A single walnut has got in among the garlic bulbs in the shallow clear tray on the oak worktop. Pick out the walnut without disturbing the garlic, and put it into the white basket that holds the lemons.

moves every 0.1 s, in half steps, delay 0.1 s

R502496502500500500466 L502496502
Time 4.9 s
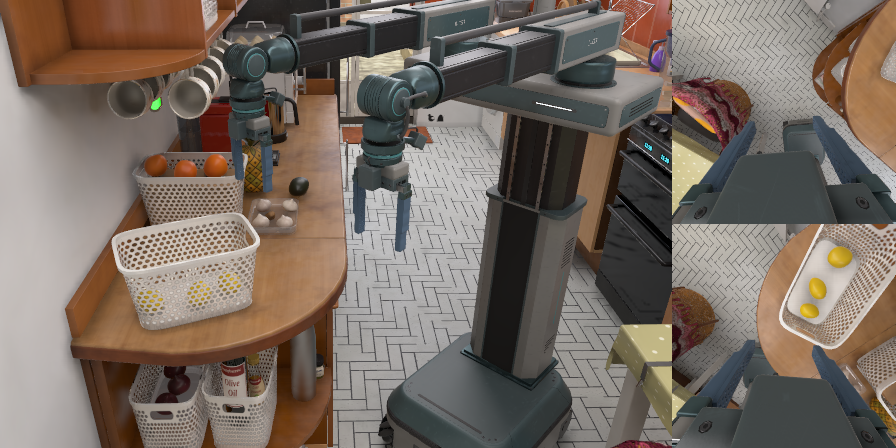C528 R453629539500600500429500571080e472566557 L514629478500600500429500570080e532566497

R502496514
R500496536500498500500
R500496562500494500500
R498496584500492500500
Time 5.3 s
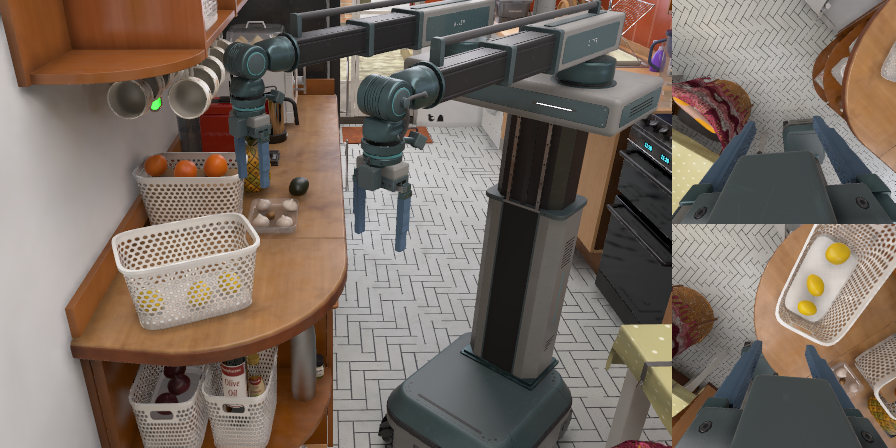C528 R453629544500600500428500570053e472566560 L514629478500600500429500570080e532566497

R498496600500492500500
R498496608500492500500
R498496614500492500500
R498496612500492500500
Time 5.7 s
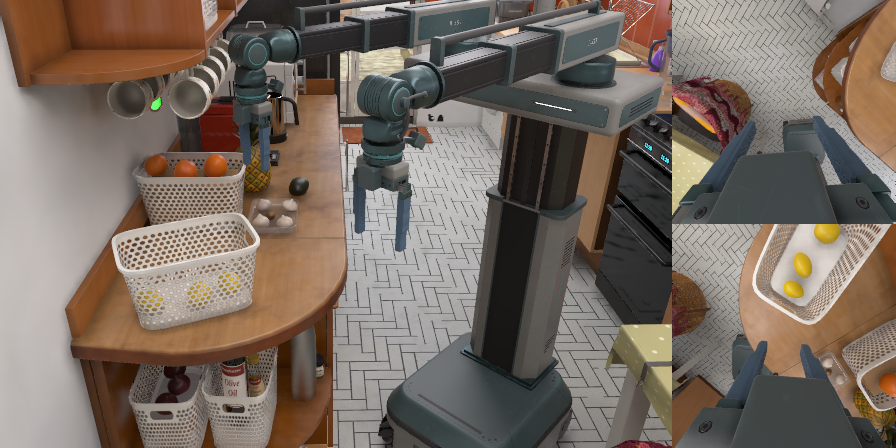C528 R452629565500600500424500565046e472566579 L514629478500600500429500570080e532566497

R498496616500492500500
R498496614500492500500
R498496614502492500500
R498496612502492502500
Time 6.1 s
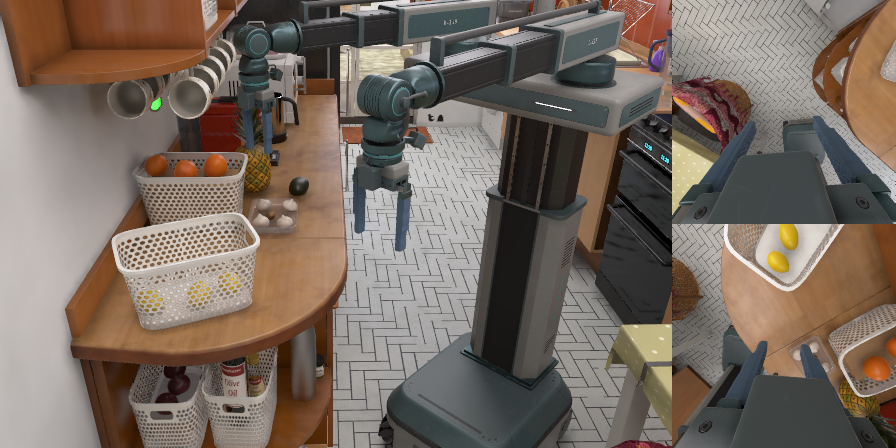C528 R451629590500600499420501560046e473566601 L514629478500600500429500570080e532566497

R496496614500490502500
R498496614500490500500
R498496612502492500500
R498496612502492500500
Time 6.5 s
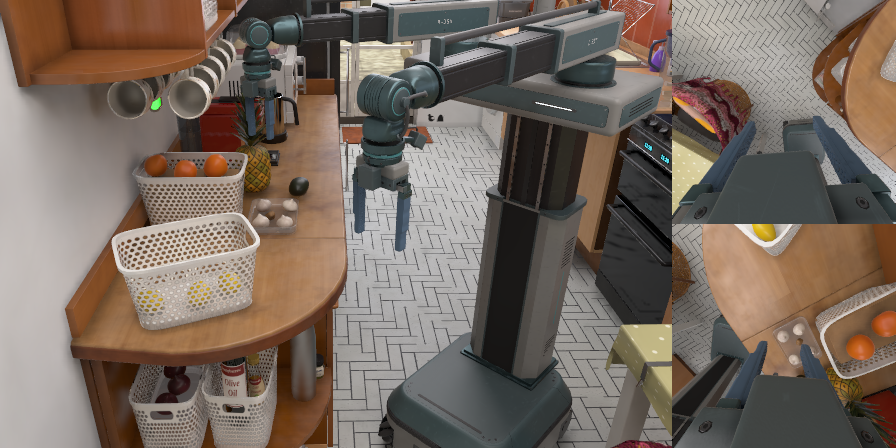C528 R450629615500600499416500555046e474566623 L514629478500600500429500570080e532566497

R498496606500492500500
R498496596500492500500
R500496580502494500500
R500496562502496500500
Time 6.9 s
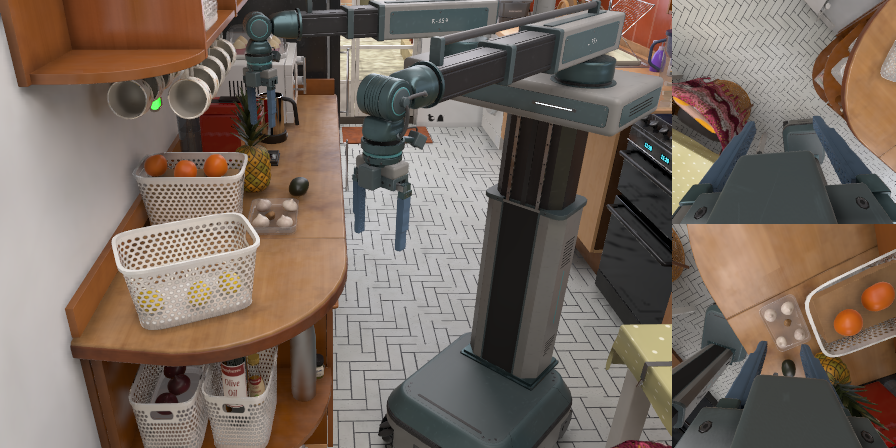C528 R449629637500600499413501549046e474566642 L514629478500600500429500570080e532566497

R500496536
R502496514
hold
hold
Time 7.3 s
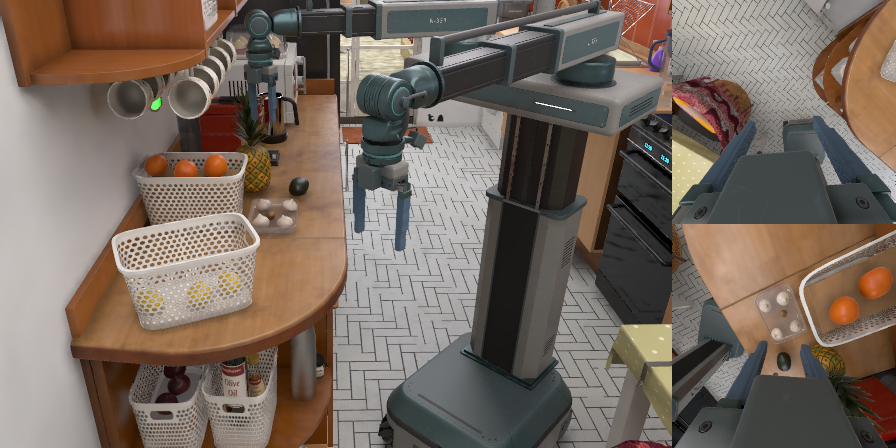C528 R449629644500600500413500548046e474566649 L514629478500600500429500570080e532566497

hold
R502500500 L502500500
R502506500e500510500 L502506500e500510500
R502516500e500520500 L502516500e500520500
R502528502e500530500 L502528502e500530500
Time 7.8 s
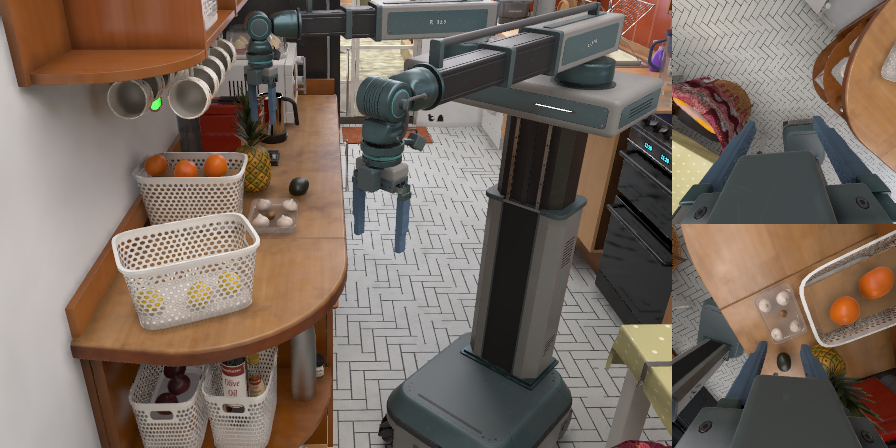C528 R449630644500600500413500548046e474567649 L514630478500600500429501570080e532567497

R502538502e500540500 L502538502e500540500
R502546502e500544500 L502546502e500544500
R502552500e500544500 L502552500e500544500
R502554500e500544498 L504554500e500544500
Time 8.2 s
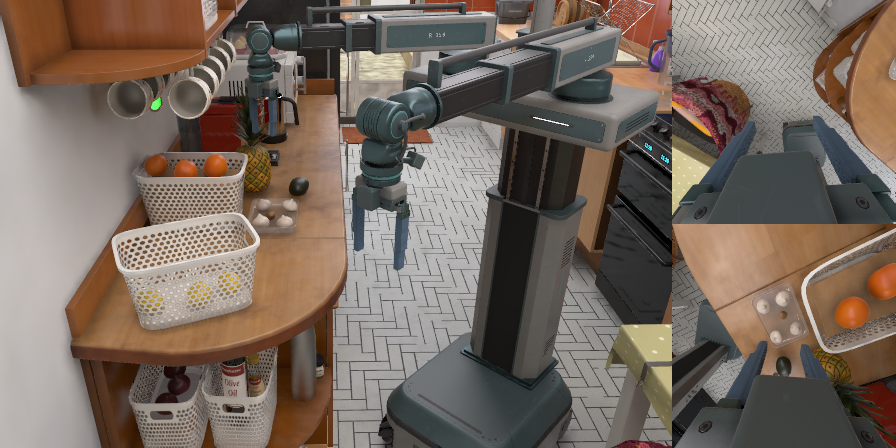C528 R449639644500600500413500548046e474575649 L514639478500600500429500570080e532575497

R502552500e500544500 L504552500e500544500
R504554500e502544500 L502554502e500544500
R504552502e502544500 L502552502e500544500
R502552502e500544500 L502552500e500544500
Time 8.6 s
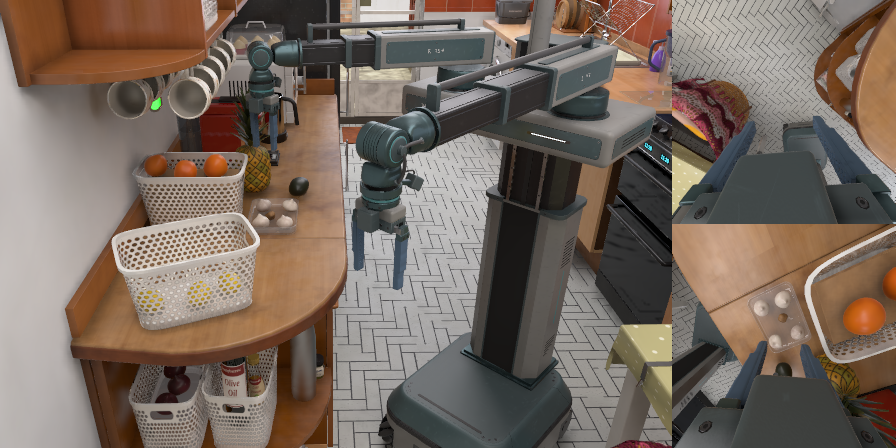C528 R449649644500600500413500548046e474585649 L514649478500600500429500570080e532585497

R502556502e500544500 L502556500e500544498
R502556500e500544498 L502556500e500544500
R502554500e500544498 L502554502e500544500
R502554500e500544500 L502552502e500544500
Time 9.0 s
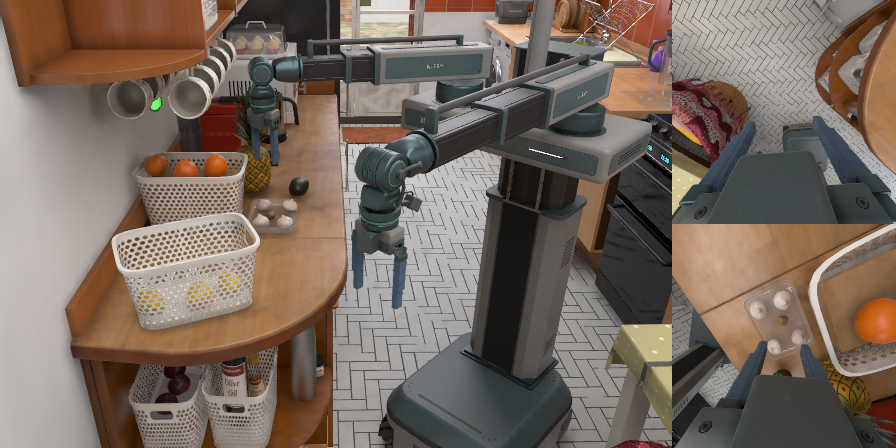C528 R449659644500600500413500548046e474595649 L514659478500600500429500570080e532595497

R502554500e500542500 L502554500e500542500
R502554502e500544500 L502552500e500544500
R502554502e500544500 L502554500e500544500
R502552500e500544500 L502552502e500544500
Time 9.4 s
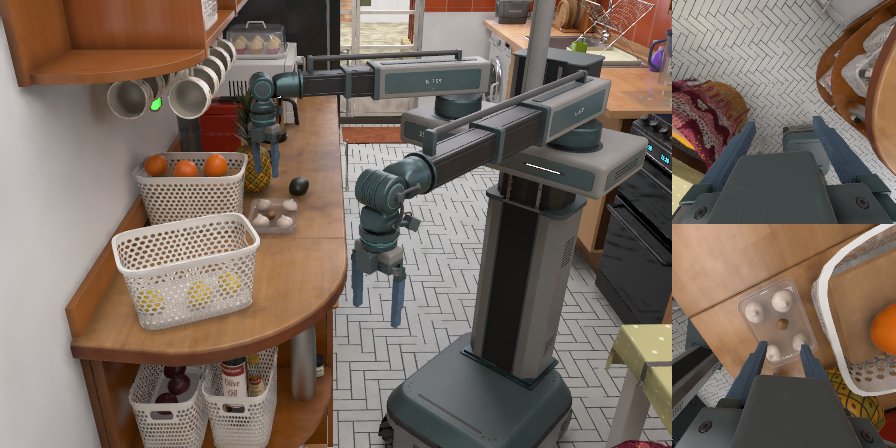C528 R449669644500600500413500548046e474605649 L514669478500600500429501570080e532605497

R502554500e500544498 L502554502e500544500
R502554500e500544500 L502554500e500544500
R502554502e500544500 L502552500e500544500
R502546502e500544500 L502546500e500544500
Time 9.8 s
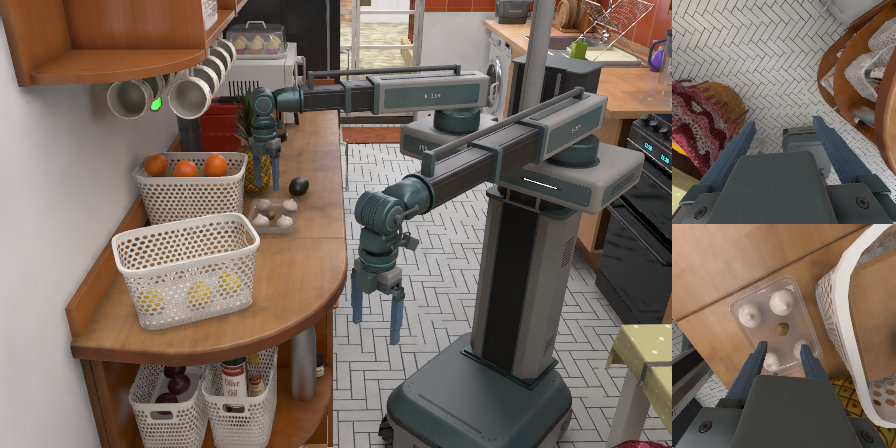C528 R449679644500600500413500548046e474615648 L514679478500600500429501570080e532615497

R502536500e500540500 L502536502e500540500
R502522500e500526500 L502522502e500526500
hold
hold
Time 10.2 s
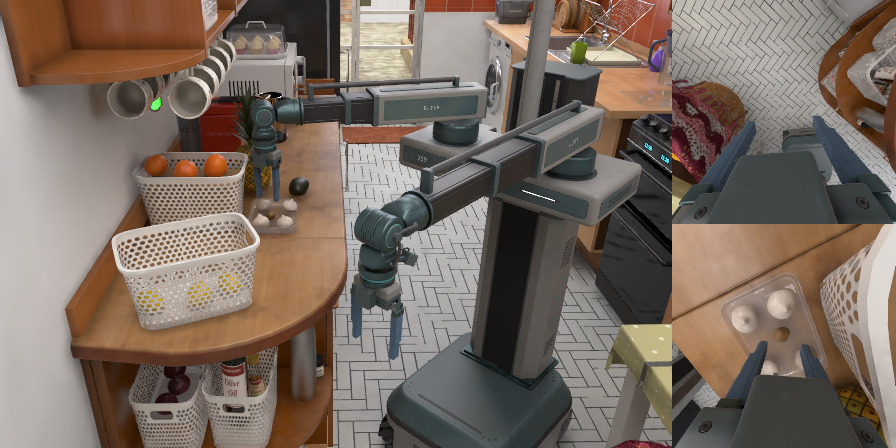C528 R449687644500600500413500548046e474623649 L514687478500600500429500570080e532623497

L502496500
hold
R502498500
hold
R506498498
R508496494
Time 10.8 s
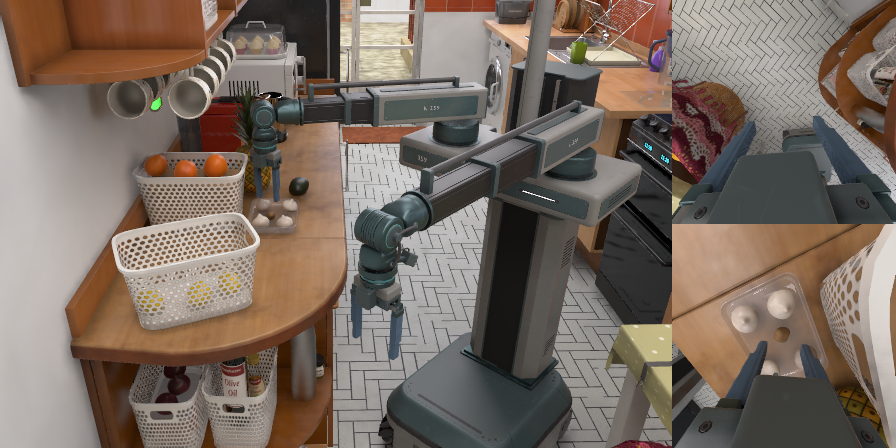C528 R449687644500600500413500548046e474624648 L514687478500600500429501570080e532624497

hold
R504496498
hold
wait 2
R502504502e500508500 L502504500e500508500
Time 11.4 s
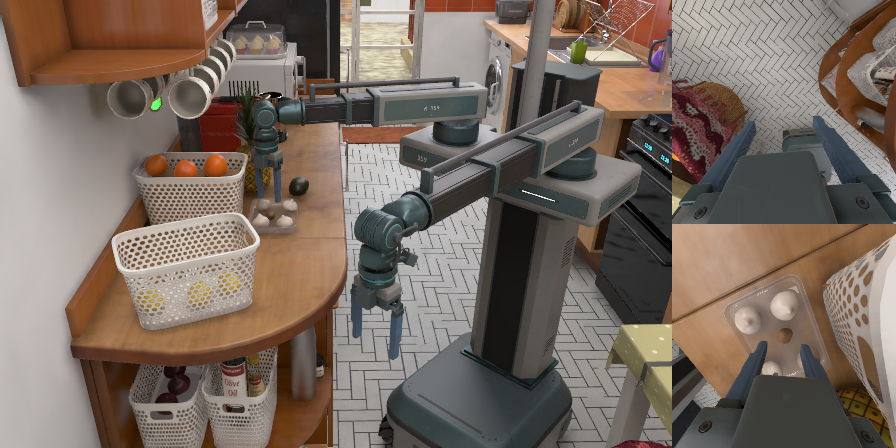C528 R450686643500600500413500548046e475624648 L514687478500600500429501570080e532624497

R502520502e500522500 L502520500e500522500
R502536500e500538500 L502536500e500538500
R502548500e500544500 L502548502e500544500
R502550500e500544500 L502550502e500544500
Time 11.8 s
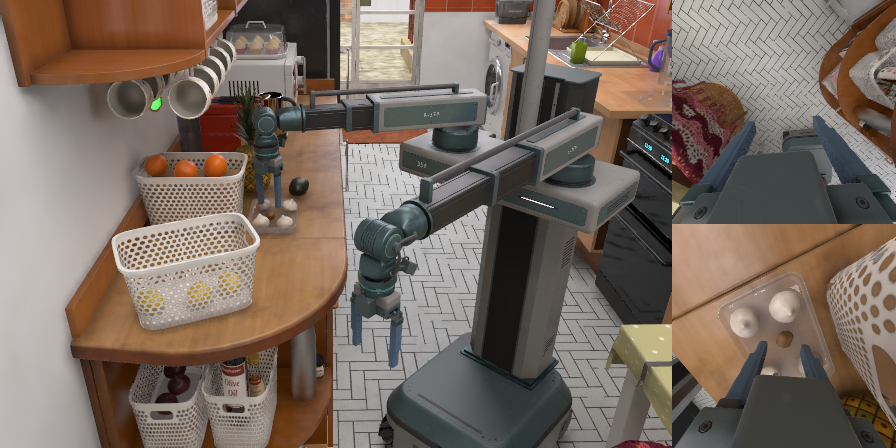C528 R450692643500600500413500548046e475628648 L514692478500600500429501570080e532628497

R502546502e500544500 L502546502e500544500
R502536502e500540500 L502536500e500540500
L502516500
R502500500
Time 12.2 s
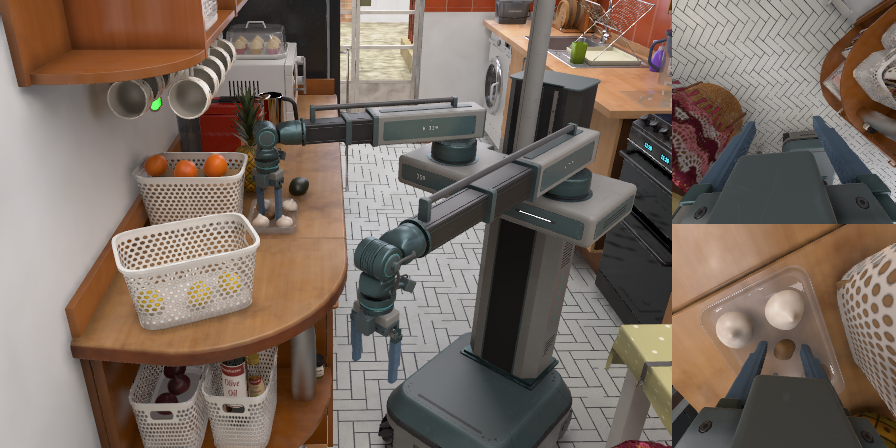C528 R450701643500600500413500548046e475638648 L514701478500600500429501570080e532638497

hold
hold
hold
R502498500500500500472
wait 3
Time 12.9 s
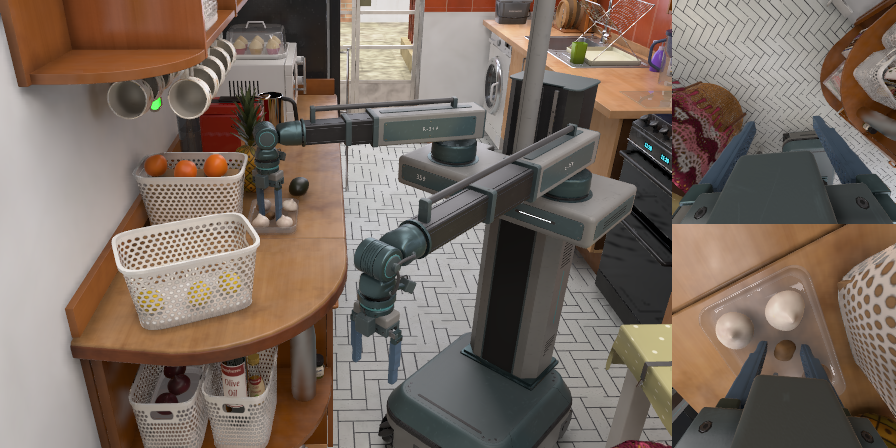C528 R450701643500600500413500548046e475638648 L514701478500600500429501570080e532638497

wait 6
R502498502
hold
hold
hold
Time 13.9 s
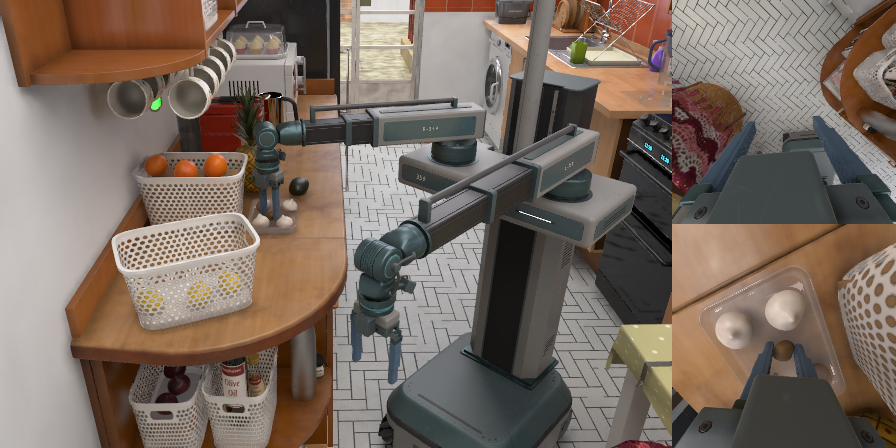C528 R450701643500600500413500548028e475638648 L514701478500600500429501570080e532638497

R502496502
R502488502e502490500 L502488500e500490500
R502474500e502478500 L502474500e500478500
R502462500e502464500 L502462502e500464500
R502452500e502460500 L502452502e500460500
R502444502e502456500 L502444500e500456500
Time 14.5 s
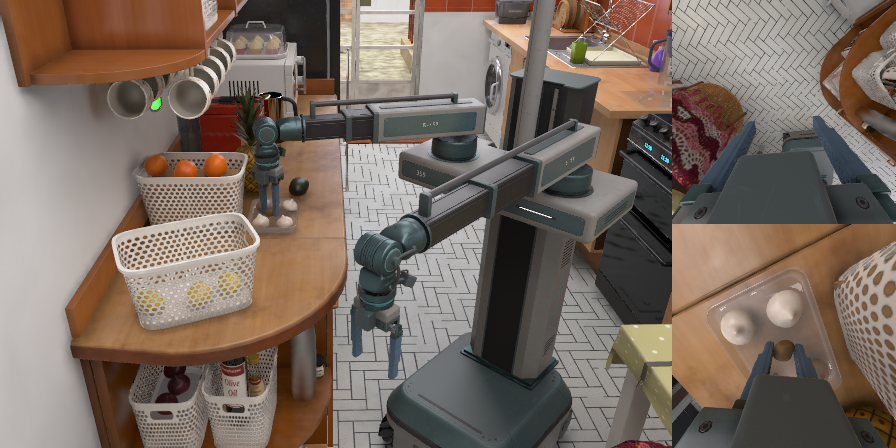C528 R450697643500600500413500548028e475634648 L514697478500600500429501570080e532634497

R502440500e502456500 L502440500e500456500
R502440500e502456500 L502440500e500456500
R502438500e502456500 L502438502e500456500
R502440502e502458500 L502440502e500458500
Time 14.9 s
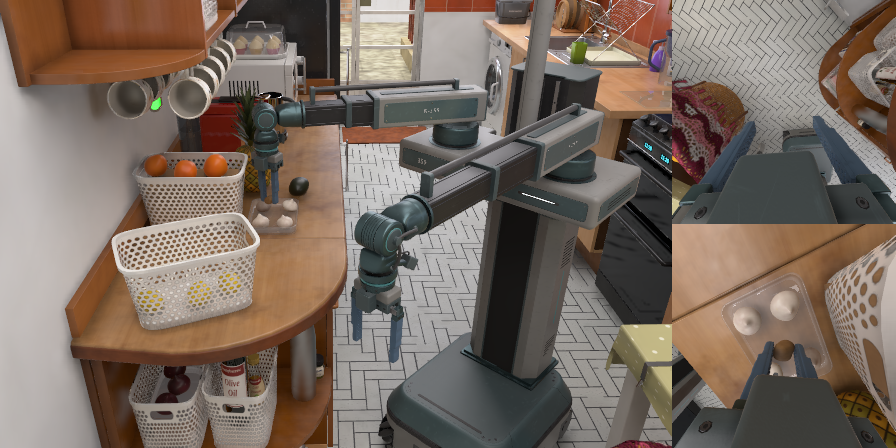C528 R450687643500600500413500548028e475624648 L514687478500600500429501570080e532624497

R502442502e502458500 L502442500e500458500
R502440500e502456500 L502438500e500456500
R502440500e502456500 L502440500e500456500
R502440500e502456500 L502440500e500456500
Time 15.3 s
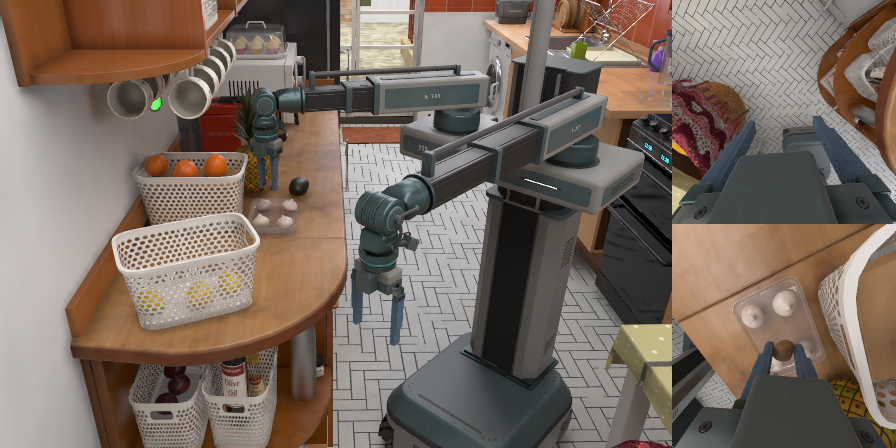C528 R450677643500600500413500548028e475614648 L514677478500600500429501570080e532614497

R502440502e502456500 L502440502e500456500
R502440502e502456500 L502440502e500456500
R502440500e502456500 L502440500e500456500
R502442500e502456500 L502440500e500456500
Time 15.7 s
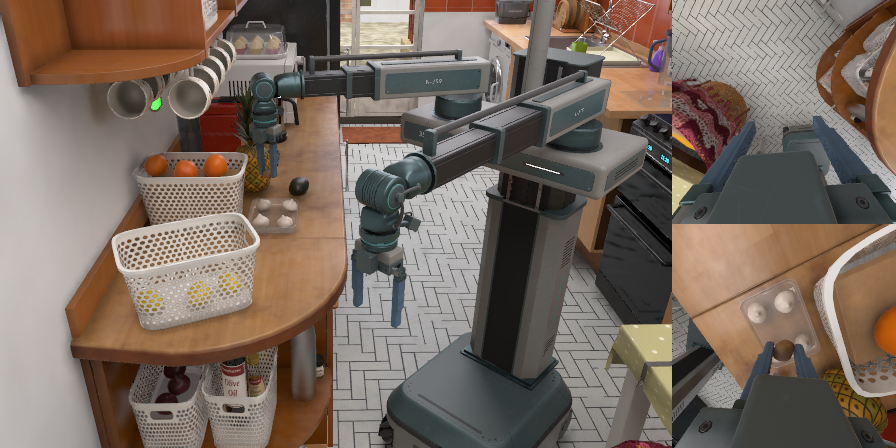C528 R450667643500600500413500548028e475604648 L514667478500600500429500570080e532604497

R502446500e502456500 L502446500e500456500
R504456502e502458500 L502456502e500458500
R504470502e502474500 L502470502e500474500
hold
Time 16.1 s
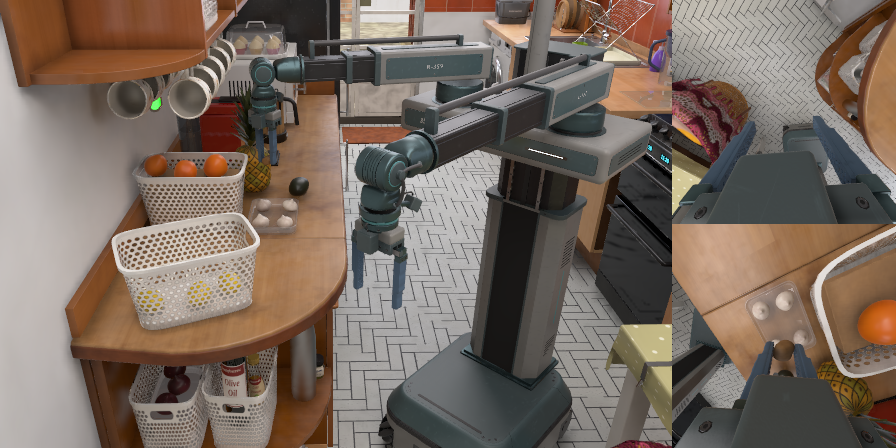C528 R450657643500600500413500548028e475594648 L514657478500600500429501570080e532594497

hold
hold
hold
R502496496
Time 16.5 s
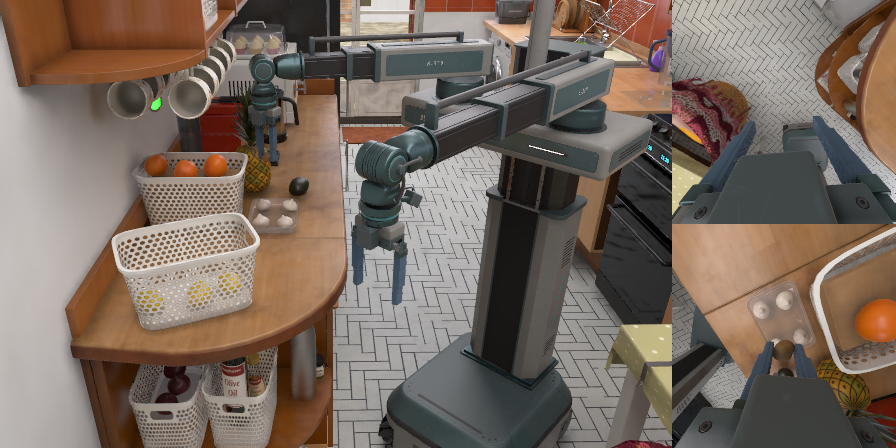C528 R450656643500600500413500548028e475593648 L514656478500600500429500570080e532593497

R506496478500504502500
R512496456500508502500
R518496430500514502500
R518496410500520502500
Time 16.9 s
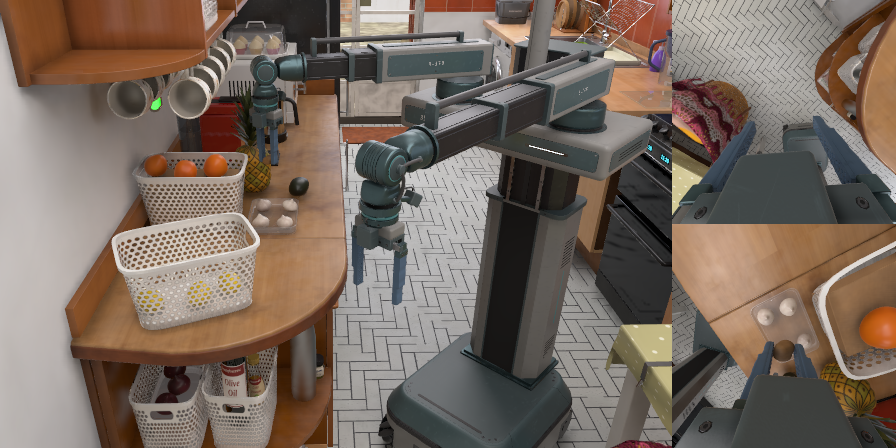C528 R451656636499600500415499552028e476593644 L514656478500600500429501570080e532593497

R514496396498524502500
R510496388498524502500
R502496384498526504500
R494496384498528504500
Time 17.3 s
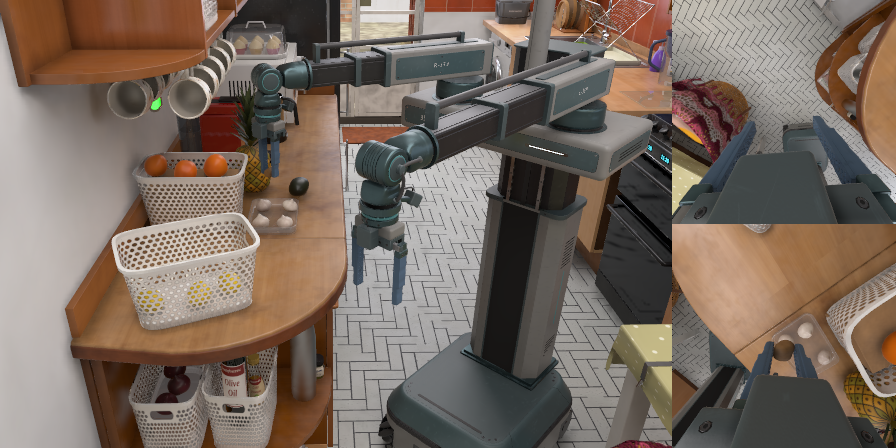C528 R454656613498600500425498566028e479593626 L514656478500600500429501570080e532593497

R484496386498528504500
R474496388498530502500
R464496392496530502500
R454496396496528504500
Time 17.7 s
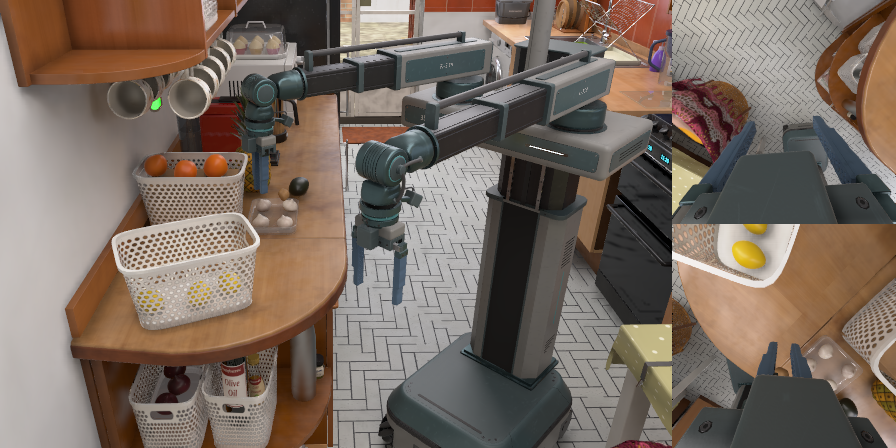C528 R449656587495600500442497581018e475593603 L514656478500600500429501570080e532593497

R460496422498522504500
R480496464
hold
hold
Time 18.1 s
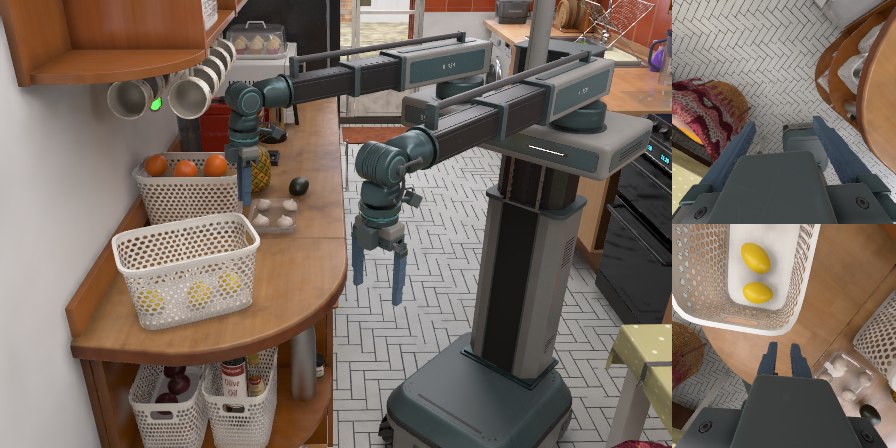C528 R442656574494600500453497588018e468593588 L514656478500600500429500570080e532593497

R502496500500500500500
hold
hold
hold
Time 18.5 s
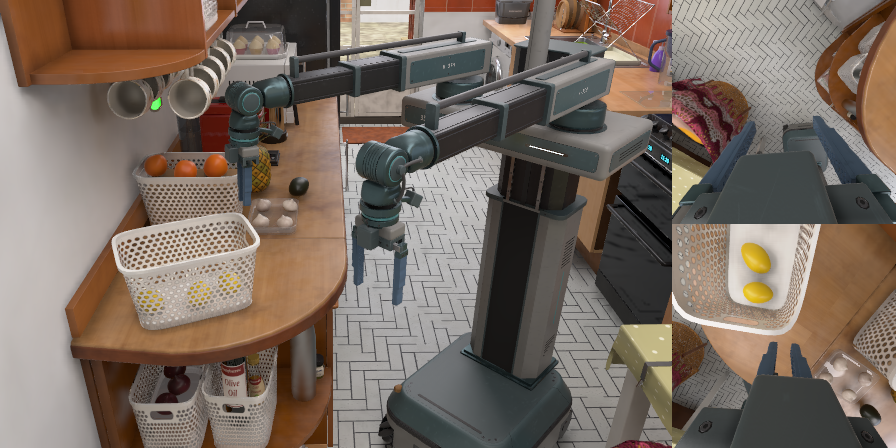C528 R442656574494600500453497588018e468593588 L514656478500600500429500570080e532593497

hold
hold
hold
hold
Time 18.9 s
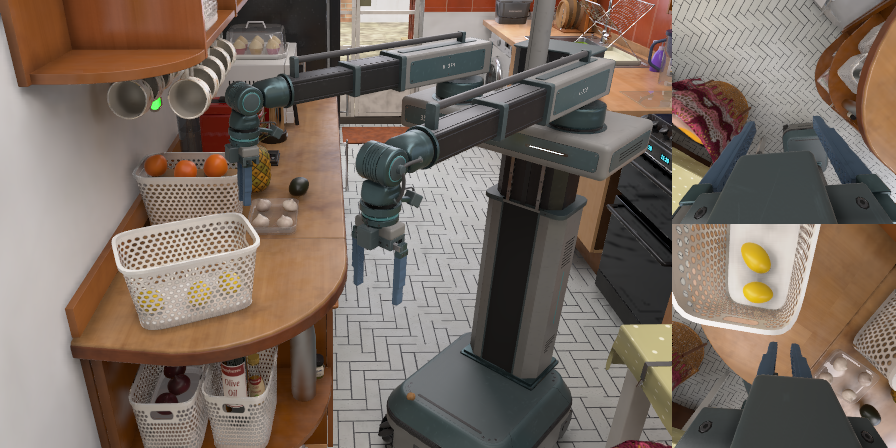C528 R443656574494600500453497588018e468593588 L514656478500600500429500570080e532593497

R510496520500502500540 L506496514500502500470
R518496542500504500540 L510496530
R524496570500508500540 L510496550500504498500
R524496590498510500540 L510496564498508498500
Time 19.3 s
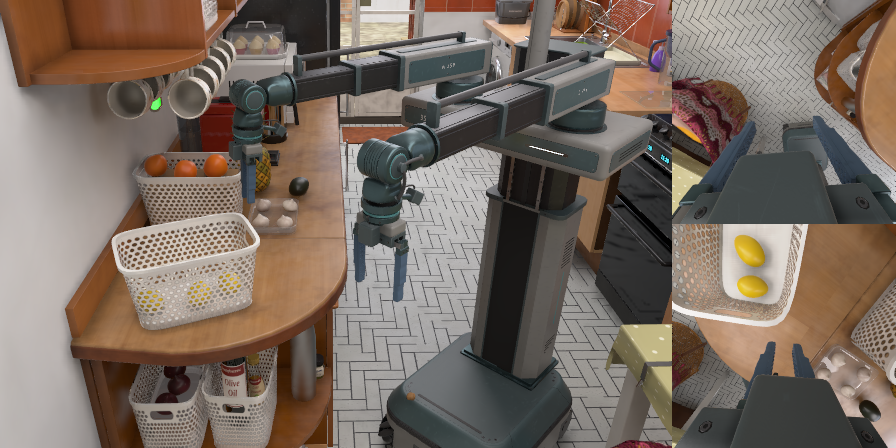C528 R445656580494600500455497589030e470593592 L515656482501600500430501571080e533593500

R524496606498512500540 L508496576498510496500
R524496616500516498528 L508496586500510496500
R524496618500518498500 L506496588500510498500
R524496618500518500500 L506496590500512498500
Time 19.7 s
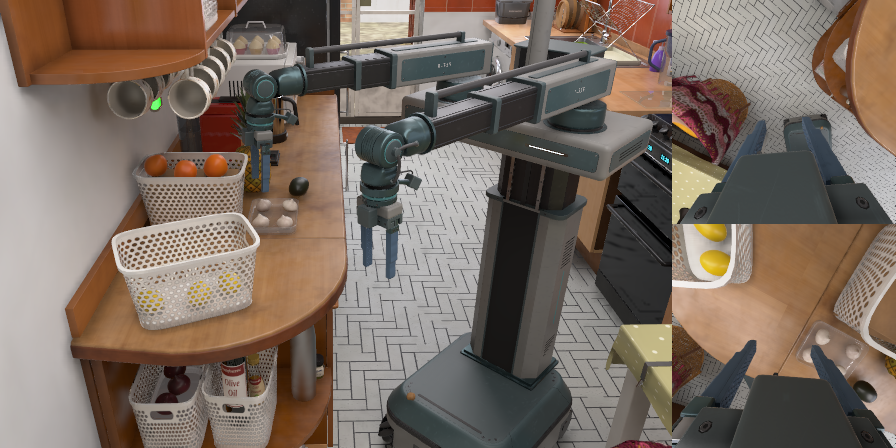C528 R449656603495600500464498593080e475593612 L516656499503600499435503576050e534593515

R524496618500518500500 L508496592500514496500
R524496616500520498500 L508496592500514496500
R526498616500520498500 L510496592502514498500
R528496616500520500500 L510496592502514498500
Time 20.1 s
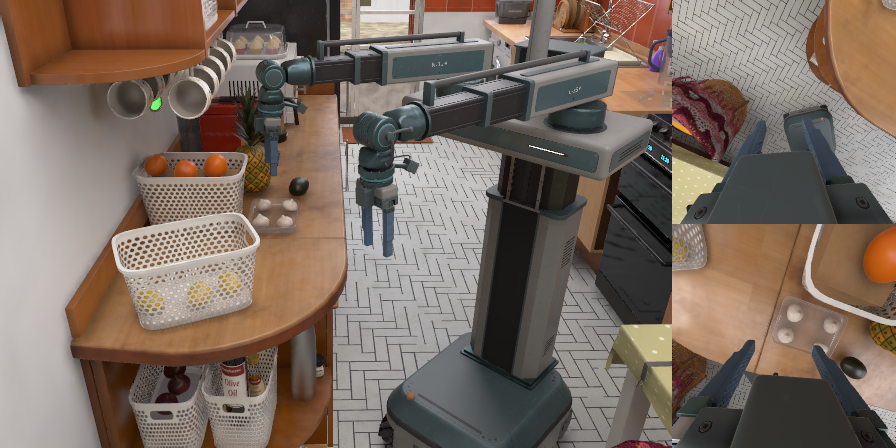C528 R454656629495600500478499598080e481593634 L517656519505600498443505582050e535593533

R530496614500522500500 L512496592500514496500
R530496610500522500500 L514496592500514496500
R532498608500522498500 L516496590502514498500
R534498608500522498500 L518498590502514498500
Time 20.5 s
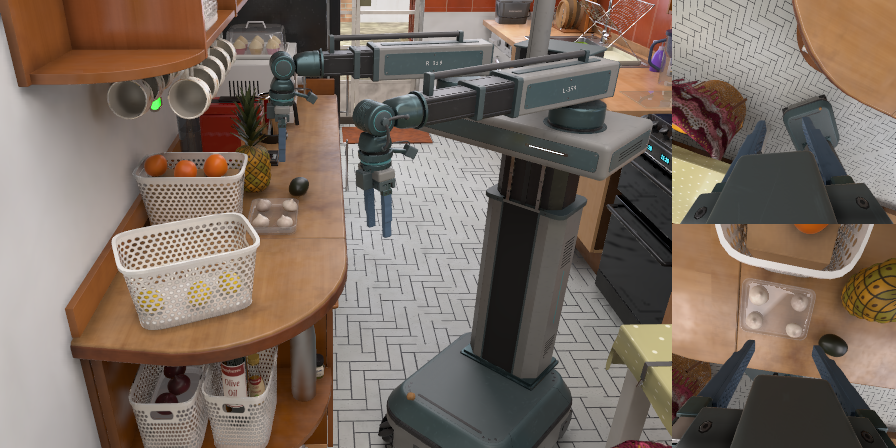C528 R460656653496600500494500600080e488593654 L519656539508600498453506588050e537593551

R536498604500522500500 L520496588502516498500
R538496604500524500500 L522496588502516496500
R540496602502524500500 L526496588502516496500
R542498598502524498500 L526498586502516498500
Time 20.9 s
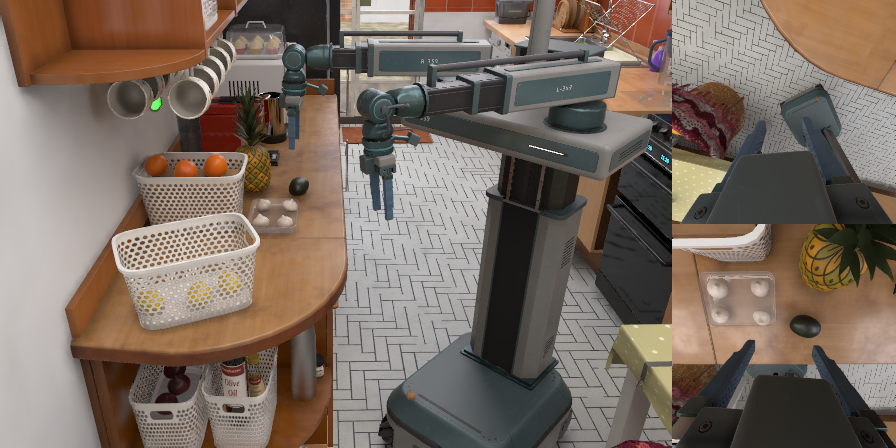C528 R468656677496600499512501599080e495593673 L523656559510599497463506593050e541593568

R544498596500524498500 L528498584502516498500
R546498596500524500500 L530496584502516496500
R550498594502524500500 L530496580502516496500
R552498592502526498500 L532498578502516496500
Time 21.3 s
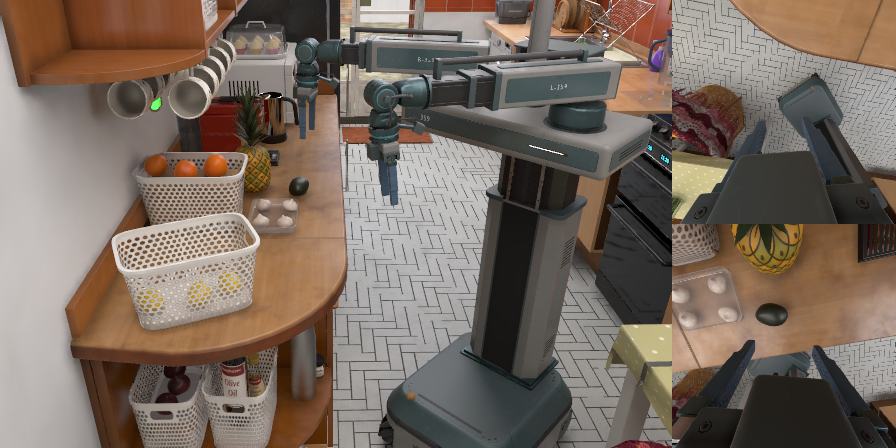C528 R477656698497600499530502595080e503593690 L529655577512599497475506597050e546593584

R556498592500526498500 L536498578502518496500
R558496590500526498500 L538496578502518498500
R560496586500526498500 L538496574504516498500
R564498586502526498500 L540498574504516496500
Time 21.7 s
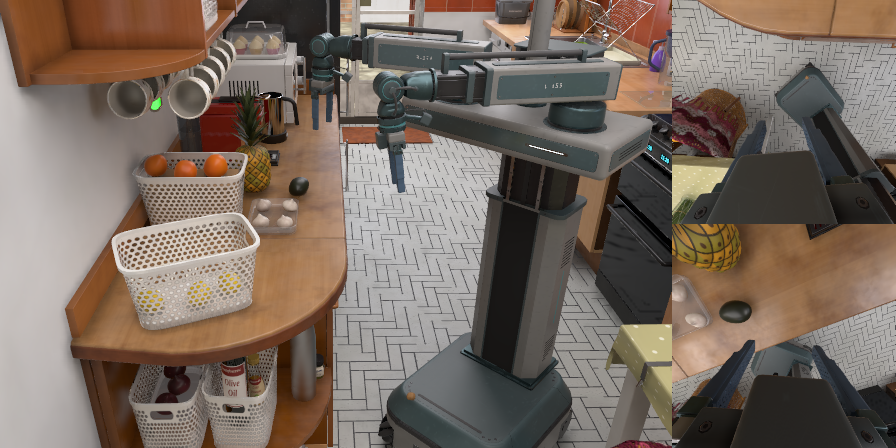C528 R489656718498600499548502588080e512593705 L536655595514599496489506599050e552593598

R568498582502526500500 L540498570502518496500
R572498580502528500500 L540498570502518496500
R574496576500528498500 L540496568504518496500
R578496576500528498500 L542496566504518496500
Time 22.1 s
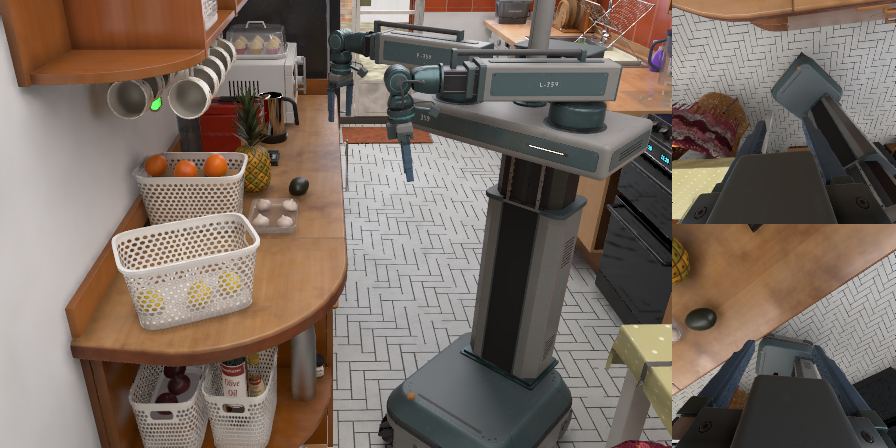C528 R504656736498600500565501576080e523593718 L545655611516599495502504600050e559593611

R580498572502528498500 L542496562504518496500
R584498568502528498500 L542498562504518496500
R580498558500524498500 L538498556504516496500
R574498550500522498500 L534498550504516498500
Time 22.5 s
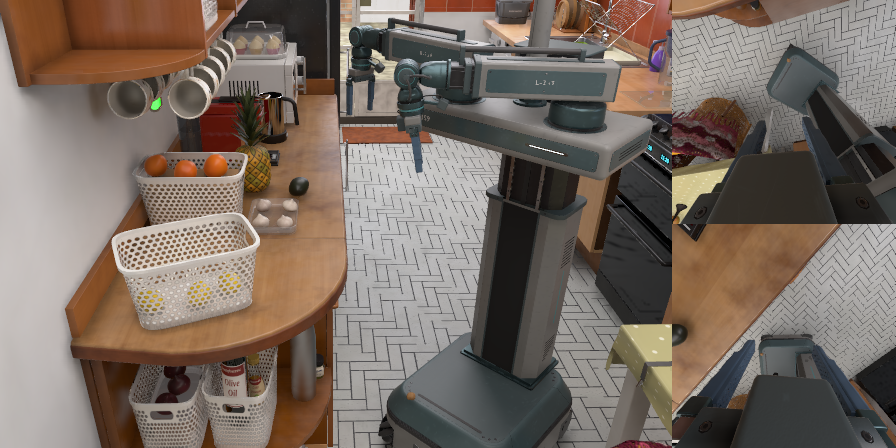C528 R521656752499600500580501561080e536593731 L553655625518598495516502599050e566593622

R560498538502518498500 L526498538502512498500
R544498524502514498500 L518498526502508498500
R522498510 L508498512
R508498502
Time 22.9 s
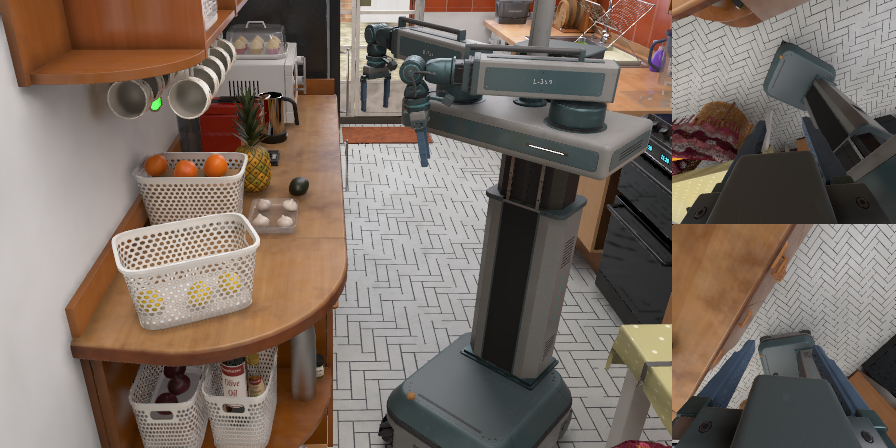C528 R533656760500600500586500550080e545593737 L558655633519598495524501597050e571593629

hold
hold
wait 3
L502498496
hold
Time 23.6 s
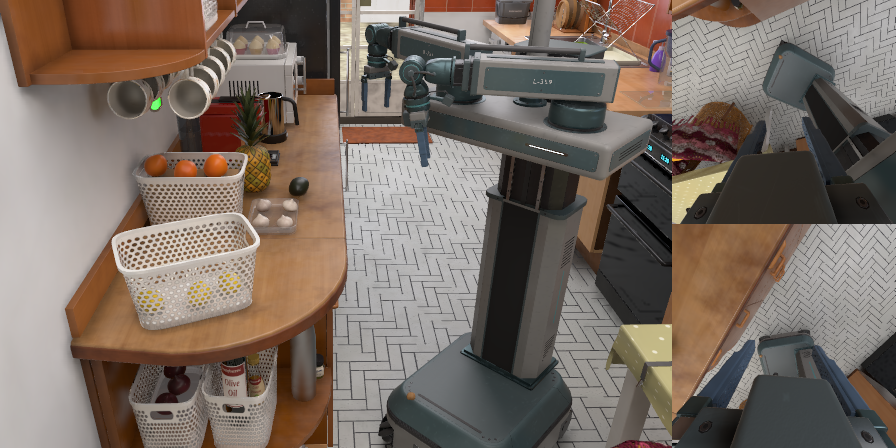C528 R533656760500600500586500550080e546593738 L558655633519598495524500597050e571593629

L502498498
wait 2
L502500498
R500504498 L502504498
R500510498e500512500 L502510498e500512500
R502516498e500520500 L502518498e498520500
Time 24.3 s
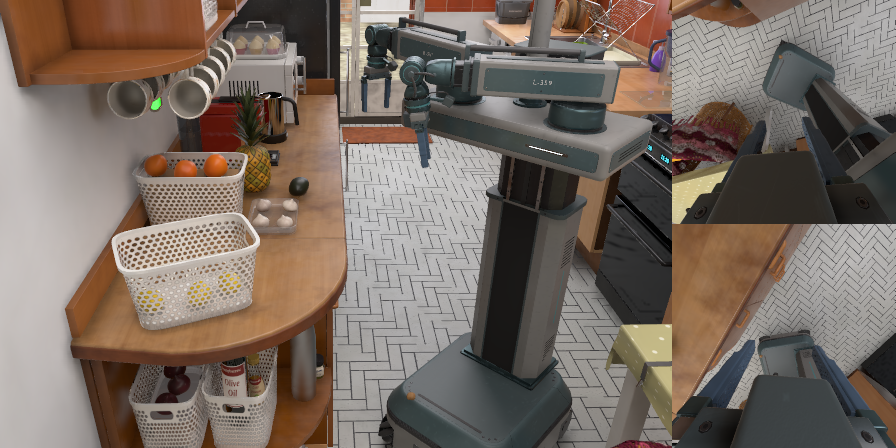C528 R533657760500600500586500550080e546594738 L558656633519598495524500597050e571594629

R502524498e500526500 L502524498e500526500
R502530498e500534500 L500532498e498534500
R502536498e500538500 L500536498e498538500
R502542498e500540500 L502542498e500540500
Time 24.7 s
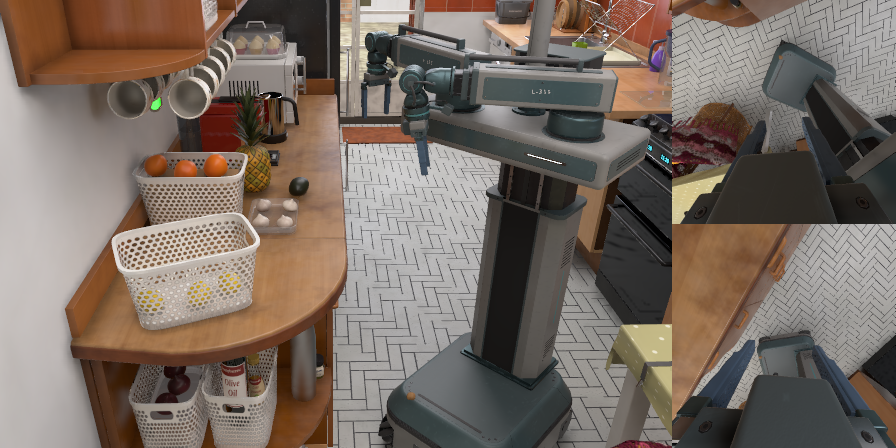C528 R533663760500600500586500551080e546599738 L558662632519598495524500597050e571599629

R500548498e500542500 L502548498e502542500
R500552500e500544502 L502554500e504544500
R502556500e500544500 L500556500e504544500
R502554498e500544500 L500554498e502544500
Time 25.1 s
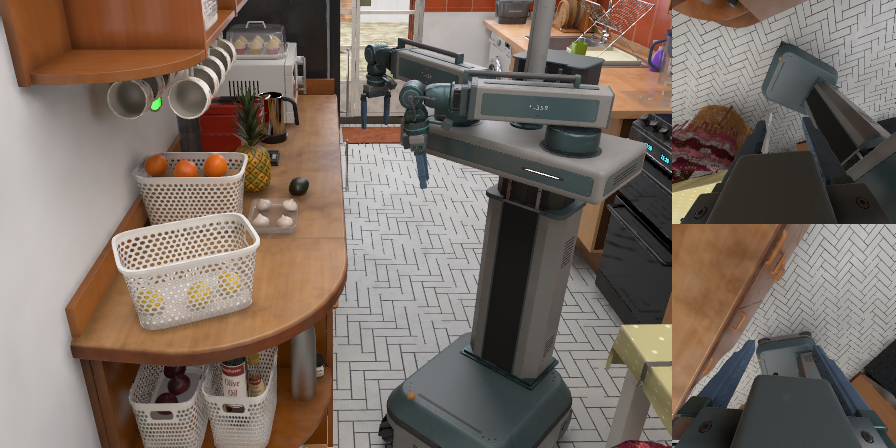C528 R533673760500600500586500551080e546609738 L558672633519598495524500597050e571609629

R502556498e500544500 L502556498e500544500
R502552498e500542500 L502552498e500542500
R502556498e500544500 L502556498e500544500
R500554498e500542500 L500554498e500542500
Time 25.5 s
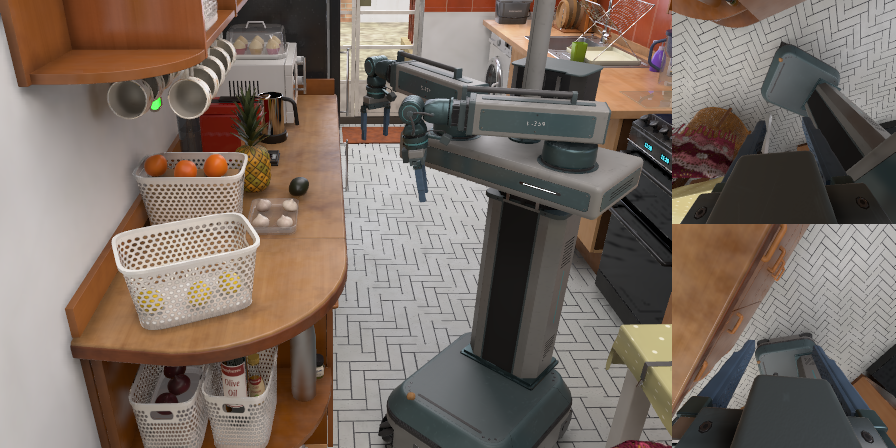C528 R533683760500600500586500551080e546619738 L558682633519598495524500597050e571619629

R500554498e500544500 L502554498e500544500
R502554498e500544500 L502554498e500544500
R502556498e500544500 L502554498e500544500
R502556498e500544500 L500556498e500544500
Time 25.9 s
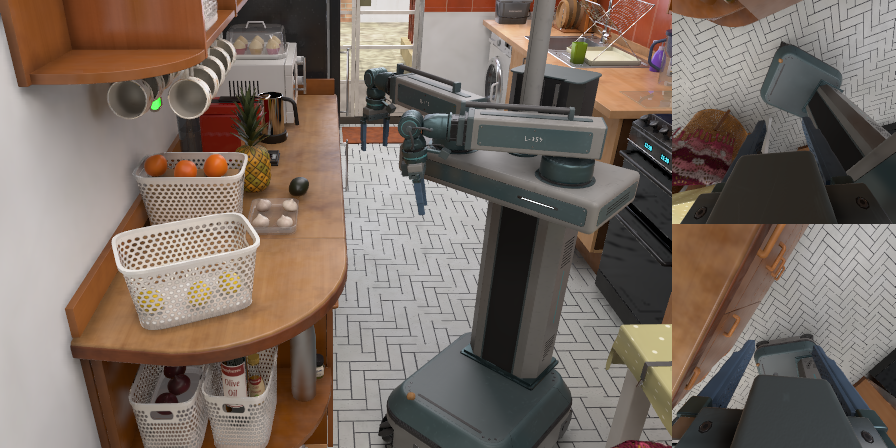C528 R533693760500600500586500551080e546629738 L558692632518598495524500597050e571629629

R500556500e500544500 L500556498e500544500
R500552500e500542500 L502552500e500542500
R502554498e500544500 L502554500e500544500
R502554498e500542500 L502554498e500542500
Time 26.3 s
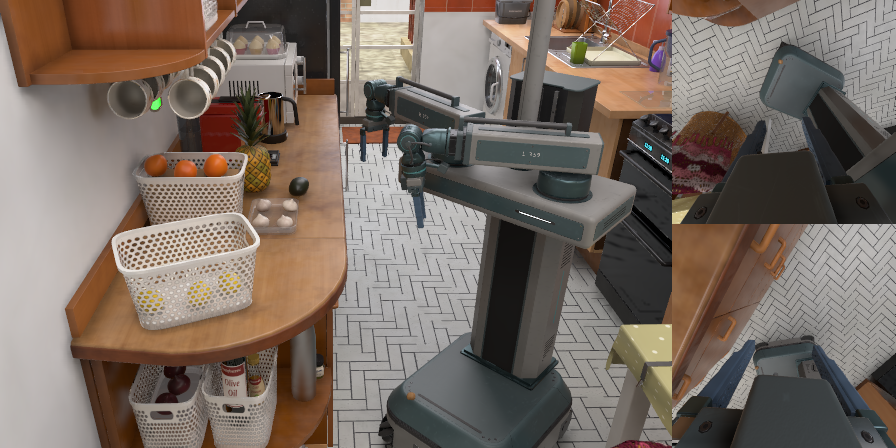C528 R533703760500600500586500550080e546639738 L558702633519598495524500597050e571639629

R502556498e500544500 L500556498e500544500
R500556498e500544500 L500556498e500544500
R500554498e500544500 L502554498e500544500
R500554498e500544500 L502554498e500544500
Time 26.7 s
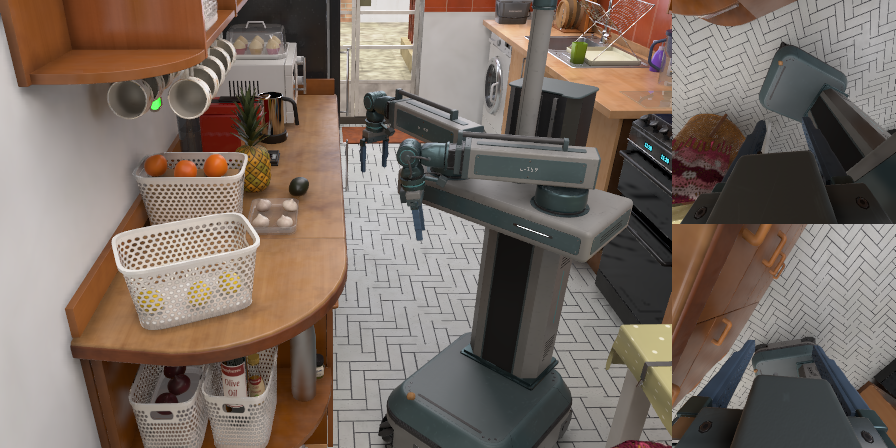C528 R533713760500600500586500550080e546649738 L558712632518598495524500597050e571649629

R502554500e500544500 L502554498e500544500
R502552500e500544500 L500552500e500544500
R502556498e500544500 L500554500e500544500
R500554498e500544500 L502554498e500544500
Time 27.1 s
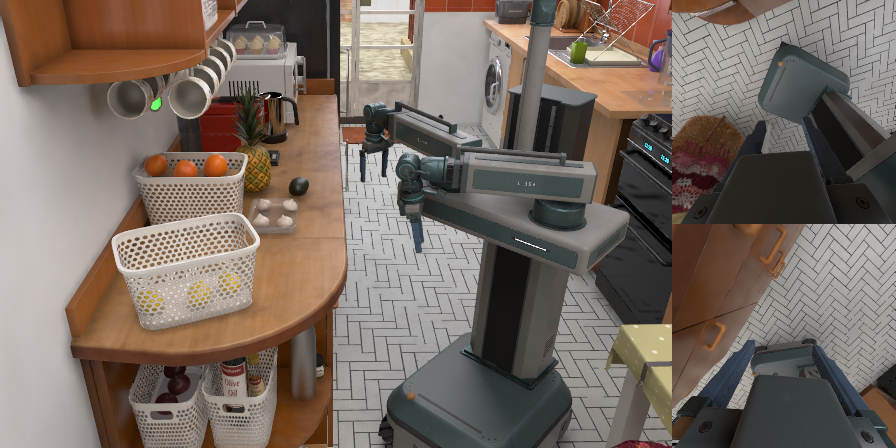C528 R533723760500600500586500551080e546659738 L558722633519598495524500597050e571659629

R500556498e500544500 L502556498e502544500
R502554498e500544500 L502554498e500544500
R502556498e500544500 L500554500e500544500
R500554500e500544500 L500554498e500544500
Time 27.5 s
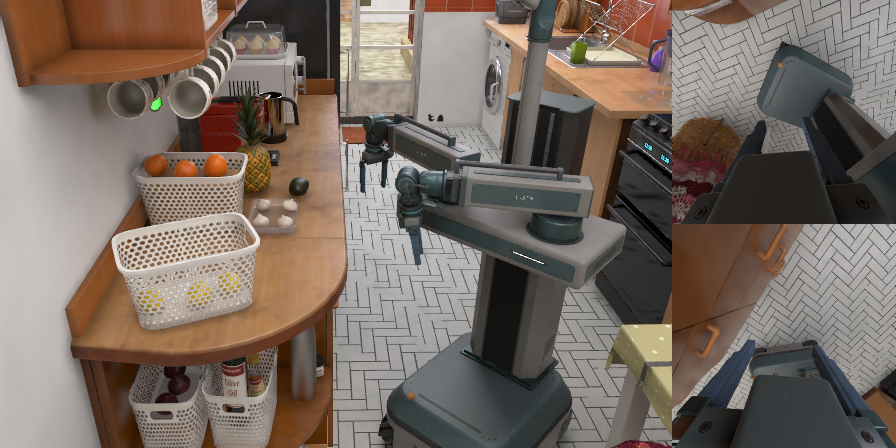C528 R533733760500600500586500551080e546669738 L558732632518598495524500597050e571669629

R500554500e500544502 L502554498e500544500
R502554498e500544500 L502554498e500544500
R502552498e500544500 L502552500e500544500
R500552500e500544500 L500552500e500544500
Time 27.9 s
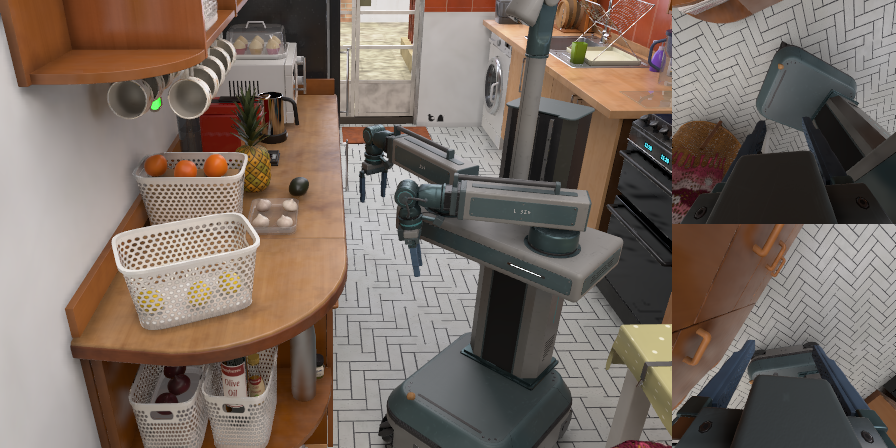C528 R533743760500600500586500551080e546679738 L558742632518598495524500597050e571679629

R500548500e500542500 L500548498e498542500
R502544498e500544500 L500544498e496544500
R502536498e500538500 L502536498e496538502
R500524498e500526500 L502524500e498526500
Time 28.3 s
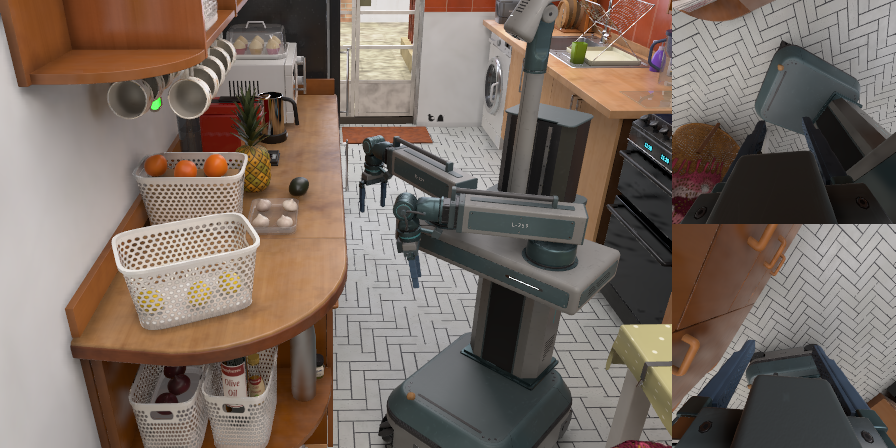C528 R533753760500600500586500551080e546689738 L558751632519598495524500597050e571689629

R500514500e500516500 L502514500e500516500
R502506500e500510500 L500508498e498510500
L500502498
R500498498
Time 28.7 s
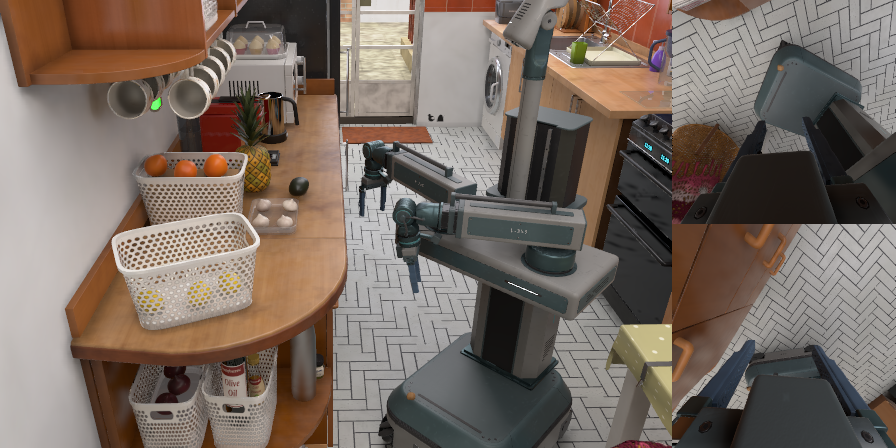C528 R533756760500600500586500551080e546693738 L558755632519598495524500597050e571693629

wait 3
R502500498 L502500500
R502504498 L502506500
R502512500e500514500 L502512498e500514500
R500520500e500522500 L500520498e498522500
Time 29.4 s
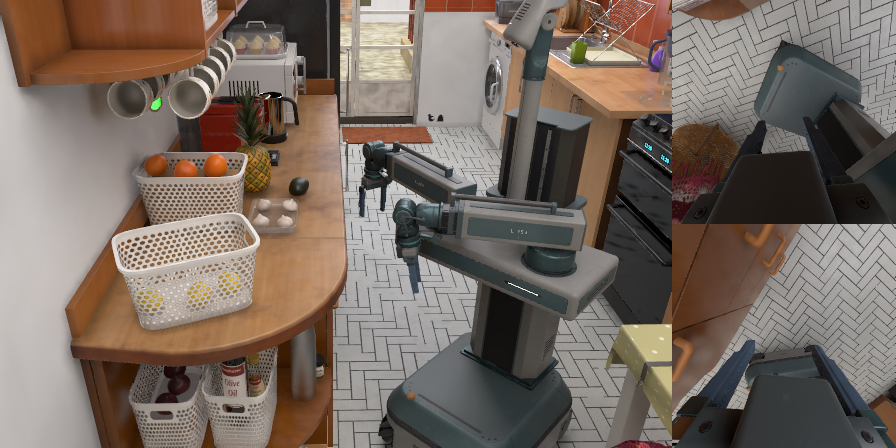C528 R533757760500600500586500551080e546694738 L558755633519598495524500597050e571694629

R500526498e500528500 L500526498e498528500
R500532498e500536500 L500534498e500536500
R502538500e500540500 L502540500e500540500
R502546500e500544500 L502546500e502544500
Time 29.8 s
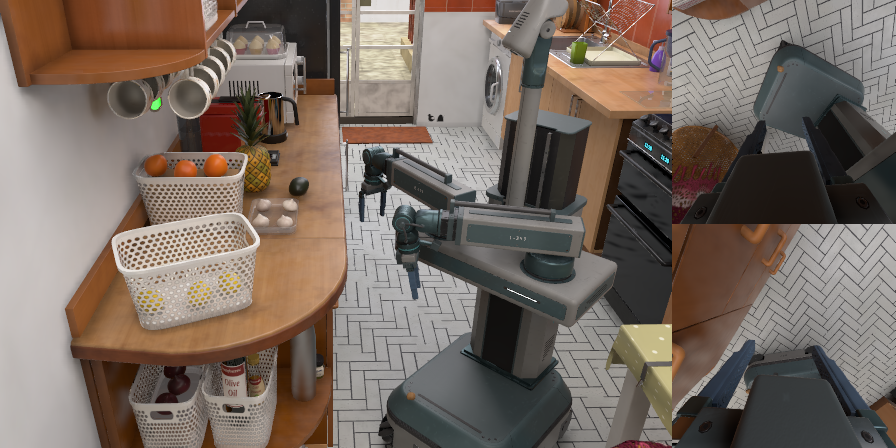C528 R533763760500600500586500550080e546700738 L558761632519598495524500597050e571700629

R500552498e500544500 L500552500e504544500
R500554498e500544500 L500556498e504544498
R500554500e500544500 L500554498e502544498
R502554500e500544500 L502554498e502544500
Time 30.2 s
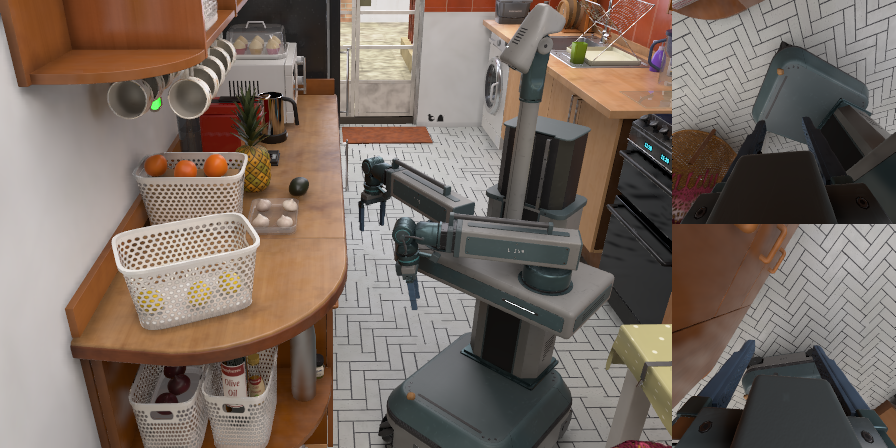C528 R533773760500600500586500550080e546710738 L558771632519598495524500597050e571710629

R502554498e500544500 L500552500e500544500
R502554498e500544500 L500554500e500544500
R500554500e500544500 L500554500e502544500
R500554500e500542500 L502554498e502542500
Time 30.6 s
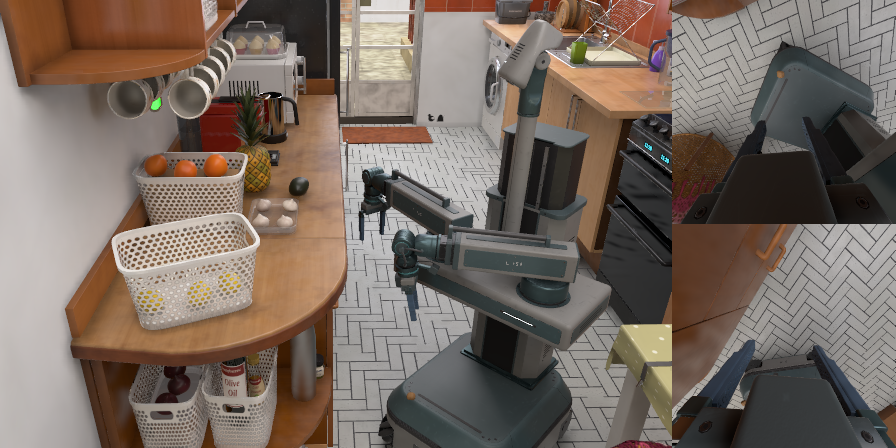C528 R533783760500600500586500551080e546720738 L558781633519598495524500597050e571720629

R500554498e500542500 L502554498e502542500
R500554498e500544500 L502554498e500544500
R500556500e500544500 L500554500e500544500
R502556500e500544500 L500556500e500544500
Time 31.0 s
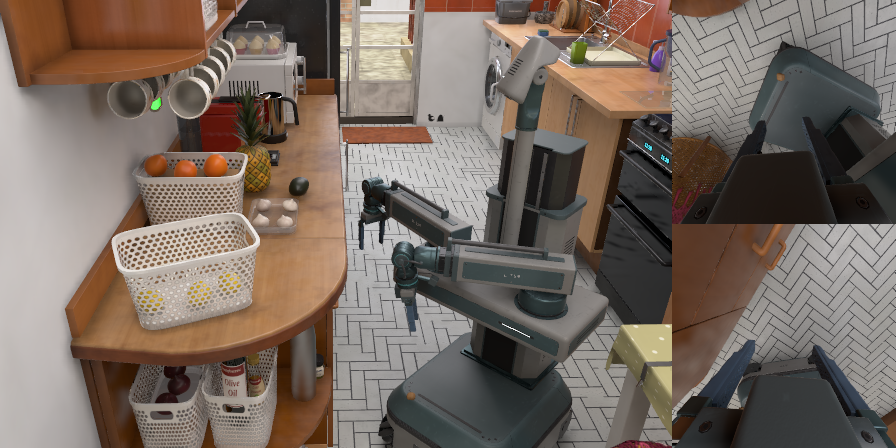C528 R533792760500600500586500550080e546730738 L558791632518598495524500597050e571730629

R502556498e500544500 L500556500e500544500
R500554498e500544500 L502554498e500544500
R500554500e500544500 L502554498e500544500
R500554500e500544500 L500554500e500544500
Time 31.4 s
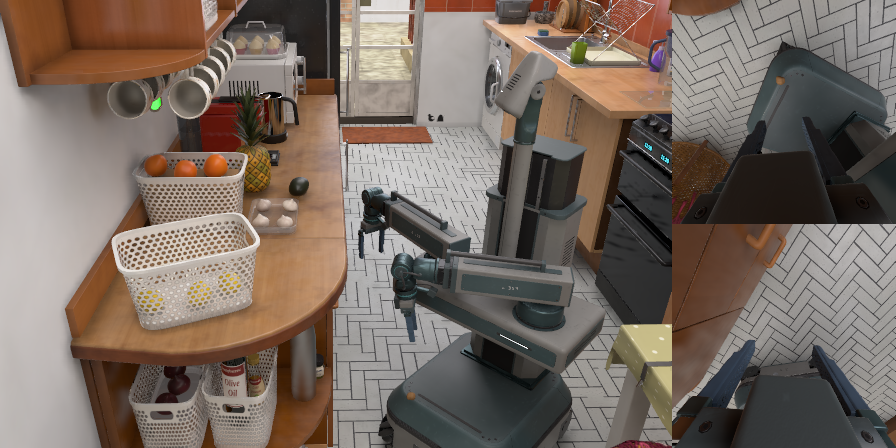C528 R533802760500600500586500551080e546740738 L558801632518598495524500597050e571740629

R502554500e500544500 L500554500e500544500
R500554498e500544500 L500554500e500544500
R500554498e500544500 L500554498e500544500
R500554500e500544500 L500552498e500544500
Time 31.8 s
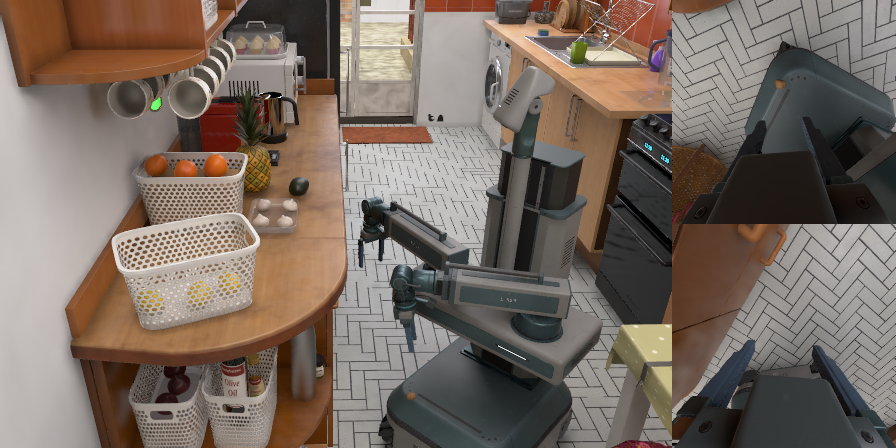C528 R533813760500600500586500551080e546750738 L558811633518598495524500597050e571750629

R502554500e500542500 L502554500e500542500
R502554500e500544500 L502554500e500544500
R500554498e500544500 L500554500e500544500
R500554498e500544500 L500554498e500544500
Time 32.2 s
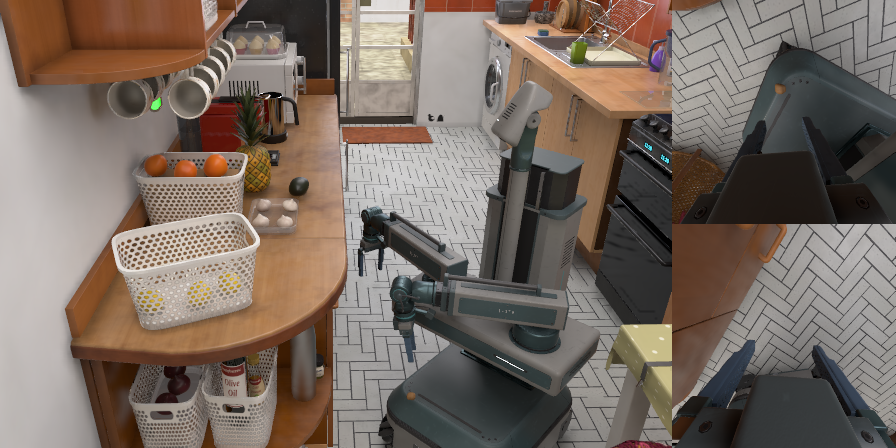C528 R533823760500600500586500551080e546760738 L558821632518598495524500597050e571760629

R500552500e500544500 L500552498e500544500
R500554500e500544500 L500554500e500544500
R500554500e500542500 L500554500e500542500
R500554500e500542500 L502554500e502542500
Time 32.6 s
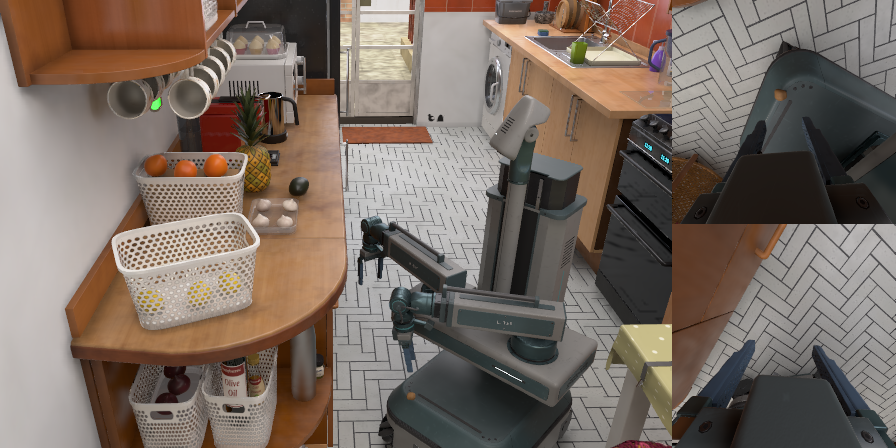C528 R533833760500600500586500551080e546770738 L558831632518598495524500597050e571770629

R502554500e500544500 L502554500e500544500
R502550498e500544500 L500548500e498544500
R500544498e500544500 L500544498e494544500
R500534500e500536500 L500534498e496536500
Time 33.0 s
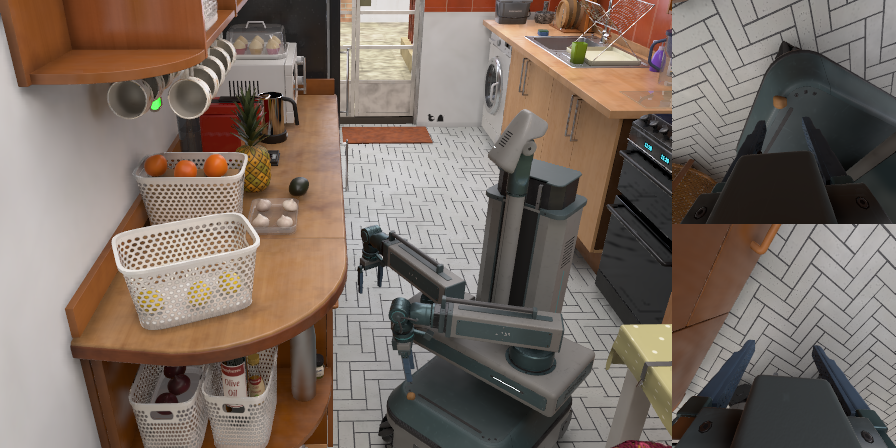C528 R533842760500600500586500551080e546780738 L558841633519598495524500597050e571780629

R500520500e500522500 L500520500e498522500
R500510500e500512500 L500510500e500512500
L502504500
hold
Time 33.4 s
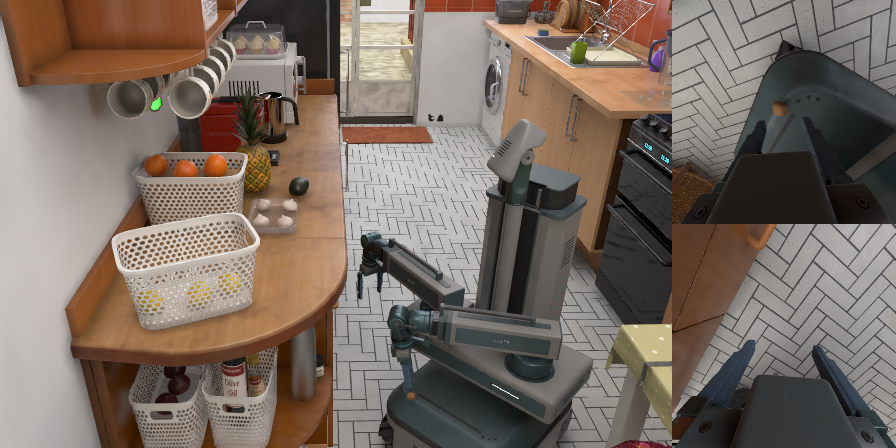C528 R533848760500600500586500551080e546786738 L558847632519598495524500597050e571786629

hold
hold
L502498496500500498500
L506498492500500496500
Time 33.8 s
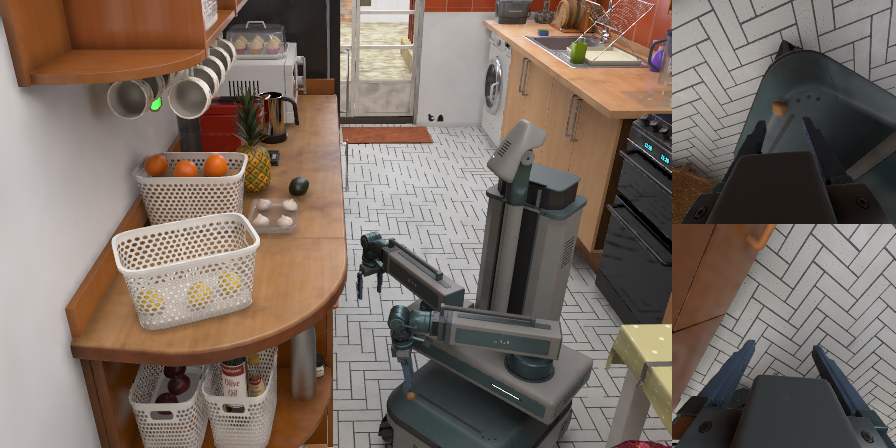C528 R533848760500600500586500551080e546786738 L558847632519598495524500597050e571786629

L508496490500498494500
L508496490498498494500
hold
hold
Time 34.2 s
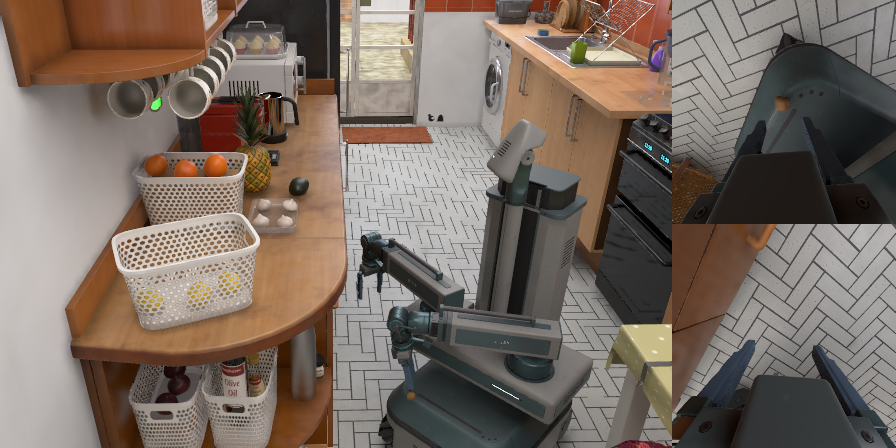C528 R533848760500600500586500551080e546786738 L560846631523597495523500597050e570786628

L502500498
hold
R500500498
R500508498e500512500 L500510500e500512500
R502524500e500526500 L500526500e500526500
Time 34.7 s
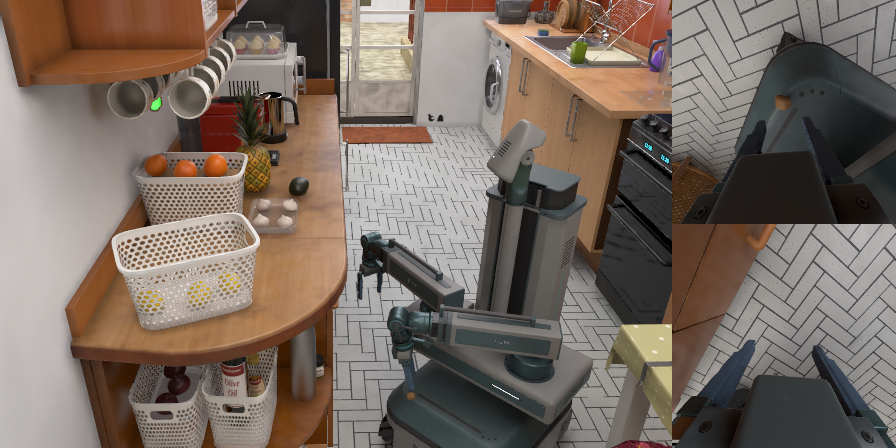C528 R533849760500600500586500550080e546786738 L560847630523597494523500597050e570786628

R502540500e500538500 L500540500e502538498
R500548500e500544500 L500548500e504544498
R500548500e500544500 L500550500e504544498
R500540500e500544500 L500542500e500544500
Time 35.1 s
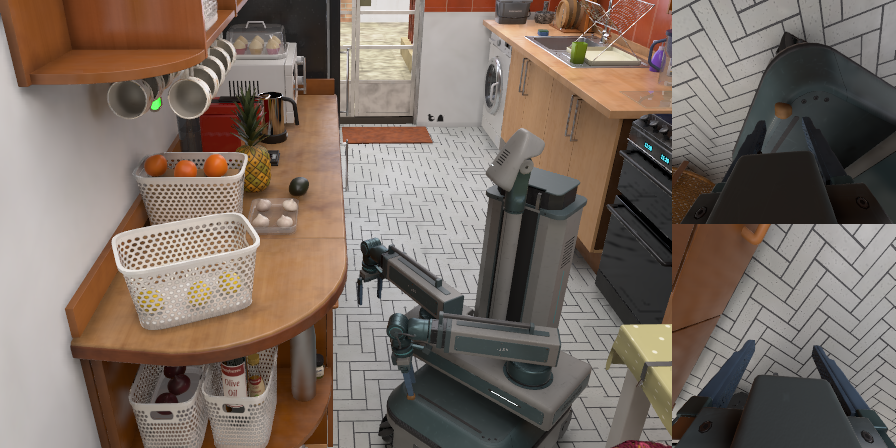C528 R533856760500600500586500551080e546793738 L560854630523597494523500597050e570793628

R500526500e500530500 L500528500e498530500
hold
hold
L502496498500500500468
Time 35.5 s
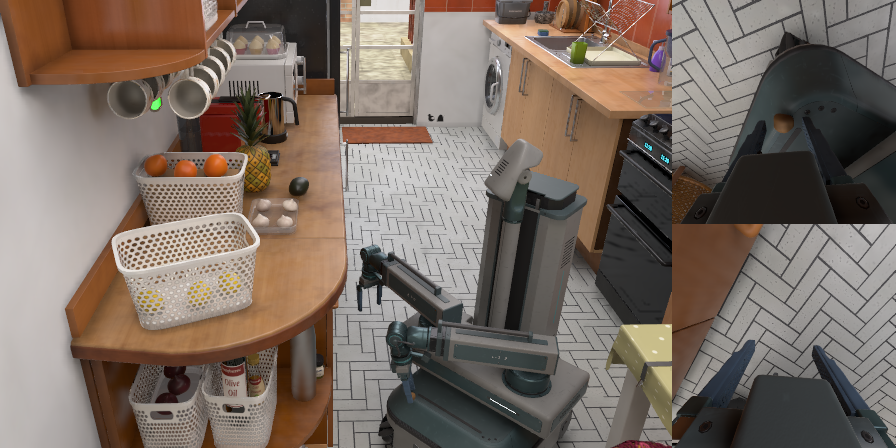C528 R533863760500600500586500550080e546800738 L560861630523597494523500597050e570800628

hold
L500498500
hold
hold
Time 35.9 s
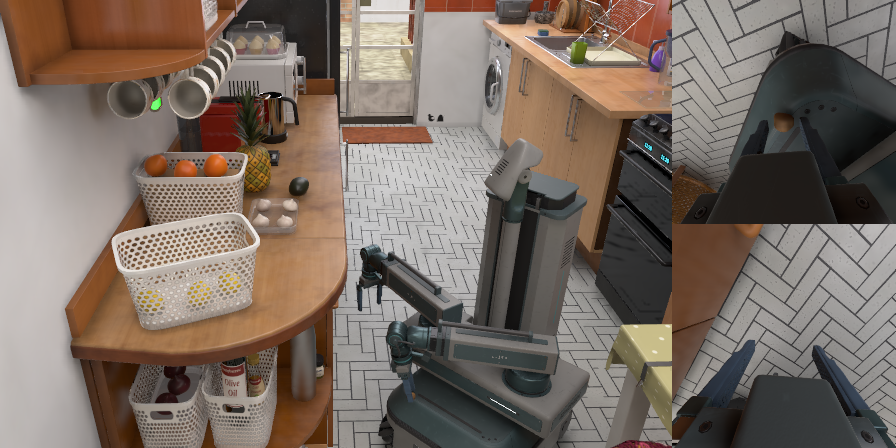C528 R533862760500600500586500551080e546800738 L560861630523597494523500597036e570800628

hold
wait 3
R500492498 L500494500
R500486498e500488500 L500488500e502488498
R500478500e500482500 L500480498e502482498
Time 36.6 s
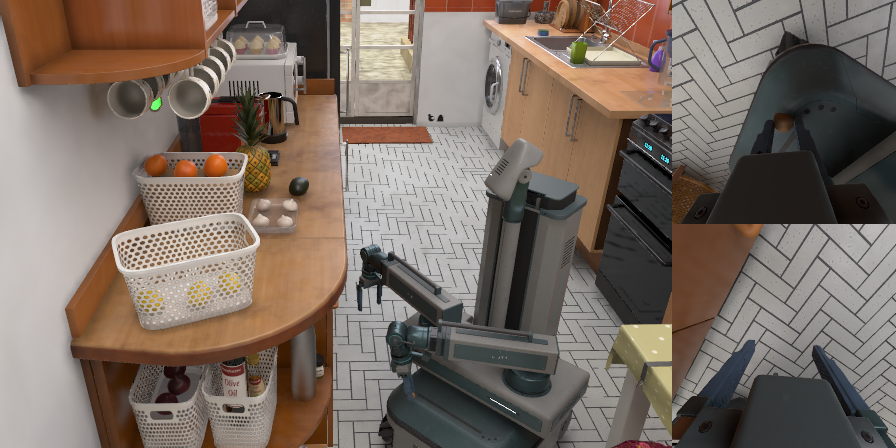C528 R533862760500600500586500550080e546799738 L560860630523597494523500597027e570799628

R500472500e500476500 L500474498e502476498
R502466500e500468500 L500468500e502468498
R502460500e500464500 L502462500e502464500
R500454500e500460500 L502454500e500460500
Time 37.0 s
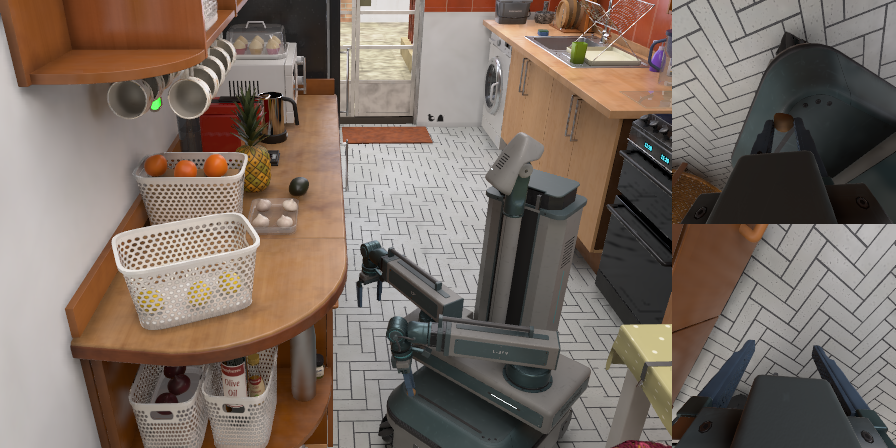C528 R533857760500600500586500551080e546794738 L560855630523597494523500597027e570794628

R500448500e500456500 L500450500e498456500
R500442500e500456500 L500444500e494456500
R500440500e500456500 L500440500e494456500
R500440498e500456500 L500442500e496456500
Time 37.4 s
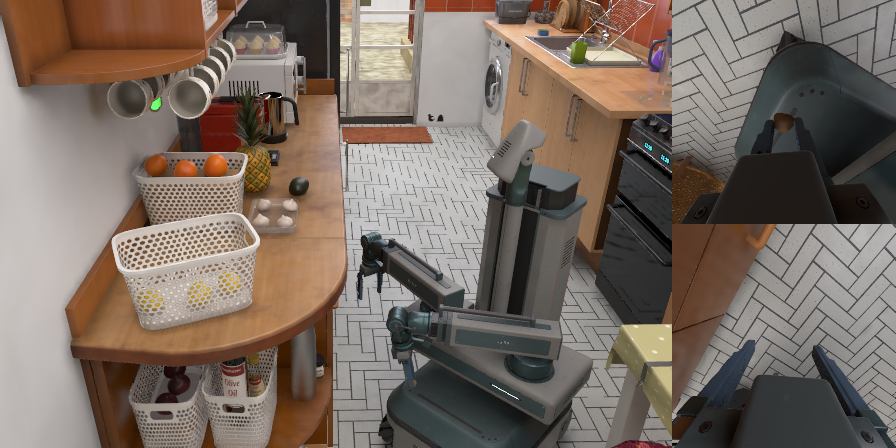C528 R533847760500600500586500551080e546785738 L560845630524597494523500597027e570785628

R500438498e500456500 L500442498e498456498
R500442500e500456500 L500444498502500504500e500456498
R500440500e500456500 L500442500e500456500
R502440500e500456500 L502442500e500456500
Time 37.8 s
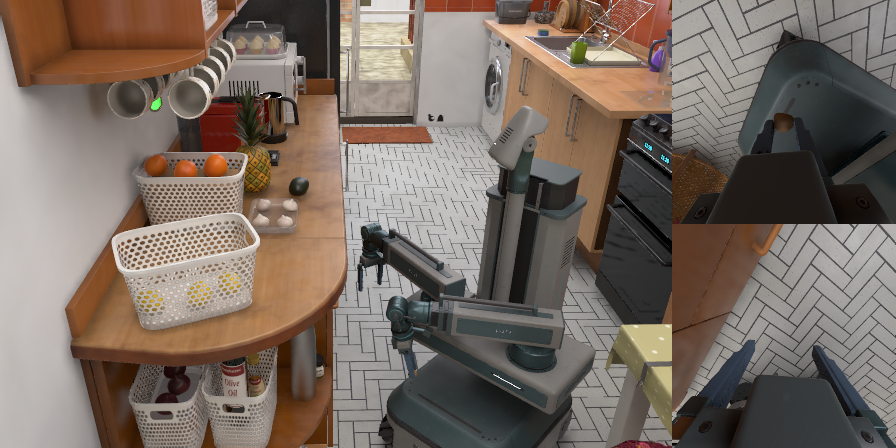C528 R533837760500600500586500550080e546775738 L560835630525597494523500597027e569775628

R502440500e500456500 L502442500e500456500
R500440500e500456500 L500442500e498456500
R500440498e500456500 L500442500e498456500
R500440498e500456500 L500442498e498456500
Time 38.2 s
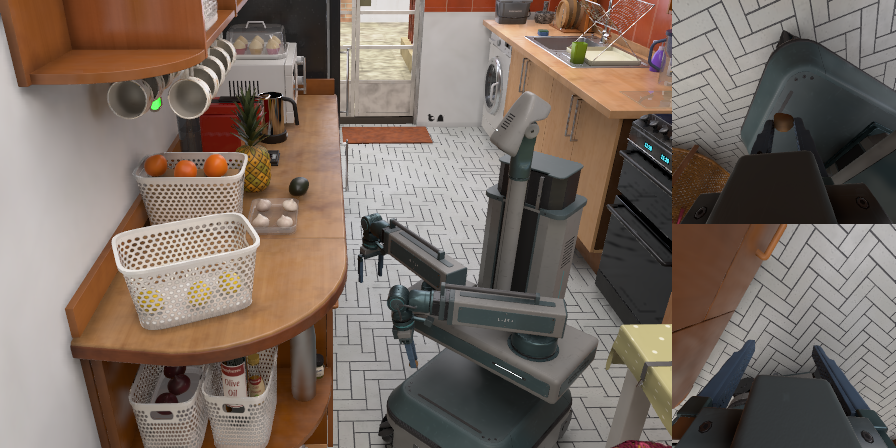C528 R533827760500600500586500551080e546764738 L560825630525597495523500597027e569764628

R500438500e500456500 L500442498e498456500
R500442500e500456500 L500444500e500456500
R502440500e500456500 L500442500e500456500
R502440498e500456500 L502442500e500456500
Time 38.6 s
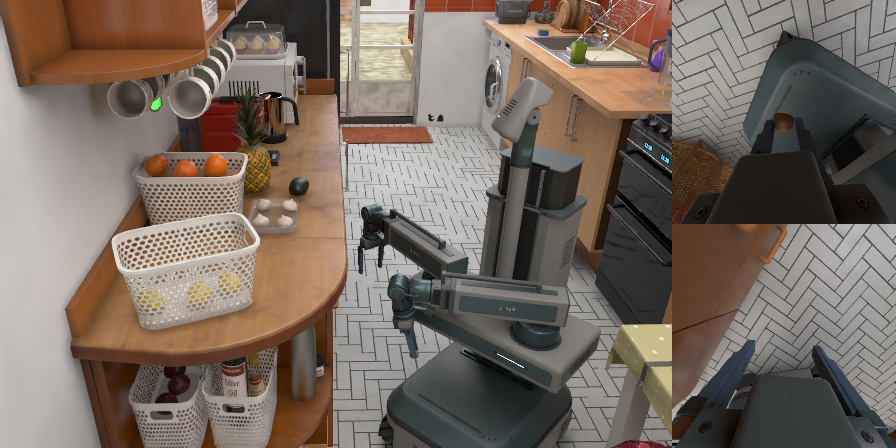C528 R533817760500600500586500551080e546755738 L560815630525597495523500597027e569755628

R500438498e500456500 L502442498e498456500
R500438500e500456500 L500442498e498456500
R500442500e500458500 L500444500e498458500
R500442500e500456500 L500444500e500456502
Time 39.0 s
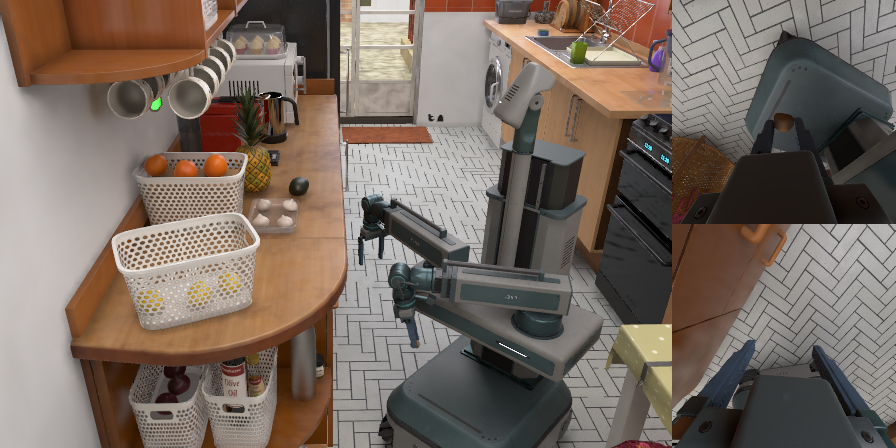C528 R533807760500600500586500551080e546745738 L560805630525597495523500597027e569745628

R500442498e500456500 L500444500e500456500
R502442498e500458500 L500444498e500458500
R502440500e500456500 L502442498e498456500
R500440500e500456500 L502442498e500456500
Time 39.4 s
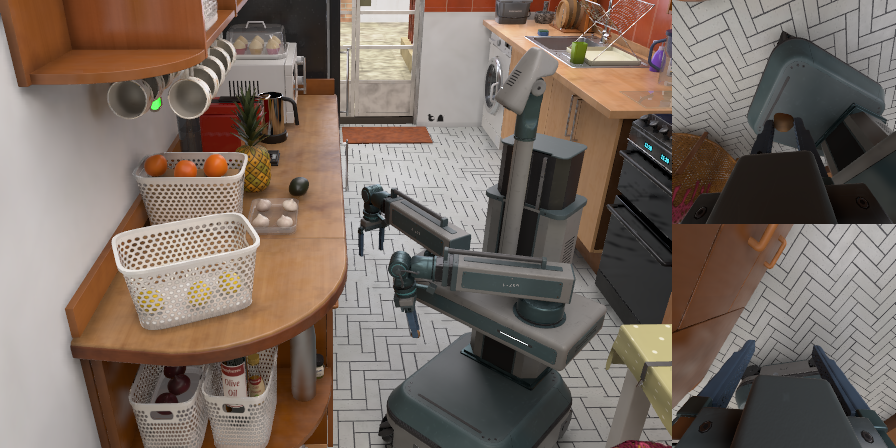C528 R533797760500600500586500551080e546735738 L560795630524597495523500597027e569735628

R500438500e500456500 L500442500e498456502
R500442498e500456500 L500444500e500456502
R502442498e500456500 L502444500e500456500
R502440498e500456500 L502442498e498456500
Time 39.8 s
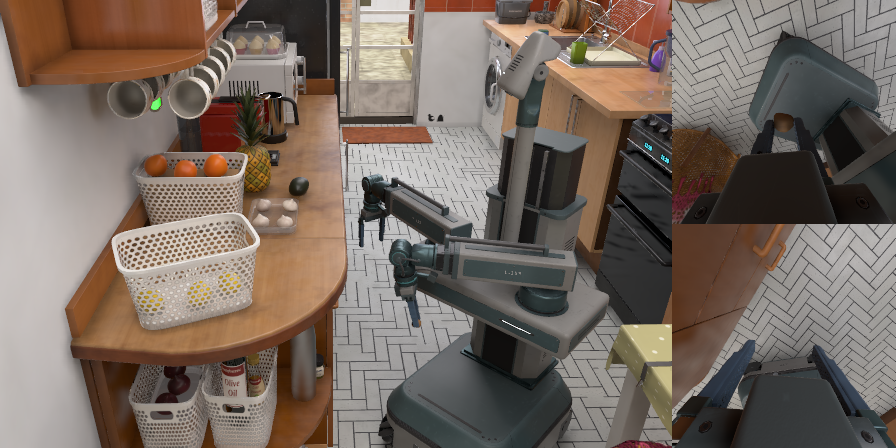C528 R533787760500600500586500551080e546724738 L560785630525597495523500597027e569724628

R500442500e500456500 L500444498e498456500
R500440500e500456502 L500442498e498456500
R500440500e500456500 L500442500e498456502
R502440498e500456500 L502444500e498456502
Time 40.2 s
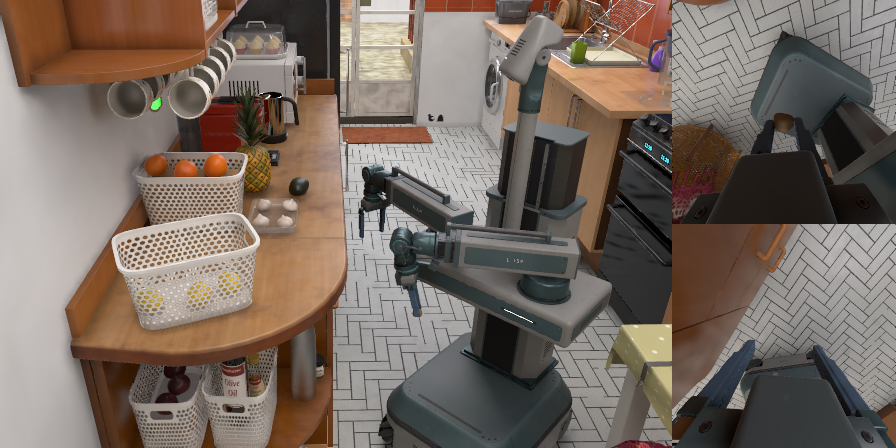C528 R533777760500600500586500551080e546715738 L560775630525597495523500597027e569715628

R502444498e500456500 L502446500e502456500
R500450500e500458500 L500452498e504458500
R500456500e500460500 L500458498e504460500
R500468498e500472500 L502470498e502472500
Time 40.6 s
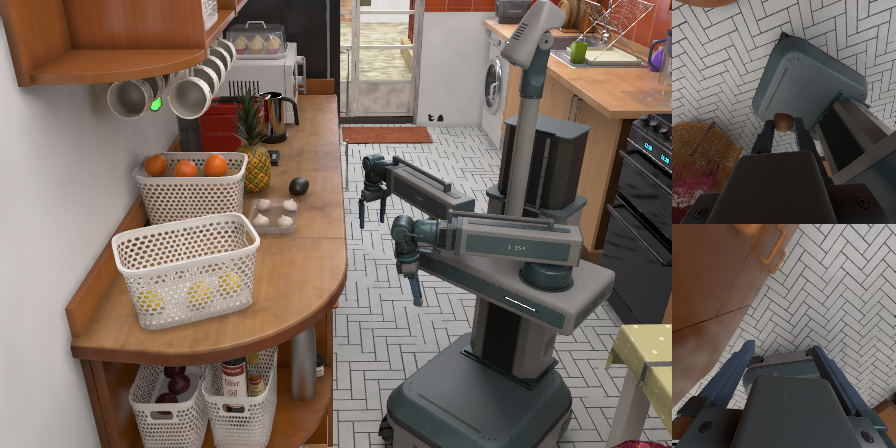C528 R533767760500600500586500551080e546704738 L560765630524597495523500597027e570704628

R502480498e500482500 L502480500e500482500
R502488500e500490500 L500488500e498490500
hold
hold
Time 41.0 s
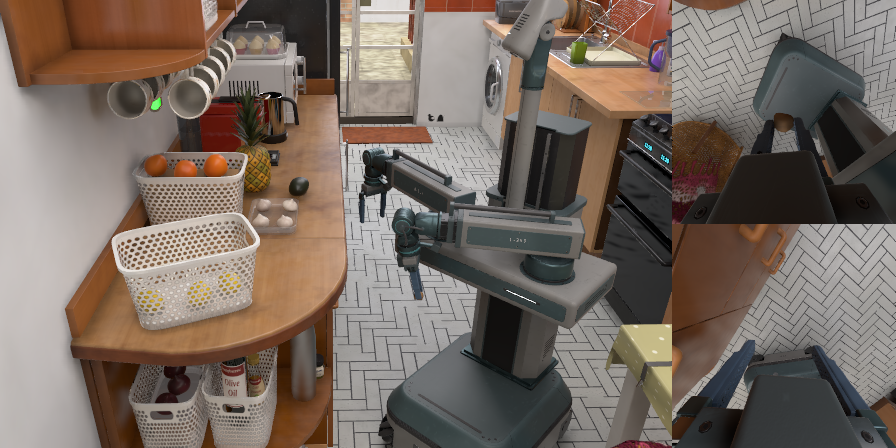C528 R533763760500600500586500551080e546700738 L560761631523597495523500597027e570700628

R500498498
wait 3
R500494500 L502494498
R500488500 L502488498
R502480498e500484500 L500482498e500484500
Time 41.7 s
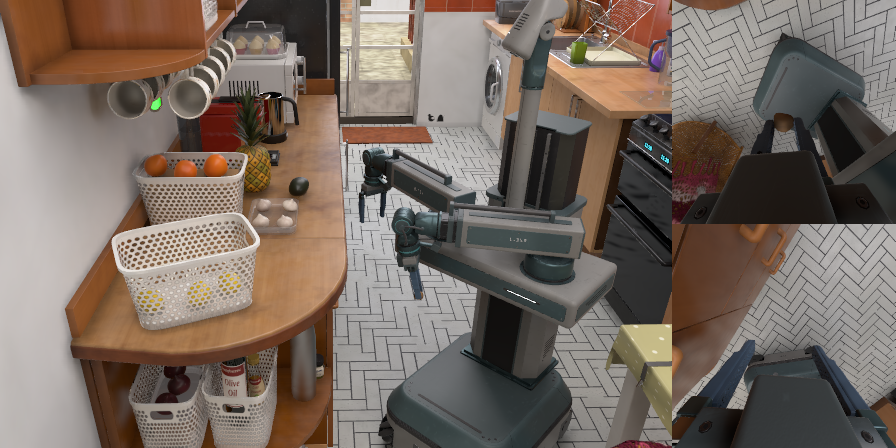C528 R533762760500600500586500550080e546700738 L560760630523597495523500597027e570700628

R502474498e500478500 L500476500e500478500
R502468498e500470500 L500470500e500470500
R500462500e500464500 L502462500e500464500
R500456500e500460500 L502456498e500460500
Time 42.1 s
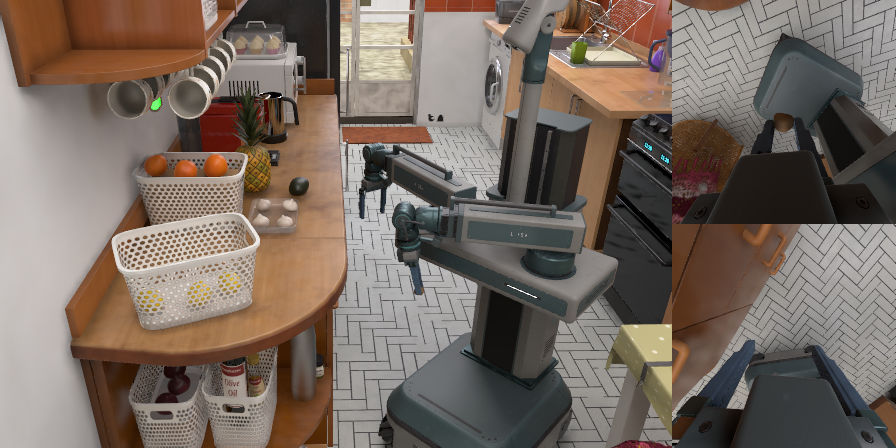C528 R533758760500600500586500551080e546695738 L560756630523597495523500597027e570695628

R500450498e500458500 L502452498e498458500
R502446498e500456500 L500446498e494456502
R502442498e500456500 L500444498e492456502
R502440500e500456500 L500442500e494456502
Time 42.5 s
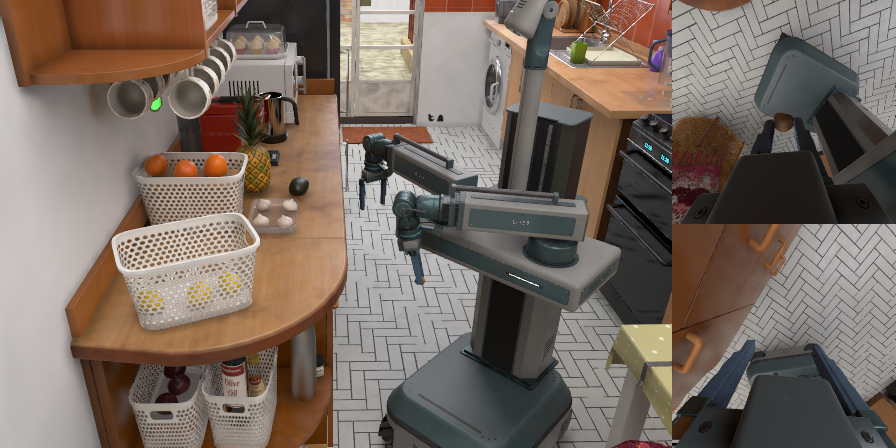C528 R533748760500600500586500551080e546685738 L560746630524597495523500597027e570685628

R500440500e500458500 L502442500e496458502
R500440498e500456500 L502444498e500456500
R500440498e500456500 L502442498e498456500
R502440498e500456500 L500442498e498456500
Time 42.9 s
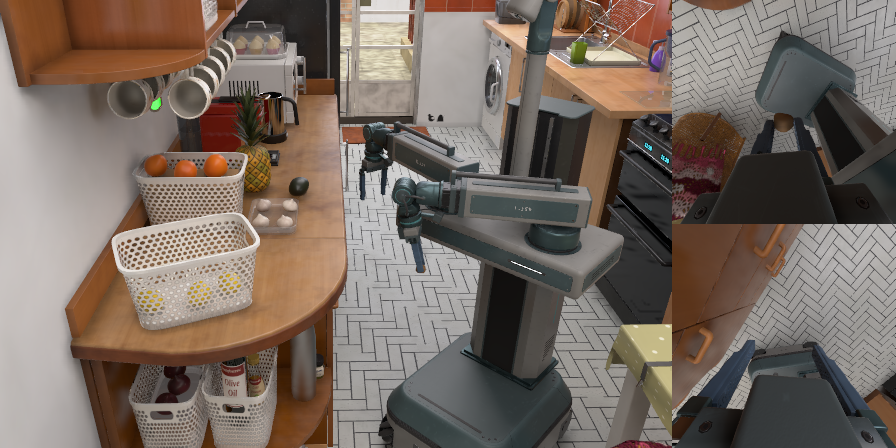C528 R533738760500600500586500551080e546675738 L560736630525597495523500597027e569675628

R502442500e500458500 L500444500e498458502
R502442500e500456500 L500444500e500456500
R500442498e500456500 L502444498e500456500
R500440498e500456500 L502442498e498456500
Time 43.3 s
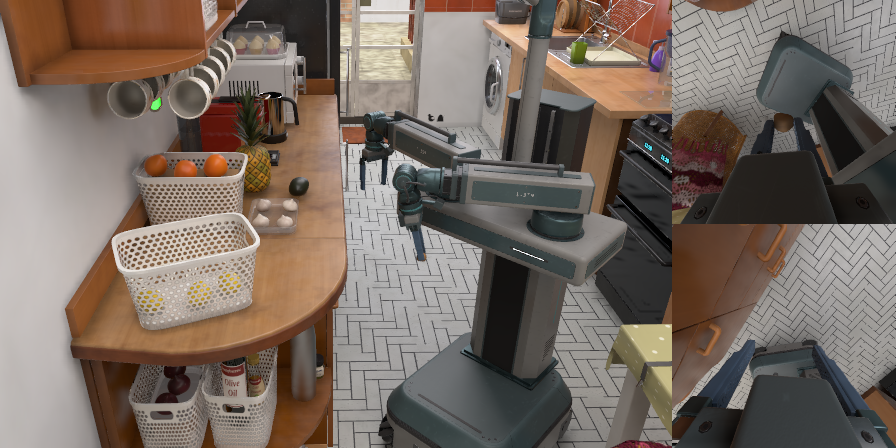C528 R533728760500600500586500551080e546665738 L560726631525597495523500597027e569665628

R502440498e500456500 L500442498e498456500
R502438500e500456500 L500442500e498456502
R500438498e500458500 L502442498e498458502
R500442498e500456500 L502444498e500456500
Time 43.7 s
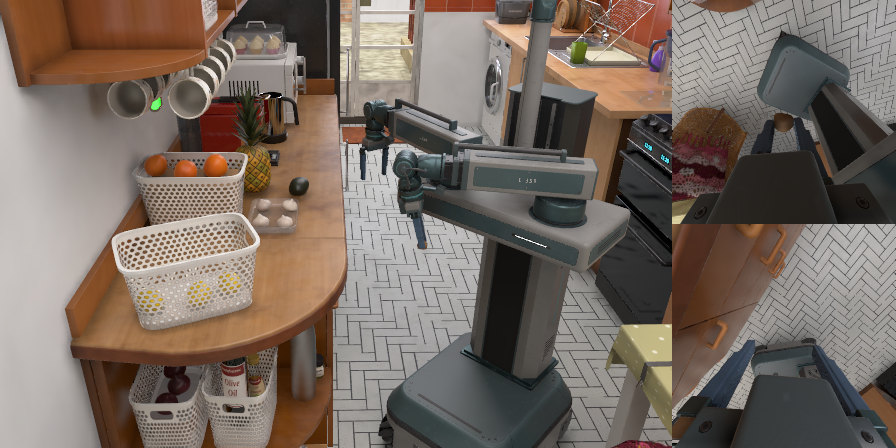C528 R533718760500600500586500551080e546655738 L560716631525597495523500597027e569655628

R502440498e500456500 L502444498e500456500
R502440500e500456500 L500442498e498456502
R502438500e500456500 L500440498e496456502
R500438498e500456500 L502442500e498456502
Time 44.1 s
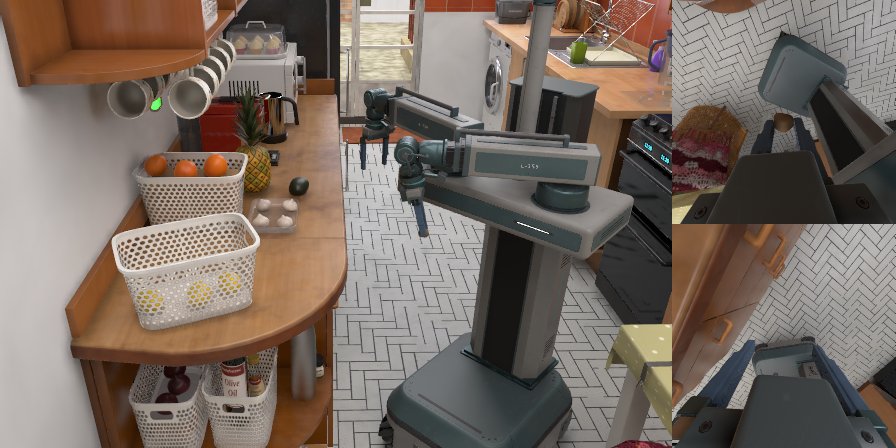C528 R533708760500600500586500551080e546645738 L560706630525597495523500597027e569645628

R500440498e500456500 L502442500e500456502
R502438498e500456500 L502442498e498456500
R502440498e500456500 L500442498e498456500
R502440498e500456500 L500444498e500456500
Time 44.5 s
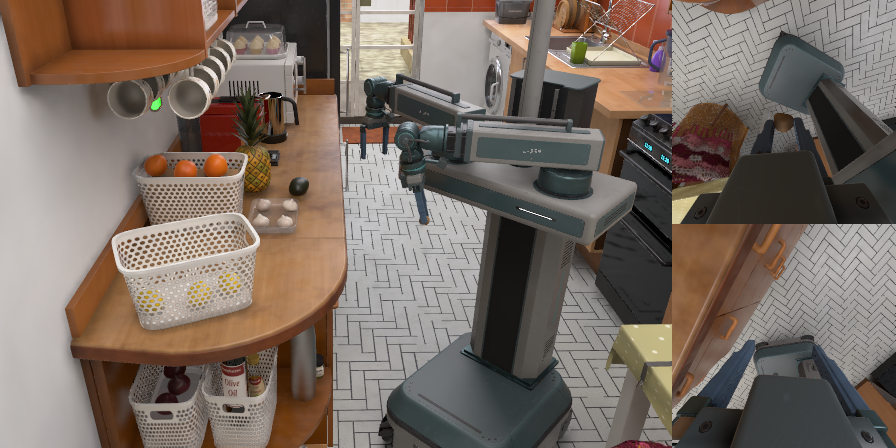C528 R533698760500600500586500551080e546635738 L560696631525597495523500597027e569635628

R500438498e500456500 L502442498e498456500
R500442498e500458500 L502444498e500458500
R502442500e500456500 L502444498e498456500
R502440500e500456500 L500442498e498456502
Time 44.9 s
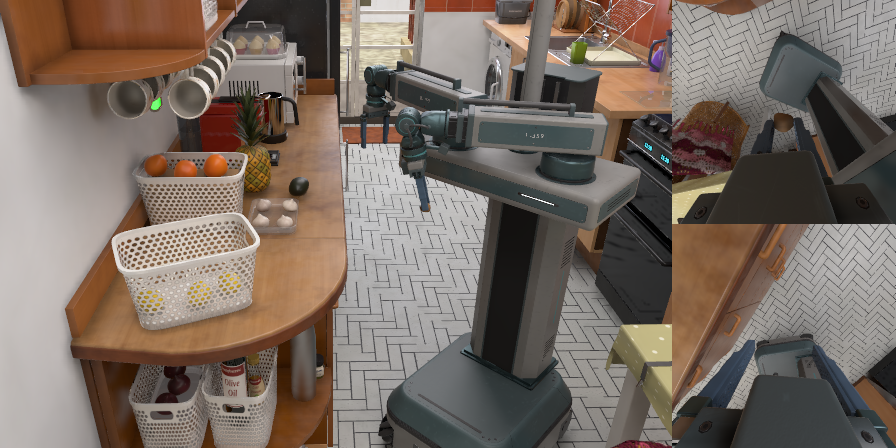C528 R533688760500600500586500550080e546625738 L560686630525597495523500597027e569625628

R502440498e500456500 L500444498e498456502
R500442498e500456500 L502444498e500456502
R500440498e500456500 L502444498e500456500
R502440498e500456500 L502442500e498456502
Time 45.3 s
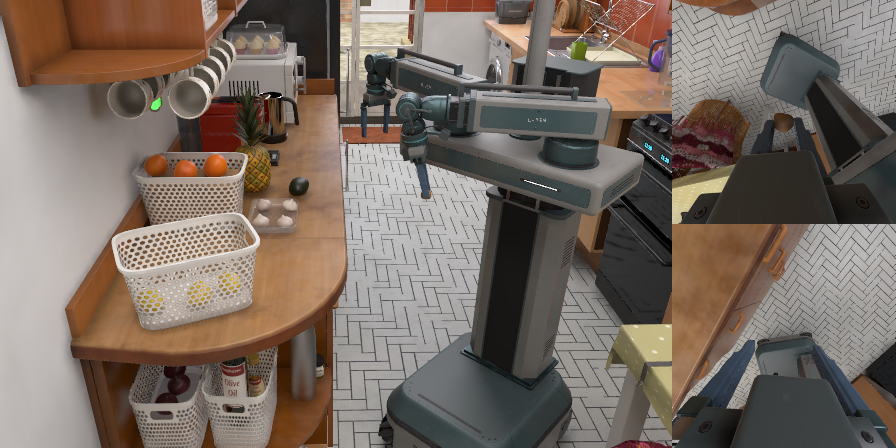C528 R533678760500600500586500551080e546615738 L560676630524597495523500597027e569615628

R502442498e500456500 L502446500e500456502
R502448498e500458500 L502450498e502458500
R502454498e500458500 L500458498e504458498
R502466498e500468500 L500468498e502468500
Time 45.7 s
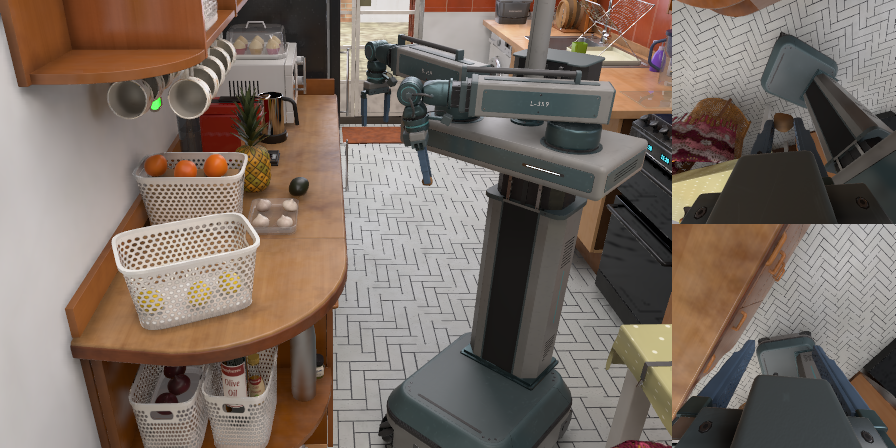C528 R533668760500600500586500551080e546605738 L560666631524597495523500597027e570605628

R500476500e500478500 L502478498e500478500
R500486500e500488500 L502486498e500488500
R502492498 L502492498
hold
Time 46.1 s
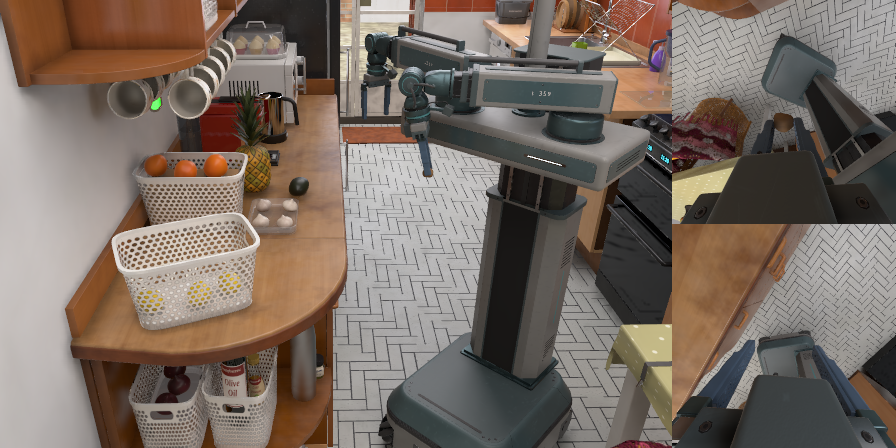C528 R533663760500600500586500551080e546600738 L560661631523597495523500597027e570600628

hold
hold
L480500490500498504500
R500496498 L456502482500496510500
R500496498 L432504472500492516500
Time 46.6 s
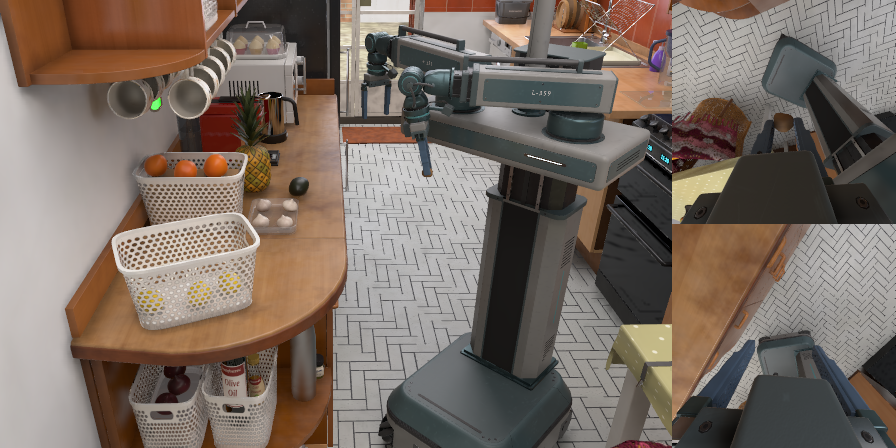C528 R533663760500600500586500551080e546600738 L558661630522597495522500597027e569600627

L416506466500488522500
L404504458500478524500
L396502454500466526500
L392500454500460528500
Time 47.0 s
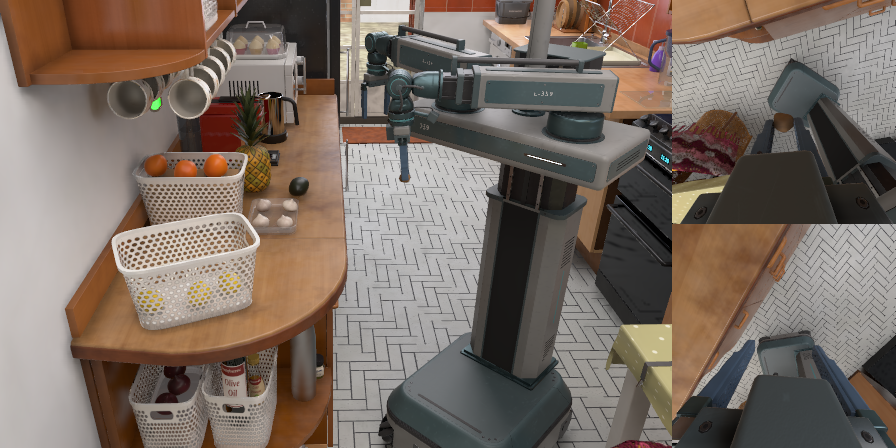C528 R533663760500600500586500551080e546600738 L541662623509600497512502599027e560600622

L392498454502460528500
L396494452504456526500
L396492452508452524500
L394490450510450524500
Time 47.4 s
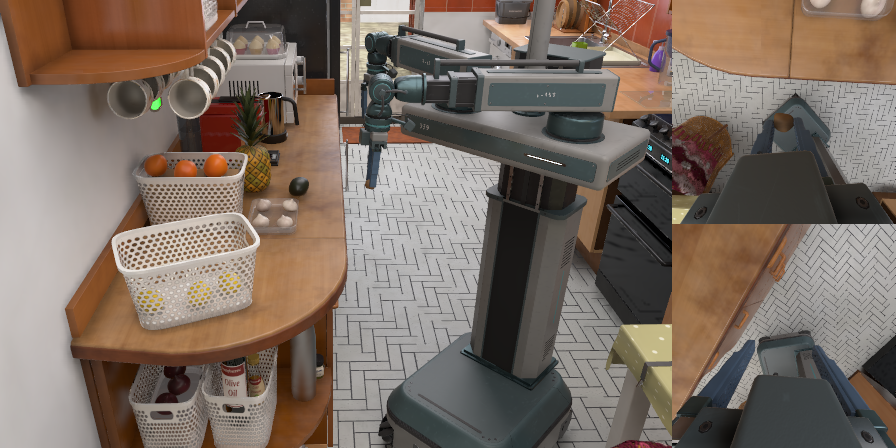C528 R533663760500600500586500551080e546600738 L517662613490599498480500598027e549600613

L396488448512448524500
L400486448514448522500
L402484448516448522500
L404484444518446520500
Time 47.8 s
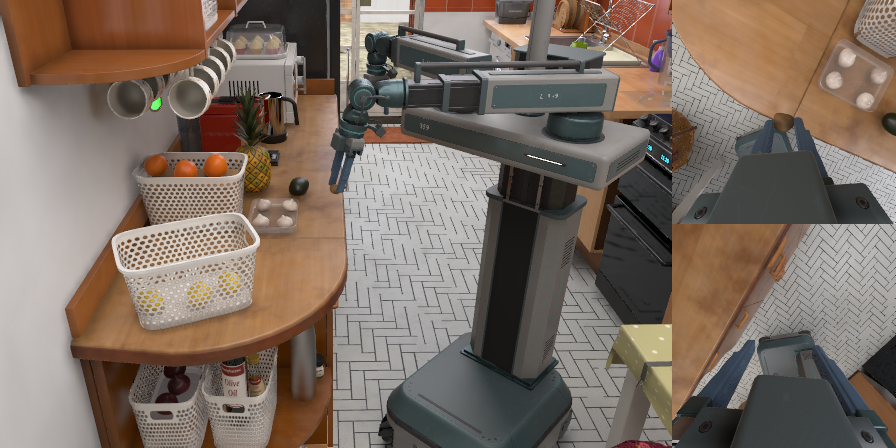C528 R533663760500600500586500551080e546600738 L494660602473596500446485583027e536600603

L406484444520448518500
L408484444522448518500
L412482444524448516500
L416484444526448514500
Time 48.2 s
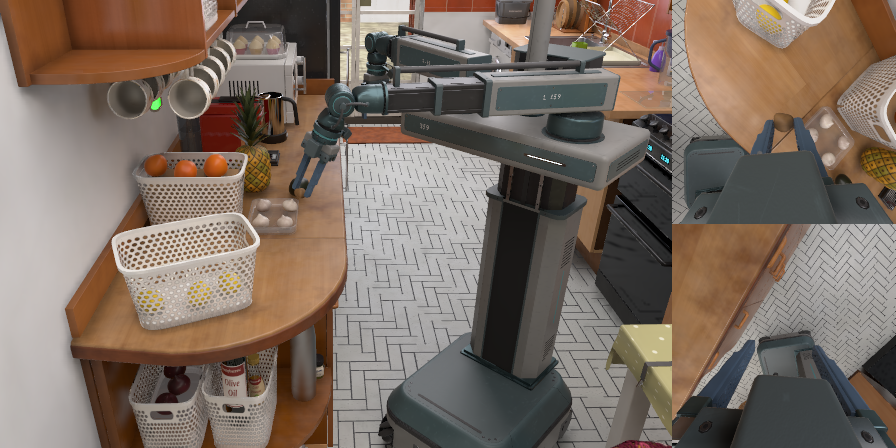C528 R533663760500600500586500551080e546600738 L472657589460592501421466551027e523600593

L418486444528450512500
L418488442528448510500
L422490442528448506500
L426492444530448504500
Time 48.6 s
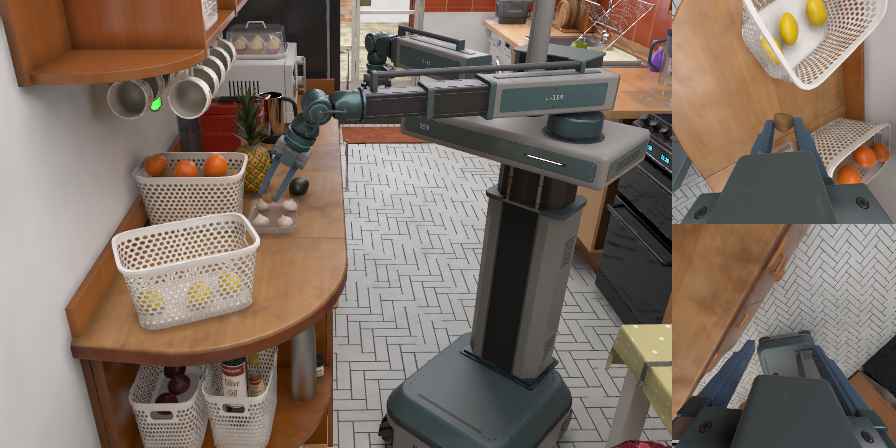C528 R533663760500600500586500551080e546600738 L454655577452588502413452510027e509600581

L430492446530450504500
L430494446530450502500
L432496446528450500500
L430496448530448500500
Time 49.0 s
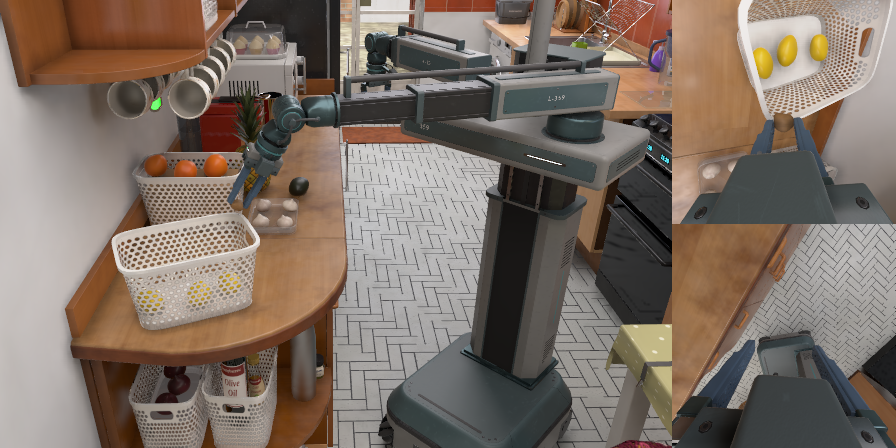C528 R533663760500600500586500551080e546600738 L437654565449586502419453466027e494600570

L428496450530448500500
L426498452530450498500
L426498454530450498500
L430496458528452500500
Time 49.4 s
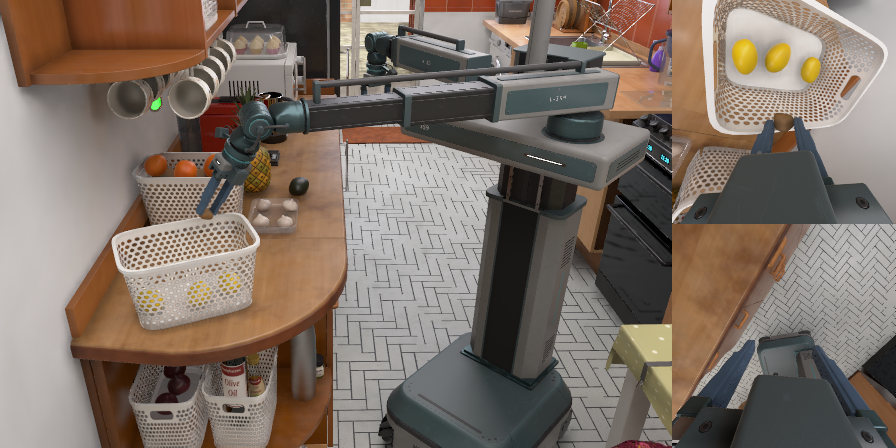C528 R533663760500600500586500551080e546600738 L421654554449586502439466428027e477600560

L440496464524458500500
L454496472518468500500
L470496480512476502500
L488494490506488502500
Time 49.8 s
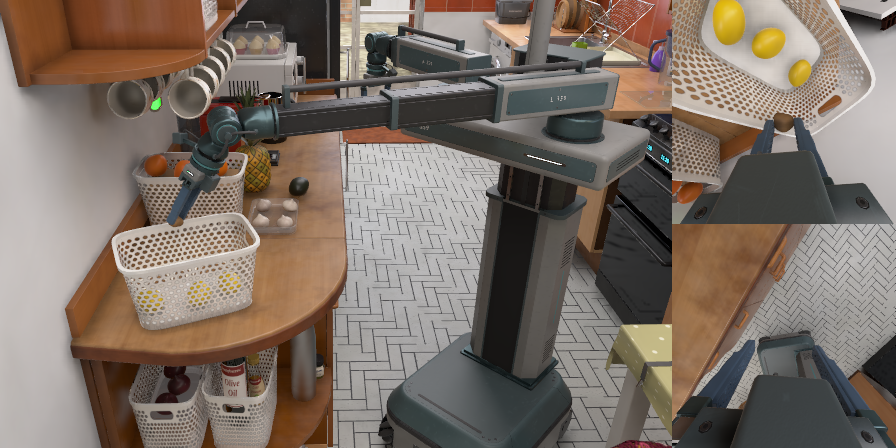C528 R533663760500600500586500551080e546600738 L407654546449586502465482408027e463600553

hold
hold
L502498500500500500500
L502498500
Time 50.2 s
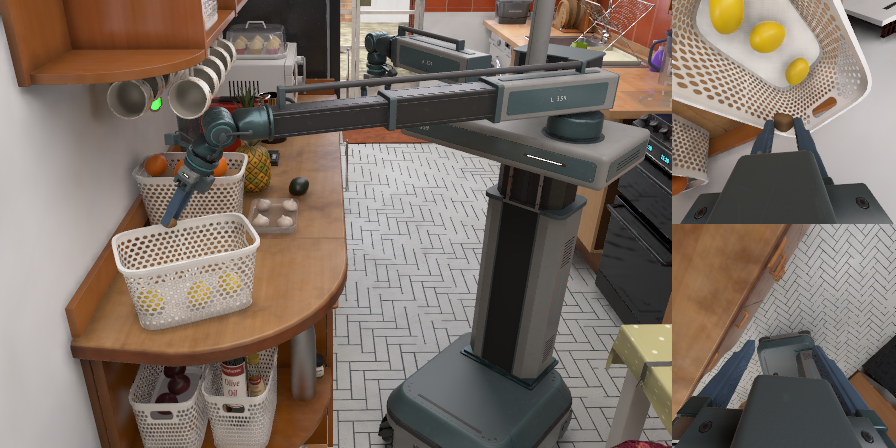C528 R533663760500600500586500551080e546600738 L405654545449586502470484406027e462600552

hold
R502504500e500506500 L504502500e500506500
R502514500e500516500 L502512500e500516500
R502526500e500528500 L502526500e498528500
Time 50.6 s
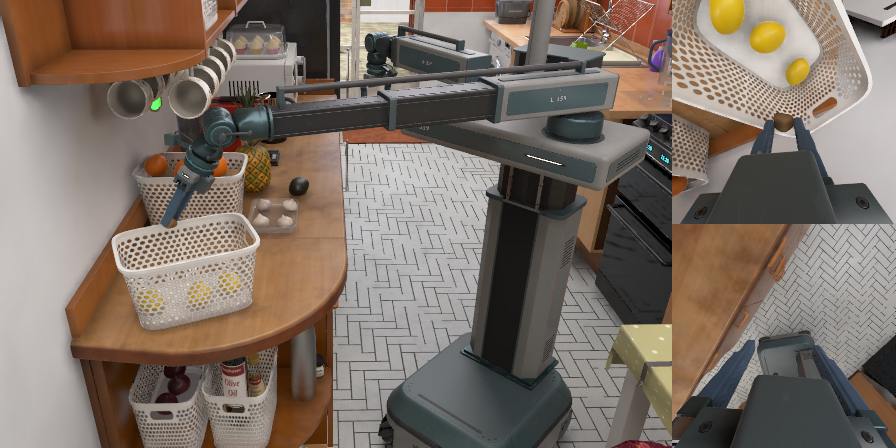C528 R533663760500600500586500551080e546600738 L405654545449586502470484406027e462600552

R502538500e500538500 L502538500e498538500
R504548498e500544500 L502546498e496544500
R504554498e500544500 L502554498e492544500
R504554500e500544500 L504552500e492544500
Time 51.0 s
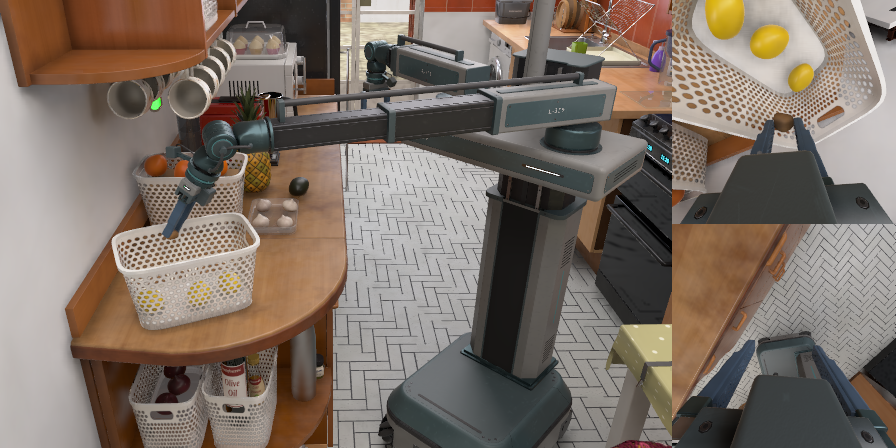C528 R533671760500600500586500551080e546608738 L405662545449586502470484406027e461608552

R502556500e500544502 L504552500e496544500
R502554500e500544500 L504550500e498544500
R502556500e500544500 L502550500e496544500
R502554500e500544500 L502548500e498544500
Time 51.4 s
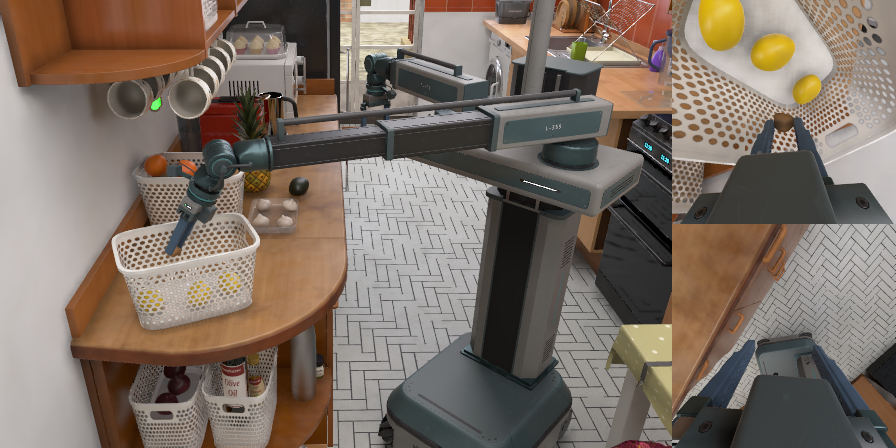C528 R533681760500600500586500551080e546618738 L405673545451587502470485406027e461618552

R502554500e500544500 L502548500e500544500
R502554498e500542500 L502548500e498542500
R502554498e500544500 L502548498e498544500
R502552500e500544500 L502548498e498544500
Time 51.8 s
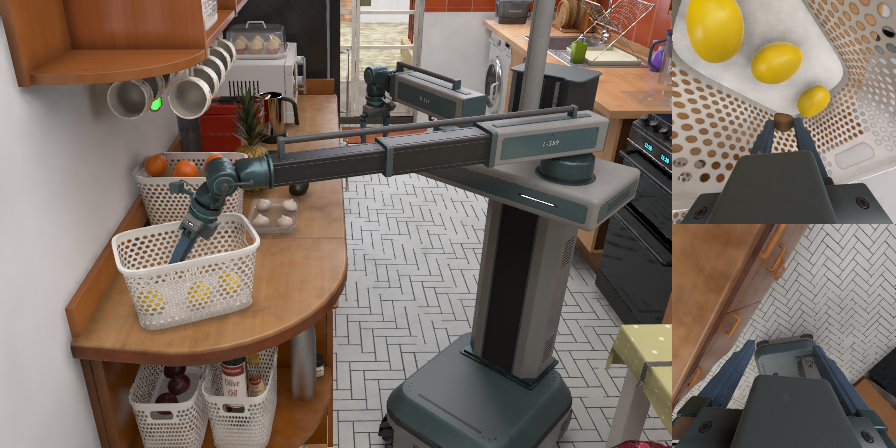C528 R533691760500600500586500550080e546628738 L405683545450587502470485406027e461628552

R502556500e500544502 L504550500e498544500
R502554500e500544500 L504550500e498544500
R502550500e500544500 L502546500e500544500
R502542500e500542500 L502538500e506542500
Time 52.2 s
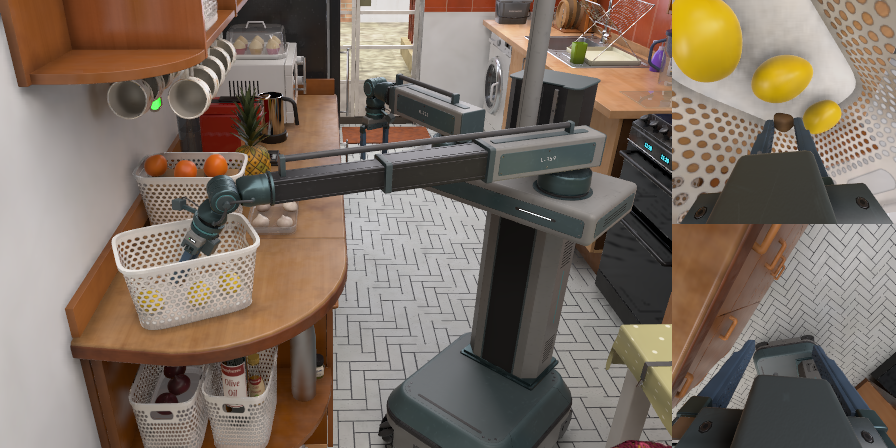C528 R533701760500600500586500551080e546638738 L405693545451587502470485406027e461638552

R502530500e500532500 L502526500e506532500
R504512500 Le502514500
hold
hold
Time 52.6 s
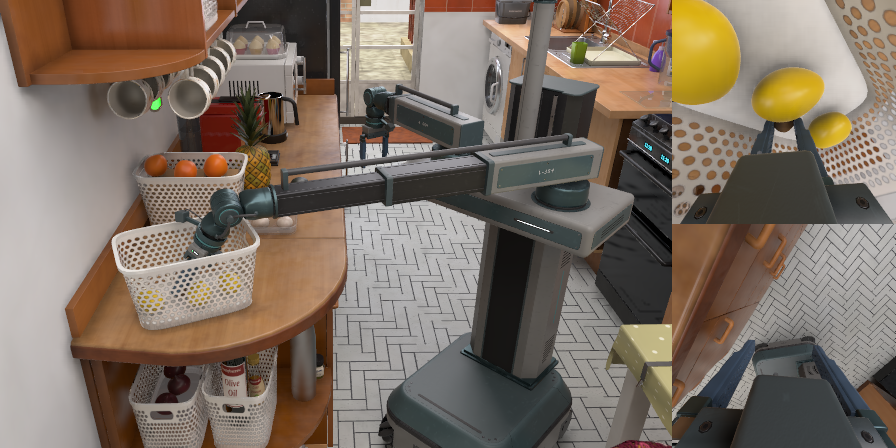C528 R533708760500600500586500551080e546645738 L405699545448586502470484406027e462645552

hold
L504498498500500498513
hold
hold
L502498500500500500500
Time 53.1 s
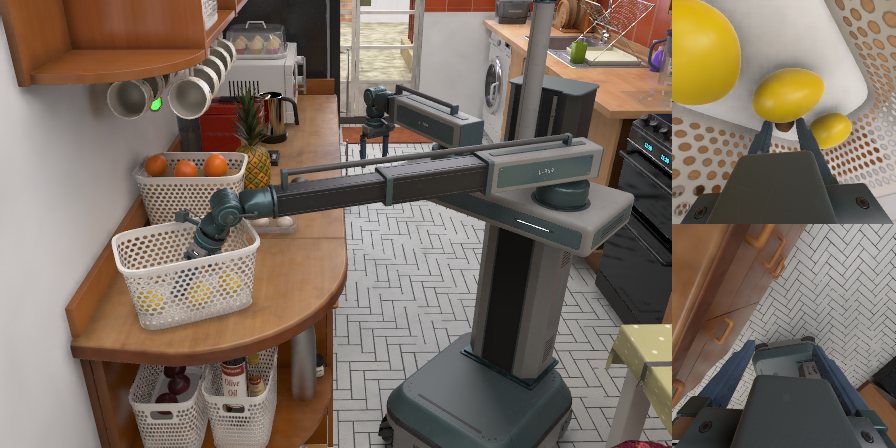C528 R533708760500600500586500551080e546645738 L405699545449586502470484406039e462645552

hold
L502496500
hold
hold
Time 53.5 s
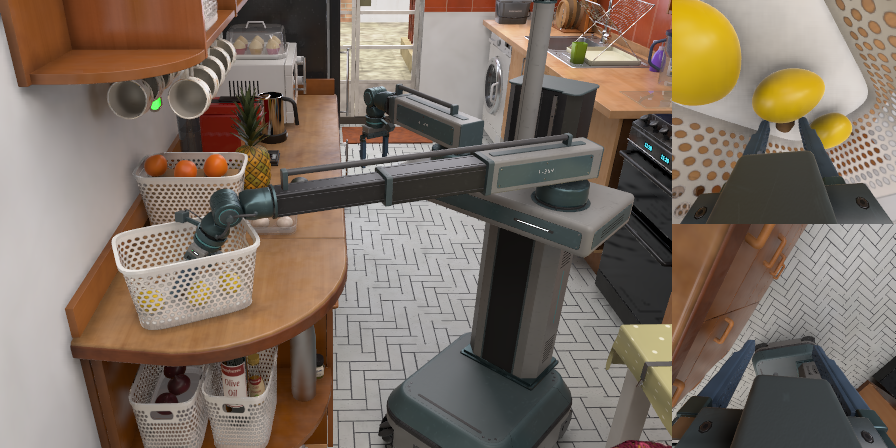C528 R533708760500600500586500551080e546645738 L405699545449586502470484406040e462645552

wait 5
R502496498 L502496500
R502490498e500492500 L502488500e500492502
R502478500e498482500 L502478500e500482502
R502466500e498468502 L504466500e500468502
R502456500e500462502 L504454500e502462502
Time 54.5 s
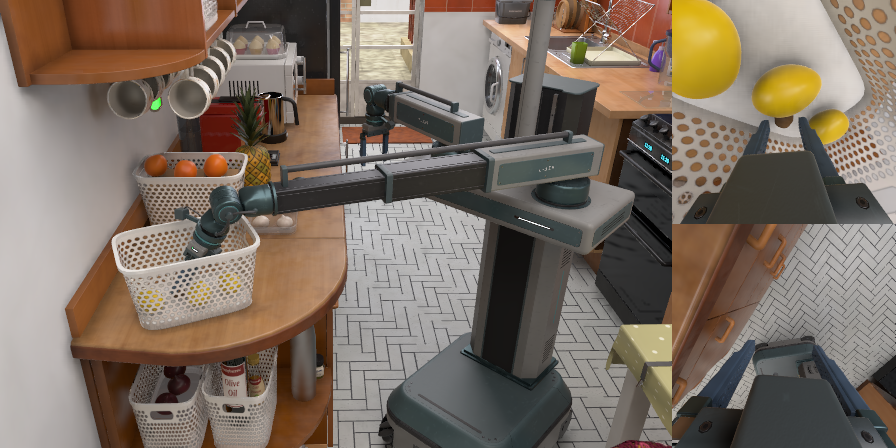C528 R533705760500600500586500550080e546643738 L405696545449586502470484406040e462643552

R502446500e500456502 L502446500e506456500
R502440500e500456502 L502440500e508456500
R502442500e500456500 L502442500e506456500
R502440500e500456500 L502442500e504456500
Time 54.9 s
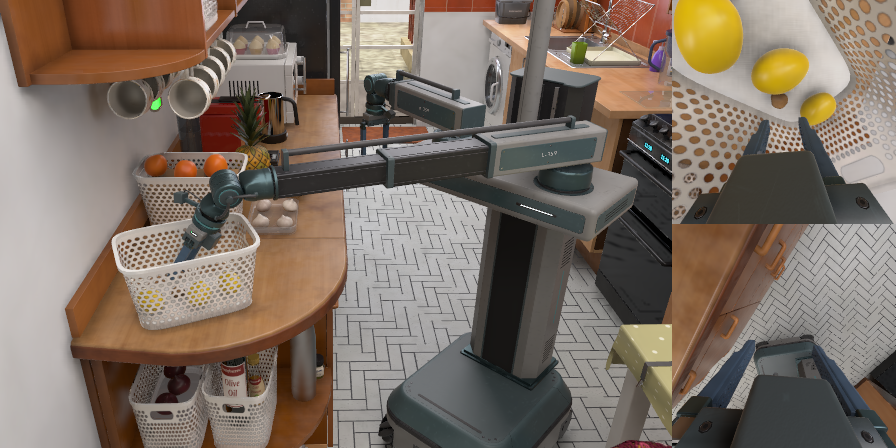C528 R533695760500600500586500551080e546634738 L405686545447585502471484406040e463634552

R502440500e500456500 L502444500e502456500
R502440500e500458500 L502444500e502458500
R502440500e500456500 L502444500e502456500
R502442498e500456500 L502446500e500456500
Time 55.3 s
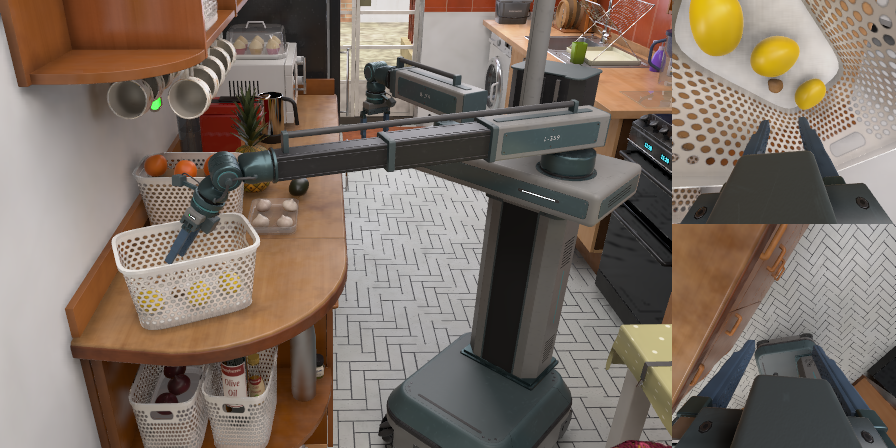C528 R533685760500600500586500551080e546624738 L405676545447585502471484406040e463624552

R502440498e500456500 L504446500e500456500
R502440500e500456500 L504444500e502456500
R502440500e500456502 L502442498e502456500
R502440500e500456500 L502444498e500456500
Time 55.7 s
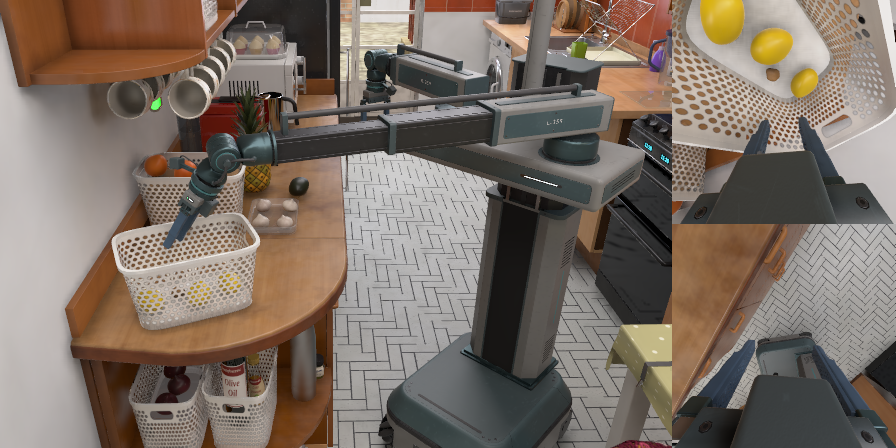C528 R533675760500600500586500551080e546614738 L406666545447585502471484406040e463614552

R502440500e500456500 L502444500e500456500
R504444500e500458500 L502448500e498458500
R504452500e500456500 L502458500e492456500
R502466500e500470500 L502470500e492470500
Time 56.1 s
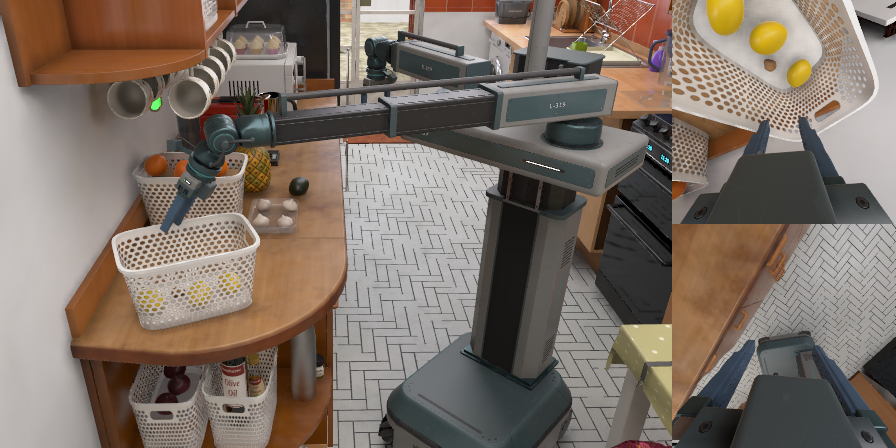C528 R533665760500600500586500551080e546604738 L405656545448585502470484406040e463604552

L502486500
hold
hold
hold
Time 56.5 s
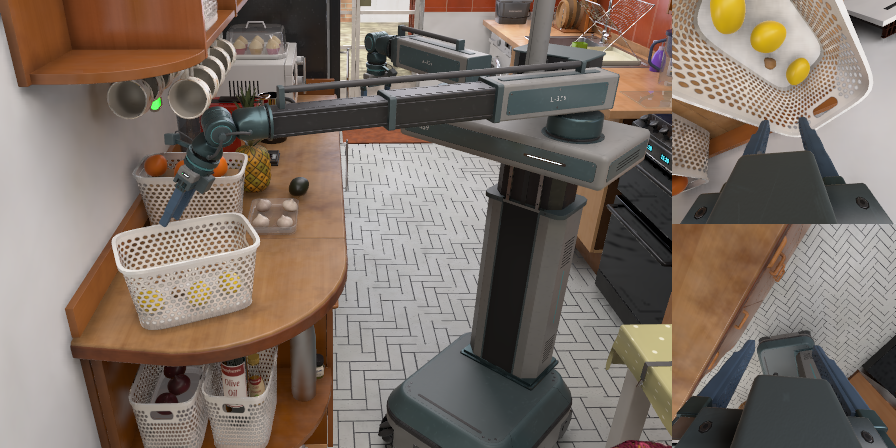C528 R533663760500600500586500551080e546600738 L405654545449586502470484406040e462600552

L526496504500500500540
L548496510
L570496518
L582496522
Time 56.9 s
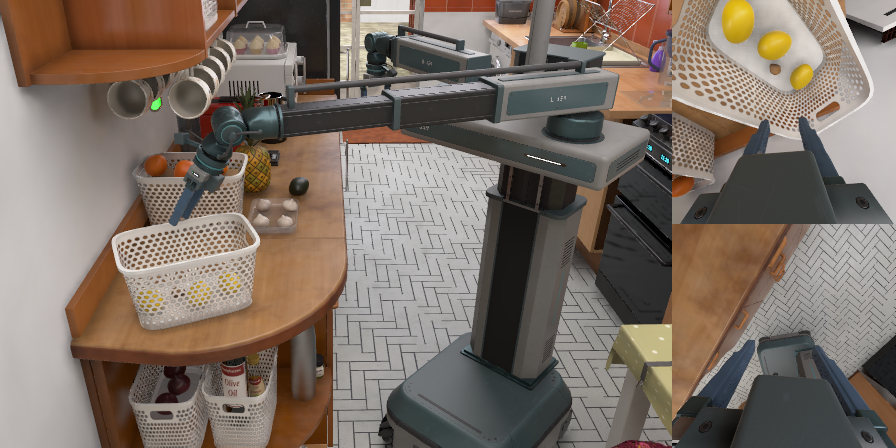C528 R533663760500600500586500551080e546600738 L412654547449586502470484406040e467600553

L588496522
L586496522
L570496518
L548498512
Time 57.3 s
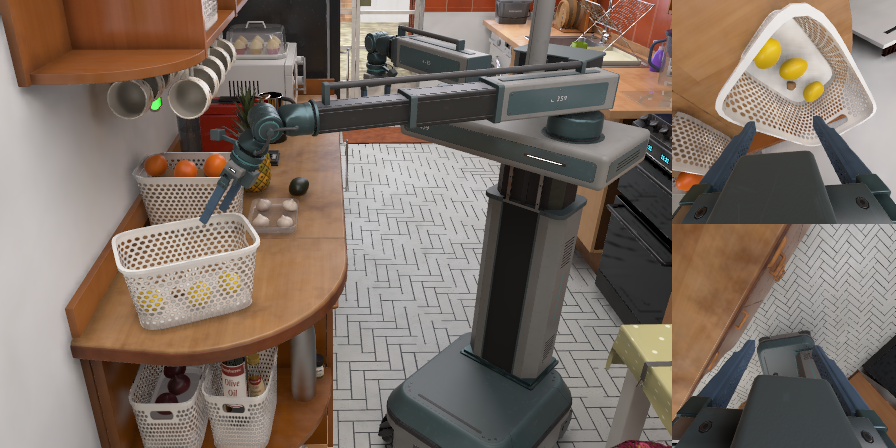C528 R533663760500600500586500550080e546600738 L430654552449586502470484406080e484600558

L526498506
hold
hold
hold
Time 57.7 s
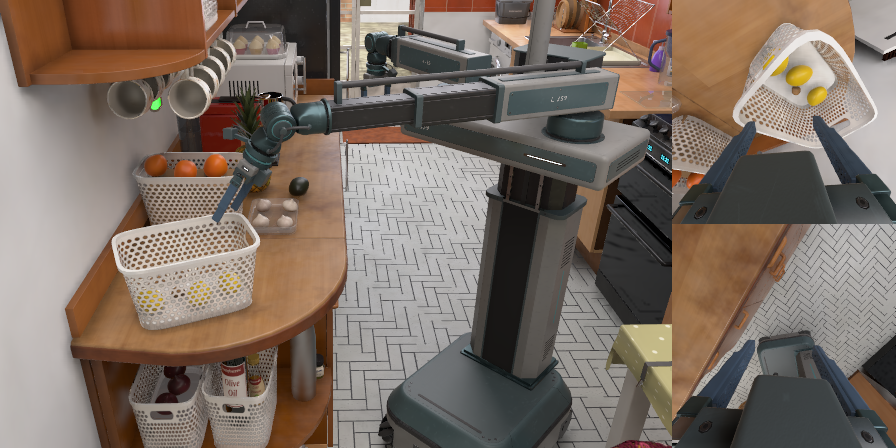C528 R533663760500600500586500551080e546600738 L434654553449586502470484406080e491600560

hold
hold
hold
hold
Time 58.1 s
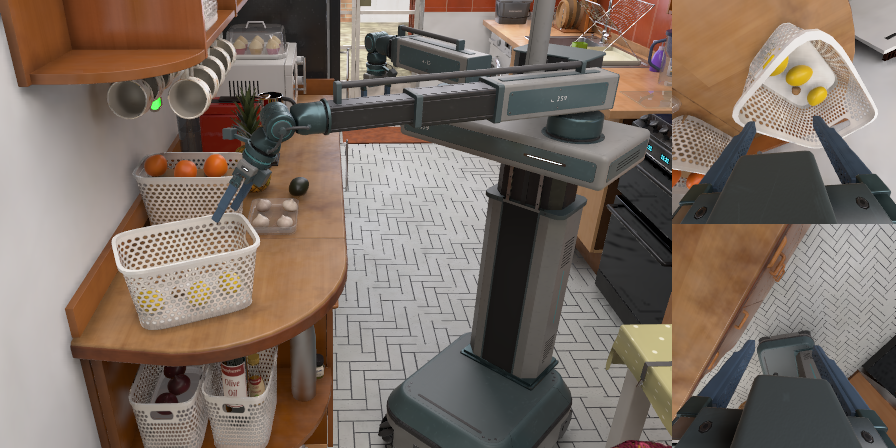C528 R533663760500600500586500551080e546600738 L434654553449586502470484406080e491600560

hold
hold
hold
hold
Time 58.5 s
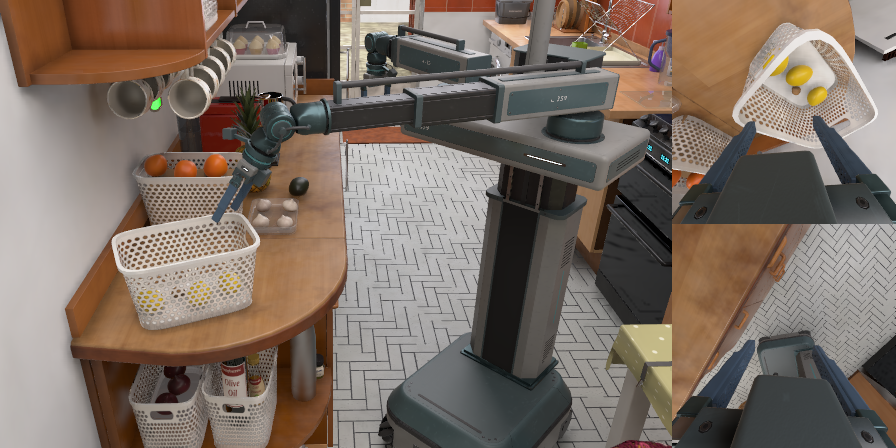C528 R533663760500600500586500551080e546600738 L434654553449586502470484406080e491600560

done
